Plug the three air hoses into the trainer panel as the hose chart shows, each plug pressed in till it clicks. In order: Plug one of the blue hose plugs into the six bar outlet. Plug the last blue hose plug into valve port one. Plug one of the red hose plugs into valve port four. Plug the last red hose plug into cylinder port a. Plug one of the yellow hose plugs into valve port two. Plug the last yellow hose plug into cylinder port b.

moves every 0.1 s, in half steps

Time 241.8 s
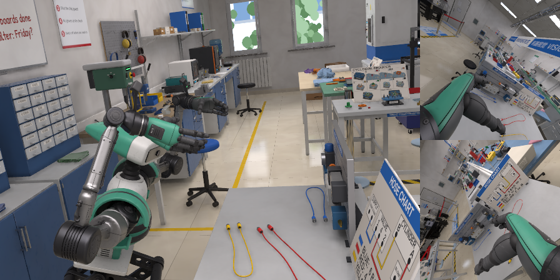C514 R476566542560521577567540437096t515488623i521606624m504606625r487607622l472604602e399618489 L494581685520529406402502480096t515512623i521394624m504394625r487393622l472396602e436650735

hold
R498496499 L497496501
R496486499e496488499 L496486499e493486500
R493474500e489474498 L496472499e487472501
R490462500499500497500e485462497 L493460500499500497500e484460499
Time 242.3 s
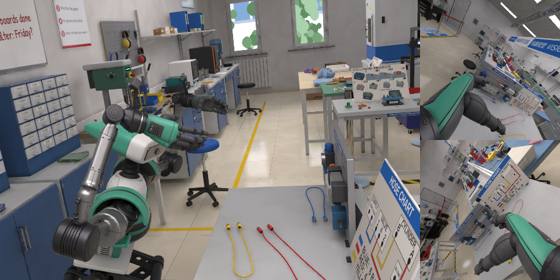C514 R476563542560521577567540437096t515488623i521606624m504606625r487607622l472604602e398615489 L494578685520529406402503480096t515512623i521394624m504394625r487393622l472396602e435647735

R493456500e482454498 L493456500e482456498
R496448499e477442501 L497448501e482446498
R500444500e473434504 L500444500e487440498
R500450500e479442503 L500450500e488446497
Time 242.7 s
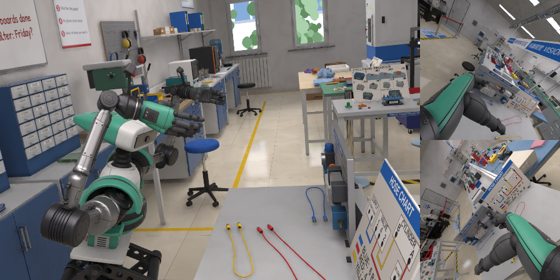C514 R474552542560521577567539437096t515488623i521606624m504606625r487607622l472604602e393604489 L493568685520528406402503480096t515512623i521394624m504394625r487393622l472396602e432636734

R500456500e483448500 L500456500e488452497
R500458500e484452499 L500458500e488454497
R501460498e484452499 L500458500e489456495
R501458498e484450499 L500458500e489456495
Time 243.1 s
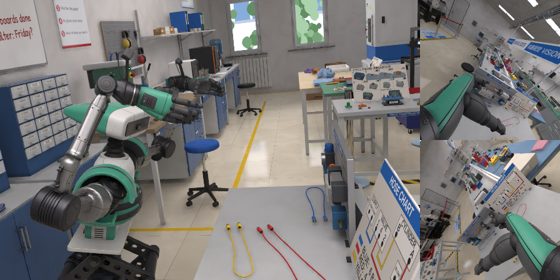C514 R474543542560521577567539437096t515488623i521606624m504606625r487607622l472604602e390593489 L493559685520528406402503480096t515512623i521394624m504394625r487393622l472396602e430626734

R500456500e483448500 L500456500e488452497
R500458500e483448500 L500458500e488454497
R500456500e483448500 L502458501e491454496
R502458501e486450500 L502460501e491456496
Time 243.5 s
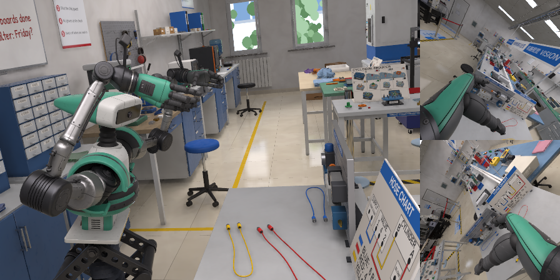C514 R474534542560521577567540437096t515488623i521606624m504606625r487607622l472604602e386582489 L493550685520528406402504480096t515512623i521394624m504394625r487393622l472396602e428617733

R502458501e486450500 L503460499e491456496
R503458499e484448501 L501458498e492454494
R501456498e484448501 L500456500e492452494
R501458498e487450501 L502460501e491454496
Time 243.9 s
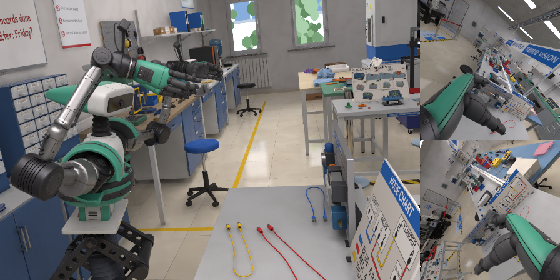C514 R475526542560521577567539438096t515488623i521606624m504606625r487607622l472604602e383571490 L493541685520528406402503480096t515512623i521394624m504394625r487393622l472396602e426607732

R502458501e487448501 L503458499e493454495
R503456499e486444503 L503456499e496452495
R503456499e486444503 L503456499e496452495
R503458499e489448502 L502460501e493454495
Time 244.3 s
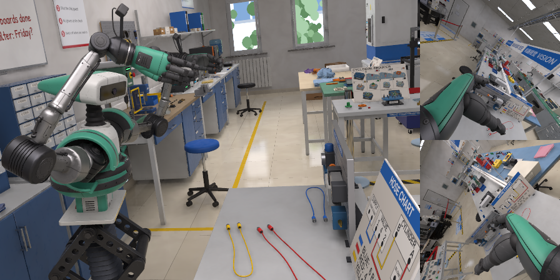C514 R475517542560521577567540437096t515488623i521606624m504606625r487607622l472604602e381560490 L493532685520528406402503480096t515512623i521394624m504394625r487393622l472396602e425598731

R502462501e493450500 L502462501e492456497
R503468499e495458497 L503468499502500501500e491460496
R503478499501500503500e497468498 L503478499e494470498
R503488499e498482499 L503490499
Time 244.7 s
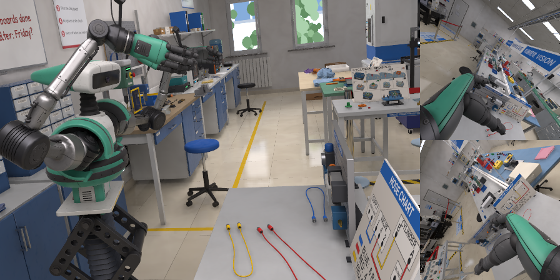C514 R476510542560521577567540438096t515488623i521606624m504606625r487607622l472604602e379551490 L494525685520529406402503480096t515512623i521394624m504394625r487393622l472396602e423590730

R503498499 L504500501499498502500
hold
L500496500500500500500
hold
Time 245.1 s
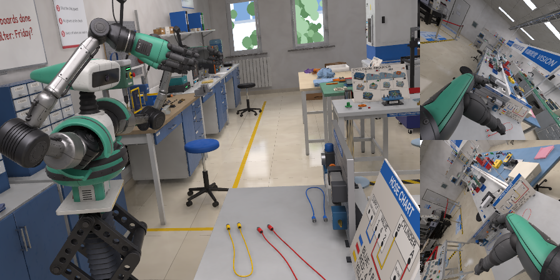C514 R476510542560521577567541438096t515488623i521606624m504606625r487607622l472604602e379551490 L495526685520529406402502480096t515512623i521394624m504394625r487393622l472396602e423590730

hold
Lm500501500
Li498500500m500515500r500508501l500501501
Li496500500m500547485r500538496l502520507
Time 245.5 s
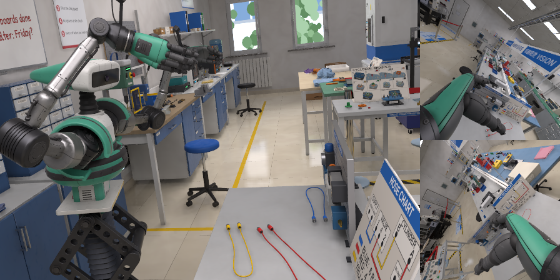C514 R476510542560521577567541438096t515488623i521606624m504606625r487607622l472604602e379551490 L494525685520529406402503480096t515512623i521394624m504394625r487393622l472396602e423589730

Li495500500m501556465r502563471l505552499
Lm502544453r502555450l507563472
Li498500500m502519463r502529451l505544452
Lr501506471l502515459
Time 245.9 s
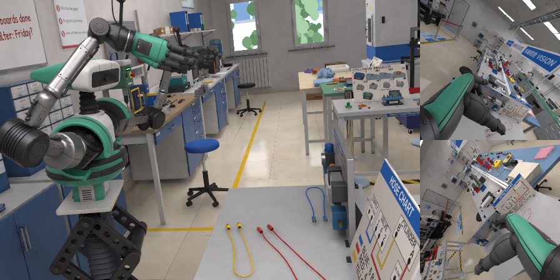C514 R476510542560521577567541438096t515488623i521606624m504606625r487607622l472604602e379551490 L494525685520529406402503480072t515512623i516396624m506455581r489460577l479461580e423589730

Ll501501483
Lm500500498r501499497
L500502500t500495501i499505501m500500499r500500498l501500498
L500504500t500489501i499511501l500499497
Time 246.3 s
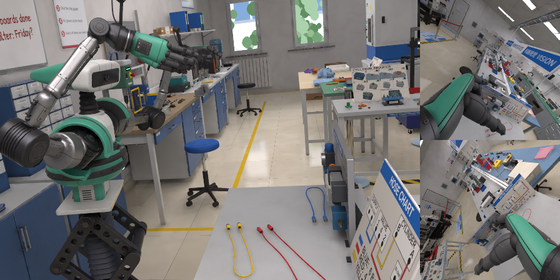C514 R476510542560521577567541438096t515488623i521606624m504606625r487607622l472604602e379551490 L494525685520529406402503480070t515511623i515396624m506456574r490460567l479462562e423590730

L500506500t500488501i500511501
Lt500489499i500512496
Lt500490494i500513488
Lt500488487i501514483
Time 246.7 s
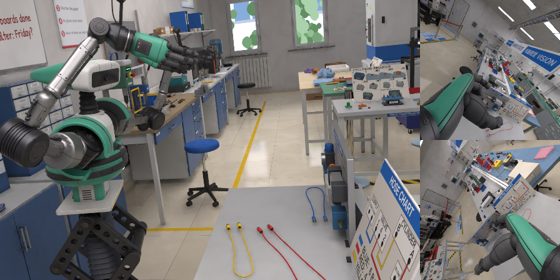C514 R476510542560521577567541438096t515488623i521606624m504606625r487607622l472604602e379551490 L494526685520529406402503480046t515496623i515414621m506456574r490460566l479461560e423590730

Lt500488484i501511486
Lt501490487i502510493
L503506499t501488493i501510498
L513522499504500501500t501490497i501507500e503512495
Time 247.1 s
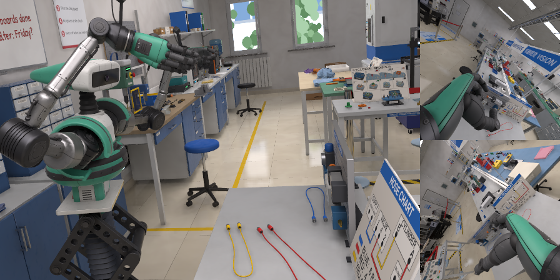C514 R476510542560521577567541438096t515488623i521606624m504606625r487607622l472604602e379551490 L495527685520529406402503480025t516482607i517428607m506456574r490460566l479461560e423590730

L528550495512498501500t501490499i500505500e507524490
L542580492519498501500t500497500i500501500e506538485
R502500501 L551612489523498501500t500496499i501508497m500500498r500499499l500500498e501552481
L556638490529498503500t500504500i500502500m500500501r500499500l500500499e497564476
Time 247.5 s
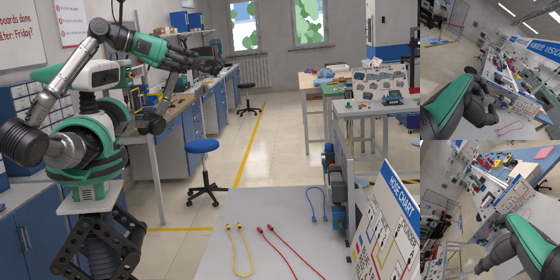C514 R476510542560521577567540438096t515488623i521606624m504606625r487607622l472604602e379550490 L502542683521540410402505479014t517474606i517433607m506456574r490460565l479461560e423598727

L553664490534498504500t500499500m500500501r500500501e490576472
L542680492535498505500t501495499i501504499m501500500r501500500e481582468
L529692493539500507500t500500501i500500501m500499500r500500501l500500501e469586464
L512698496540502508500t500499500i500502500m499500500e458584462
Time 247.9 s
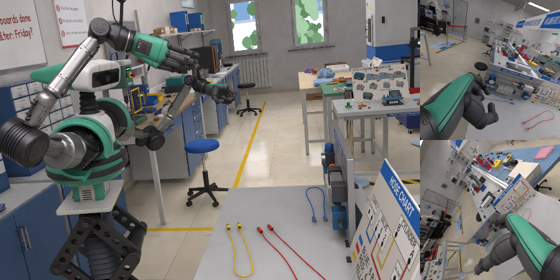C514 R476510542560521577567541438096t515488623i521606624m504606625r487607622l472604602e379550490 L511580682520561423402506480009t517471606i518437606m507456574r490460566l478461559e420615721

L497696501540504508500t500501501i499497502m499500501e449580461
L482690502539504510500e442574461
L471674504538506512500l501500500e438564463
L461654507534506511500i500499500e439552465
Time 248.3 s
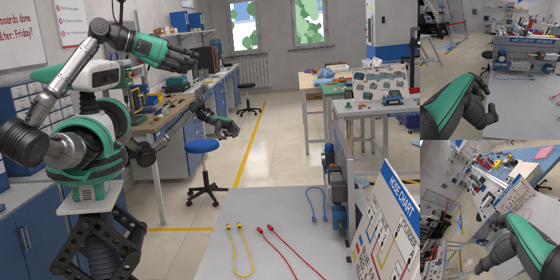C514 R476510542560521577567541438096t515488623i521606624m504606625r487607622l472604602e379551490 L508619683513580442401505485011t517472607i517435608m506456575r490460566l478461560e408630713

L458628508529506510500e444540469
L459600506525506510500e452530475
L467570506519504508500e466520482
L481542504e480512491
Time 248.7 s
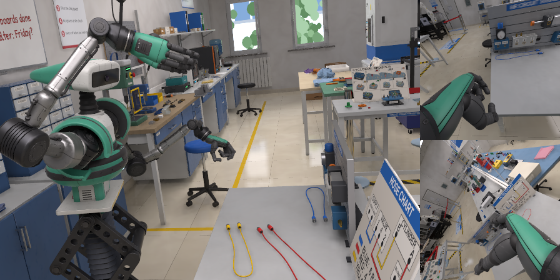C514 R476510542560521577567541438096t515488623i521606624m504606625r487607622l472604602e379550490 L500642686506590457401501489012t517472607i518434608m506456575r490460566l479461560e397637707

L492518502503502502500e492504497
hold
hold
hold
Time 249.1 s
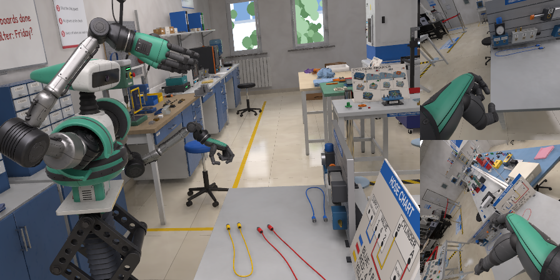C514 R476510542560521577567541438096t515488623i521606624m504606625r487607622l472604602e379550490 L499644686504591458400500490012t517472607i518434608m506456575r490460566l479461560e396638707

B502498498
B507491493
B516481485
B525471477
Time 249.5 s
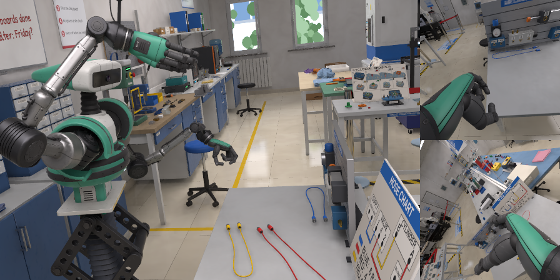C514 R477509536562521576565540435096t515488623i521606624m504606625r487607622l472604602e380550486 L504644679504590457400501493012t517472607i518434608m506456575r490460566l479461560e401638703

B532462470
B536455465
B539452462
B540452461
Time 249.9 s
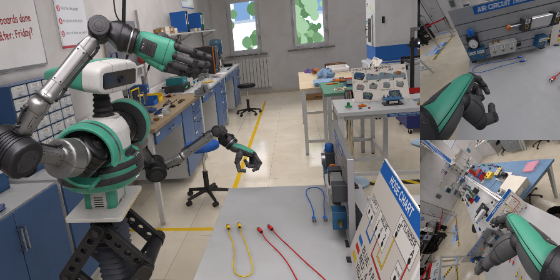C514 R486510506569521569558541429096t515488623i521606624m504606625r487607622l472604602e382550470 L527644646499591458400500503012t517472607i518434608m506456575r490460566l479461560e424638683

B538454463
B534458467
B529465472
B521475480
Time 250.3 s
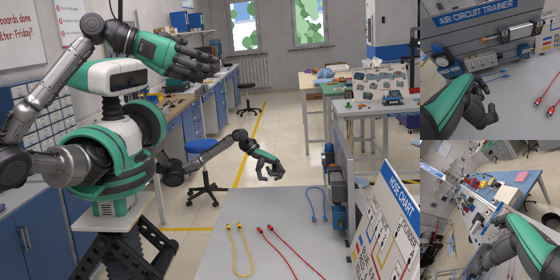C514 R489510480575521563552541425096t515488623i521606624m504606625r487607622l472604602e383551453 L543644616495591458401500512012t517472607i518434608m506456575r490460566l479461560e445638662

B512486489
hold
hold
hold
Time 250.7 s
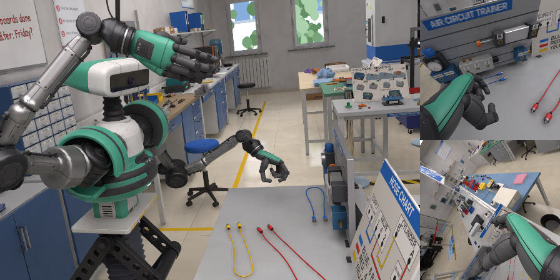C514 R489510479576521562551540424096t515488623i521606624m504606625r487607622l472604602e383551450 L544644614495591458401500513012t517472607i518434608m506456575r490460566l479461560e449638657

hold
hold
hold
hold
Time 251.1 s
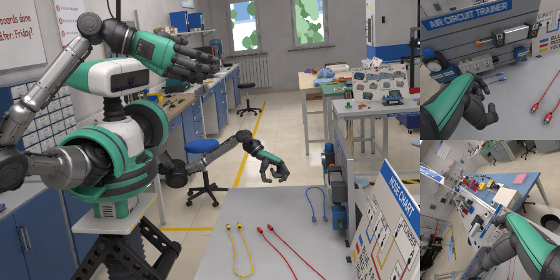C514 R489510478576521562551541424096t515488623i521606624m504606625r487607622l472604602e383550450 L544644613495591458401500513012t517472607i518434608m506456575r490460566l479461560e449638657

hold
L506504499
L518510491
L535520480
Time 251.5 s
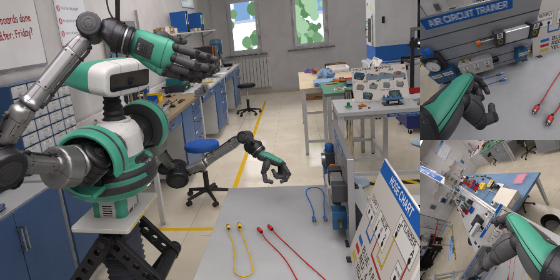C514 R489510478576521562551540424096t515488623i521606624m504606625r487607622l472604602e383550450 L546645612495591458401500513012t517472607i518434608m506456575r490460566l479461560e450638656

L550528473
L563536465
L569542462
L568546461
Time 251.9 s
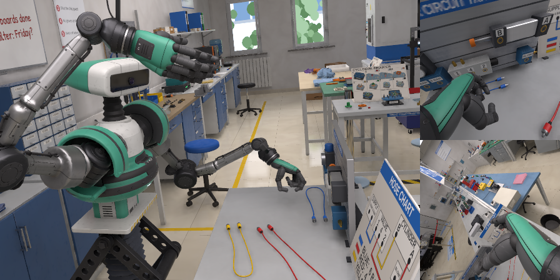C514 R489510478576521562551541424096t515488623i521606624m504606625r487607622l472604602e383550450 L559653605494590458401500513012t517472607i518434608m506456575r490460566l479461560e459637650

L559548463
L544548467
L528546473
L514534483
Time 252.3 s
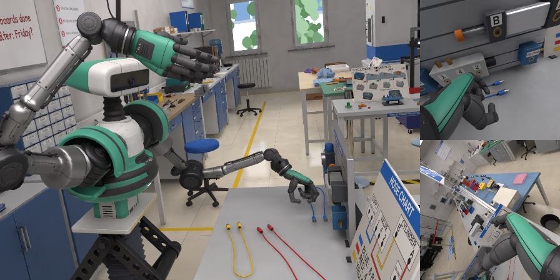C514 R489510478576521562551541424096t515488623i521606624m504606625r487607622l472604602e383550450 L567663599494590458401500513012t517472607i518434608m506456575r490460566l479461560e466636644

L505524489
hold
L498504499
hold
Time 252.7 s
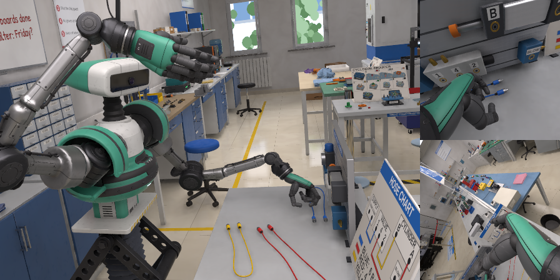C514 R489510478576521562551541424096t515488623i521606624m504606625r487607622l472604602e383550450 L568665598495591458401500513012t517472607i518434608m506456575r490460566l479461560e466637642

hold
L506500487
L511504473500502500500
L515508460
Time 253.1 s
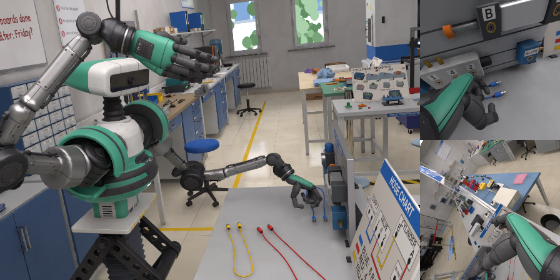C514 R489510478576521562551541424096t515488623i521606624m504606625r487607622l472604602e383550450 L569666594494590458401500514012t517472607i518434608m506456575r490460566l479461560e467636641

L515514457502502501500
L511522469
L505526486
L501524498
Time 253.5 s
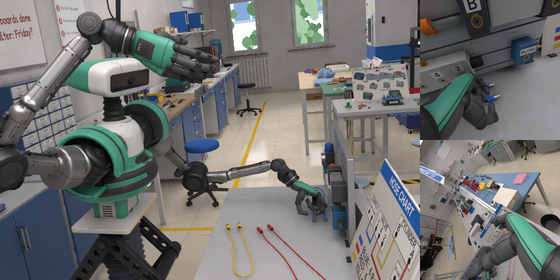C514 R489510478576521562551541424096t515488623i521606624m504606625r487607622l472604602e383550450 L571670589493591459401499514012t517472607i518434608m506456575r490460566l479461560e470636637

L499518502
L499510502
hold
hold
L500500500
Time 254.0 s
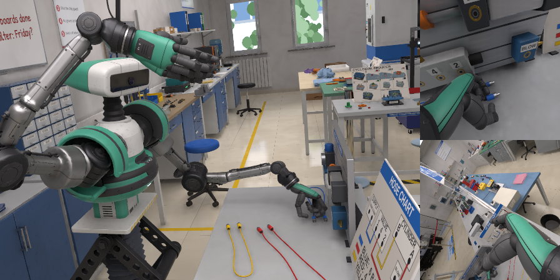C514 R489510478576521562551541424096t515488623i521606624m504606625r487607622l472604602e383550450 L571672589494591458401500514012t517472607i518434608m506456575r490460566l479461560e469636636

L500502500
L500506500
L500508500
L500508500
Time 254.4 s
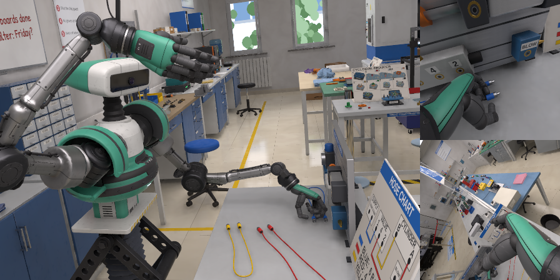C514 R489510478576521562551541424096t515488623i521606624m504606625r487607622l472604602e383550450 L571673589494591458401500514012t517472607i518434608m506456575r490460566l479461560e469636636

L500508500
L498508499
L498508499
L500508500
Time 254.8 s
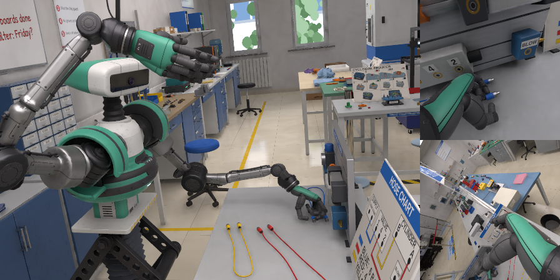C514 R489510478576521562551541424096t515488623i521606624m504606625r487607622l472604602e383550450 L571675589494591458401500514011t517472606i518434608m506456575r490460566l479461560e469636636

L500500500
hold
hold
hold
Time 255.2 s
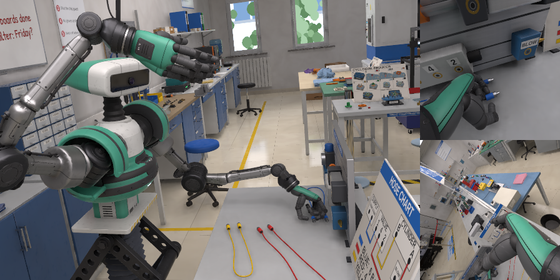C514 R489510478576521562551541424096t515488623i521606624m504606625r487607622l472604602e383551450 L571675589494591458401500514011t518472606i518434608m506456575r490460566l479461560e469636636

hold
hold
hold
L503500499t500498500i500503500
L503502499t500495500i500505500
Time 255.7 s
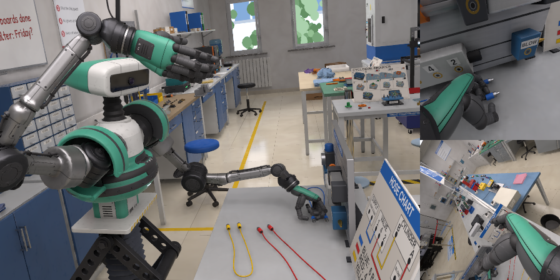C514 R489510478576521562551541424096t515488623i521606624m504606625r487607622l472604602e383550450 L571675589494591458401500514011t518472606i518435608m506456575r490460566l479461560e469636636

L504502498i500505500
L503502499i501505500
L503502499i501505500
L503502499t500499500i501505500
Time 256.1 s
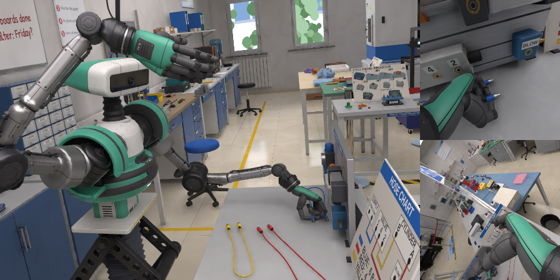C514 R489510478576521562551541424096t515488623i521606624m504606625r487607622l472604602e383550450 L572675589494591458401500514004t518467606i518440608m506457574r490460566l479461560e470636635

Lt500502499i500501499
Lt500498498i500503498m500500498r500500498l500500499
Lt500495497i500505497m500500497r500500497l500500497
Lt501493497i501506497l501500497
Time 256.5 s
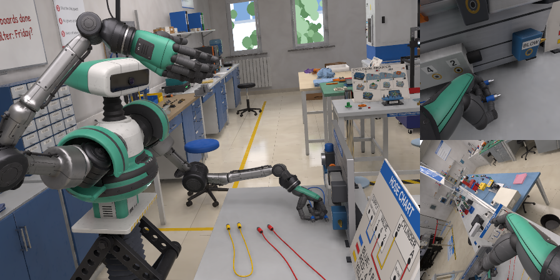C514 R489510478576521562551541424096t515488623i521606624m504606625r487607622l472604602e383550450 L572675589494591458401500514003t518467605i518442607m506456573r490460565l479461559e470636635

Lt500496499i501505499m500500497r500500497
Lt500498500i500503500m500500497r500500497l501499497
Lm500500497
L500498500t500495498i501505498m500500497r500500497
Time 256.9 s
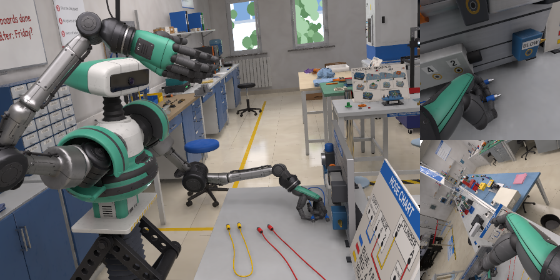C514 R489510478576521562551541424096t515488623i521606624m504606625r487607622l472604602e383550450 L572675589494591458401500514002t518466606i518442608m506456569r490460561l479460555e470636635

L497492501t501491496i502509495m500500497r500500497l500499498
L493480503t501489494i502511493m500500497
L487466505500498500500t501493497i501507496m500500497r500499497l500500498
L482456512500492500500m501500497l500499498
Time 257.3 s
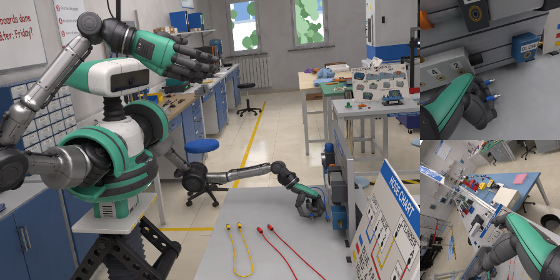C514 R489510478576521562551541424096t515488623i521606624m504606625r487607622l472604602e383550450 L571671589494591458401500514001t518466606i518443607m506456566r490460559l479459553e469636637

L481452521499486502500i502508496m500499498
L484452530499478504500t501493496m500499498r500499499
L488458538499470504500t501491495i502509495
L496460541499464504500t501489494i501511494r499499499
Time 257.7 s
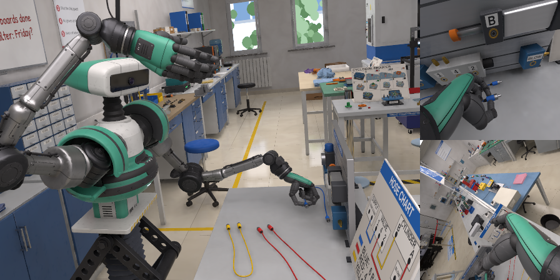C514 R489510478576521562551541424096t515488623i521606624m504606625r487607622l472604602e383550450 L568661595499591458400498499002t518466606i520443608m506455563r490458557l479458551e465638640

L501462542500462507500t501487493i501513492r499499499
L505462542500462507500t502486492i503514491
L510466543498462506500t502484491i503515490r500499499
L514472543499462504500
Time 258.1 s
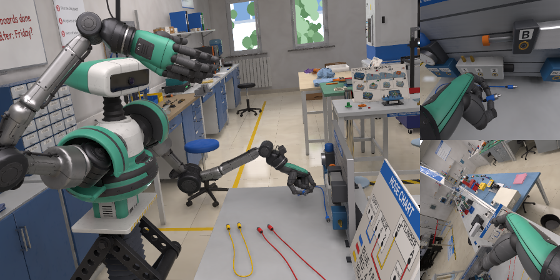C514 R489510478576521562551541424096t515488623i521606624m504606625r487607622l472604602e383550450 L569654604507590458404494472001t518465605i519443607m506455563r490458556l478458551e464638639

L513478545499462504500t502483491i503517490
L512486550498460506500
L510494553498460506500t502487494i503513493l500500499
L510498553497462505500t502488494i502512493
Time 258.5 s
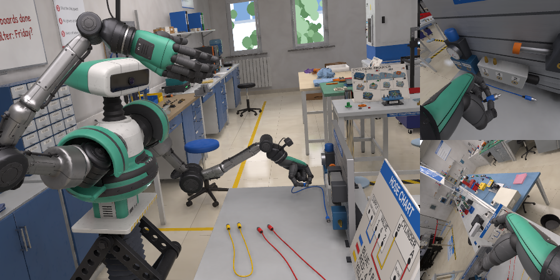C514 R489510478576521562551541424096t515488623i521606624m504606625r487607622l472604602e383550450 L571651614515590460416490446001t518465606i518443608m506455563r490457556l478458551e466638638

L509500554498462503500
L508500556498462503500t501491496i502509495m500499499
L506502555498462503500
L507508553497460505500t500492497i501508496
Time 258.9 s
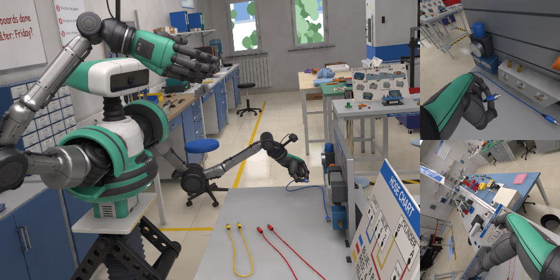C514 R489510478576521562551541424096t515488623i521606624m504606625r487607622l472604602e383550450 L574651626524590463434486426002t518466606i519443608m506455562r490457556l478458550e467637637

L507514551497460505500i501508496
L507518551495462504500t501492496m500500501
L505520549496462502500
L506524548496462502500
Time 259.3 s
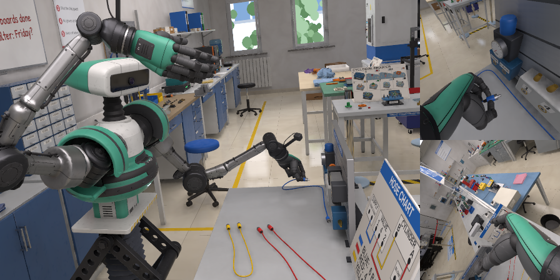C514 R489510478576521562551541424096t515488623i521606624m504606625r487607622l472604602e383550450 L575655636531589467457482411002t518466606i518443608m506454562r490457556l478458550e469637635

L508524544496464502500
L516520537497468501500
L521514526499476502500t501491496i502509495l500500501
L521510515499484502500
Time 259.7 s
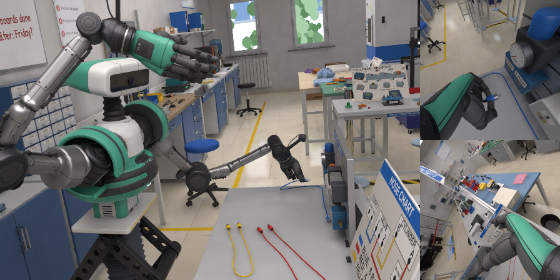C514 R489510478576521562551541424096t515488623i521606624m504606625r487607622l472604602e383550450 L578659644537589473479479405002t518466606i518443608m506454563r490457556l478458550e472635633

L520504506
L514500500t501492496
Li501508495
hold
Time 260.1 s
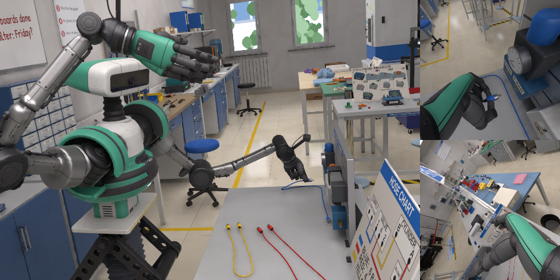C514 R489510478576521562551541424096t515488623i521606624m504606625r487607622l472604602e383550450 L582659645537589474482479404002t518466606i519443608m506454563r490457556l478458551e475632632

hold
hold
hold
hold
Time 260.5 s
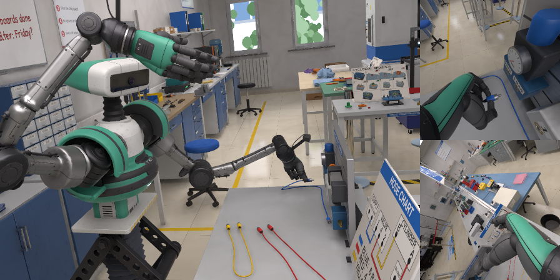C514 R489510478576521562551541424096t515488623i521606624m504606625r487607622l472604602e383550450 L581659645537589474482479404002t518466606i518443608m506454563r490457556l478458551e475633632

L516498499
L532496495
L542496495
L541498494502500501500t501491496i502509494
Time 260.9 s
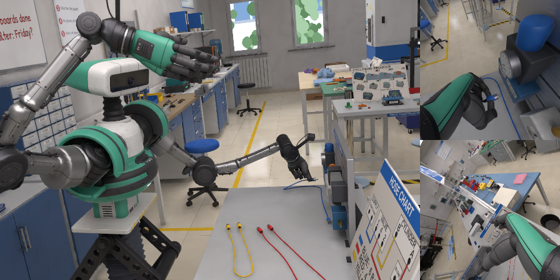C514 R489510478576521562551541424096t515488623i521606624m504606625r487607622l472604602e383550450 L586659645537589474482479404002t518466606i518443608m506454563r490457556l478458551e480629631

L532498495t501489495i502511493
L522496496t501488494i503512492
L515498496t501489495i502511493
L513498495t501492497i502508496m500500499l501500499
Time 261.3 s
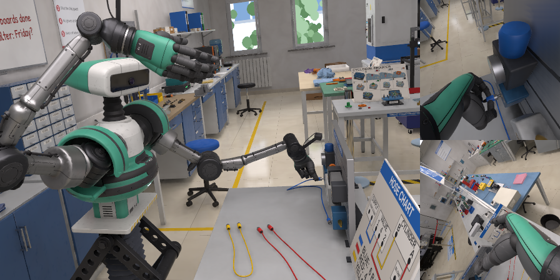C514 R489510478576521562551541424096t515488623i521606624m504606625r487607622l472604602e383550450 L592659644537589474482480404002t517466606i518443608m506454563r490457556l478458551e485624630

Lt502491496i502509495l501500500
Lt502489495i502511494
Lt502488494i502513492
Lt503486493i503514491m500500501
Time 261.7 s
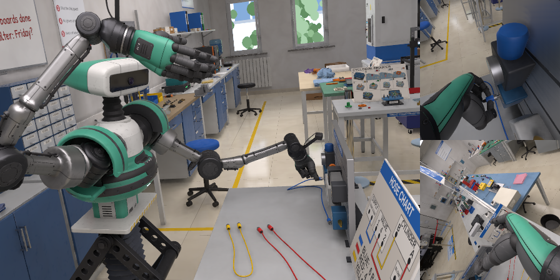C514 R489510478576521562551540424096t515488623i521606624m504606625r487607622l472604602e383550450 L592659644537589474482480404002t517466606i519443608m506454562r490457556l478458551e485623630

Lt503484492i503515490
Lt504483491i502517488
Lt504483491
L506500495t505478486i505522484
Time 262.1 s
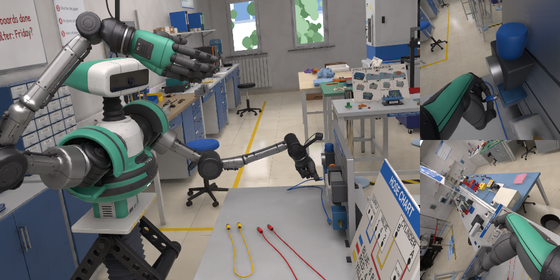C514 R489510478576521562551540424096t515488623i521606624m504606625r487607622l472604602e383550450 L593659643537589474482480404002t517465606i518443608m506454563r490457556l478458551e485623630

L508500496t505476485i505522483
L510498492i505523483
L513498492
L516498491
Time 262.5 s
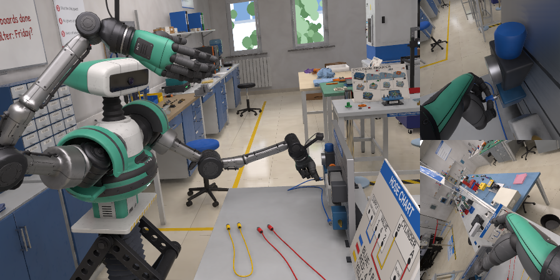C514 R489510479576521562551540424096t515488623i521606624m504606625r487607622l472604602e383550450 L593659643537589474482480404001t516465606i519443608m506454563r490457556l478458551e486623629

L517498490
L520498489
L522498486
L522498486498502499500
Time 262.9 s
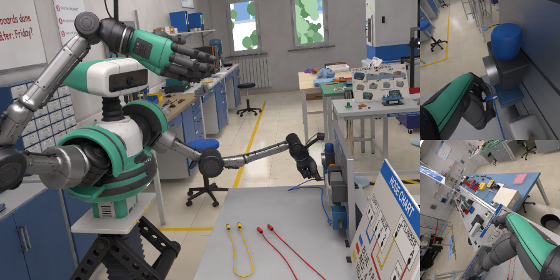C514 R488509479576521562551540424096t515488623i521606624m504606625r487607622l472604602e383550450 L594659643537589475483480404001t516464605i519442608m506454563r490457556l478458551e487621629

hold
hold
L515498489500502500500
hold
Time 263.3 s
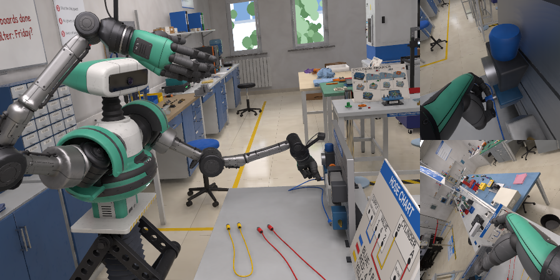C514 R488509479576521562551540424096t515488623i521606624m504606625r487607622l472604602e383550450 L594659643537589474483479404001t516464605i518442608m506454563r490457556l478458551e488621629

hold
L510500492
L503500495
L497500498
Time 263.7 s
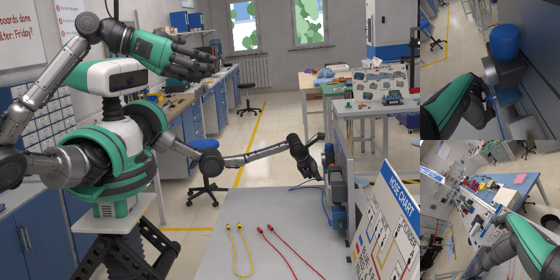C514 R488510479576521562551540424096t515488623i521606624m504606625r487607622l472604602e383550450 L594659643537589474482479404001t516464605i519442608m506454563r490457556l478458551e487621629

L494500498
L494500498t504477484
hold
L497498498
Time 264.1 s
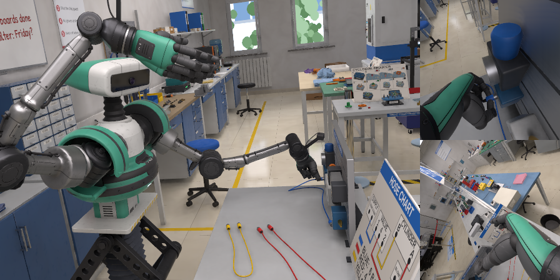C514 R489510478576521562551541424096t515488623i521606624m504606625r487607622l472604602e383550450 L594659643537589474482479404001t518464606i519443608m506454563r490457556l478458551e486623629

hold
hold
hold
hold
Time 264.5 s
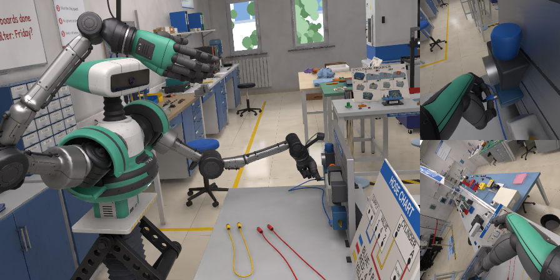C514 R489510478576521562551541424096t515488623i521606624m504606625r487607622l472604602e383550450 L594659643537589474482479404001t518464606i519443608m506454563r490457556l478458551e486622629

hold
hold
hold
hold
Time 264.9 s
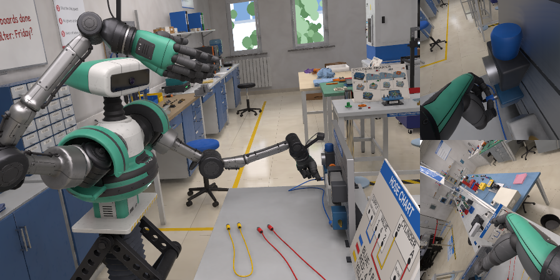C514 R489510478576521562551541424096t515488623i521606624m504606625r487607622l472604602e383550450 L594659643537589474482479404001t518464606i519443608m506454563r490457556l478458551e486622629

hold
hold
hold
hold
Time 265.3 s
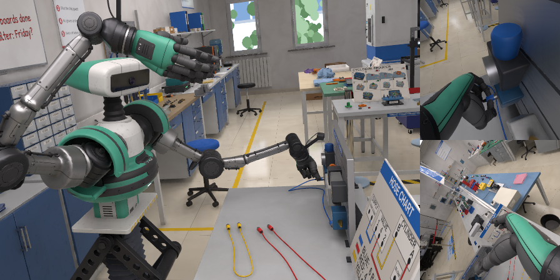C514 R489510478576521562551541424096t515488623i521606624m504606625r487607622l472604602e383550450 L594659643537589474482479404001t518464606i519443608m506454563r490457556l478458551e486622629

hold
hold
hold
hold
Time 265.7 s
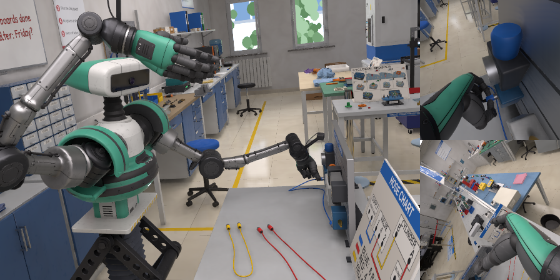C514 R489510478576521562551541424096t515488623i521606624m504606625r487607622l472604602e383550450 L594659643537589474482479404001t518464606i519443608m506454563r490457556l478458551e486622629

hold
hold
hold
hold
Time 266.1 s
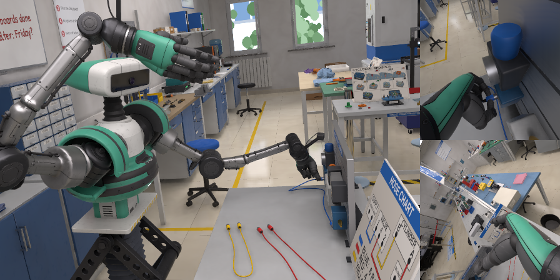C514 R489510478576521562551541424096t515488623i521606624m504606625r487607622l472604602e383550450 L594659643537589474482479404001t518464606i519443608m506454563r490457556l478458551e486622629

hold
hold
hold
hold
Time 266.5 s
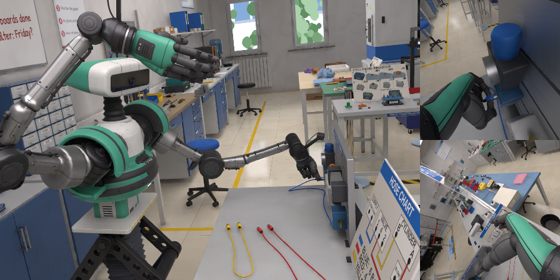C514 R489510478576521562551541424096t515488623i521606624m504606625r487607622l472604602e383550450 L594659643537589474482479404001t518464606i519443608m506454563r490457556l478458551e486622629

Lt502477485
L497500501t500488493i502513493
L498500499t500501500i500501500
Li499499500
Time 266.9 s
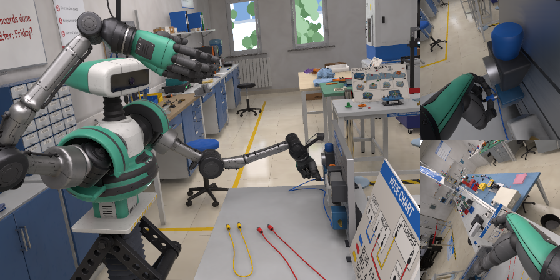C514 R489510478576521562551541424096t515488623i521606624m504606625r487607622l472604602e383550450 L594659643537589474482479404001t518465606i521442609m506454563r490457556l478458551e486622629

L501498498t500502500i498499499
Lt500502500i499499499
L500500500t500503500i500498499
Lt500508501i499493499m500501505r500501502l500501501
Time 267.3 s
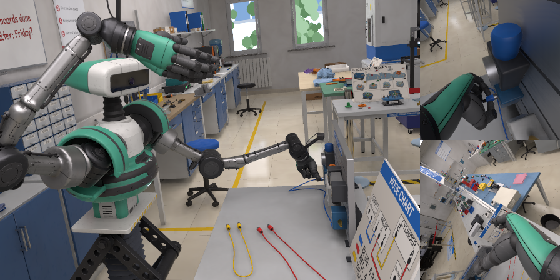C514 R489510478576521562551541424096t515488623i521606624m504606625r487607622l472604602e383550450 L594659643537589474482479404006t518468606i518440608m506454563r490457556l478458551e486622629

L497498501t500505500i499492499m500501506r500502506l501502505
L493492503t500502500i499495500m500500506r500501505l500501504
L485486507i500499500m500500506r500501503l500501503
L470480511500504500500t500499500i500502500m500501505r500502504l501502503e478522519
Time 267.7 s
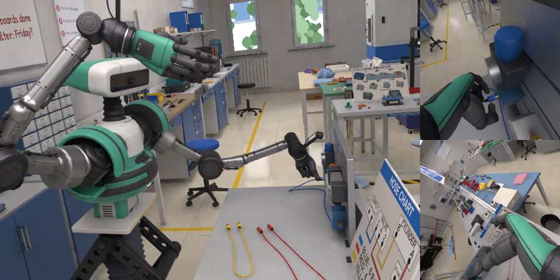C514 R489510478576521562551541424096t515488623i521606624m504606625r487607622l472604602e383550450 L592657643537589474482479404013t518472606i517433608m506455570r490459561l478460555e485623630

L458474512503508499500m500501504l501502503
L444470500503516499500
L437468486506524499500m500500501r500500502
L438468460507532497500l500499501
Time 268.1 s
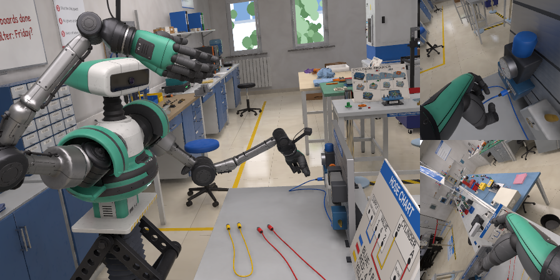C514 R489510478576521562551541424096t515488623i521606624m504606625r487607622l472604602e383550450 L582652643535590472472482406011t518472606i518434608m506456574r490461564l479462558e476631634

L443470434507538497500
L455476414507540497500r500499501l500499501
L469482404507540497500
L485490395505540496500e488510489
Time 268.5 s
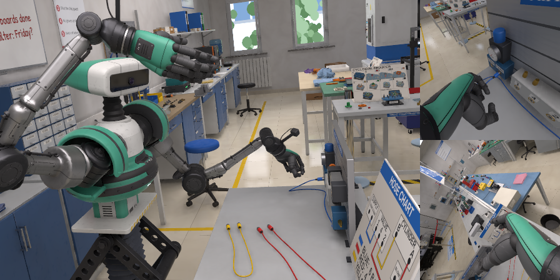C514 R489510478576521562551541424096t515488623i521606624m504606625r487607622l472604602e383550450 L572646627529590469447488416011t517472606i518434608m506456574r490460566l479461559e468637634

L494496392506538495500e496506488
L498504392506538495500
L499516395505540493500
L496530400503540492500
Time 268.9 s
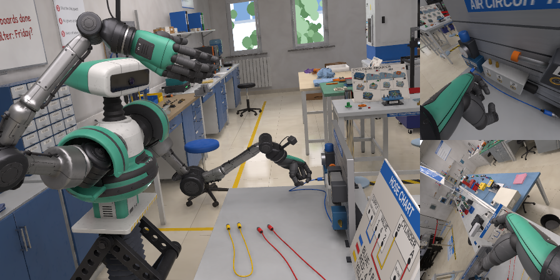C514 R489510478576521562551541424096t515488623i521606624m504606625r487607622l472604602e383550450 L571647605524591465426494433011t517472606i518434608m506456574r490460566l479461559e467639631

L491546407503538492500
L493558415502534494500e485508497
L500562425502530494500e495500507
L511560442501520496500e508494510
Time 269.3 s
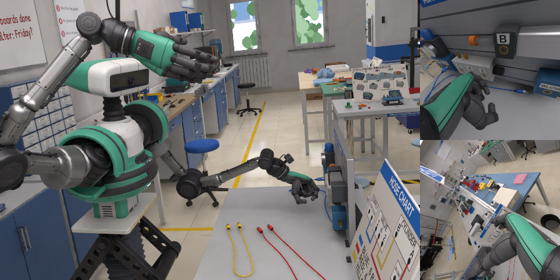C514 R489510478576521562551541424096t515488623i521606624m504606625r487607622l472604602e383550450 L570658587519591462411499454011t517472606i518434608m506456574r490460566l479461559e465640629

L518554459501512498500
L520538475501506498500
L516524487
hold
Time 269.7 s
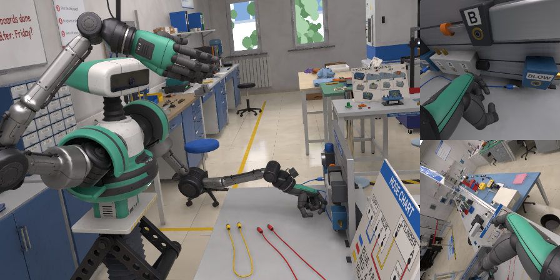C514 R489510478576521562551541424096t515488623i521606624m504606625r487607622l472604602e383550450 L573667581517591462409500459011t517472606i518434608m506456574r490460566l479461559e467639628

hold
hold
hold
hold
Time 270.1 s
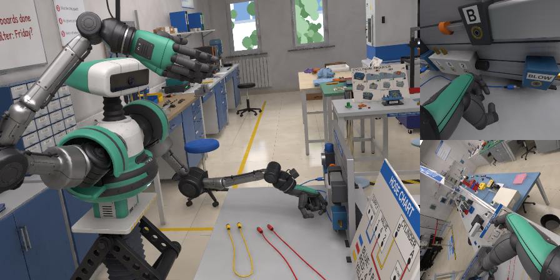C514 R489510478576521562551541424096t515488623i521606624m504606625r487607622l472604602e383550450 L573667581517591462409500459011t517472606i518434608m506456574r490460566l479461559e467639628

L505502486498494499500t500502500i500498500e509494497
L509504472498486499500e520488492
L514504459501480498500e528484480
L517506454502478497500e531482468
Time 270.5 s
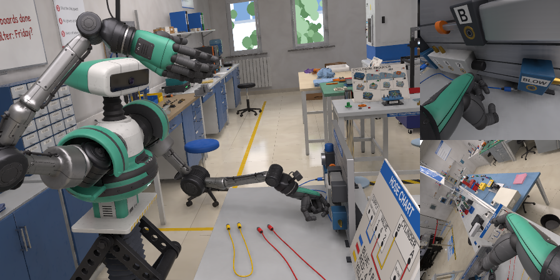C514 R489510478576521562551541424096t515488623i521606624m504606625r487607622l472604602e383550450 L575668576521591463413501451014t517473606i518433608m506456574r490460566l479461559e471637626

L520506453502476497500e533478462
L524506458502476497500e536472462
L530504470502478497500e539466464
L537504482501480498500e540462467
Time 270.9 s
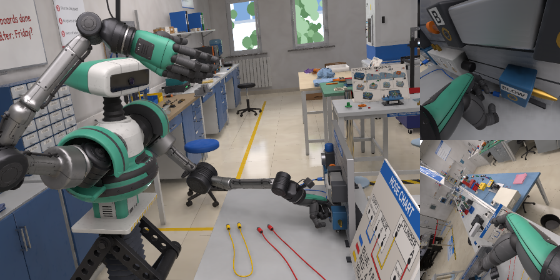C514 R489510478576521562551541424096t515488623i521606624m504606625r487607622l472604602e383550450 L580669568528590468421504439014t517473606i518432608m506456574r490460566l479461559e478631618

L536506490501484498500e531466468
L526512494501488498500
L514518497
L504520498
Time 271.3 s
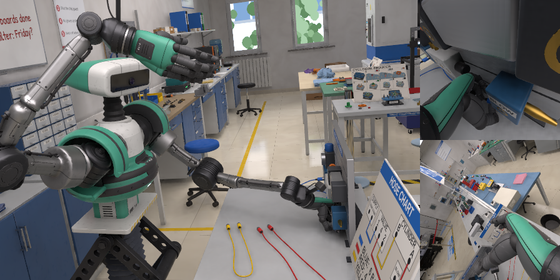C514 R489510478576521562551541424096t515488623i521606624m504606625r487607622l472604602e383550450 L586672566532590472428505431014t517473606i518432608m506456574r490460566l479461559e483626612

L499518502
L497512501500502500500
L493506500499506502500
L488502499498512503500
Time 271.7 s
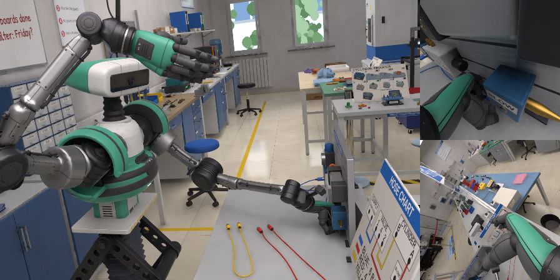C514 R489510478576521562551541424096t515488623i521606624m504606625r487607622l472604602e383550450 L586674566532590471426504432014t518473606i518432608m506456574r490460566l479461559e482626613

L486502503497516505500
L485502504495520504500t499501500
L483502503495526504500
L484502506498530503500
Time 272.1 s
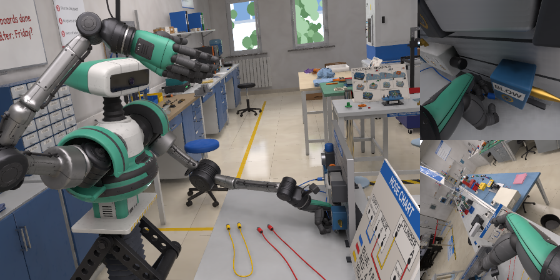C514 R489510478576521562551541424096t515488623i521606624m504606625r487607622l472604602e383551450 L582675566525590465418500443014t517474606i518432608m506456574r490460566l479461559e480629619

L484502506500534500500
L485502504500536500500
L488502504500534500500
L492502504500526500500t499501501
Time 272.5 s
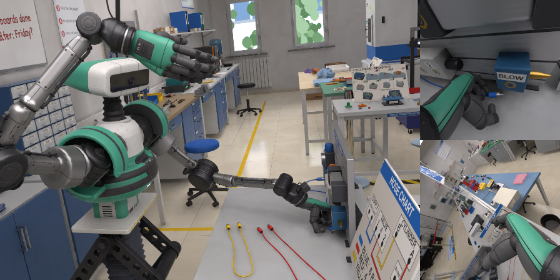C514 R489510478576521562551541424096t515488623i521606624m504606625r487607622l472604602e383551450 L579675567516591461407500462014t517474606i518432608m506456574r490460566l479461559e478631627

L495502504500516500500i499500500
hold
hold
hold
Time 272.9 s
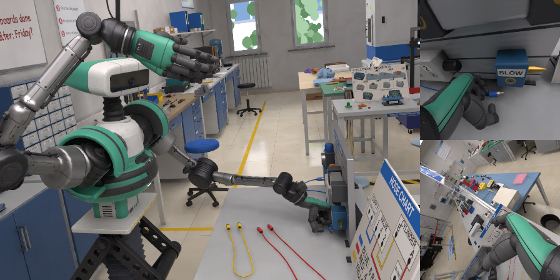C514 R489510478576521562551541424096t515488623i521606624m504606625r487607622l472604602e383551450 L578675567512591459404500472014t518473606i517432608m506456574r490460566l479461559e478631629

L503500499
L507498500
L509498497500506500500
L507498493500512500500t499500501
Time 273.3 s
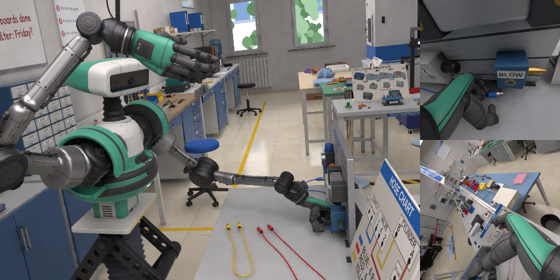C514 R489510478576521562551541424096t515488623i521606624m504606625r487607622l472604602e383550450 L579674567511591459403500475015t517474607i517432608m506456574r490460566l479461559e479630628

L506500492500512500500
L503502492498510499500
hold
L499502497500502500500
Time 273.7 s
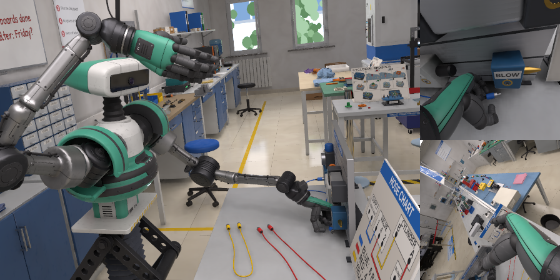C514 R489510478576521562551540424096t515488623i521606624m504606625r487607622l472604602e383550450 L580674566508590458402500480015t516474607i517432608m506456574r490460566l479461559e480629628

hold
Lt501500500
Lt501497500i500503500
L503502499t501495499i500505500
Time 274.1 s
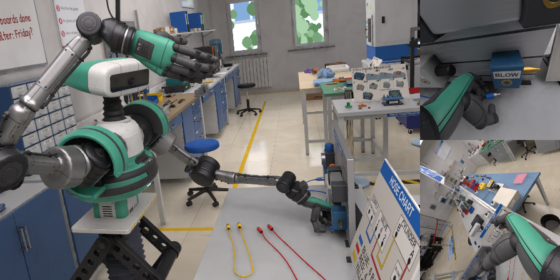C514 R489510478576521562551541424096t515488623i521606624m504606625r487607622l472604602e383550450 L580674565508590458402500481014t517473607i517433608m506456574r490460566l479461559e480629628

L504502501i501505500
L506500502t500497500i500505500
L506500502i501505500
L506500502t500499500i501505500
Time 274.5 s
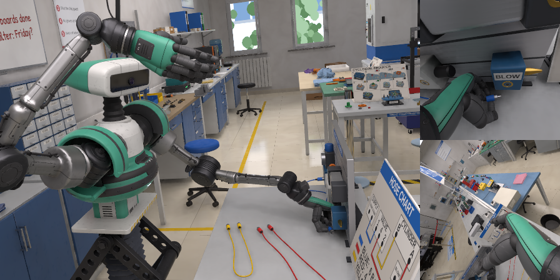C514 R489510478576521562551541424096t515488623i521606624m504606625r487607622l472604602e383550450 L581675566508590458402500480006t518469606i518440608m506456574r490460566l479461559e481628628

Lt500498500i501505500
Lt500497500i500505500
Lt500500499i500501499
Lt500497498i500503497m500500499r500500499l500500499
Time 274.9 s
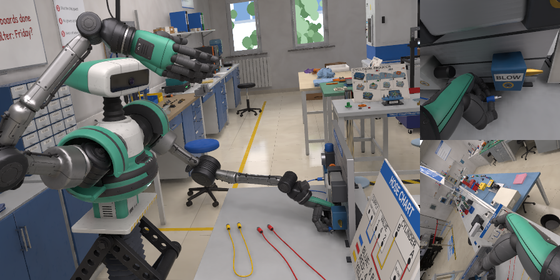C514 R489510478576521562551541424096t515488623i521606624m504606625r487607622l472604602e383550450 L581675566508590458402500480004t517468606i518442608m506456574r490460566l479461559e481628628

Lt501494497i501506496m500500497r500500497l501500497
Lt501493497
Lt500495498i501505498m500500497r500500497
Lt500497499m500500497r500500497l501499498
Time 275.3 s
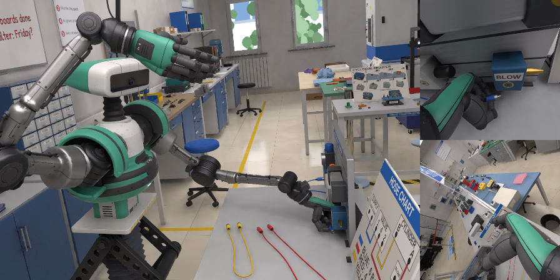C514 R489510478576521562551541424096t515488623i521606624m504606625r487607622l472604602e383550450 L581675566508590458402500480002t518466606i518443607m506456571r490460563l479461556e481628628

L494496501t500494497i501507497m500500497l500500498
L486492503t500493497i501508496m500500497r500500497l500500498
L472484505m500500497r500500497l500500498
L460476509m500500497l500499498
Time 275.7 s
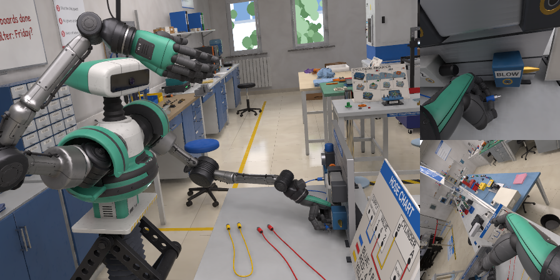C514 R489510478576521562551541424096t515488623i521606624m504606625r487607622l472604602e383550450 L577673566509590458402500480002t518466606i518443607m506456567r490460559l479460554e479630630

L448472513t501492496i502509496m500500497r500499497l500499498
L444468515t501490495i502511495m500500497
L451464522499492502500t501488494i502512494m500499498l500499499
L463460530499484504500t501486492i502514492m500499498r499499499l500499499
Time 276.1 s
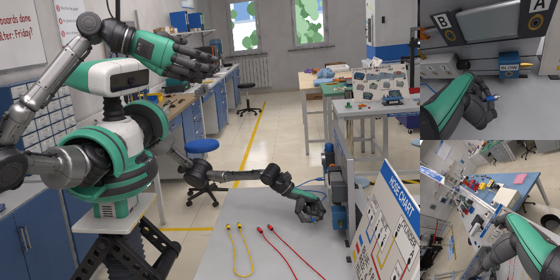C514 R489510478576521562551541424096t515488623i521606624m504606625r487607622l472604602e383551450 L567666571510590458403500476002t518466606i518443608m506456563r490459557l478459552e473633638

L476458539498474506500t501484491i503515491
L490454546498468506500t502483490i504516490r500499499l500499499
L504452551498464506500i502516490r500498499
L512454554497462508500
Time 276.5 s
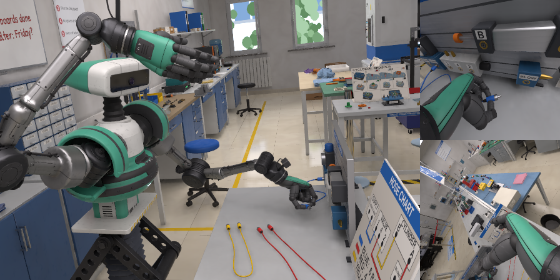C514 R489510478576521562551541424096t515488623i521606624m504606625r487607622l472604602e383551450 L566656580516590460411496455002t517466606i519444608m506455562r490457556l478458551e471634641

L515462556497460508500
L517470557497460508500
L516480562498460506500
L515490566497460505500
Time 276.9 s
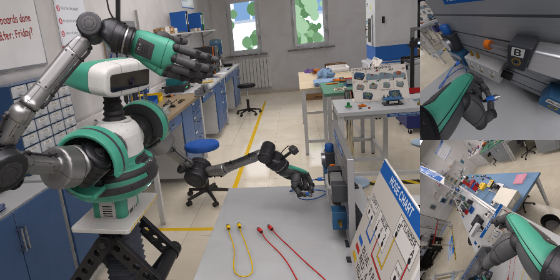C514 R489510478576521562551541424096t515488623i521606624m504606625r487607622l472604602e383550450 L569651593523590463427491432002t517466606i519444608m506455562r490457556l478458551e473633640

L513498569495460507500t502484491i503514491
L512500571495460507500t502485491i503513492e505494506
L510504570495460504500t501488493i502511494e505494506
L511510568495460504500t501492495i501507496e502496504
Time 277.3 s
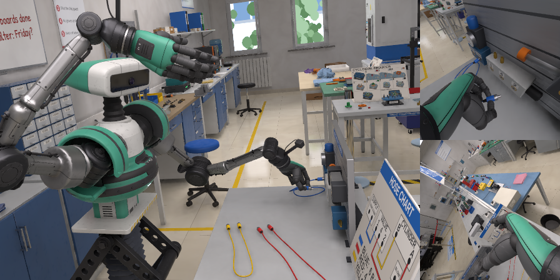C514 R489510478576521562551541424096t515488623i521606624m504606625r487607622l472604602e383550450 L572652607530590467450485415002t517466606i519444608m506455562r490457556l478458551e473632640

L511518566495460504500t501492496
L510524563495460504500
L513526559496462502500
L516526555496466502500
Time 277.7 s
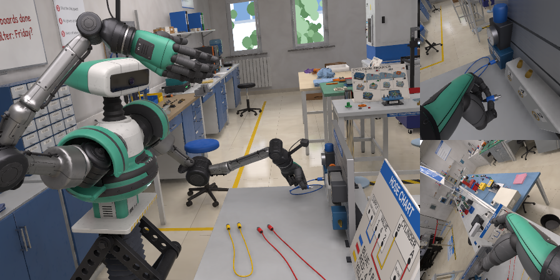C514 R489510478576521562551541424096t515488623i521606624m504606625r487607622l472604602e383550450 L575656620536589473475481405002t517466606i518443608m506455562r490457556l478458551e474632639

L521522541496472502500
L524516526497480501500
L524506511t501491495i502509496
L517502504500496500500
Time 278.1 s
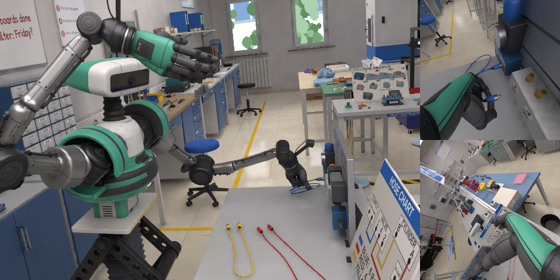C514 R489510478576521562551541424096t515488623i521606624m504606625r487607622l472604602e383550450 L580659625538589475486479403002t517466606i519443608m506455562r490457556l478458551e477630637

L510500500
L503500499
hold
hold
L511496498502496504500
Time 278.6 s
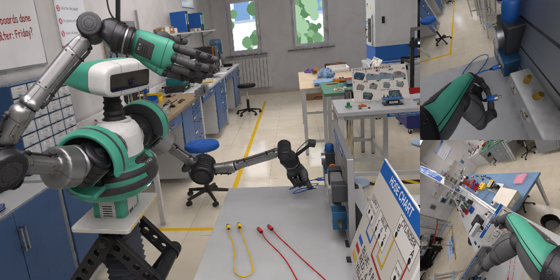C514 R489510478576521562551541424096t515488623i521606624m504606625r487607622l472604602e383550450 L580659625538589475487479403002t518466606i519443608m506455562r490457556l478458551e478629636

L524494497502492508500
L528492495502492508500t501490495i501509495
L525496495501494506500
L519498496
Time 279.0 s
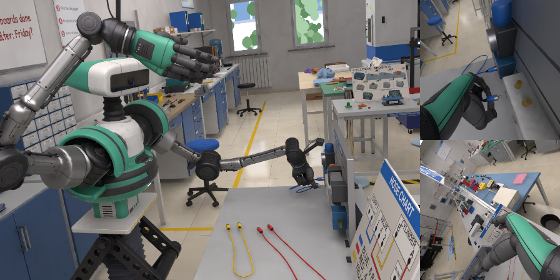C514 R489510478576521562551541424096t515488623i521606624m504606625r487607622l472604602e383550450 L585659624535591478493479402002t518466606i519443608m506455562r490457556l478458551e485624631

L514498497
L512498496
L513498495
hold
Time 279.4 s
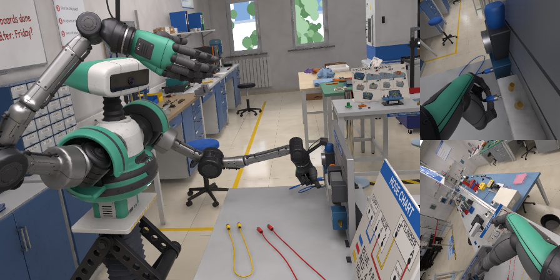C514 R489510478576521562551540424096t515488623i521606624m504606625r487607622l472604602e383550450 L588658624535591479494480402002t517466606i519443608m506455562r490457556l478458551e487621629

Lt503489493i502511494
L505500496t503487492i502512493
Lt503485491i501514491
Lt504484490i499516489
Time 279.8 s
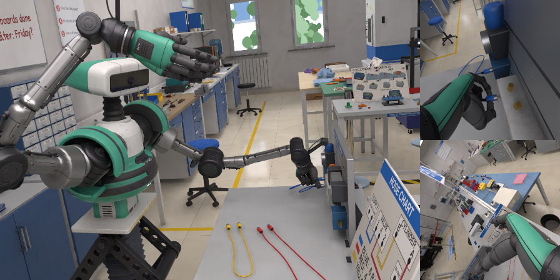C514 R489510478576521562551540424096t515488623i521606624m504606625r487607622l472604602e383550450 L588659624535591478494479402001t516465606i520443608m506455562r490457556l478458551e487621629

Lt504483490
hold
Lt505478486i505521486
L504500498t505477484i505522484
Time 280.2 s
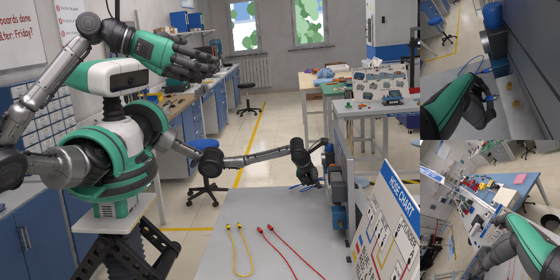C514 R489510478576521562551540424096t515488623i521606624m504606625r487607622l472604602e383550450 L588658623535591479493480402001t516465606i518443608m506455562r490457556l478458551e487621629

L505500496t505476484i505523484
L508500496
L511498495
L512498493
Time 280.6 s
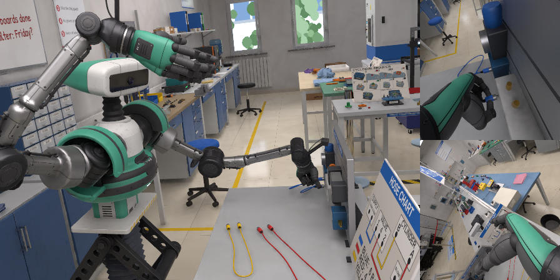C514 R489510478576521562551540424096t515488623i521606624m504606625r487607622l472604602e383550450 L588659623535591479494480402001t516465606i519443608m506455562r490457556l478458551e488620629

L512500493
hold
hold
hold
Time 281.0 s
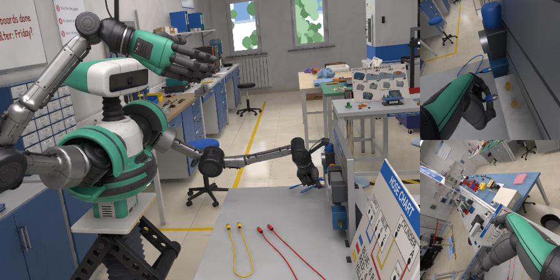C514 R488510479576521562551540424096t515488623i521606624m504606625r487607622l472604602e383550450 L589659623535591479494480402001t516465606i518443608m506455562r490457556l478458551e488620628

L511498495
L512498496
L515498496
L516500494
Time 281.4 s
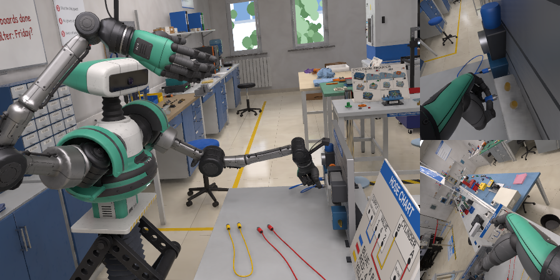C514 R488510478576521562551540424096t515488623i521606624m504606625r487607622l472604602e383550450 L589659623535591479494480402001t515464605i518443608m506455562r490457556l478458551e488620628

L519500494
L520498492i506524482
L520498492
hold
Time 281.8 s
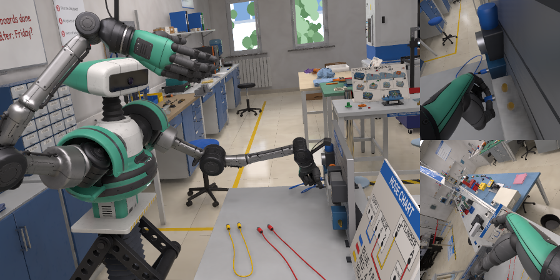C514 R488510479576521562551540424096t515488623i521606624m504606625r487607622l472604602e383550450 L590659623535591479494480402000t515464605i518443608m506455562r490457556l478458551e489618627

hold
hold
L506498495
L502498497
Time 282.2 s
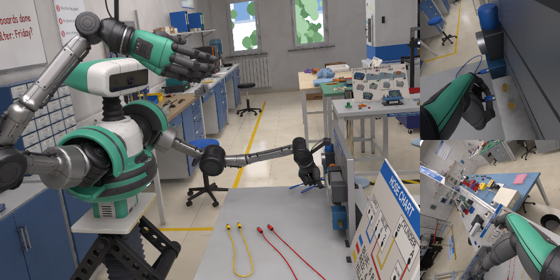C514 R489510479576521562551540424096t515488623i521606624m504606625r487607622l472604602e383550450 L590659623535591479494480402000t515464606i518443608m506455562r490457556l478458551e489619627

L498498499
L494498501
L494498501
hold
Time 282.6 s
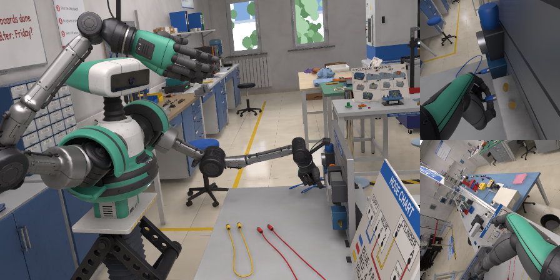C514 R489510478576521562551541424096t515488623i521606624m504606625r487607622l472604602e383550450 L590659623535591478493479402001t516465606i518443608m506455562r490457556l478458551e488620628

hold
L498498499t503481488i504519487
Lt501493497i501507497
L500498500t500501500i500500501
Lt500501500i500499500
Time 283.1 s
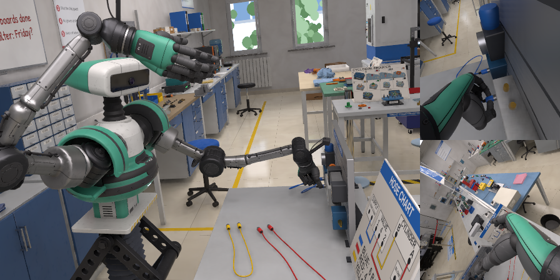C514 R489510478576521562551541424096t515488623i521606624m504606625r487607622l472604602e383550450 L590658623535591478493479402002t516466607i518442609m506455562r490457556l478458551e488620628

Lt500502499i500499499
Lt500502499i500498499
Lt500506501i499494499m500501502r500501501l500501501
L497498501t501507501i499492499m500501506r500501502
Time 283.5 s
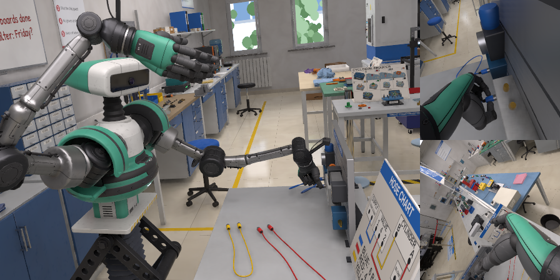C514 R489510478576521562551541424096t515488623i521606624m504606625r487607622l472604602e383550450 L590659623535591478493479402006t516469606i518439608m506455563r490457556l478458551e488620628

L492492502t501504500i499494499m500501509r500502506l501502505
L484486506t501500500i500498500m500501507r500501504l501501504
L469478510500504500500m500500506r500503504l501502506
L453470512500508500500r500501505e466530542
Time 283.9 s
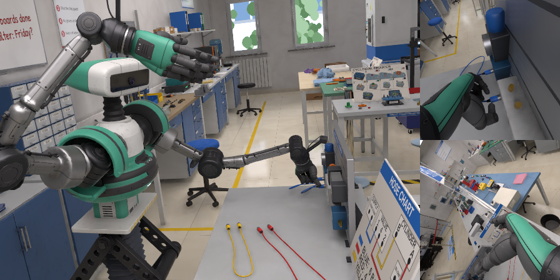C514 R489510478576521562551541424096t515488623i521606624m504606625r487607622l472604602e383550450 L586656624535591478492479402012t517472607i517434608m506457572r490459561l479460556e486622631

L434464515499518497500l500501504
L418458514499526497500
L404454509499534497500
L397450505499538497500r500500501
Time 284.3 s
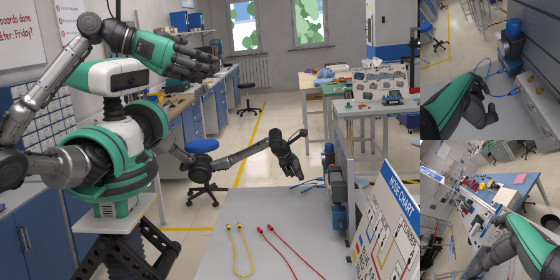C514 R489510478576521562551541424096t515488623i521606624m504606625r487607622l472604602e383551450 L570648626533590473476480405011t517472607i518434608m506456574r490460565l478461559e474631643

L397450502497540498500
L400448502497540498500e431512562
L408452500497536498500m500500501e438504555
L421458499498530499500
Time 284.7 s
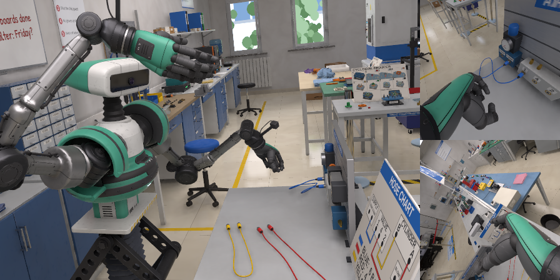C514 R489510478576521562551541424096t515488623i521606624m504606625r487607622l472604602e383551450 L550637626527589463451480415011t517472607i518434608m506456574r490460566l478461560e459634656

L442470499498522499500
L464482500500516500500
L484492499
L496496499
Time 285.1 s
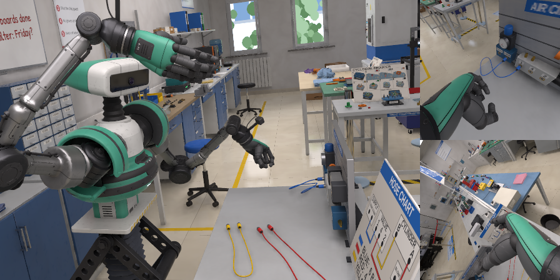C514 R489510478576521562551541424096t515488623i521606624m504606625r487607622l472604602e383551450 L541633626523589460441480421011t517472607i518434608m506456574r490460566l478461560e453634660

hold
hold
hold
Ri499500500m500493500r500499500
Ri497500500m500467494r500480501l501492504
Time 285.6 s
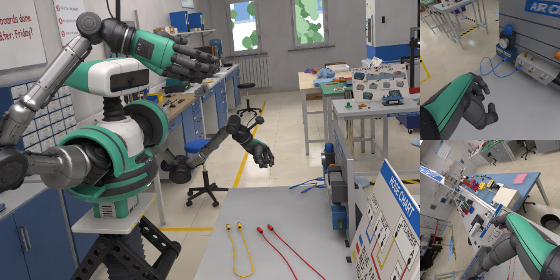C514 R489510478576521562551541424096t515488623i521606624m504605625r487607622l472604602e383550450 L541633626523589460441480422011t517472607i518434608m506456574r490460566l478461560e454634660

Ri495500500m501444473r501448487l503463506
Ri495500500m502448456r502436457l507439486
Rm502470460r502456447l506444457
Rm501491477r502484459l505472452
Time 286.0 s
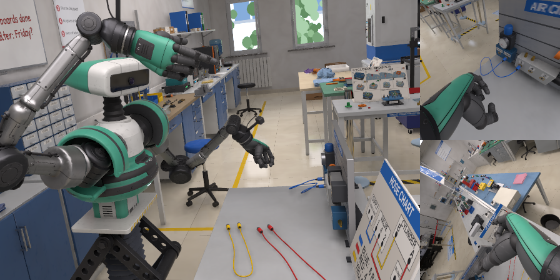C514 R489510478576521562551541424072t515488623i516605624m506545586r489541585l478544591e383550450 L541633626523589460441480422011t517472607i518434608m506456574r490460566l478461560e454634659

Rm501498492r501498485l501496470
Rm500499494r500500498l500501493
Rm500500496r500500498l500500498
R500502500t500505502i500489502r500501497
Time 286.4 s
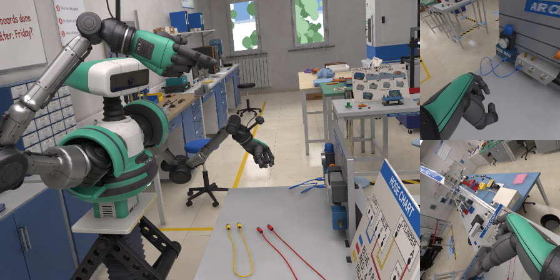C514 R489510478576521562551541424072t515488623i515605624m506543576r490539570l479539562e383550450 L541633626523589460441480422011t517472607i518434608m506456574r490460566l478461560e454634659

R500506500t500511502i500483500l500500498
R501506498t500511501i500484497
Rt500511500i500488490r500500499
Rt500509496i501489484
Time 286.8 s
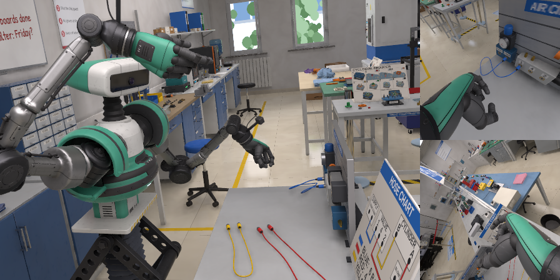C514 R489511478576521562551540424050t515500625i515586621m506544575r490540567l479539560e383552449 L541633626523589460441480422011t517472607i518434608m506456574r490460566l478461560e454634659

Rt500510490i501489486
Rt500513483i501490492
Ri501490498
R501500503502500501500t501511491i501495500
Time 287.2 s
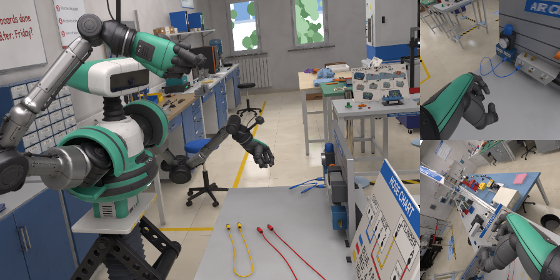C514 R489511478576521562551540424031t516513612i516574608m506544575r490540566l479539560e383552449 L541633626523589460441480422011t517472607i518434608m506456574r490460566l478461560e454634659

R505504506507496500500t501510497i500495500
R509506511514492500500t501510499i500496500
R516510516522490503500t500505499i500498499
R520512521531488504500t501506497i502490496m500500498r500500498l500501498e507502497 L500500500
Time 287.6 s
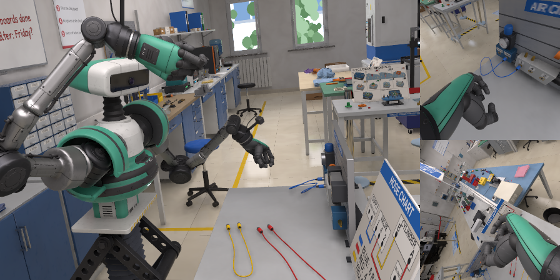C514 R491512480573516567553548430015t517525607i517567608m506544575r490540566l479539560e384552448 L541633626523589460441480422011t517472607i518434608m506456574r490460566l478461560e454634659

R524516526538484504500t500498500i500499500m500500499r499500500l500501500e508506496
R527516528547482506500t501501500i500500501r500500501e513512492
R530514528558482508500t500501500i500499501r500500501l500500501e520516489
R532512524566482509500t501511496i502490495m500500498r500501498l501500498e521520487
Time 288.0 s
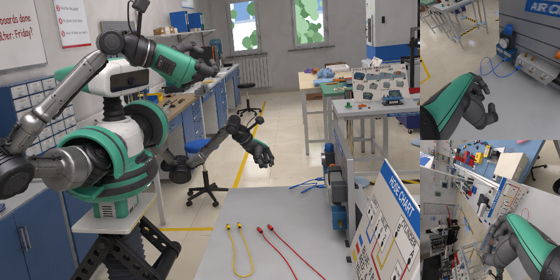C514 R496514487564495577557569456012t517527606i518565607m506544573r490540566l478540560e387554447 L541633626523589460441480422011t517472607i518434608m506456574r490460566l478461560e454635660

R536510518576482513500t500501500i500501500m500500501r500500499l500499500e521522487
R539508510584484516500r500500501e523522487
R544508496593488520500r500500501e523528487
R550510481600490524500t500498501e523532487
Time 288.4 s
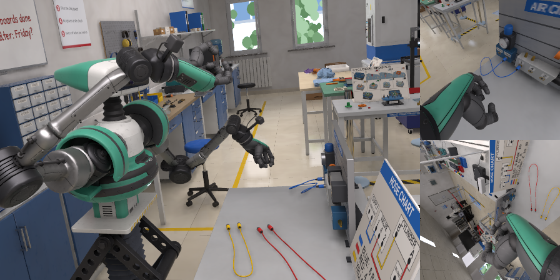C514 R504514489559458569551586509011t517529606i518565607m506544574r490540566l478539559e391558445 L541633626523589460441480421011t517472607i518434608m506456574r490460566l478461560e454634660

R558520462606494529500e523538487
R566532443613500533500l501500500e522538489
R572552426618504540500e524540490
R578578410621508546500e518544491
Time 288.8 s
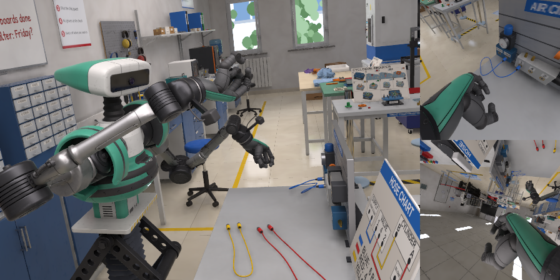C514 R517520476572435524532562572011t517528606i518566607m506544574r490540566l479539560e396565442 L541633626523589460441480422011t517472607i518434608m506456574r490460566l478461560e454634660

R580610400625514551500e515544493
R578644396626518557500e514546497
R570682400626520564500
R554714411625524569500
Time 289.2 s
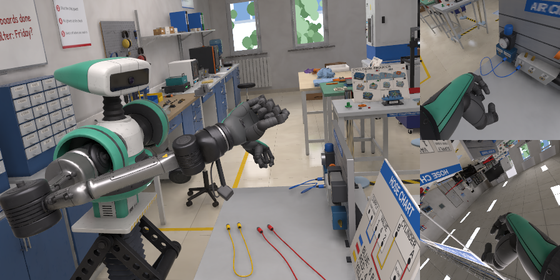C514 R534549453592474469530494595011t517528606i518566607m506544574r490540566l479539559e399575441 L541633626523589460441480422011t517472607i518434608m506456574r490460566l478461560e453634660

R532746428625530573500
R507764447624534577500e505556503
R481768470622538581500e505564506
R458752493611538583500e505572511
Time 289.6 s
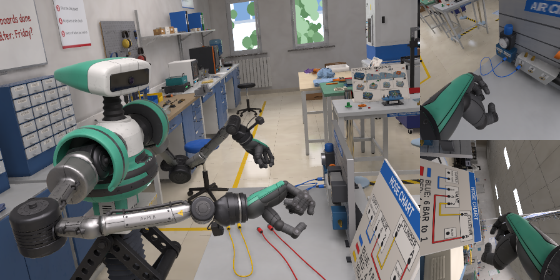C514 R536605441574556463566449555011t517528606i518566607m506544574r490540566l479539559e400586442 L541633626523589460441480422011t517472607i518434608m506456574r490460566l478461560e453634659

R449702507592536575500e504576515
R452640513568528563500e511576520
R461590515550518551500e517572521
R470550511537510542500e522568525
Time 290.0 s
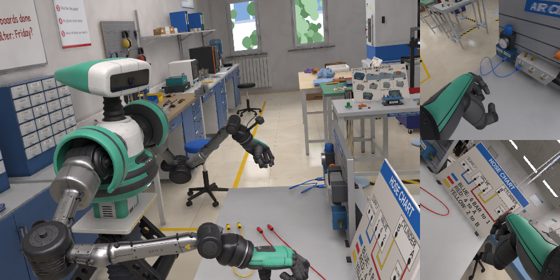C514 R525639445533594494593468515011t517528606i518566607m506544574r490540566l479539559e402601445 L541633626523589460441480422011t517472607i518434608m506456574r490460566l478461560e454635660

R474528509531502536500e528562526
R477512509526498530500e531556529
R478508511524494526500e534550528
R477504516523492523500e536546529
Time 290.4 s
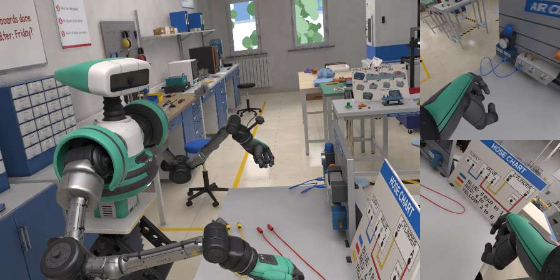C514 R519644447512598513598486511011t517528606i518566607m506544574r490540566l479539559e408613451 L541633626523589460441480421011t517472607i518434608m506456574r490460566l478461560e454634660

R476502520523488520500e534540528
R477500523522486517500e532534527
R479500524521486515500e532528524
R480498523520486514500e529524522
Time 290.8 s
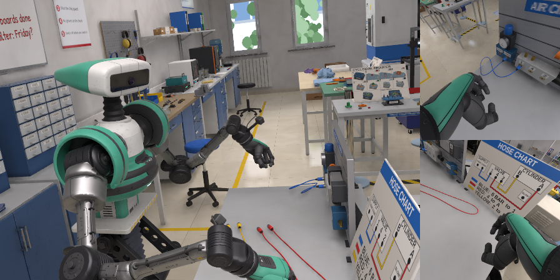C514 R514644453498596530598496518011t517528606i518566607m506544574r490540566l479539559e415621457 L541633626523589460441480421011t517472607i518434608m506456574r490460566l478461560e454634660

R483498522517488511500e525518520
R485498519514488507500e522514517
R490496515511490505500e517510514
R492498512507492505500e513508509
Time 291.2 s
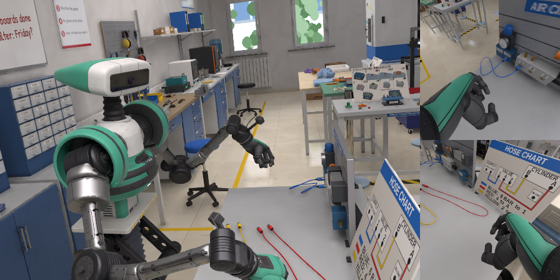C514 R510643457490592539596499526011t517528606i518566607m506544574r490540566l479539559e419624461 L541633626523589460441480422011t517472607i518434608m506456574r490460566l478461560e454634660

R495500507505496503500e508506506
R498498503
hold
hold
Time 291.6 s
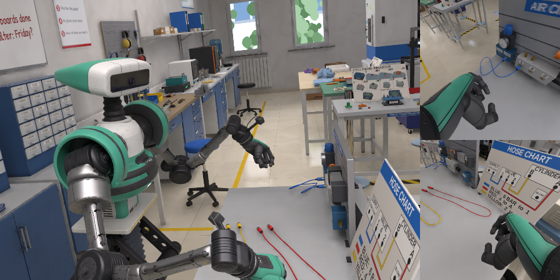C514 R510643458488591541596500528011t517528606i518566607m506544574r490540566l479539559e420625461 L541633626523589460441480422011t517472607i518434608m506456574r490460566l478461560e454635659

hold
B500501500
B500505500
R500500500 B499511500
B498518500
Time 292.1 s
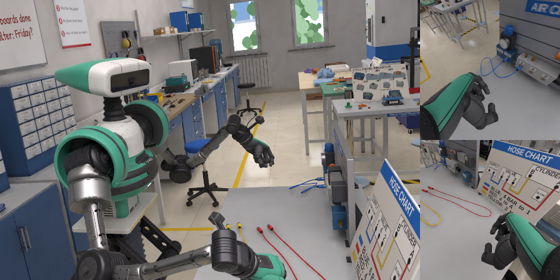C514 R510643459488590541596500528011t517528606i518566607m506544574r490540566l479539559e421625463 L541633627523589460441480421011t517472607i518434608m506456574r490460566l478461560e454635662

B498525500
B498531499
B498537499
B497542499
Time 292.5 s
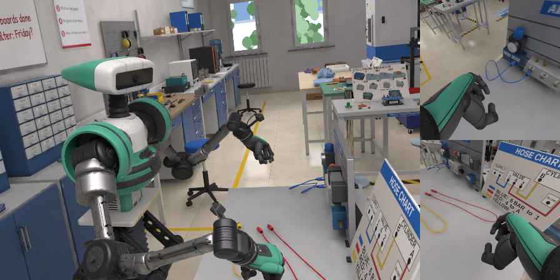C514 R511643472488591541596500528011t517528606i518566607m506544574r490540566l479539559e422625475 L543633640523589460441480422011t517472607i518434608m506456574r490460566l478461560e456635674

B496547500
B496551500
B496556499
B496559499
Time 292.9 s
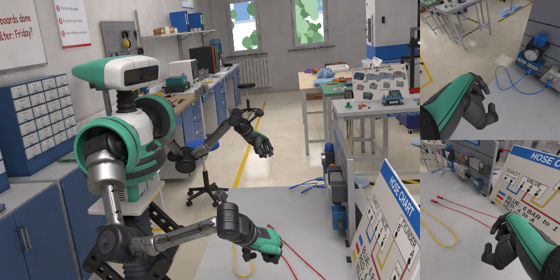C514 R514643492488591541596500528011t517528606i518566607m506544574r490540566l479539559e425625496 L546633660523589460441480422011t517472607i518434608m506456574r490460566l478461560e459635694

B495561499
B496561500
B496562499
B496562499
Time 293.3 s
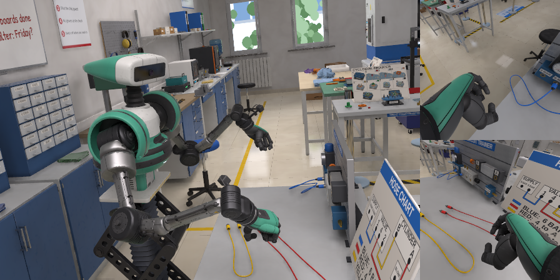C514 R517643517488591541596500528011t517528606i518566607m506544574r490540566l479539559e428625521 L549633685523589460441480422011t517472607i518434608m506456574r490460566l478461560e462635719

B495562499
B495560500
B496557499
B496554499
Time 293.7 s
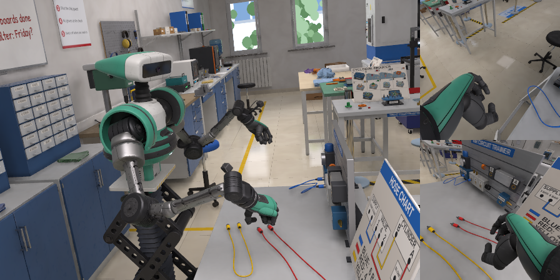C514 R520643542488591541596500527011t517528606i518566607m506544574r490540566l479539559e431625545 L553633710522589460441480422011t517472607i518434608m506456574r490460566l478461560e466635743

B496550499
B496545500
B497540500
B498535500
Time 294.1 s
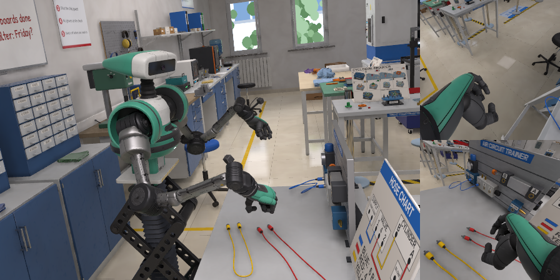C514 R523643561488591541596500527011t517528606i518566607m506544574r490540566l479539559e433625564 L556633729522589460441480422011t517472607i518434608m506456574r490460566l478461560e469635762

B498529499
B498522499
B499515500
B500508500
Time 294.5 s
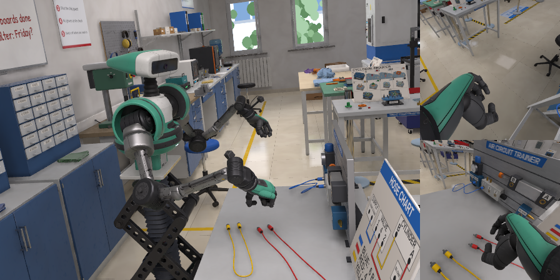C514 R524643570488591540596500527011t517528606i518566607m506544574r490540566l479539559e435625574 L557633738522589460441479422011t517472607i518434608m506456574r490460566l478461560e470635772

hold
hold
hold
hold
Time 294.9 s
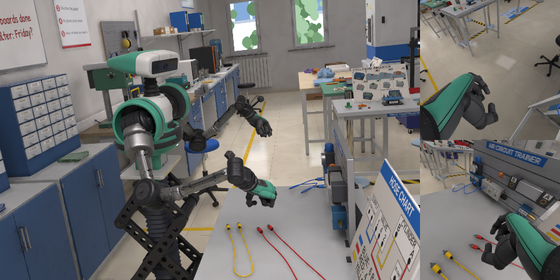C514 R524643570489591541596500527011t517528606i518566607m506544574r490540566l479539559e435625575 L557633738522589460441480422011t517472607i518434608m506456574r490460566l478461560e470635773

hold
R500508500
R501520498
R501538498
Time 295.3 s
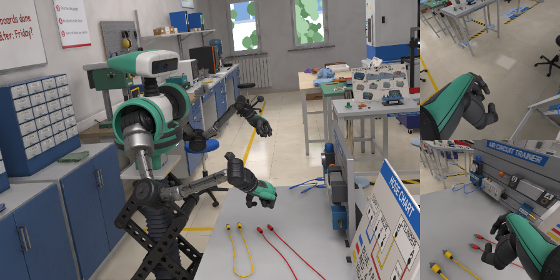C514 R524645570488591541596500527011t517528606i518566607m506544574r490540566l479539559e435625575 L557633738522589460441480422011t517472607i518434608m506456574r490460566l478461560e470635773

R503554499
R503566502
R501572506500498500500
R499566509
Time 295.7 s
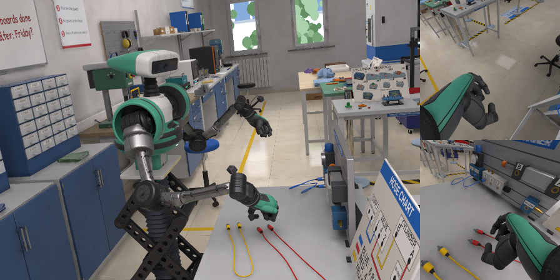C514 R525658571488590541596500527011t517528606i518566607m506544574r490540566l479539559e434628578 L557633738522589460441480422011t517472607i518434608m506456574r490460566l478461560e470635773

R498554511
R498536511
R497522508
R498510503
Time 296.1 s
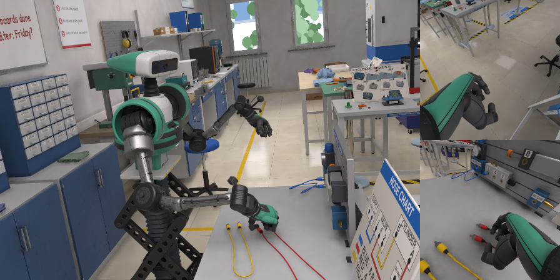C514 R524666573488590541596500528011t517528606i518566607m506544574r490540566l479539559e433631580 L557633738522589460441480422011t517472607i518434608m506456574r490460566l478461560e470635773

hold
hold
R500498500
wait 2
R495496511
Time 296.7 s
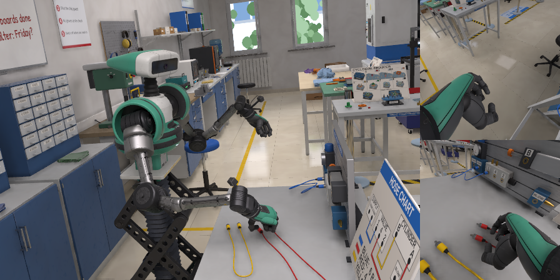C514 R524667573488590541596500528011t517528606i518566607m506544574r490540566l479539559e433631580 L557633738522589460441480422011t517472607i518434608m506456574r490460566l478461560e470635773

R490496522
R487498530498500499500
R487504530
R491514520
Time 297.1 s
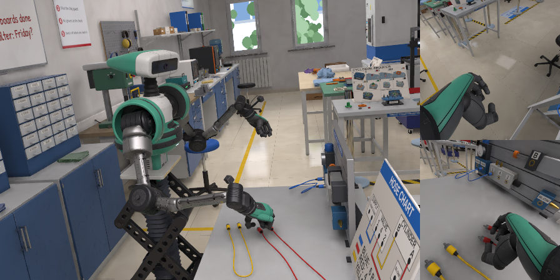C514 R522667578489591540596500528011t517528606i518566607m506544574r490540566l479539559e429633581 L557633738522589460441480422011t517472607i518434608m506456574r490460566l478461560e470635773

R494524508
R499522502
R500518500
hold
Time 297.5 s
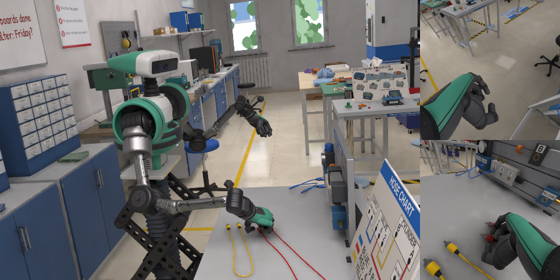C514 R522671579489591540596500528011t517528606i518566607m506544574r490540566l479539559e428634583 L557633738522589460441480422011t517472607i518434608m506456575r490460566l478461560e470635773

hold
hold
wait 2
R500504500
R500506500
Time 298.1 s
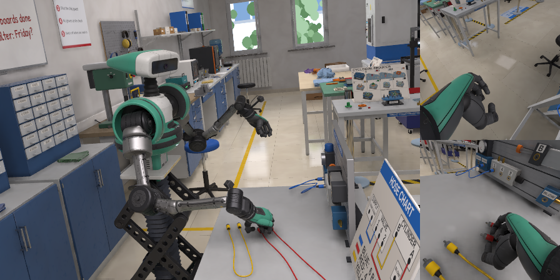C514 R522671579489591540596500528011t517528606i518566607m506544574r490540566l479539559e428634583 L557633738522589460441480422011t517472607i518434608m506456574r490460566l478461560e470635773

R500508500
R500508500
R500508500
R500508500
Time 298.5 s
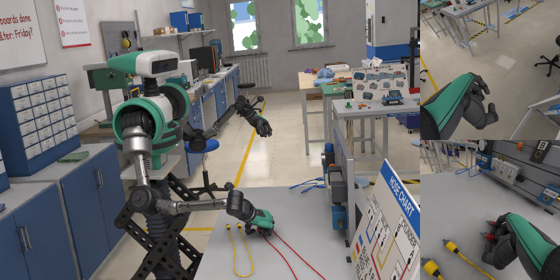C514 R522673579489591540596500528011t517528606i518566607m506544574r490540566l479539559e428634583 L557633738522589460441480422011t517472607i518434608m506456574r490460566l478461560e470635773

R500508500
R500508500
R500508500
R500508500
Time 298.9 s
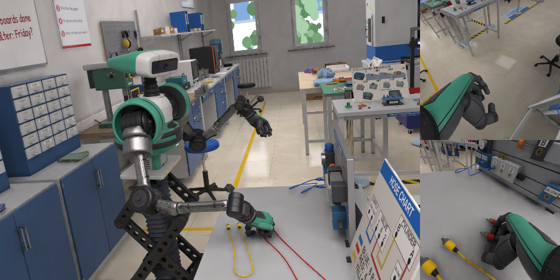C514 R522674579489591540596500528011t518528606i518566607m506544574r490540566l479539559e428634583 L557633738522589460441480422011t517472607i518434608m506456574r490460566l478461560e470635773

R500498500
Rt499500501
R500500500
hold
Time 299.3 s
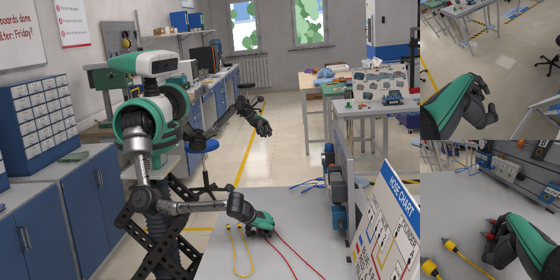C514 R522674579489591540596500528012t518528606i518566607m506544574r490540566l479539559e428634583 L557633738522589460441480422011t517472607i518434608m506456574r490460566l478461560e470635773

hold
hold
hold
R502502501t500504500i500496500
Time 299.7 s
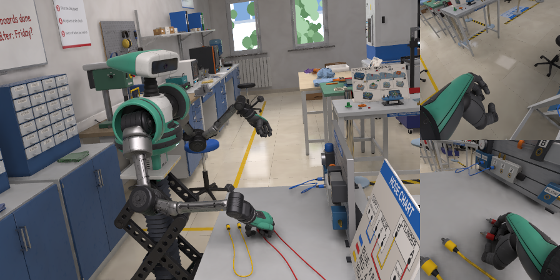C514 R522674579489591540596500528011t517528606i518566607m506544574r490540566l479539559e428634583 L557633738522589460441480422011t517472607i518434608m506456574r490460566l478461560e470635773

R503502502t500505500
R503502502i500495500
R504502501i501495500
R504502501
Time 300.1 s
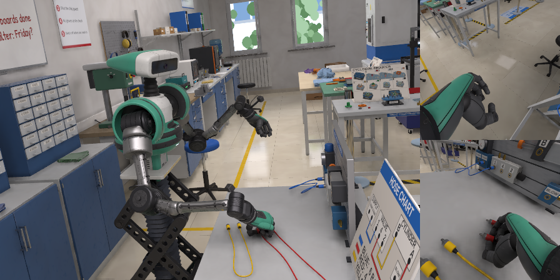C514 R522674579489591540596500528004t518533606i518561608m506544574r490540566l479539559e429634583 L557633738522589460441480422011t517472607i518434608m506456575r490460566l478461560e470635773

Rt500501500i501495500
R502502501t500499499i500499499
Rt500502498i500497498m500500498r500500498l500501498
Rt500506497i500495497m500500497r500500497l501500497
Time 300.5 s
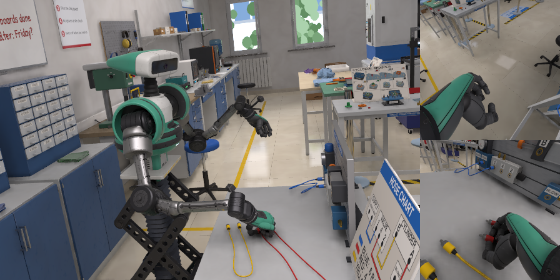C514 R523674579489591540596500528004t518532606i519558607m506544574r490540566l479539559e429634584 L557633738522589460441480422011t517472607i518434608m506456574r490460566l478461560e470635773

Rm500500497
Rt500504499i501496499m500500497r500500497l501500497
Rt500502500i500497500m500500497r500500497
Rm500500497l500500498
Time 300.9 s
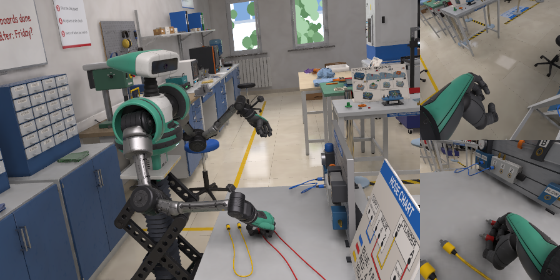C514 R523674579489591540596500528002t518534606i519558607m506544570r490540562l479539555e429634584 L557633738522589460441480422011t517472607i518434608m506456574r490460566l478461560e470635773

Rt500503499i500496499m500500497r500500497l500500498
Rt500504498i501496498m500500497l500500498
Rt500505497i501495497m500500497r500501497l500501498
R500498500t501509495i502491495m500500497
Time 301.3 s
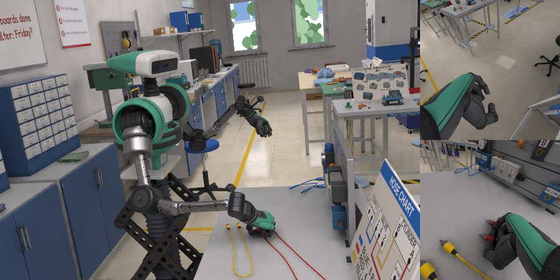C514 R523674579489591540596500528002t518534606i519558607m506544566r490540559l479540553e429634584 L557633738522589460441480422011t517472607i518434608m506456575r490460566l478461560e470635773

R500492500t502514492i503486492m500501498l500501499
R502482501t501512494i502488493m500501498r500501499l500501499
R503472502499504502500t501507497i501493496m500501498r500501498l500501499
R508464506501510503500t500506497i501494497l500501499
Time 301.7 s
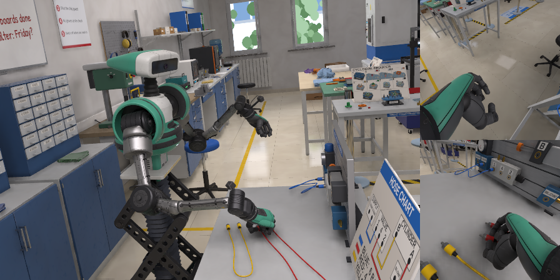C514 R523671579489591540596500527002t518534605i518557607m506545564r490542557l478541552e429634583 L557633738522589460441480422011t517472607i518434608m506456574r490460566l478461560e470635773

R510458510499518504500t501506497r499501499
R517454514499526504500r499501499
R525454517498534506500t501507497i502493496
R530456523499542509500t501509496i502491495
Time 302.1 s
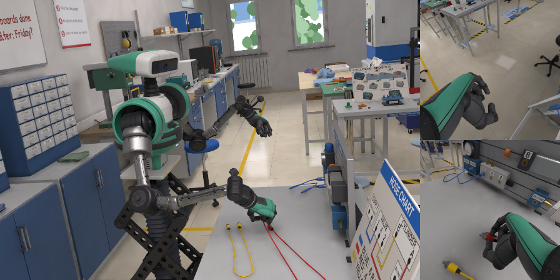C514 R527663582492591541599504510002t518534606i519558607m506545563r490542556l478542551e428634583 L557633738522589460441480422011t517472607i518434608m506456574r490460566l478461560e470635773

R535460526500548510500t501511495i502489494
R536464529500552510500t501512494i502488493
R539466529502554511500t502514493i503486492
R540468530503554509500t502516491i503485491
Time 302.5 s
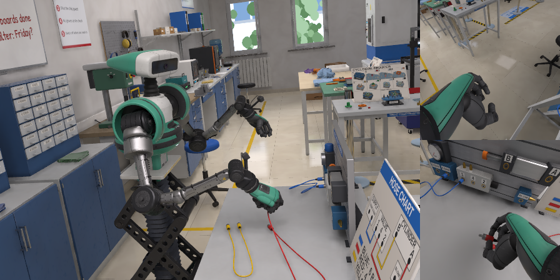C514 R533656587499590543597511479002t518535606i520557607m506545563r490543556l478542551e431635585 L557633738522589460441480422011t517472607i518434608m506456574r490460566l478461560e470635773

R541476533503554509500
R542484534503554509500t502517491i503484491
R544488535505552511500
R546494536506552509500
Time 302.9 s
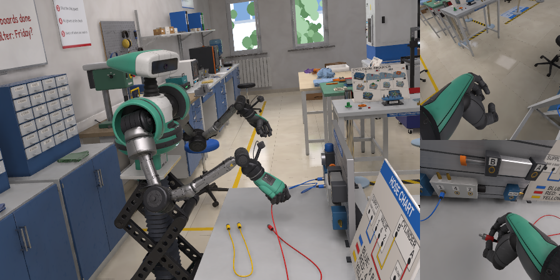C514 R543651594511589544578519441001t518535606i519557608m506545563r490543556l478542551e440637591 L557633738522589460441480422011t517472607i518434608m506456574r490460566l478461560e470635773

R546498536506552509500
R546502536507554507500
R546504536508554506500
R545508538508554506500
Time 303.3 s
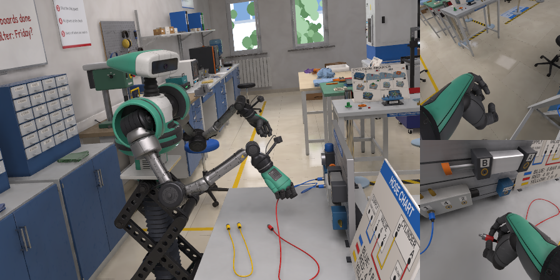C514 R553651601523588542550527418001t518535606i519557608m506545563r490543556l478542551e452638601 L557633738522589460441480422011t517472607i518434608m506456574r490460566l478461560e470635773

R545510538508552506500e554486534
R545514538509552504500e549478517
R542518534511552502500e548472508
R543520532511552502500e548470511
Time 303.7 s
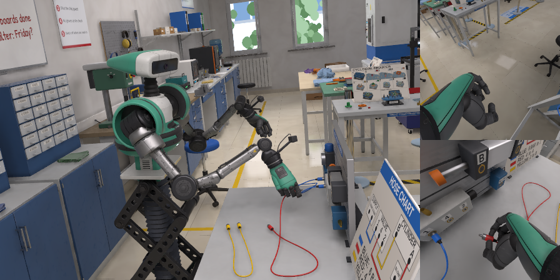C514 R563654609535586538516535407001t518535606i519557608m506545563r490543556l478542551e462634606 L557633738522589460441480422011t517472607i518434608m506456574r490460566l478461560e470635773

R543522529509550501500e549466514
R542520527509544501500e548466516
R541514521508538498500e543464515
R535512512506528499500e536470518
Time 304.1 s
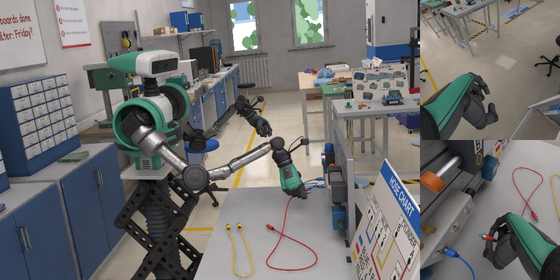C514 R572658614545584530486540410001t518535606i519557608m506545563r490543556l478542551e472627609 L557633738522589460441480422011t517472607i518434608m506456574r490460566l478461560e470635773

R529506508503518499500
R519504504503510499500r500501500
R514500500t502515492i502486491
Rt501510495i501490494m500500499r500501499l500501499
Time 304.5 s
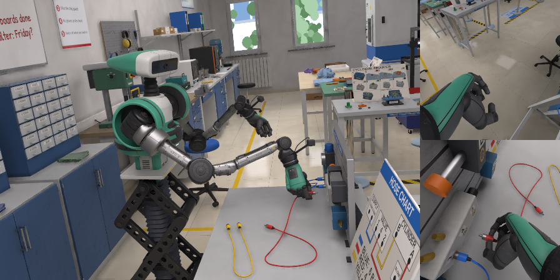C514 R577659615548583528478542412001t518535606i519557608m506545563r490543556l478542551e476623612 L557633738522589460441480422011t517472607i518434608m506456574r490460566l478461560e470634773

R503498499t502507497i501492496
hold
hold
hold
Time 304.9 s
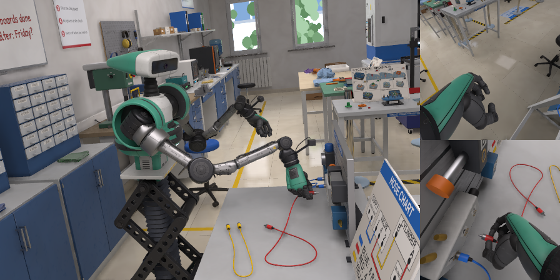C514 R578659615548583528478542412002t519534606i519557608m506545562r490543555l478543550e477623613 L557633738522589460441480422011t517472607i518434608m506456574r490460566l478461560e470634773

R513498499
R524494497
R529494496499498502500
R527496496i501492495m500500501r500500501l501499501
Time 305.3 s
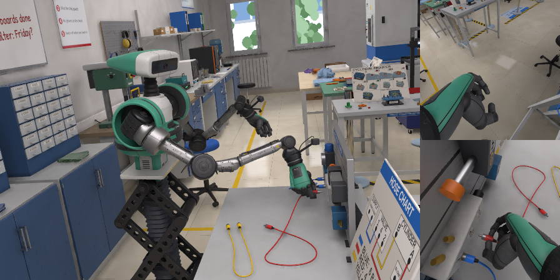C514 R582659614547584528478542412002t519534606i519557608m506545562r490543555l478543550e480619614 L557633738522589460441480422011t517472607i518434608m506456574r490460566l478461560e470634773

R521496497
R515496496
R514498497
R514498500t500508496
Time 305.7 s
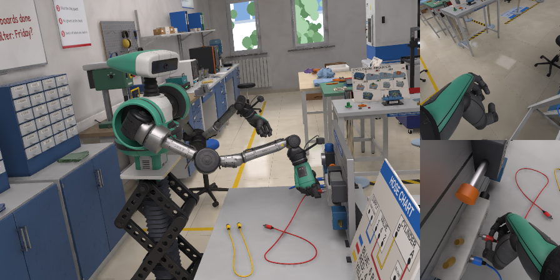C514 R585658614547584528478542412002t518534606i519557608m506545563r490543556l478542551e483614616 L557633738522589460441480422011t517472607i518434608m506456574r490460566l478461560e470634773

Rt501509496i501491495
Rt502511495i502490494
Rt502512494i502488492
Rt503514493i503486491
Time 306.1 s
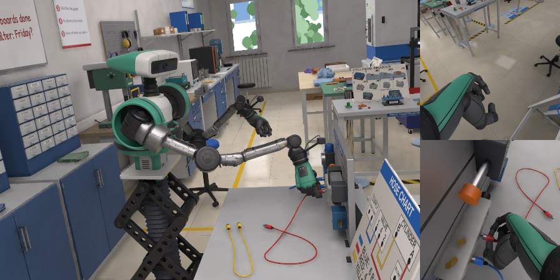C514 R586658614547584528478542412001t518535606i521557608m506545563r490543556l478542551e484614616 L557633738522589460441480422011t517472607i518434608m506456574r490460566l478461560e470634773

Rt503515492i501484489
Rt504517491i500482488
hold
R506498499t505523486i505479484
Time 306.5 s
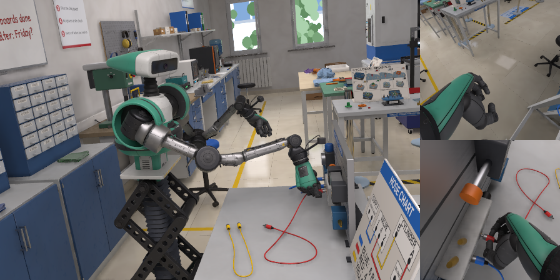C514 R586658614547584528478542412001t517535606i518557608m506545563r490543556l478542551e484613616 L557633739522589460441480422011t517472607i518434608m506456574r490460566l478461560e470634773

R507498500t505524485i506478483
R510496500
R514496500t505524485
R517496500
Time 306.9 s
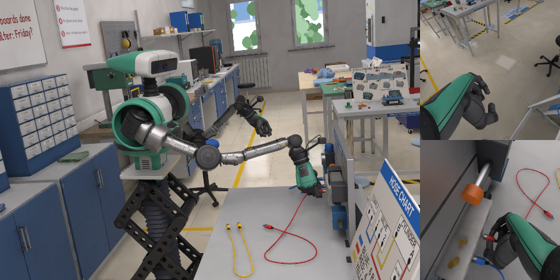C514 R587658614547584528478542412001t517535606i518557608m506545563r490543556l478542551e485612617 L557633738522589460441480422011t517472607i518434608m506456574r490460566l478461560e470634773

R519496501501500498500
R522496500
R523496501t505524485i506477483
hold
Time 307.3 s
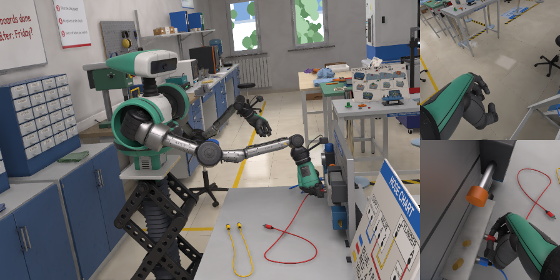C514 R588658614547584528477542412000t516536605i518558608m506545563r490543556l478542551e487609618 L557633738523589460441480422011t517472607i518434608m506456574r490460566l478461560e470634773

hold
hold
hold
R511498502
R503498502
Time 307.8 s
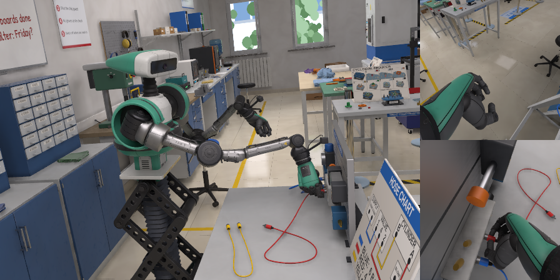C514 R589658614547584528478542412000t516536605i518558608m506545563r490543556l478542551e487610618 L557633738523589460441480422011t517472607i518434608m506456574r490460566l478461560e470634773

R499498502
R493500503
hold
hold
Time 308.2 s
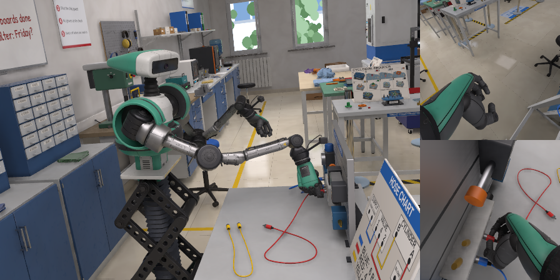C514 R588658614547583528478542412000t517536606i518557608m506545563r490543556l478542551e485612617 L558633738522589460441480422011t517472607i518434608m506456574r490460566l478461560e470634773

hold
Rt502513493i503487493
R501500503t499500500i500499500
Rt500499500i500501500
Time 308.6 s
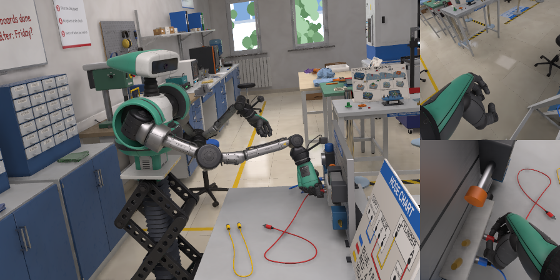C514 R588658614547584528478542412002t517535606i518558609m506545563r490543556l478542551e485612617 L557633738522589460441480422011t517472607i518434608m506456574r490460566l478461560e470634773

R499500502t500498500i500501500
Rt500498500i500501499
R500500500t500497500i500502499
Rt500493501i499507499m500499504r500498503l501498502
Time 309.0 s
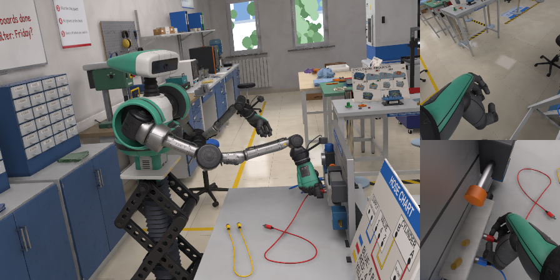C514 R588658614547584528478542412006t517532606i518561608m506545563r490543556l478542551e485612617 L557633738522589460441480422011t517472607i518434608m506456574r490460566l478461560e470634773

Ri499508499m500499506r500499503l501497503
R496496499t500497500i499504500m500500506r500498506l500498505
R491492499m500500506
R485488497500496500500m500500506
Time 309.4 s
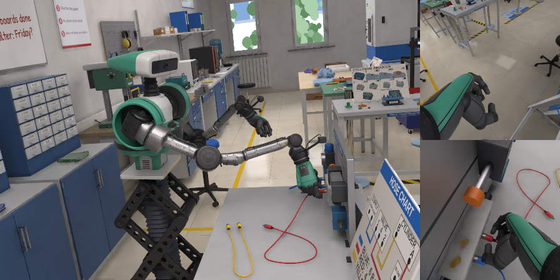C514 R587657614547583528479542412013t517528606i517566608m506544570r490541562l478539556e485613616 L557633738522589460441480422011t517472607i518434608m506456574r490460566l478461560e470634773

R479486498499492502500i500499500r500500502l501500502
R472482498497482501500r500500502
R467480499496472499500r500500502l501500502
R462480498493462500500r500500502l500500502e462532450
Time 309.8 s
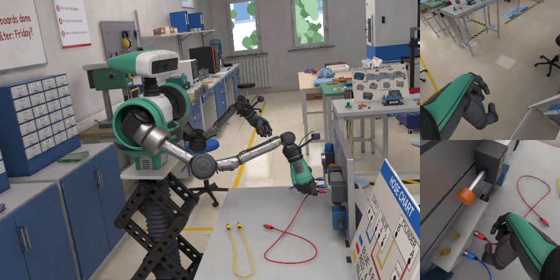C514 R581653614543584533492540409012t517528606i517566608m506544574r490541564l479539558e479619612 L557633738522589460441480422011t517472607i518434608m506456574r490460566l478461560e470634773

R461482500493452500500e460524441
R462484498491442499500
R466482496492434497500r500499501
R466484494491430496500
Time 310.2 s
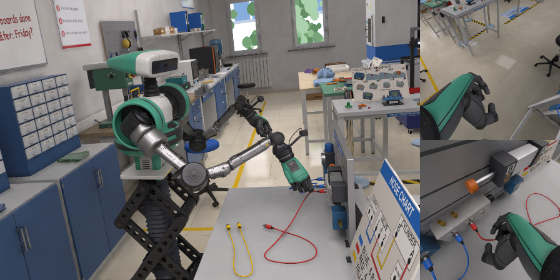C514 R573650614528586542531533411012t517528606i517566608m506544574r490540566l478539559e471624600 L557633738522589460441480422011t517472607i518434608m506456574r490460566l478461560e470635773

R468482490491430496500
R467482487492432494500
R467482485493432493500
R465486484494432491500
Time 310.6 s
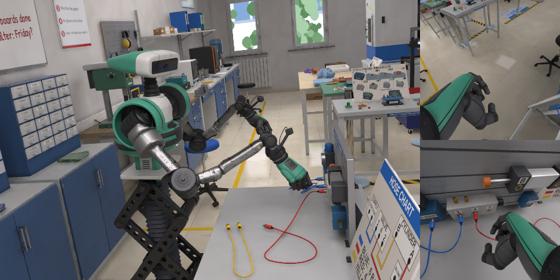C514 R565647611510588546571525435012t517528606i517566608m506544574r490540566l478539559e463624590 L557633738522589460441480422011t517472607i518434608m506456574r490460566l478461560e470635773

R466488482494432491500
R465492484497432491500e467486456
R465494484497432491500
R464496482500432490500
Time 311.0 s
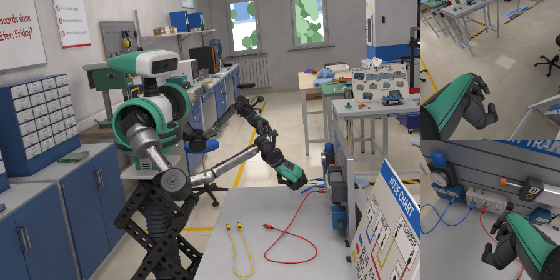C514 R557645608495590543595518475012t517528606i517566608m506544574r490540566l478539559e456622581 L557633738522589460441480422011t517472607i518434608m506456575r490460566l478461560e470635773

R464498482500432490500
R462498484502432489500
R462498484502432489500
R462494484504432491500
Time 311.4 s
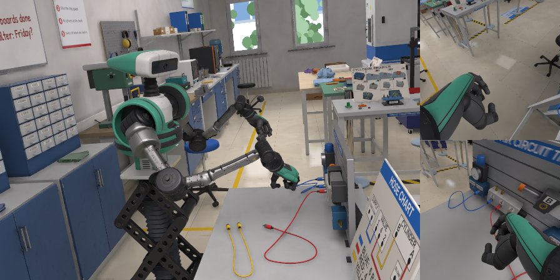C514 R549645605482591538597510523012t517528606i517566608m506544574r490540566l478539559e453620577 L557633738522589460441480422011t517472607i518434608m506456574r490460566l478461560e470635773

R464494485506432492500
R466492486506436492500
R469492489506442492500
R472492491505450493500e519480496
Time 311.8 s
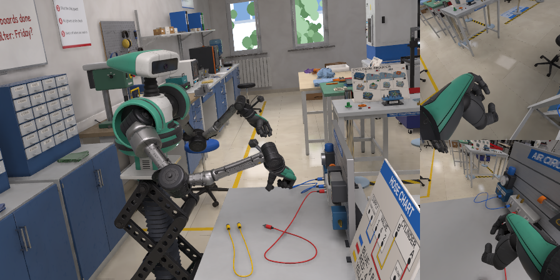C514 R542643602472591531578503562012t517528606i517566608m506544574r490540566l478539559e456617577 L557633738522589460441480422011t517472607i518434608m506456574r490460566l478461560e470635773

R478494493505460496500
R487496494504474498500
R492498497503486499500
R496500499500494500500
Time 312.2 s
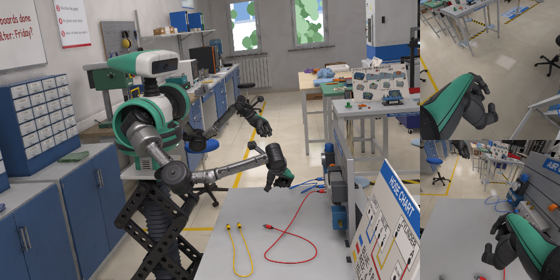C514 R539643601468591528567500574012t517528606i517566608m506544574r490540566l478539559e459614577 L557633738522589460441480422011t517472607i518434608m506456574r490460566l478461560e470635773

hold
hold
hold
B500496500
B500486501
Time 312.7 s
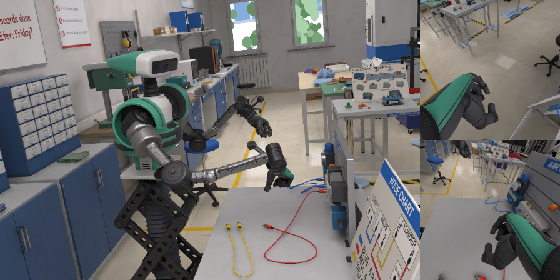C514 R539643600468591528567500575012t517528606i517566608m506544574r490540566l478539559e459614576 L557633738522589460441479422011t517472607i518434608m506456574r490460566l478461560e470635772

B501473502
B501466502
B501468502
B500480501
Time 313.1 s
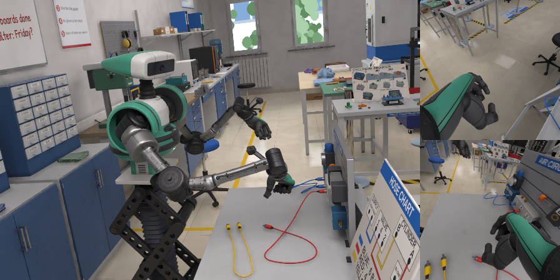C514 R536643586468591528566500575012t517528606i517566608m506544574r490540566l478539559e457614565 L554632724523589461441480422011t517472607i518434608m506456575r490460566l478461560e468635761

hold
hold
hold
hold
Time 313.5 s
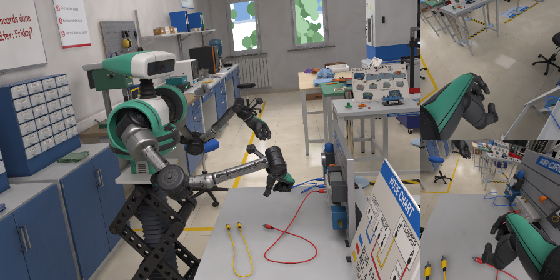C514 R537643589468591527566501575012t517528606i517566608m506544574r490540566l478539559e457614563 L554633727523589459441479422011t517472607i518434608m506456575r490460566l478461560e467635759

hold
hold
hold
hold
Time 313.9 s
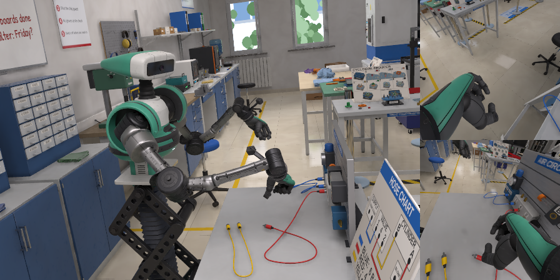C514 R536643587468591528566500575012t517528606i517566608m506544574r490540566l478539559e457614563 L554633725523589460441480422011t517472607i518434608m506456575r490460566l478461560e467635759

hold
hold
R501506488
R502512482
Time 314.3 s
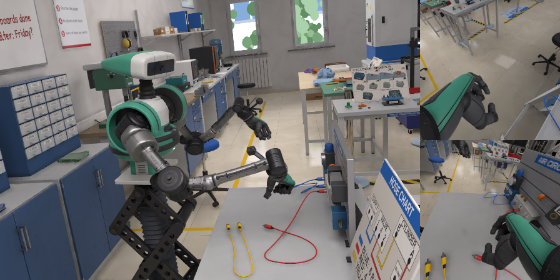C514 R537644586468591528566500575012t517528606i517566608m506544574r490540566l478539559e457614563 L554633725523589460441480422011t517472607i518434608m506456575r490460566l478461560e467635759

R505528475
R509544470
R506562470
R501574477
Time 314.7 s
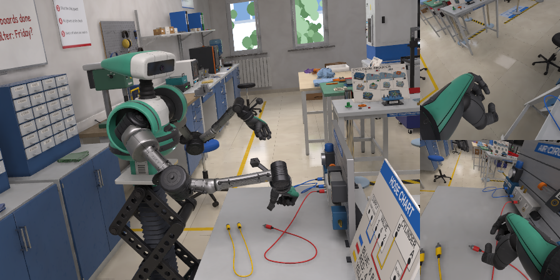C514 R538654581468590528566500575012t517528606i517566608m506544574r490540566l478539559e459614565 L554633725523589460441480422011t517472607i518434608m506456575r490460566l478461560e467635759

R495576489
R491566499
R491544503
R492526504
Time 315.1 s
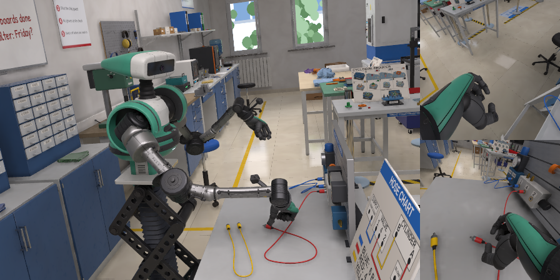C514 R537666580468590528566500575012t517528606i517566608m506544574r490540566l478539559e458617567 L554633725523589460441480422011t517472607i518434608m506456575r490460566l478461560e467635759

R498510503
R499504502500498500500
hold
R500500500500500500500
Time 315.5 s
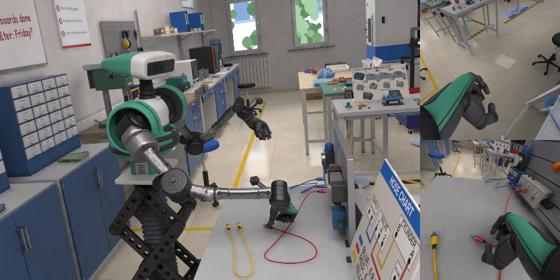C514 R536667580468591528566500576012t517528606i517566608m506544574r490540566l478539559e458618567 L554633725523589460441480422011t517472607i518434608m506456575r490460566l478461560e467635759

R499500502
R490502508
R482506516
R478514519500498500500
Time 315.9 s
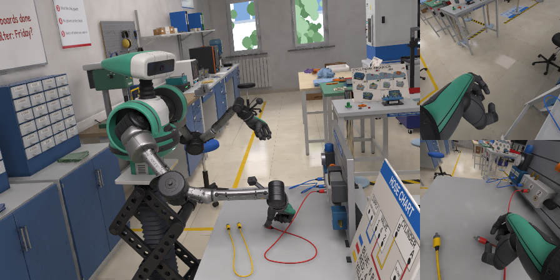C514 R534668583468591528566500575012t517528606i517566608m506544574r490540566l478539559e456619566 L554633725523589460441480422011t517472607i518434608m506456575r490460566l478461560e467635759

R480518518
R488524511
R495526504
R498524499
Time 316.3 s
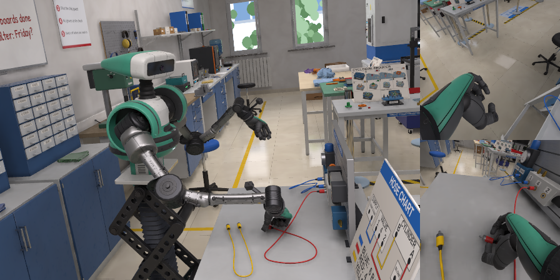C514 R532673584468591528565500576012t517528606i517566608m506544574r490540566l478539559e453622567 L554633725523589460441480422011t517472607i518434608m506456575r490460566l478461560e467635759

R500516500
R500508500
hold
R500502500
hold
Rt500501500
Rt500504500i500496500
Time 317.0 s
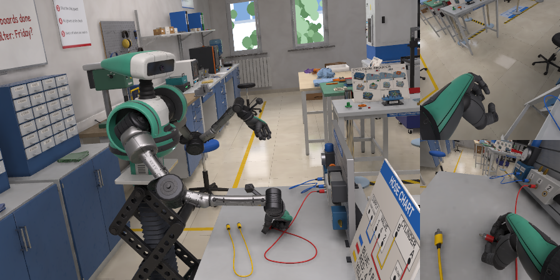C514 R532674584468591528565500576012t517528606i517566607m506544574r490540566l478539559e453622568 L554633725523589460441480422011t517472607i518434608m506456575r490460566l478461560e467635759

R500500500t500505500
Ri500495500
Ri501495500
Ri501495500
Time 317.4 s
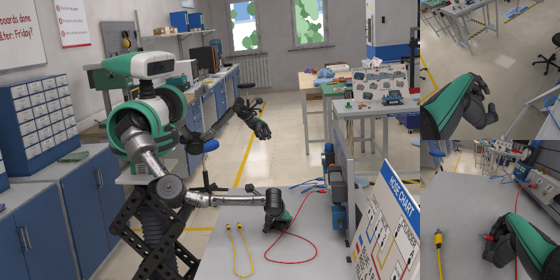C514 R532674584468591528565500576005t518533606i518561608m506544574r490540566l478539559e453622567 L554633725523589460441480422011t517472607i518434608m506456575r490460566l478461560e467635759

Rt500502500i501495500
Rt500499500i500499500
R500502500t500504498i500496498m500500499r500500498l501500499
Rt501507497i501493496m500500497r500500497l501500497
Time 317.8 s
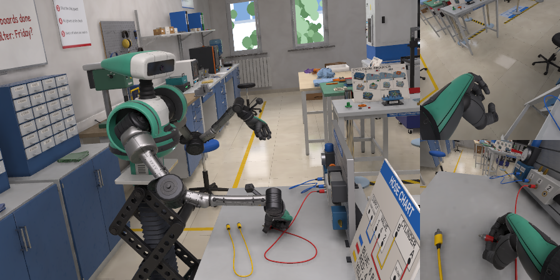C514 R532674584468591528565500576004t517532606i518558608m506544574r490540566l479539559e453622568 L554633725523589460441480422011t517472607i518434608m506456575r490460566l478461560e467635759

Rt501508497i501492496
Rm500500497r500500497
Rt501507497m500500497r500500497l501501497
Rm500500497
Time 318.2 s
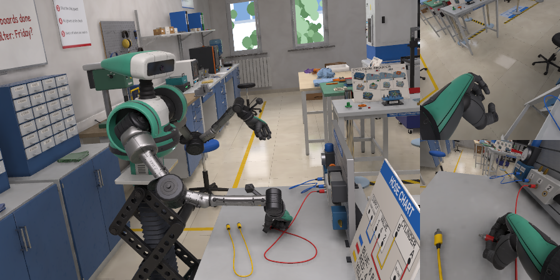C514 R532674584468591528565500576002t518534606i518557607m507544570r490540562l479539556e453622568 L554633725523589460441480422011t517472607i518434608m506456575r490460566l478461560e467635759

R500498500m500500497r500500497
R500494500m500500497r500501497l500500498
R500486500t500505498i501494498m500500497l500500498
R500478500500504500500t500503499i501496499m500500497r500501498
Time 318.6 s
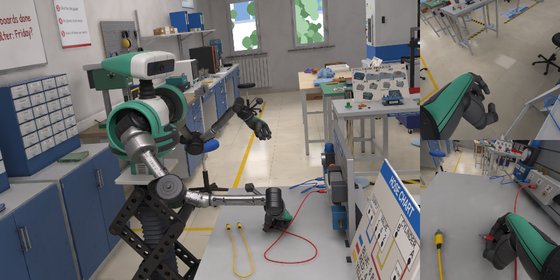C514 R532673584468591528565500576002t518534606i518558608m507544566r490540559l479540553e453622567 L554633725523589460441480422011t517472607i518434608m506456575r490460566l478461560e467635759

R502468497500508500500m500501498l500501499
R503462492499516502500r499502499
R507458490499524502500l500501500
R509458487499534502500
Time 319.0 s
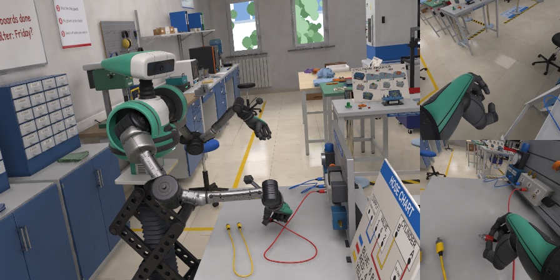C514 R533666583470591530573501568003t518534606i519558608m507545564r490542557l479541552e450622564 L554633725523589460441480422011t517472607i518434608m506456575r490460566l478461560e467635759

R510460482499542502500
R511464481498550503500e455494474
R514468480498556503500m500499501
R515468479498558503500
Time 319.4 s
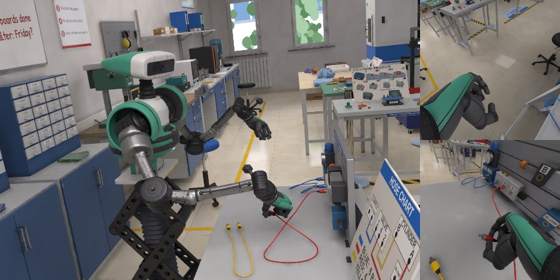C514 R536659580480591537592504540003t517534606i519558608m507545564r490542557l478541552e441621560 L554633725523589460441480422011t517472607i518434608m506456575r490460566l478461560e467634759

R514468480501556503500t501504498i501495497
R515470479501556503500t501505498i501494497m500500499
R515472479499556504500t501506497r500500499l500501499
R516474477499558504500t501507497i501493497m500501498r500501499
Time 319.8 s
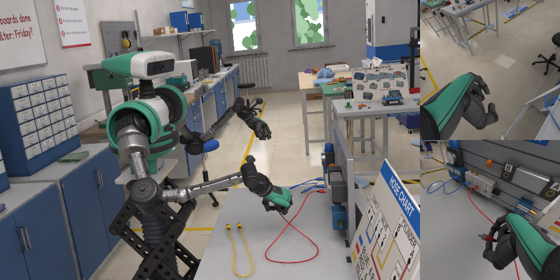C514 R539653576492590542600506506002t518534606i519558608m507544564r490542557l478541552e435619557 L554633725523589460441480422011t517472607i518434608m506456575r490460566l478461560e467635759

R517476475499558504500t501508496i501492496
R517480475501558503500r500501499
R520480475501556503500
R521482473502556504500
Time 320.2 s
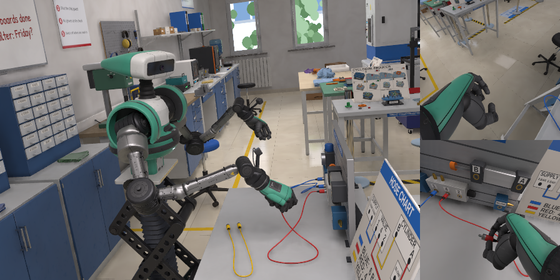C514 R543648570509590542592509461002t518534606i519557608m507545563r490543556l478542551e433619556 L554633725523589460441480422011t517472607i518434608m506456575r490460566l478461560e467635759

R522484474502558504500
R520486475502558504500
R520484475502558504500
R520482475502556504500
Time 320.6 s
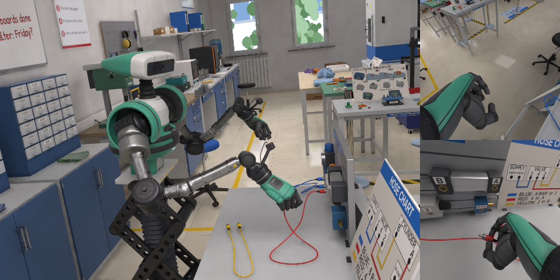C514 R548645565521590538572512431002t518534606i519557608m507545563r490543556l478542551e437621558 L554633725523589460441480422011t517472607i518434608m506456575r490460566l478461560e467635759

R521482476503556502500
R520480477503558502500
R520478477503558502500
R519478479503558502500
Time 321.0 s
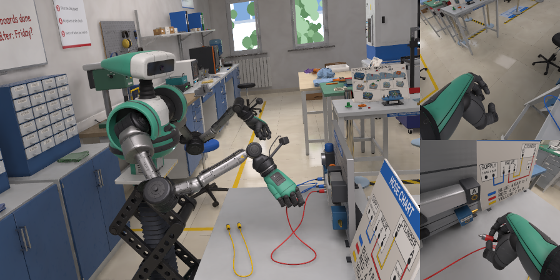C514 R553641559535589528533516407002t518534606i519557608m507545563r490543556l478542551e446622563 L554633725523589460441480422011t517472607i518434608m506456575r490460566l478461560e467635759

R519478479503556502500
R521478480503554502500
R524478480504550501500
R527482482503544499500
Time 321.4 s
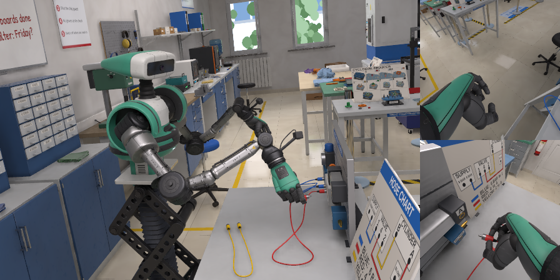C514 R558636554543589516496519402002t518534606i519557608m507545563r490543556l478542551e458620569 L554633725523589460441480422011t517472607i518434608m506456575r490460566l478461560e467635759

R526486484502534501500t501505498i501494497
R524490490502524501500t500504498i500495497
R520492492500516500500t500503499i500496498
R513496495500508500500m500500501r500499501
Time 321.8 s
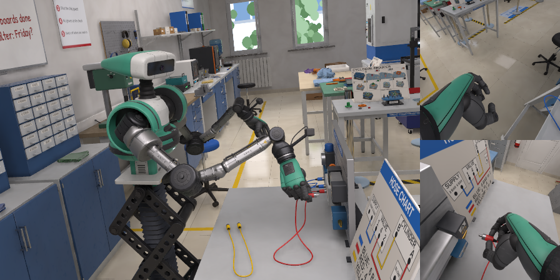C514 R563634551545589509477521405002t518534606i518558608m507545563r490543556l478542551e466615573 L554633725523589460441480422011t517472607i518434608m506456575r490460566l478461560e467635759

R509498497l501499501
Rm500499502e503492495
hold
hold
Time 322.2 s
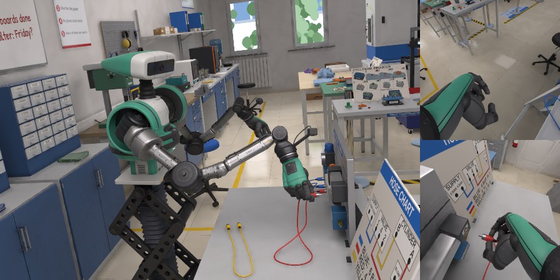C514 R564634550545589508476521405002t518534607i518558608m507544565r490542557l479541552e468614573 L554633725523589460441480422011t517472607i518434608m506456575r490460566l478461560e467635759

hold
R509498501t501505498r500500501l500500501
R517496500501500503500t501507496i502493496
R522494500t501508496i502492496m500501499r500501499l500500499
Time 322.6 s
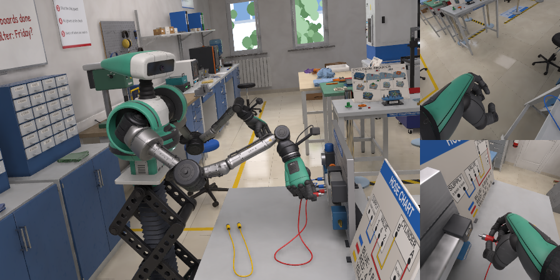C514 R566633550544590508476521405002t518534606i519558608m507544565r490542558l478541553e469613574 L554633725523589460441480422011t517472607i518434608m506456575r490460566l478461560e467635759

R519496501501502503500t501509496i502491496
R513498502m500501498l500501499
Rr500500499l500501499
hold
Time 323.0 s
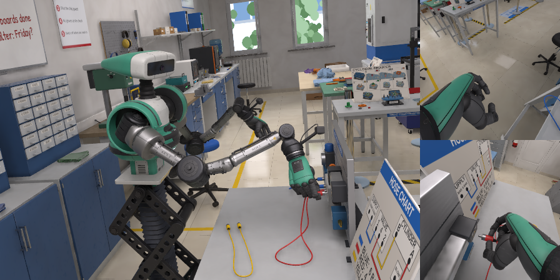C514 R569633551543590508475521405002t518534606i519557609m507545563r490543556l478542551e472610575 L554633725523589460441480422011t517472607i518434608m506456575r490460566l478461560e467635759

hold
R502500497501504506500
R508500496502508508500
R514500497502508508500
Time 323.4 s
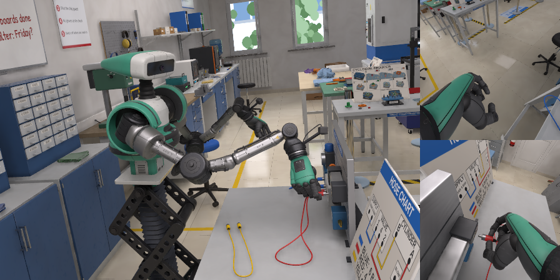C514 R570633550540591508471520406002t517534606i519557609m507545563r490543556l478542551e475608577 L554633725523589460441480422011t517472607i518434608m506456575r490460566l478461560e467635759

R514500497
R516498499
R513498499
R510498500
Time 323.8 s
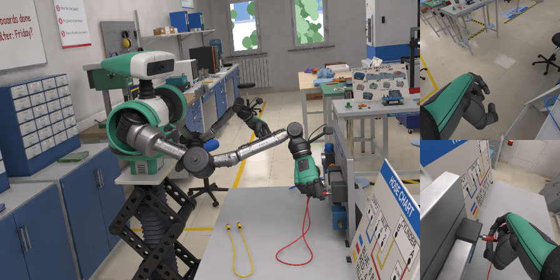C514 R572633550539592507470520407002t517534606i519557609m507545563r490543556l478542551e478604579 L554633725523589460441480422011t517472607i518434608m506456575r490460566l478461560e467635759

Rt503510495i501490494
R506500502t503512494i501488493
Rt504514493i502487492
Rt504516491i503486491
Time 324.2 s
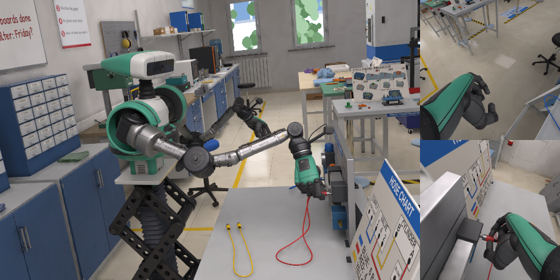C514 R572633550539592507470520407002t516534606i518557608m507545563r490543556l478542551e478604579 L554633725523589460441480422011t517472607i518434608m506456575r490460566l478461560e467635759

Rt504517490i503484490
R506500499t505523485i505479485
R507500500t505524484i505478484
R512500501t505525483i505477483
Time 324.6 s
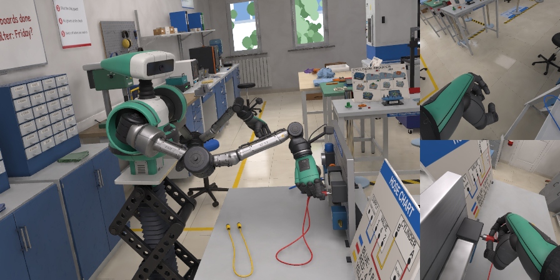C514 R572633550539592507470520407001t516535606i519557608m507545563r490543556l478542551e479604580 L554633725523589460441480422011t517472607i518434608m506456575r490460566l478461560e467635759

R514500500
R517500500
R519500501
R520500499
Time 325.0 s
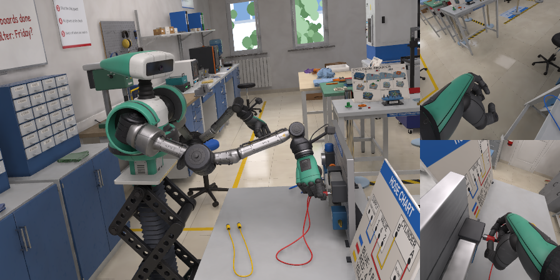C514 R573633550539592507469520407001t515536605i518557608m507545563r490543556l478542551e480602581 L553633725523589460441480422011t517472607i518434608m506456575r490460566l478461560e467635759

R522500500
R523500501
hold
hold
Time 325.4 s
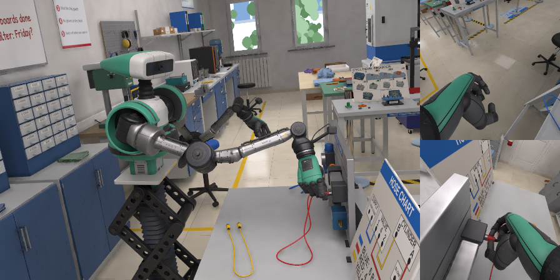C514 R575633550539592507469520407000t515536605i518557608m507545563r490543556l478542551e481601582 L553633725523589460441480422011t517472607i518434608m506456575r490460566l478461560e467635759

hold
hold
R509500501
R503500502
R497500501
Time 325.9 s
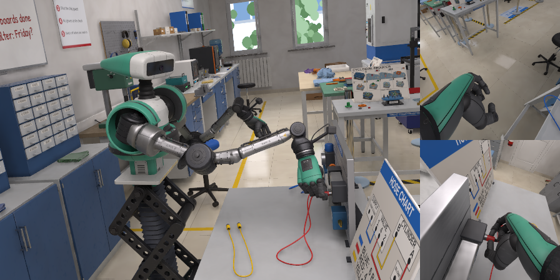C514 R574633550539592507470520407000t516536606i518557608m507545563r490543556l478542551e480602581 L554633725523589460441480422011t517472607i518434608m506456575r490460566l478461560e467635759

R494500501
R494500501
Rt504523485i505478484
Rt503519489i504481488m500500499r500501499l500500499
Rt502517490i503483490
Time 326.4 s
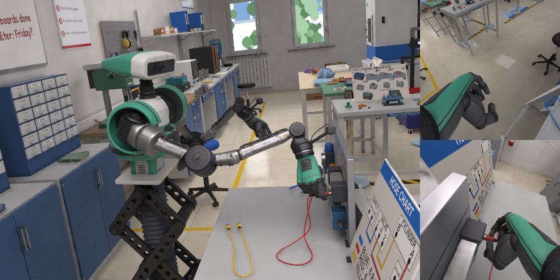C514 R574633550539592507470520407001t517535606i519557608m507545563r490543556l478542551e479603580 L554633725523589460441480422011t517472607i518434608m506456575r490460566l478461560e467635759

Rt502514492i503486492
Rt501505498i501495498r500499500l500500501
R500500500t500500499i499500500m500500501r500499501
Rt500499500i500501500
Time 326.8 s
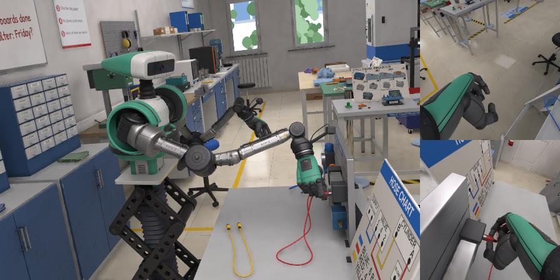C514 R574633550539592507470520407002t517534606i519558609m507545562r490543556l478542551e479603580 L554633725523589460441480422011t517472607i518434608m506456575r490460566l478461560e467635759

Rt500498499i500502499
Rt500498500i500502499
Rt500495500i499506499m500499502r500500501l501499501
Rt500493501i499507499m500499505r500499504l501497503
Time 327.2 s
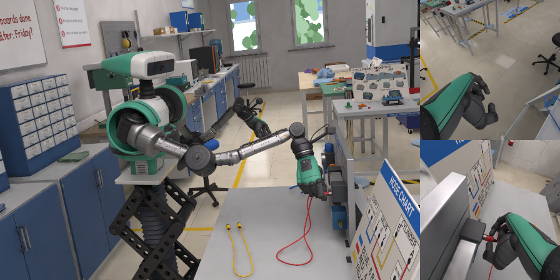C514 R574634550539592507470520407007t517531606i518561608m507545563r490543557l478542551e479603580 L554633725523589460441480422011t517472607i518434608m506456575r490460566l478461560e467635759

Rt500495500i499505500m500498507l501499503
R496496499t501499500m500499507r500497504l501499506
R492492502m500500506r500497504l501499504
R484486501500496500500r500498504l500500503
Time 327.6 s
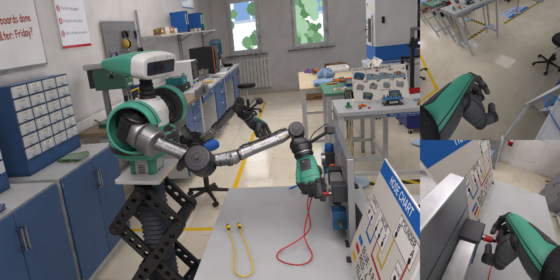C514 R573633550539592507470520407012t517527606i517566608m507543571r490540562l479540557e479603580 L554633725523589460441480422011t517472607i518434608m506456575r490460566l478461560e467635759

R474482502500492500500t500501500m500500503r500500502l500500502
R459482506498484499500r500500502l500500502
R446484512498474499500r500501501
R434492515496462499500r500501502e424548448
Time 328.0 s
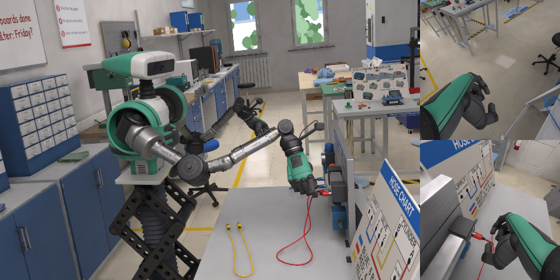C514 R565630551539592510480519404012t517528606i517566608m507543574r490539565l479539559e471610574 L554633725523589460441480422011t517472607i518434608m506456575r490460566l478461560e467635759

R425500521496452499500e409546442
R418516528496442499500
R413526535497434498500
R411534538495430497500
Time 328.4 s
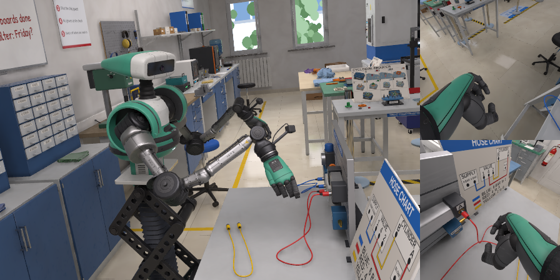C514 R549632557534592521518515403011t517528606i517566608m507543574r490540566l479539559e450620563 L554633725523589460441480422011t517472607i518434608m506456575r490460566l478461560e467635759

R411536538496430495500
R411538541496430495500
R411536541496430495500
R412538544497430493500
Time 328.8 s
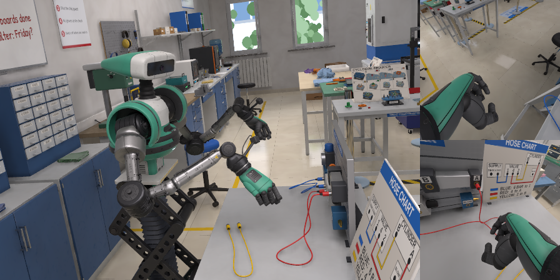C514 R530640565524592531562510423011t517528606i517566608m507543574r490540566l479539559e422620555 L554633725523589460441480422011t517472607i518434608m506456575r490460566l478461560e467635759

R413538542499430494500
R416542542502430494500
R417544540502432494500
R421552538500436493500
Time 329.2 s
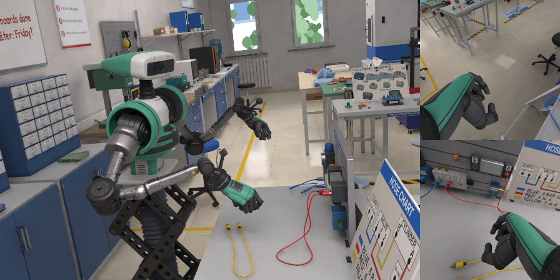C514 R512648575511591539592506461011t517528606i517566608m507543574r490540566l479539559e400615555 L554633725523589460441480422011t517472607i518434608m506456575r490460566l478461560e467635759

R429556536500440493500
R441558533502448494500
R454556529503460495500
R466548525504472498500
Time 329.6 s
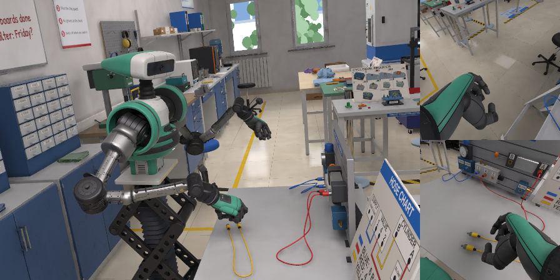C514 R499660582501591542600501497011t517528606i517566608m507543574r490540566l479539559e390614559 L554633725523589460441480422011t517472607i518434608m506456575r490460566l478461560e467635759

R476540520501480498500
R488528514
R495518507
R499508502
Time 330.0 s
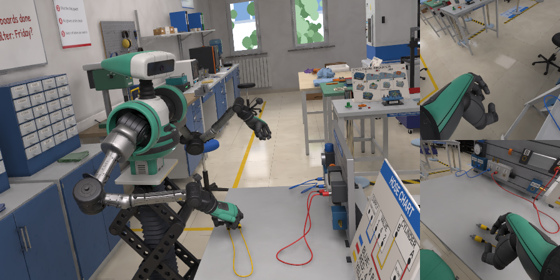C514 R496666585498591542600500506011t517528606i517566608m507543574r490540566l479539559e389615560 L554633725523589460441480422011t517472607i518434608m506456575r490460566l478461560e467635759

R500502500
hold
hold
R498502513
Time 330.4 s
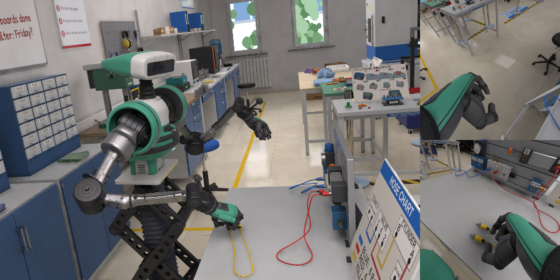C514 R496666585498591542600500506011t517528606i517566608m507543574r490540566l479539559e389615560 L554633725523589460441480422011t517472607i518434608m506456575r490460566l478461560e467635759

R495508525
R492516533
R493522532
R495526521
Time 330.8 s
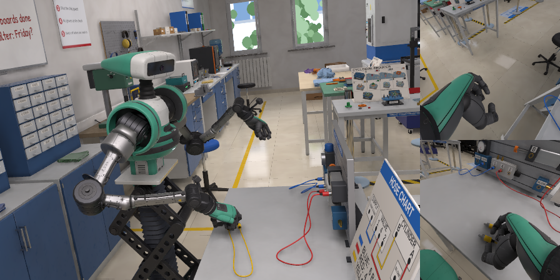C514 R495669591498591542600500505011t517528606i517566608m507543574r490540566l479539559e388617561 L554633725523589460441480422011t517472607i518434608m506456575r490460566l478461560e467635759

R498526506
R498524499
R500518500
R500510500
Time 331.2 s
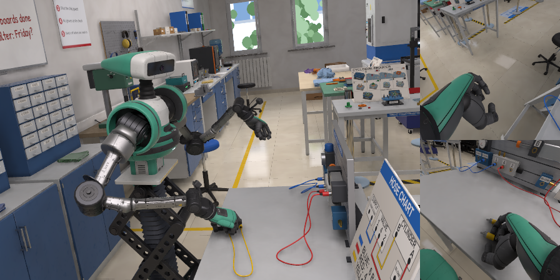C514 R494674592498591542600500505011t517528606i517566608m507543574r490540566l479539559e388618562 L554633725523589460441480422011t517472607i518434608m506456575r490460566l478461560e467635759

hold
hold
hold
hold
R501502498t500505500i501495500
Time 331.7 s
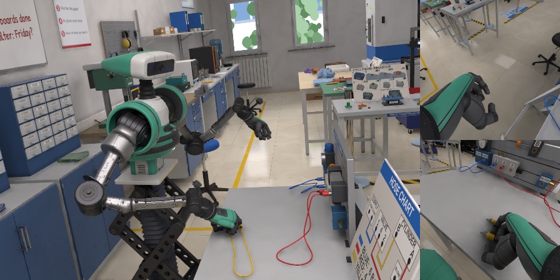C514 R494674592498591542600500505011t518528606i517566608m507543574r490540566l479539559e389618563 L554633725523589460441480422011t517472607i518434608m506456575r490460566l478461560e467635759

R503502499
R504502501
R504502501i500495500
R504502501i500495500
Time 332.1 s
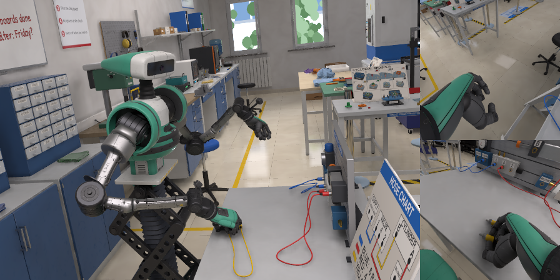C514 R495674592498591542600500505004t518533606i518560608m507543574r490540566l479539559e389619562 L554633725523589460441480422011t517472607i518434608m506456575r490460566l478461560e467635759

hold
Rt500500499i500499499m499500499
Rt500504498i501497498m500500497r500500497l500500498
Rt500506497i501495497l501500497
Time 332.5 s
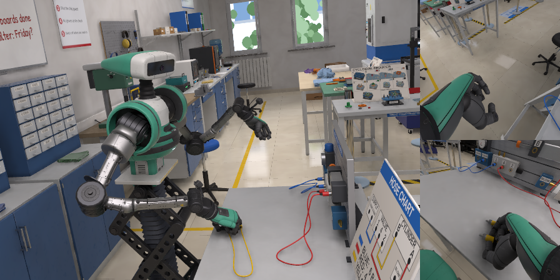C514 R496674592498591542600500505003t518533605i519558607m506543573r490540565l479539558e390619562 L554633725523589460441480422011t517472607i518434608m506456575r490460566l478461560e467635759

Rm500500497
R500500500t500507497i501493497m500500497r500500497l501501497
Rm500500497
Rm500500497r500500497l500500498
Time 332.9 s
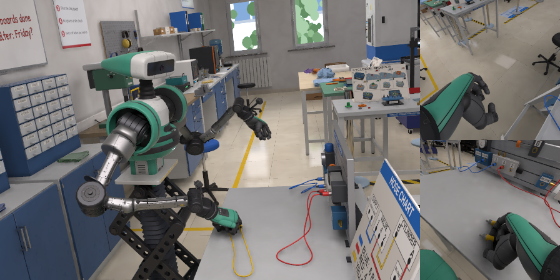C514 R496674592498591542600500505001t518534605i518558607m507543569r490540561l479540555e390619562 L554633725523589460441480422011t517472607i518434608m506456575r490460566l478461560e467635759

R500496500t501504499i501495499m500500497r500500497l500500498
R500490500i501494498m500500497l500500498
R504480501502502501500t500502500i500496499m500500497r500501497l500501498
R509470501501506503500t500502499m500501498
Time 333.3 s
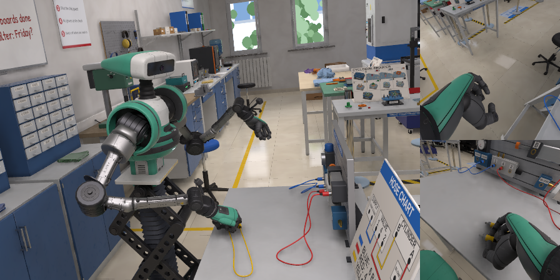C514 R496672592498590543600501504002t518534606i518558608m507543565r491541558l479540553e390618562 L554633725523589460441480422011t517472607i518434608m506456575r490460566l478461560e467635759

R518460502501514503500l500501499
R528454505499522504500r499502500
R540452508500532507500r499501500
R551454511500540510500i501496498
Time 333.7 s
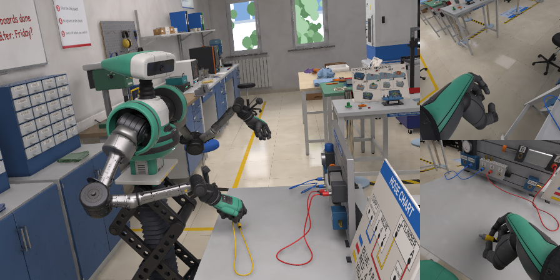C514 R503663593501590543599505486002t518534606i518558608m507544565r490542557l478541552e393620561 L554633725523589460441480422011t517472607i518434608m506456575r490460566l478461560e467635759

R563456511502548511500t500504498i501495497
R570462511504554512500m500501499r500501499
R574468512504558512500t500505497i501494496l500501499
R577474511505558511500t501506497i501493497
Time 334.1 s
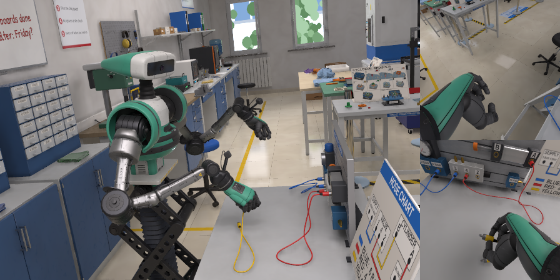C514 R517655595510590543586514451002t518534606i518558607m507545564r490543557l478542552e408629564 L554633725523589460441480422011t517472607i518434608m506456575r490460566l478461560e467635759

R579482513508558510500t501507496i501493496m500500499
R578488514508558510500t501507497r500500499
R579494515508556510500
R581498516509556508500
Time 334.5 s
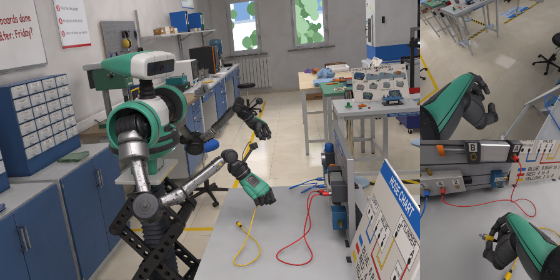C514 R534653598520588542558524422002t518534606i518557607m507545563r490543556l478542551e430637574 L554633725523589460441480422011t517472607i518434608m506456575r490460566l478461560e467635759

R581504516510556507500
R579506515510558507500
R579510515511558505500
R579512515512556503500e585482560
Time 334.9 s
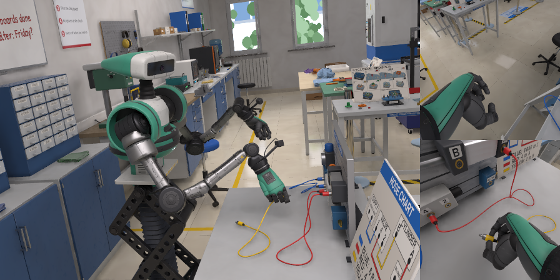C514 R549654601531586539527532409002t518534606i518557607m507545563r490543556l478542551e450638587 L554633725523589460441480422011t517472607i518434608m506456575r490460566l478461560e467635759

R578516514511554502500e580468542
R576516513511552502500e577458526
R571516510510546500500e571452517
R564514505508538498500e563450511
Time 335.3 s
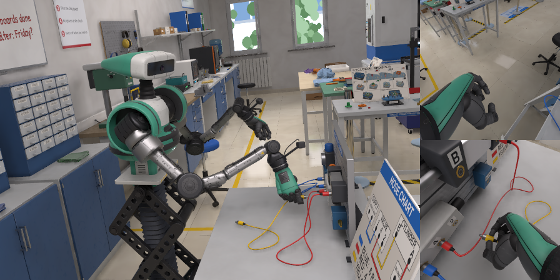C514 R567658603544584531489540409002t518534606i518557607m507545563r490543556l478542551e466630594 L554633725523589460441480422011t517472607i518434608m506456575r490460566l478461560e467635759

R552510502506528499500e549458514
R539508500506520499500e537468520
R526504501e523480516
R516500499501504498500
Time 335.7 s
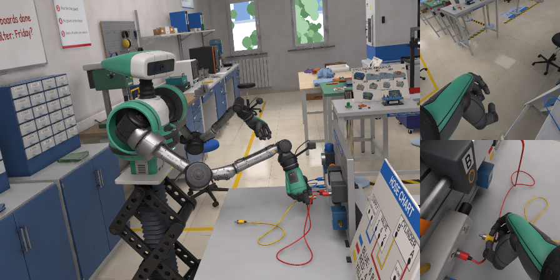C514 R575659604548583528479542412002t518534606i518557607m507545563r490543556l478542551e474622598 L554633725523589460441480422011t517472607i518434608m506456575r490460566l478461560e467634759

R507502497t501505497i501494497
Rt501503499i501497499
Rt501502499r500500501
Rt500502499m500500501l501499501
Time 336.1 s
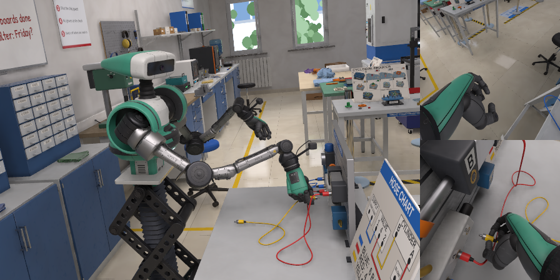C514 R576659603548583528478542412003t518534606i519558608m507545563r490543556l478542551e475622598 L554633725523589460441480422011t517472607i518434608m506456575r490460566l478461560e467635759

Rm500500502
Rr500500501
hold
hold
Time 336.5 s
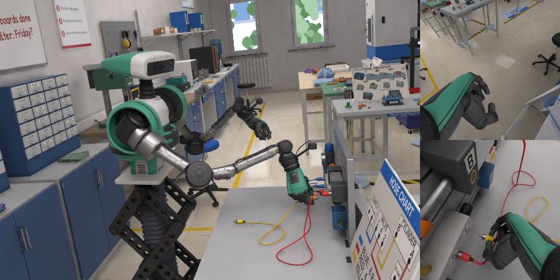C514 R576659603548583528478542412003t518534606i519558608m507545565r490542557l479541552e475622598 L554633725523589460441480422011t517472607i518434608m506456575r490460566l478461560e467635759

hold
hold
hold
hold
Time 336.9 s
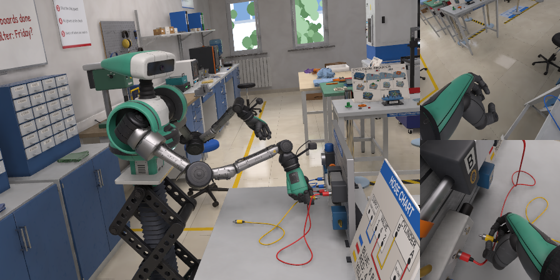C514 R576659603548583528478542412003t518534606i519558608m507545565r490542558l479541552e475622598 L554633725523589460441480422011t517472607i518434608m506456575r490460566l478461560e467635759

hold
R514494497500502500500t501504498i500496498l500500501
R526492494500504500500t501506497i501493497
R522492496t501507496i501492496m500500499r500500499l500500499
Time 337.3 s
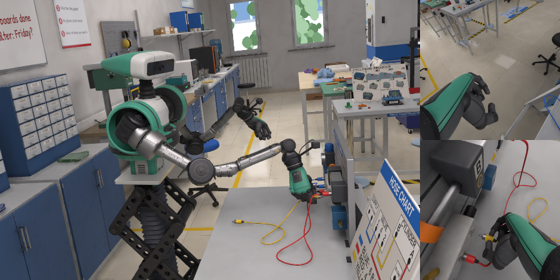C514 R579658602549583527477542412002t518534606i519557608m507545565r490542558l478541553e477619599 L554633725523589460441480422011t517472607i518434608m506456575r490460566l478461560e467635759

hold
Ri501493496m500500498
Rl500501499
Rr499501499
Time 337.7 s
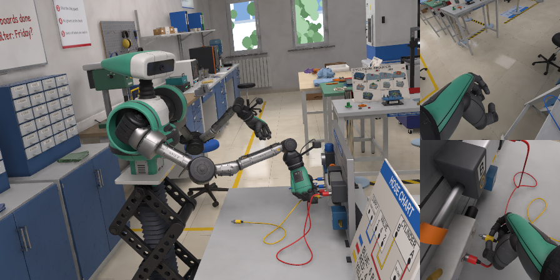C514 R579658602549583527477542412002t518534606i518557608m507545563r490542557l478542551e478618600 L554633725523589460441480422011t517472607i518434608m506456575r490460566l478461560e467635759

hold
hold
hold
hold
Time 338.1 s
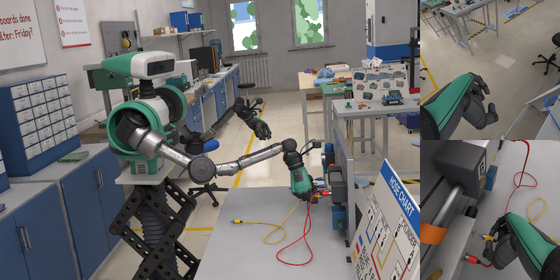C514 R580658602549583527477542412002t518534606i518557608m507545563r489543556l478542551e478618600 L554633725523589460441480422011t517472607i518434608m506456575r490460566l478461560e467635759

hold
hold
R508500498499498497500
R515500496499496497500
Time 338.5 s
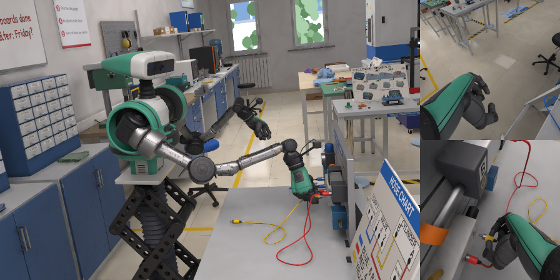C514 R581658602549583527478542412002t518534606i518557608m507545563r489543556l478542551e478618600 L554633725523589460441480422011t517472607i518434608m506456575r490460566l478461560e467635759

R518500495
R515498496
R513498499
R513498499
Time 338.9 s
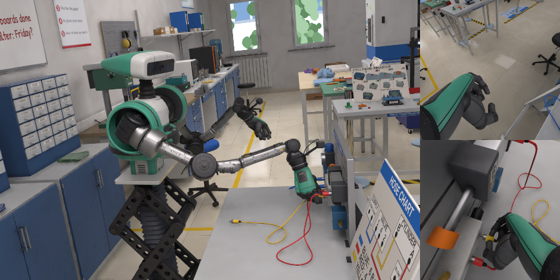C514 R583658602549583528479542412002t518534606i518557608m507545563r489543556l478542551e480615601 L554633725523589460441480422011t517472607i518434608m506456575r490460566l478461560e467635759

R512498501t502509496i502491495
Rt502510495i502490494
Rt502512494i502488493
Rt503513493i503486492
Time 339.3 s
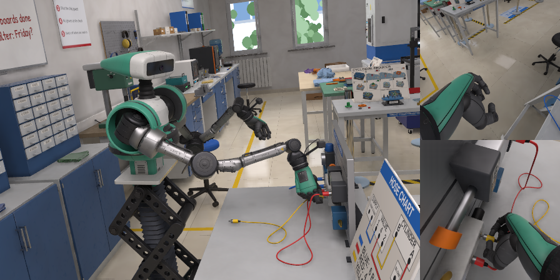C514 R584658602549583528479542412002t517535605i518557607m507545563r489543556l478542551e481614601 L554633725523589460441480422011t517472607i518434608m506456575r490460566l478461560e467635759

Rt503515492i503485491
Rt503516492i503484490
hold
R508498498t504521487i505479485
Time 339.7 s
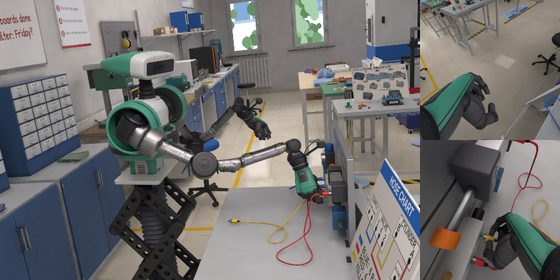C514 R584658602549583528479542412001t518535606i519558608m507545563r489543556l478542551e481614601 L554633725523589460441480422011t517472607i518434608m506456575r490460566l478461560e467635759

R510498500t504522486i505478484
R514498500t504524485i505477483
R514498500
R517498500
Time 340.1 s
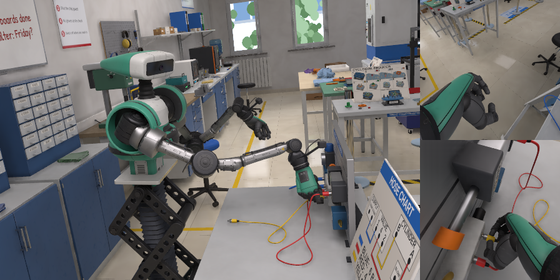C514 R584658602549583528478542412001t517536605i518558608m507545563r489543556l478542551e482613602 L554633725523589460441480422011t517472607i518434608m506456575r490460566l478461560e467635759

R520496499
R522496500
R524496500
R521496502
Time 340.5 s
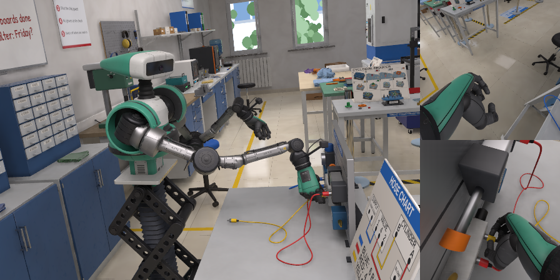C514 R586658602549583528478542412000t515536605i518558608m507545563r489543556l478542551e483611603 L554633725523589460441480422011t517472607i518434608m506456575r490460566l478461560e467635759

hold
hold
hold
R512498501
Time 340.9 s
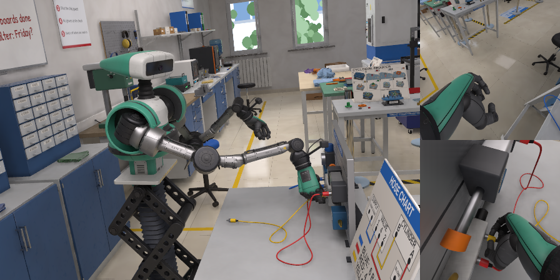C514 R586658602549583527478542412000t515536605i518558608m507545563r489543556l478542551e484610604 L553633725523589460441480422011t517472607i518434608m506456575r490460566l478461560e467635759

R504498501
R497500501
R494500501
R494500501
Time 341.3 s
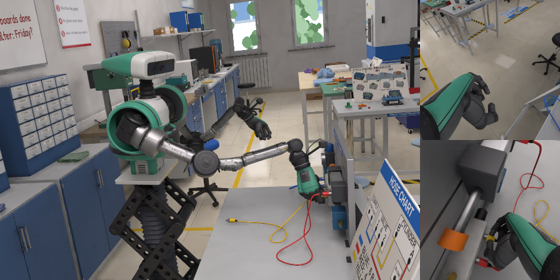C514 R586658602549582528479542412000t517536606i518558608m507545563r489543556l478542551e482613602 L554633725523589460441480422011t517472607i518434608m506456575r490460566l478461560e467635759

hold
Rt503520487i505480486m500500499
Rt502519488i504480487
Rt502516490i503484490
R499500502t501506497i501494497m500500501
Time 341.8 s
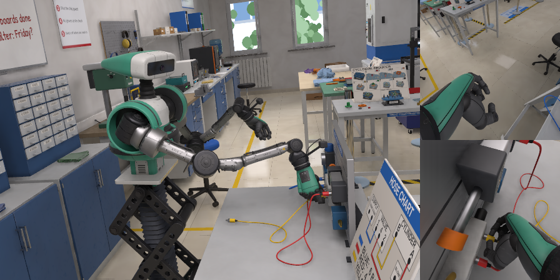C514 R585658601549583528479542412001t517536606i519558608m507545562r489543556l478542551e482613602 L554633725523589460441480422011t517472607i518434608m506456575r490460566l478461560e467635759

R500500500t500499500i499500500m500500501
Rt500499500i499501500
Rt500498500i500502500
Rt500498500i500502500
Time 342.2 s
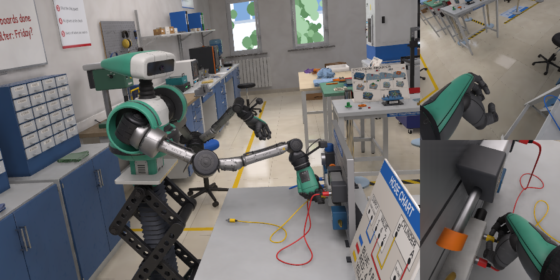C514 R585658601549583528479542412004t517533606i518560608m507545563r489543556l478542551e482613602 L554633725523589460441480422011t517472607i518434608m506456575r490460566l478461560e467635759

Rt500494500i499506499m500499502r500499501l500499501
Rt500493501i499507499m500499505r500500503
R500498500t500495500i499505499m500498507r500498506l500499504
R496494499t501499500i500501500m500499507r500499504l501498506
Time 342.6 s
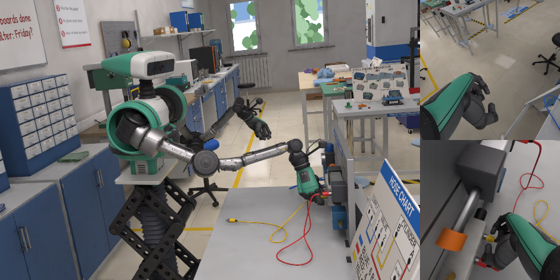C514 R585658602549583528479542412013t517527606i517566607m507543569r490542560l478541553e482613602 L554633725523589460441480422011t517472607i518434608m506456575r490460566l478461560e467635759

R488490499m500500506r500498506
R481488499500496500500r500499505l501500503
R475484498498490499500t500501500m500501503r501499503l500500502
R466480496497480501500r500500502l500500502
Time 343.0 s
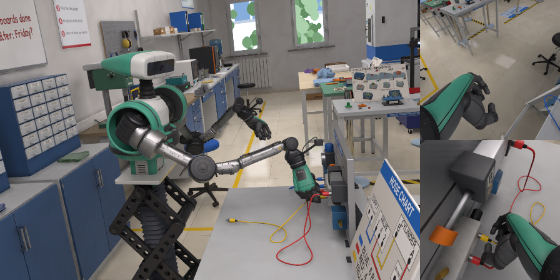C514 R581655601548582529483542411012t518528606i518566608m507544574r490540565l478540558e479617599 L554633725523589460441480422011t517472607i518434608m506456575r490460566l478461560e467635759

R460478499496468499500r500500501e461532454
R453480502496456499500e454530440
R450482502493446500500e450526435
R447486503491438499500e448522438
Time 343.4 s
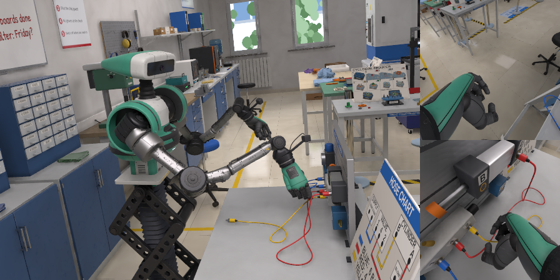C514 R571651602538584539513537408011t518528606i518566608m507544574r490540566l478540559e470623588 L554633725523589460441480422011t517472607i518434608m506456575r490460566l478461560e467635759

R447486503491432499500
R447488500492428497500
R446490497492428497500
R446492497493428495500
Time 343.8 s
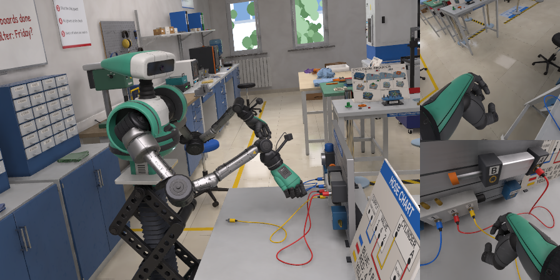C514 R559649602517586547557530424011t518528606i518566608m507544574r490540566l478540559e459626576 L554633725523589460441480422011t517472607i518434608m506456575r490460566l478461560e467635759

R446492497495430494500
R446494497496430492500
R445494499496430492500
R445496499497430491500
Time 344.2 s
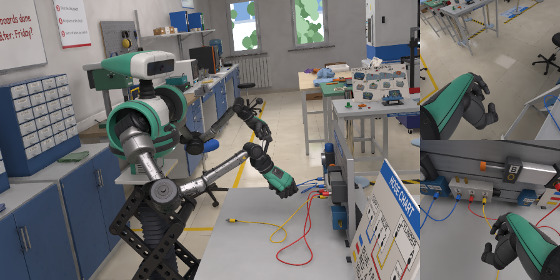C514 R547648602498588547588524460011t518528606i518566608m507544574r490540566l478540559e448625567 L554633725523589460441480422011t517472607i518434608m506456575r490460566l478461560e467635759

R445498499498430492500
R445498499500430490500
R447500500501428491500
R447502500501430491500
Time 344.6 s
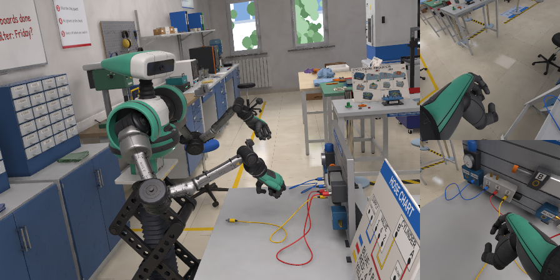C514 R535649602482589541598517508011t518528606i518566608m507544574r490540566l478540559e440622560 L554633725523589460441480422011t517472607i518434608m506456575r490460566l478461560e467635759

R447506500503430492500
R447510500506430492500
R450516499506430492500
R451522501507430493500
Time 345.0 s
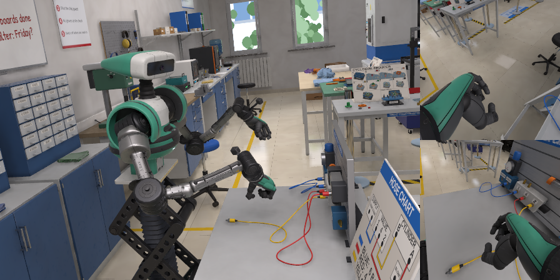C514 R523651602470590531584509554011t518528606i518566608m507544574r490540566l478540559e437621558 L554633725523589460441480422011t517472607i518434608m506456575r490460566l478461560e467635759

R450528502507430493500
R452532503508432496500
R453534502508436496500e513498502
R456536504507446497500e510496500
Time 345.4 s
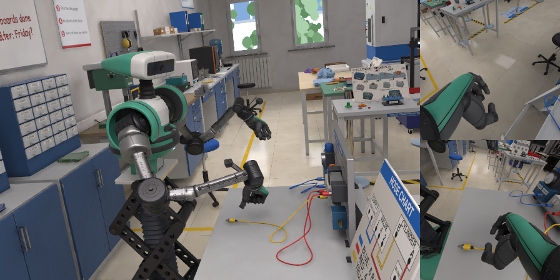C514 R513658602462590519550503587011t518528606i518566608m507544574r490540566l478540559e439621559 L554633725523589460441480422011t517472607i518434608m506456575r490460566l478461560e467635759

R462538503504458498500
R469536503504470498500
R476532503503480499500
R483524503
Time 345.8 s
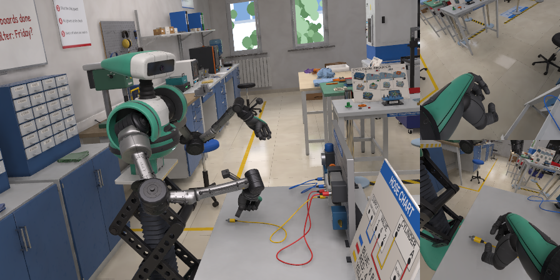C514 R507665602460591514532500595011t518528606i518566608m507544574r490540566l478540559e439622560 L554633725523589460441480422011t517472607i518434608m506456575r490460566l478461560e467635759

R491516503500496500500
R497508501
hold
hold
hold
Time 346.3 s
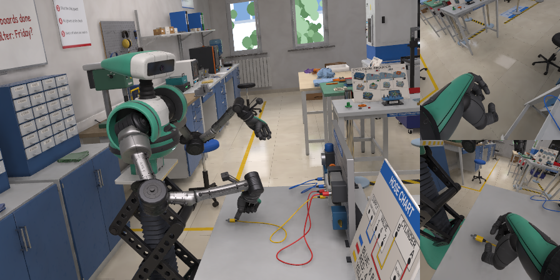C514 R506667603460591513531500595011t518528606i518566608m507544574r490540566l478540559e439622560 L554633725523589460441480422011t517472607i518434608m506456575r490460566l478461560e467635759

R488504507
R478508511
R472514512
R475520512
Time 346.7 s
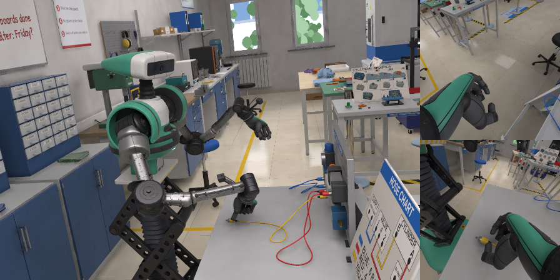C514 R502669605460591513531500595011t518528606i518566608m507544574r490540566l478540559e436623559 L554633725523589460441480422011t517472607i518434608m506456575r490460566l478461560e467635759

R484526506
R493528503500498500500
R500524500
R500516500
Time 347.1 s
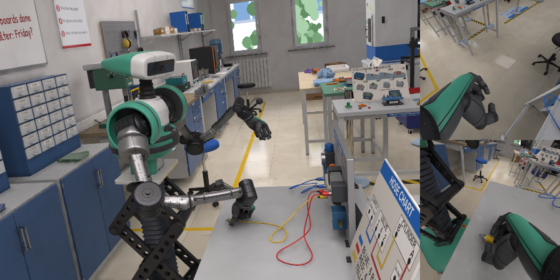C514 R501674605460591513531500595011t518528606i518566608m507544574r490540566l478540559e434624560 L554633725523589460441480422011t517472607i518434608m506456575r490460566l478461560e467635759

R500508500
hold
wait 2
Rt500502500i500498500
R500500500t499505500i500496500
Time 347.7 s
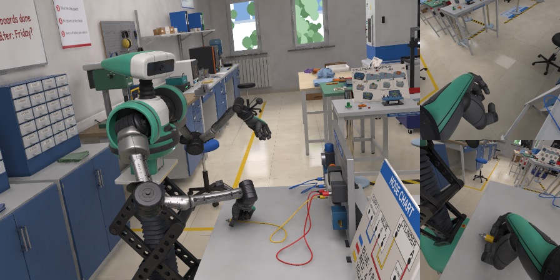C514 R501674605460591513531500595011t518528606i518565607m507544574r490540566l478540559e434624560 L554633725523589460441480422011t517472607i518434608m506456575r490460566l478461560e467635759

hold
R498502499t500504500i501496500
Ri500496500
Ri500496501
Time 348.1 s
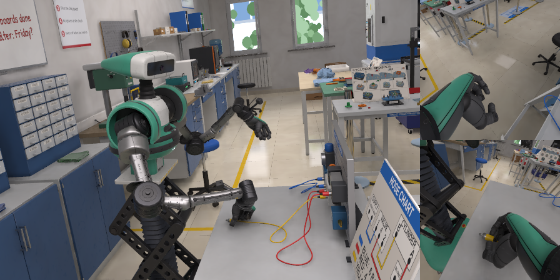C514 R501674605460591513531500595004t518533606i518561607m507544574r490540566l478540559e434624560 L554633725523589460441480422011t517472607i518434608m506456575r490460566l478461560e467635759

Rt500498500i500500501
Rt500500499i500498499m500500499r500500499l501500500
Rt500504497i501496497m500500497r500500497l501500498
Rt501507497i501494497
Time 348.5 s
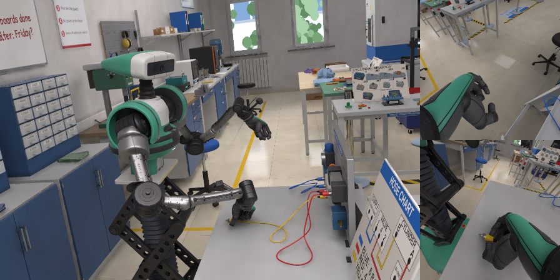C514 R501674605460591513531500595003t518533605i518559607m507544573r490540565l479540559e434624560 L554633725523589460441480422011t517472607i518434608m506456575r490460566l478461560e467635759

Ri501495498m500500497r500500497l501500497
Rt500504499i500496499m500500497r500500497
R500500500t500503500i500497500m500500497l501500498
R500496500t500506498i501494498m500500497r500500497l500500498
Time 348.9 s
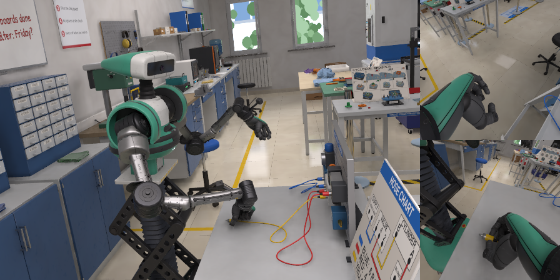C514 R501674605460591513531500595002t518534605i518558607m507544569r490540562l479540556e434624560 L554633725523589460441480422011t517472607i518434608m506456575r490460566l478461560e467635759

R500492500t501509496i502491496m500500497l500500498
R503482499500504500500t501508496i502492496m500500497r500501497l500500498
R506472499500506500500t501507497i501494497m500500497r500501497l500501498
R509466497499514502500m500500497l500501498
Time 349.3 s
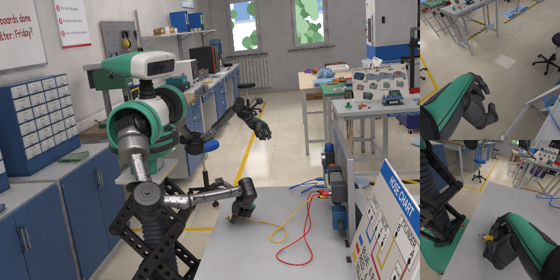C514 R501671605460591514533500594002t518534605i519558607m507544566r490541558l479540553e434624560 L554633725523589460441480422011t517472607i518434608m506456575r490460566l478461560e467635759

R515462496499522502500r500501498l500501498
R523464491497532501500
R530468489497540501500m500501499r500501499l500501499
R535472488497548501500
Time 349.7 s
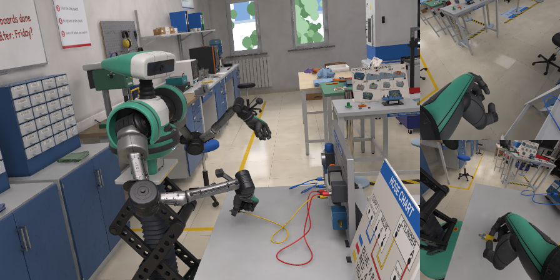C514 R506664604463591520552502585002t518534606i518558607m507544564r490541557l478541551e432621557 L554633725523589460441480422011t517472607i518434608m506456575r490460566l478461560e467635759

R538476487499552502500
R539478485499556502500i501493496r499502499
R539480485498556503500i501494497
R540478484496556502500i501493496
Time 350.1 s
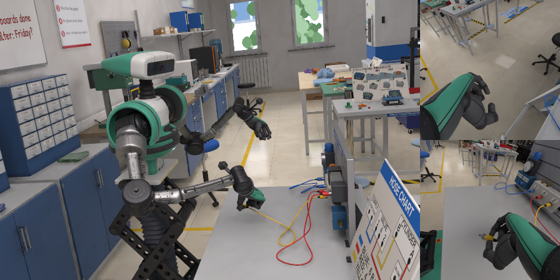C514 R514659601471590532580505559002t518534606i518558607m507545563r490543556l478542551e428620555 L554633725523589460441480422011t517472607i518434608m506456575r490460566l478461560e467635759

R541480487496556502500t502509495i502491495
R541478487499558502500t501506497i501494497m500500499
R540480488499558502500t501508496i501492496
R538480487499556502500t500507497i501493496
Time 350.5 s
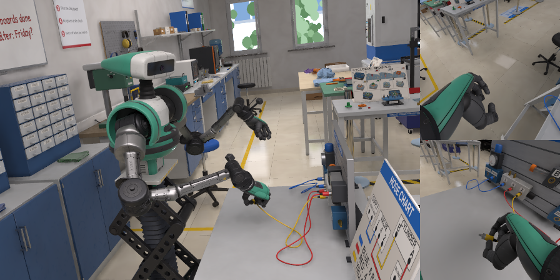C514 R523655599484590540597507523002t518535605i518558607m507545562r490543556l478542551e425618554 L554633725523589460441480422011t517472607i518434608m506456575r490460566l478461560e467635759

R540478488498556503500t501508497i502492496
R540478488499558504500t501510496i502491495
R540478488501558503500t501512494i502489494
R540480488501556503500t502513493i502487492
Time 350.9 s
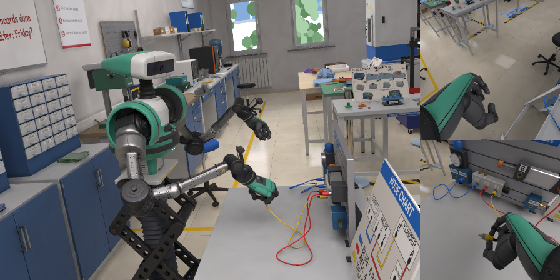C514 R532651596498590543598510483002t518535605i519558607m507545562r490543556l478542551e427619555 L554633725523589460441480422011t517472607i518434608m506456575r490460566l478461560e467635759

R538478490501556503500t502515492i503486491
R538480490501558503500i503485491
R538480490501558503500t502517491i503484491
R540480491502556504500
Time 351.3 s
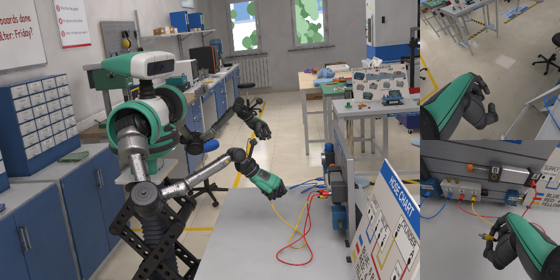C514 R540647594514590542583512445001t518535605i519557607m507545562r490543556l478542551e435624560 L554633725523589460441480422011t517472607i518434608m506456575r490460566l478461560e467635759

R540480491502556504500
R540480491502558504500
R538478490502558501500
R539480493502556501500
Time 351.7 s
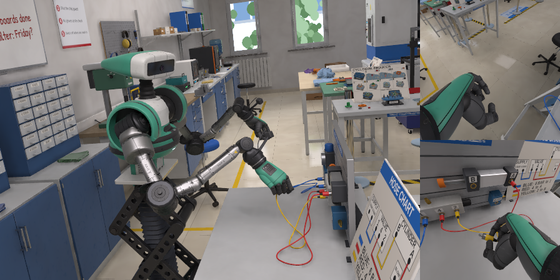C514 R549642591528589535554515417001t517535606i518557607m507545562r490543556l478542551e446627568 L554633725523589460441480422011t517472607i518434608m506456575r490460566l478461560e467635759

R539480493503556502500e567494541
R539480493503556502500e570488543
R540478491502556501500e569484545
R542480492502556501500e568480549
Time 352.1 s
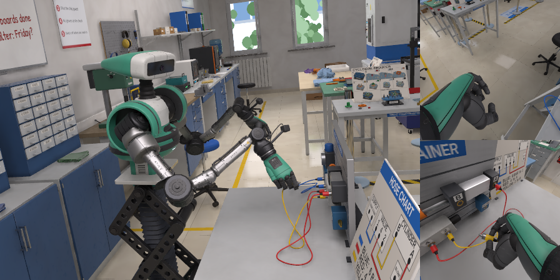C514 R557639589538589526522518404001t517535606i518557607m507545562r490543556l478542551e460625576 L554633725523589460441480422011t517472607i518434608m506456575r490460566l478461560e467635759

R543480490502552501500
R543484490503546499500t503515492i503486491
R540486491503538499500t503517491i504484490
R534490492503528499500
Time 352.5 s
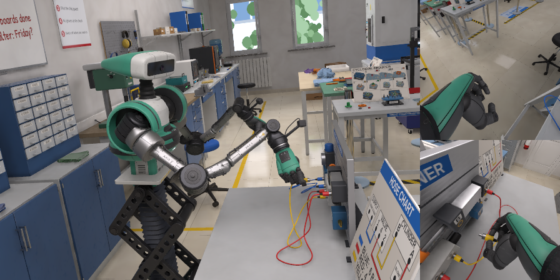C514 R567635587544589512485520403001t518535606i518557607m507545562r490543556l478542551e472619586 L554633725523589460441480422011t517472607i518434608m506456575r490460566l478461560e467635759

R528492495500518500500t502513493i503488493
R519496496500510500500t501508496i501492496l500500499
R512498496t501507497
R507498497
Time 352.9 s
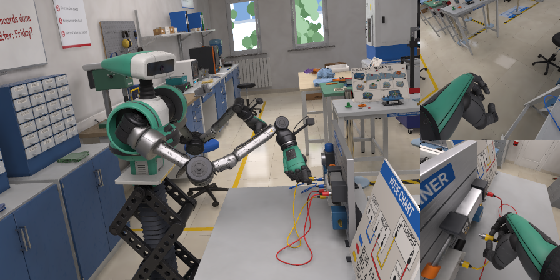C514 R571634586545589508476521405002t518535606i518558608m507545562r490543556l478542550e477615589 L554633725523589460441480422011t517472607i518434608m506456575r490460566l478461560e467635759

Rl501500500
hold
hold
R511500498
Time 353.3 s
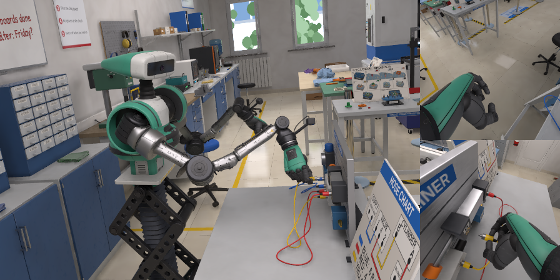C514 R572634585545589508476521405002t518534606i518557608m507545562r490543556l478542550e477615590 L554633725523589460441480422011t517472607i518434608m506456575r490460566l478461560e467635759

R522498496
R527498496
R525498495
R519498496
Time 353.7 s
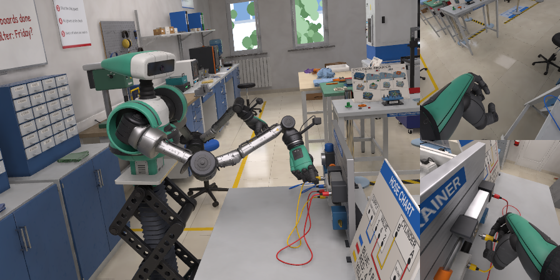C514 R577634584545589508476521405002t518534606i518557608m507545562r490543556l478542550e480611592 L554633725523589460441480422011t517472607i518434608m506456575r490460566l478461560e467635759

R515496496
R513498499498502499500
R513498499
R510500500t502509496l500500501
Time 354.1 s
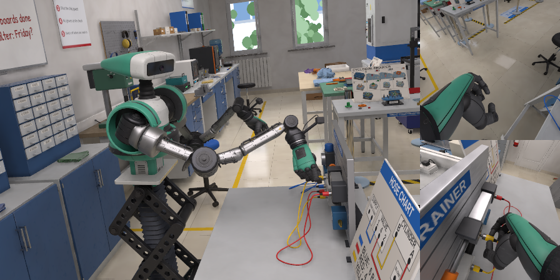C514 R579633584545589507475520405002t517534606i518558608m507545562r490543556l478542550e482609593 L554633725523589460441480422011t517472607i518434608m506456575r490460566l478461560e467635759

R507500500t502511495i502490494
Rt503513494i503488493
Rt503514493i503487492
Rt504518490i503483489m500500501
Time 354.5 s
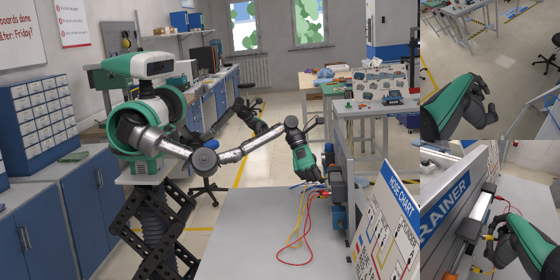C514 R580634584545589507475520405001t516536605i521558608m507545562r489544556l478542551e482609593 L554633725523589460441480422011t517472607i518434608m506456575r490460566l478461560e467635759

R509498504t505523486i501477483
R509500501t506523485
R513500499
R516500499
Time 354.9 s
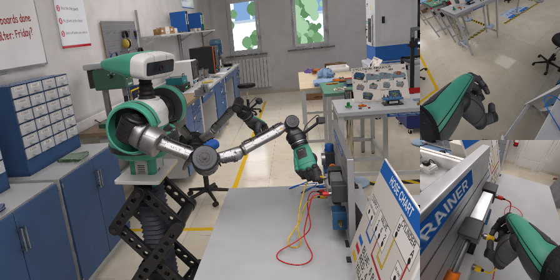C514 R580634584545589507475520405000t516536605i518558607m507545563r489544556l478542551e483608594 L554633725523589460441480422011t517472607i518434608m506456575r490460566l478461560e467635759

R517498500
R519500501
R522500500
R523500501t505523486
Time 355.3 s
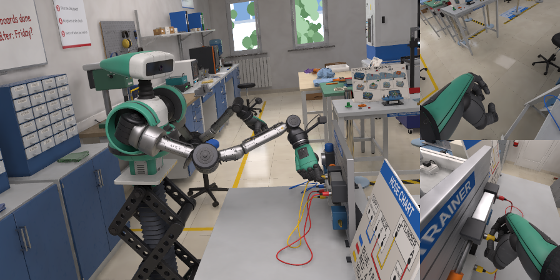C514 R582634584545589507475520405000t516537605i518558607m507545563r489544556l478542551e484606595 L553633725523589460441480422011t517472607i518434608m506456575r490460566l478461560e467635759

R519500501
hold
hold
hold
R509500501
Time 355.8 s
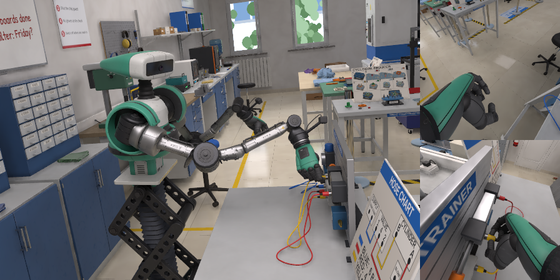C514 R582633584546589507475520405000t515537605i518558607m507545563r489544556l478542551e485606596 L553633725523589460441480422011t517472607i518434608m506456575r490460566l478461560e467635759

R503500502
R499500502
R494500501
hold
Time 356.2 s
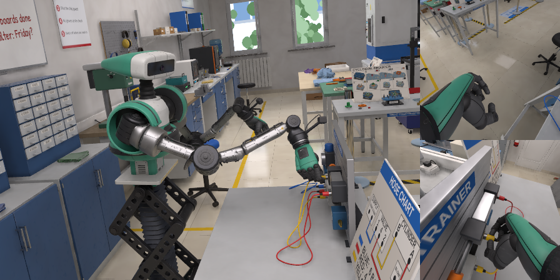C514 R582634584546589507476520405000t516536605i518558607m507545563r489544556l478542551e484607594 L554633725523589460441480422011t517472607i518434608m506456575r490460566l478461560e467635759

R496500502
hold
Rt504521487i505479486m500500499
Rt503517490i504482489
R499500502t501506497i501493497m499500500
Rt500499500i500500501m500500501
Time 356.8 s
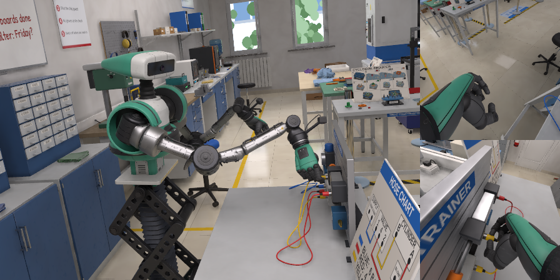C514 R581634584545589507476520405000t517536605i518558608m507545562r489544556l478542551e483607594 L554633725523589460441480422011t517472607i518434608m506456575r490460566l478461560e467635759

R499500502t500499500i500501500
Rt500498500i500501499
R500500500t500498500i500502499
Rt500494500i499505499m500499501r500499501l500499501
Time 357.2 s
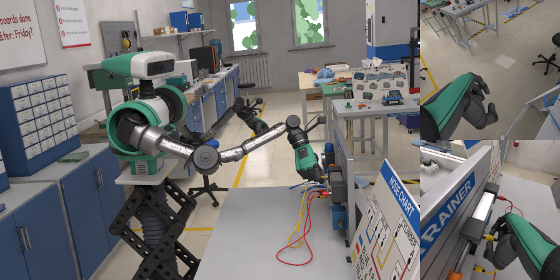C514 R581634584545589507476520405004t517534606i518561608m507545563r489544556l478542551e483607594 L554633725523589460441480422011t517472607i518434608m506456575r490460566l478461560e467635759

Rt499487500i498512499m500499505r500500503l500500503
R497498501t499485501i498516499m500500506r500499505l501499503
R493492500t499489502i498512500m500500506r500498507l501498506
R483486500t500494501m500500506
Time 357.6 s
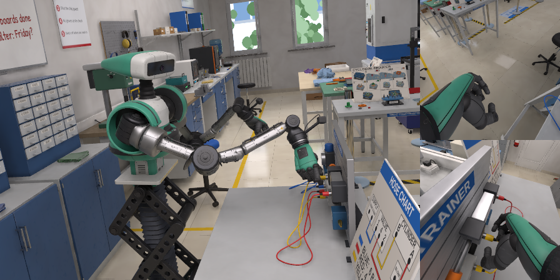C514 R581633584545589507476520405026t516519607i516576607m507544569r490542561l478540555e483608594 L554633725523589460441480422011t517472607i518434608m506456575r490460566l478461560e467635759

R469478503500496500500r500499502l500500503
R452474506500492500500m499499503r500500502l501500502e470528465
R432476511502486501500
R414482516502478501500m500500501
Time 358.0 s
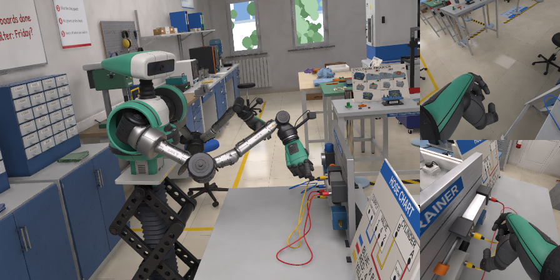C514 R572628586545589510481520404029t516517607i516577607m506543574r490541564l479539558e477613588 L554633725523589460441480422011t517472607i518434608m506456575r490460566l478461560e467635759

R399492521502472501500r500499501l500500501
R392500523499470502500
R399506523501470503500r500499501e425542454
R413508521501474503500
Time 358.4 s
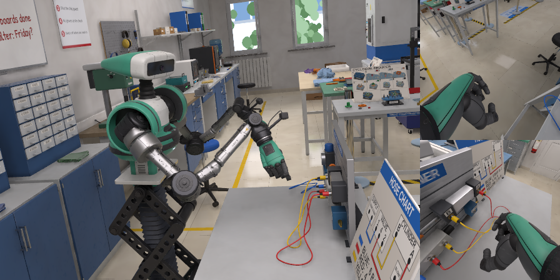C514 R551628590543589518500520402029t516517607i516577607m507544574r490540566l478539559e462624579 L554633725523589460441480422011t517472607i518434608m506456575r490460566l478461560e467635759

R438506516502482501500
R460504512502488501500
R482502505
hold
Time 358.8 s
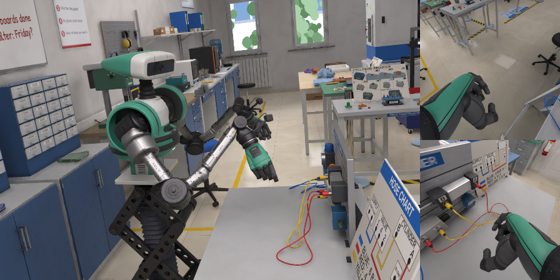C514 R541629593540589523510521403029t516517607i516577607m507544574r490540566l478539559e455628575 L554633725523589460441480422011t517472607i518434608m506456575r490460566l478461560e467635759

R500500500
hold
hold
hold
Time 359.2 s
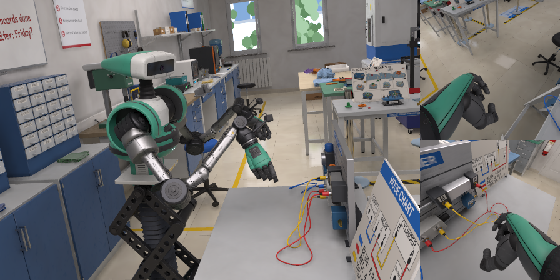C514 R541629593540589523509521403029t516517607i516577607m507544574r490540566l478539559e455628575 L554633725523589460441480422011t517472607i518434608m506456575r490460566l478461560e467635759

hold
hold
hold
hold
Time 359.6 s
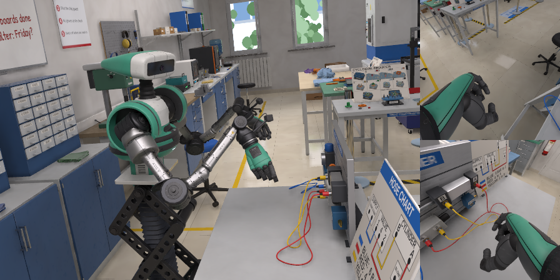C514 R541629593540589523509521403029t516517607i516577607m507544574r490540566l478539559e455628575 L554633725523589460441480422011t517472607i518434608m506456575r490460566l478461560e467635759

done
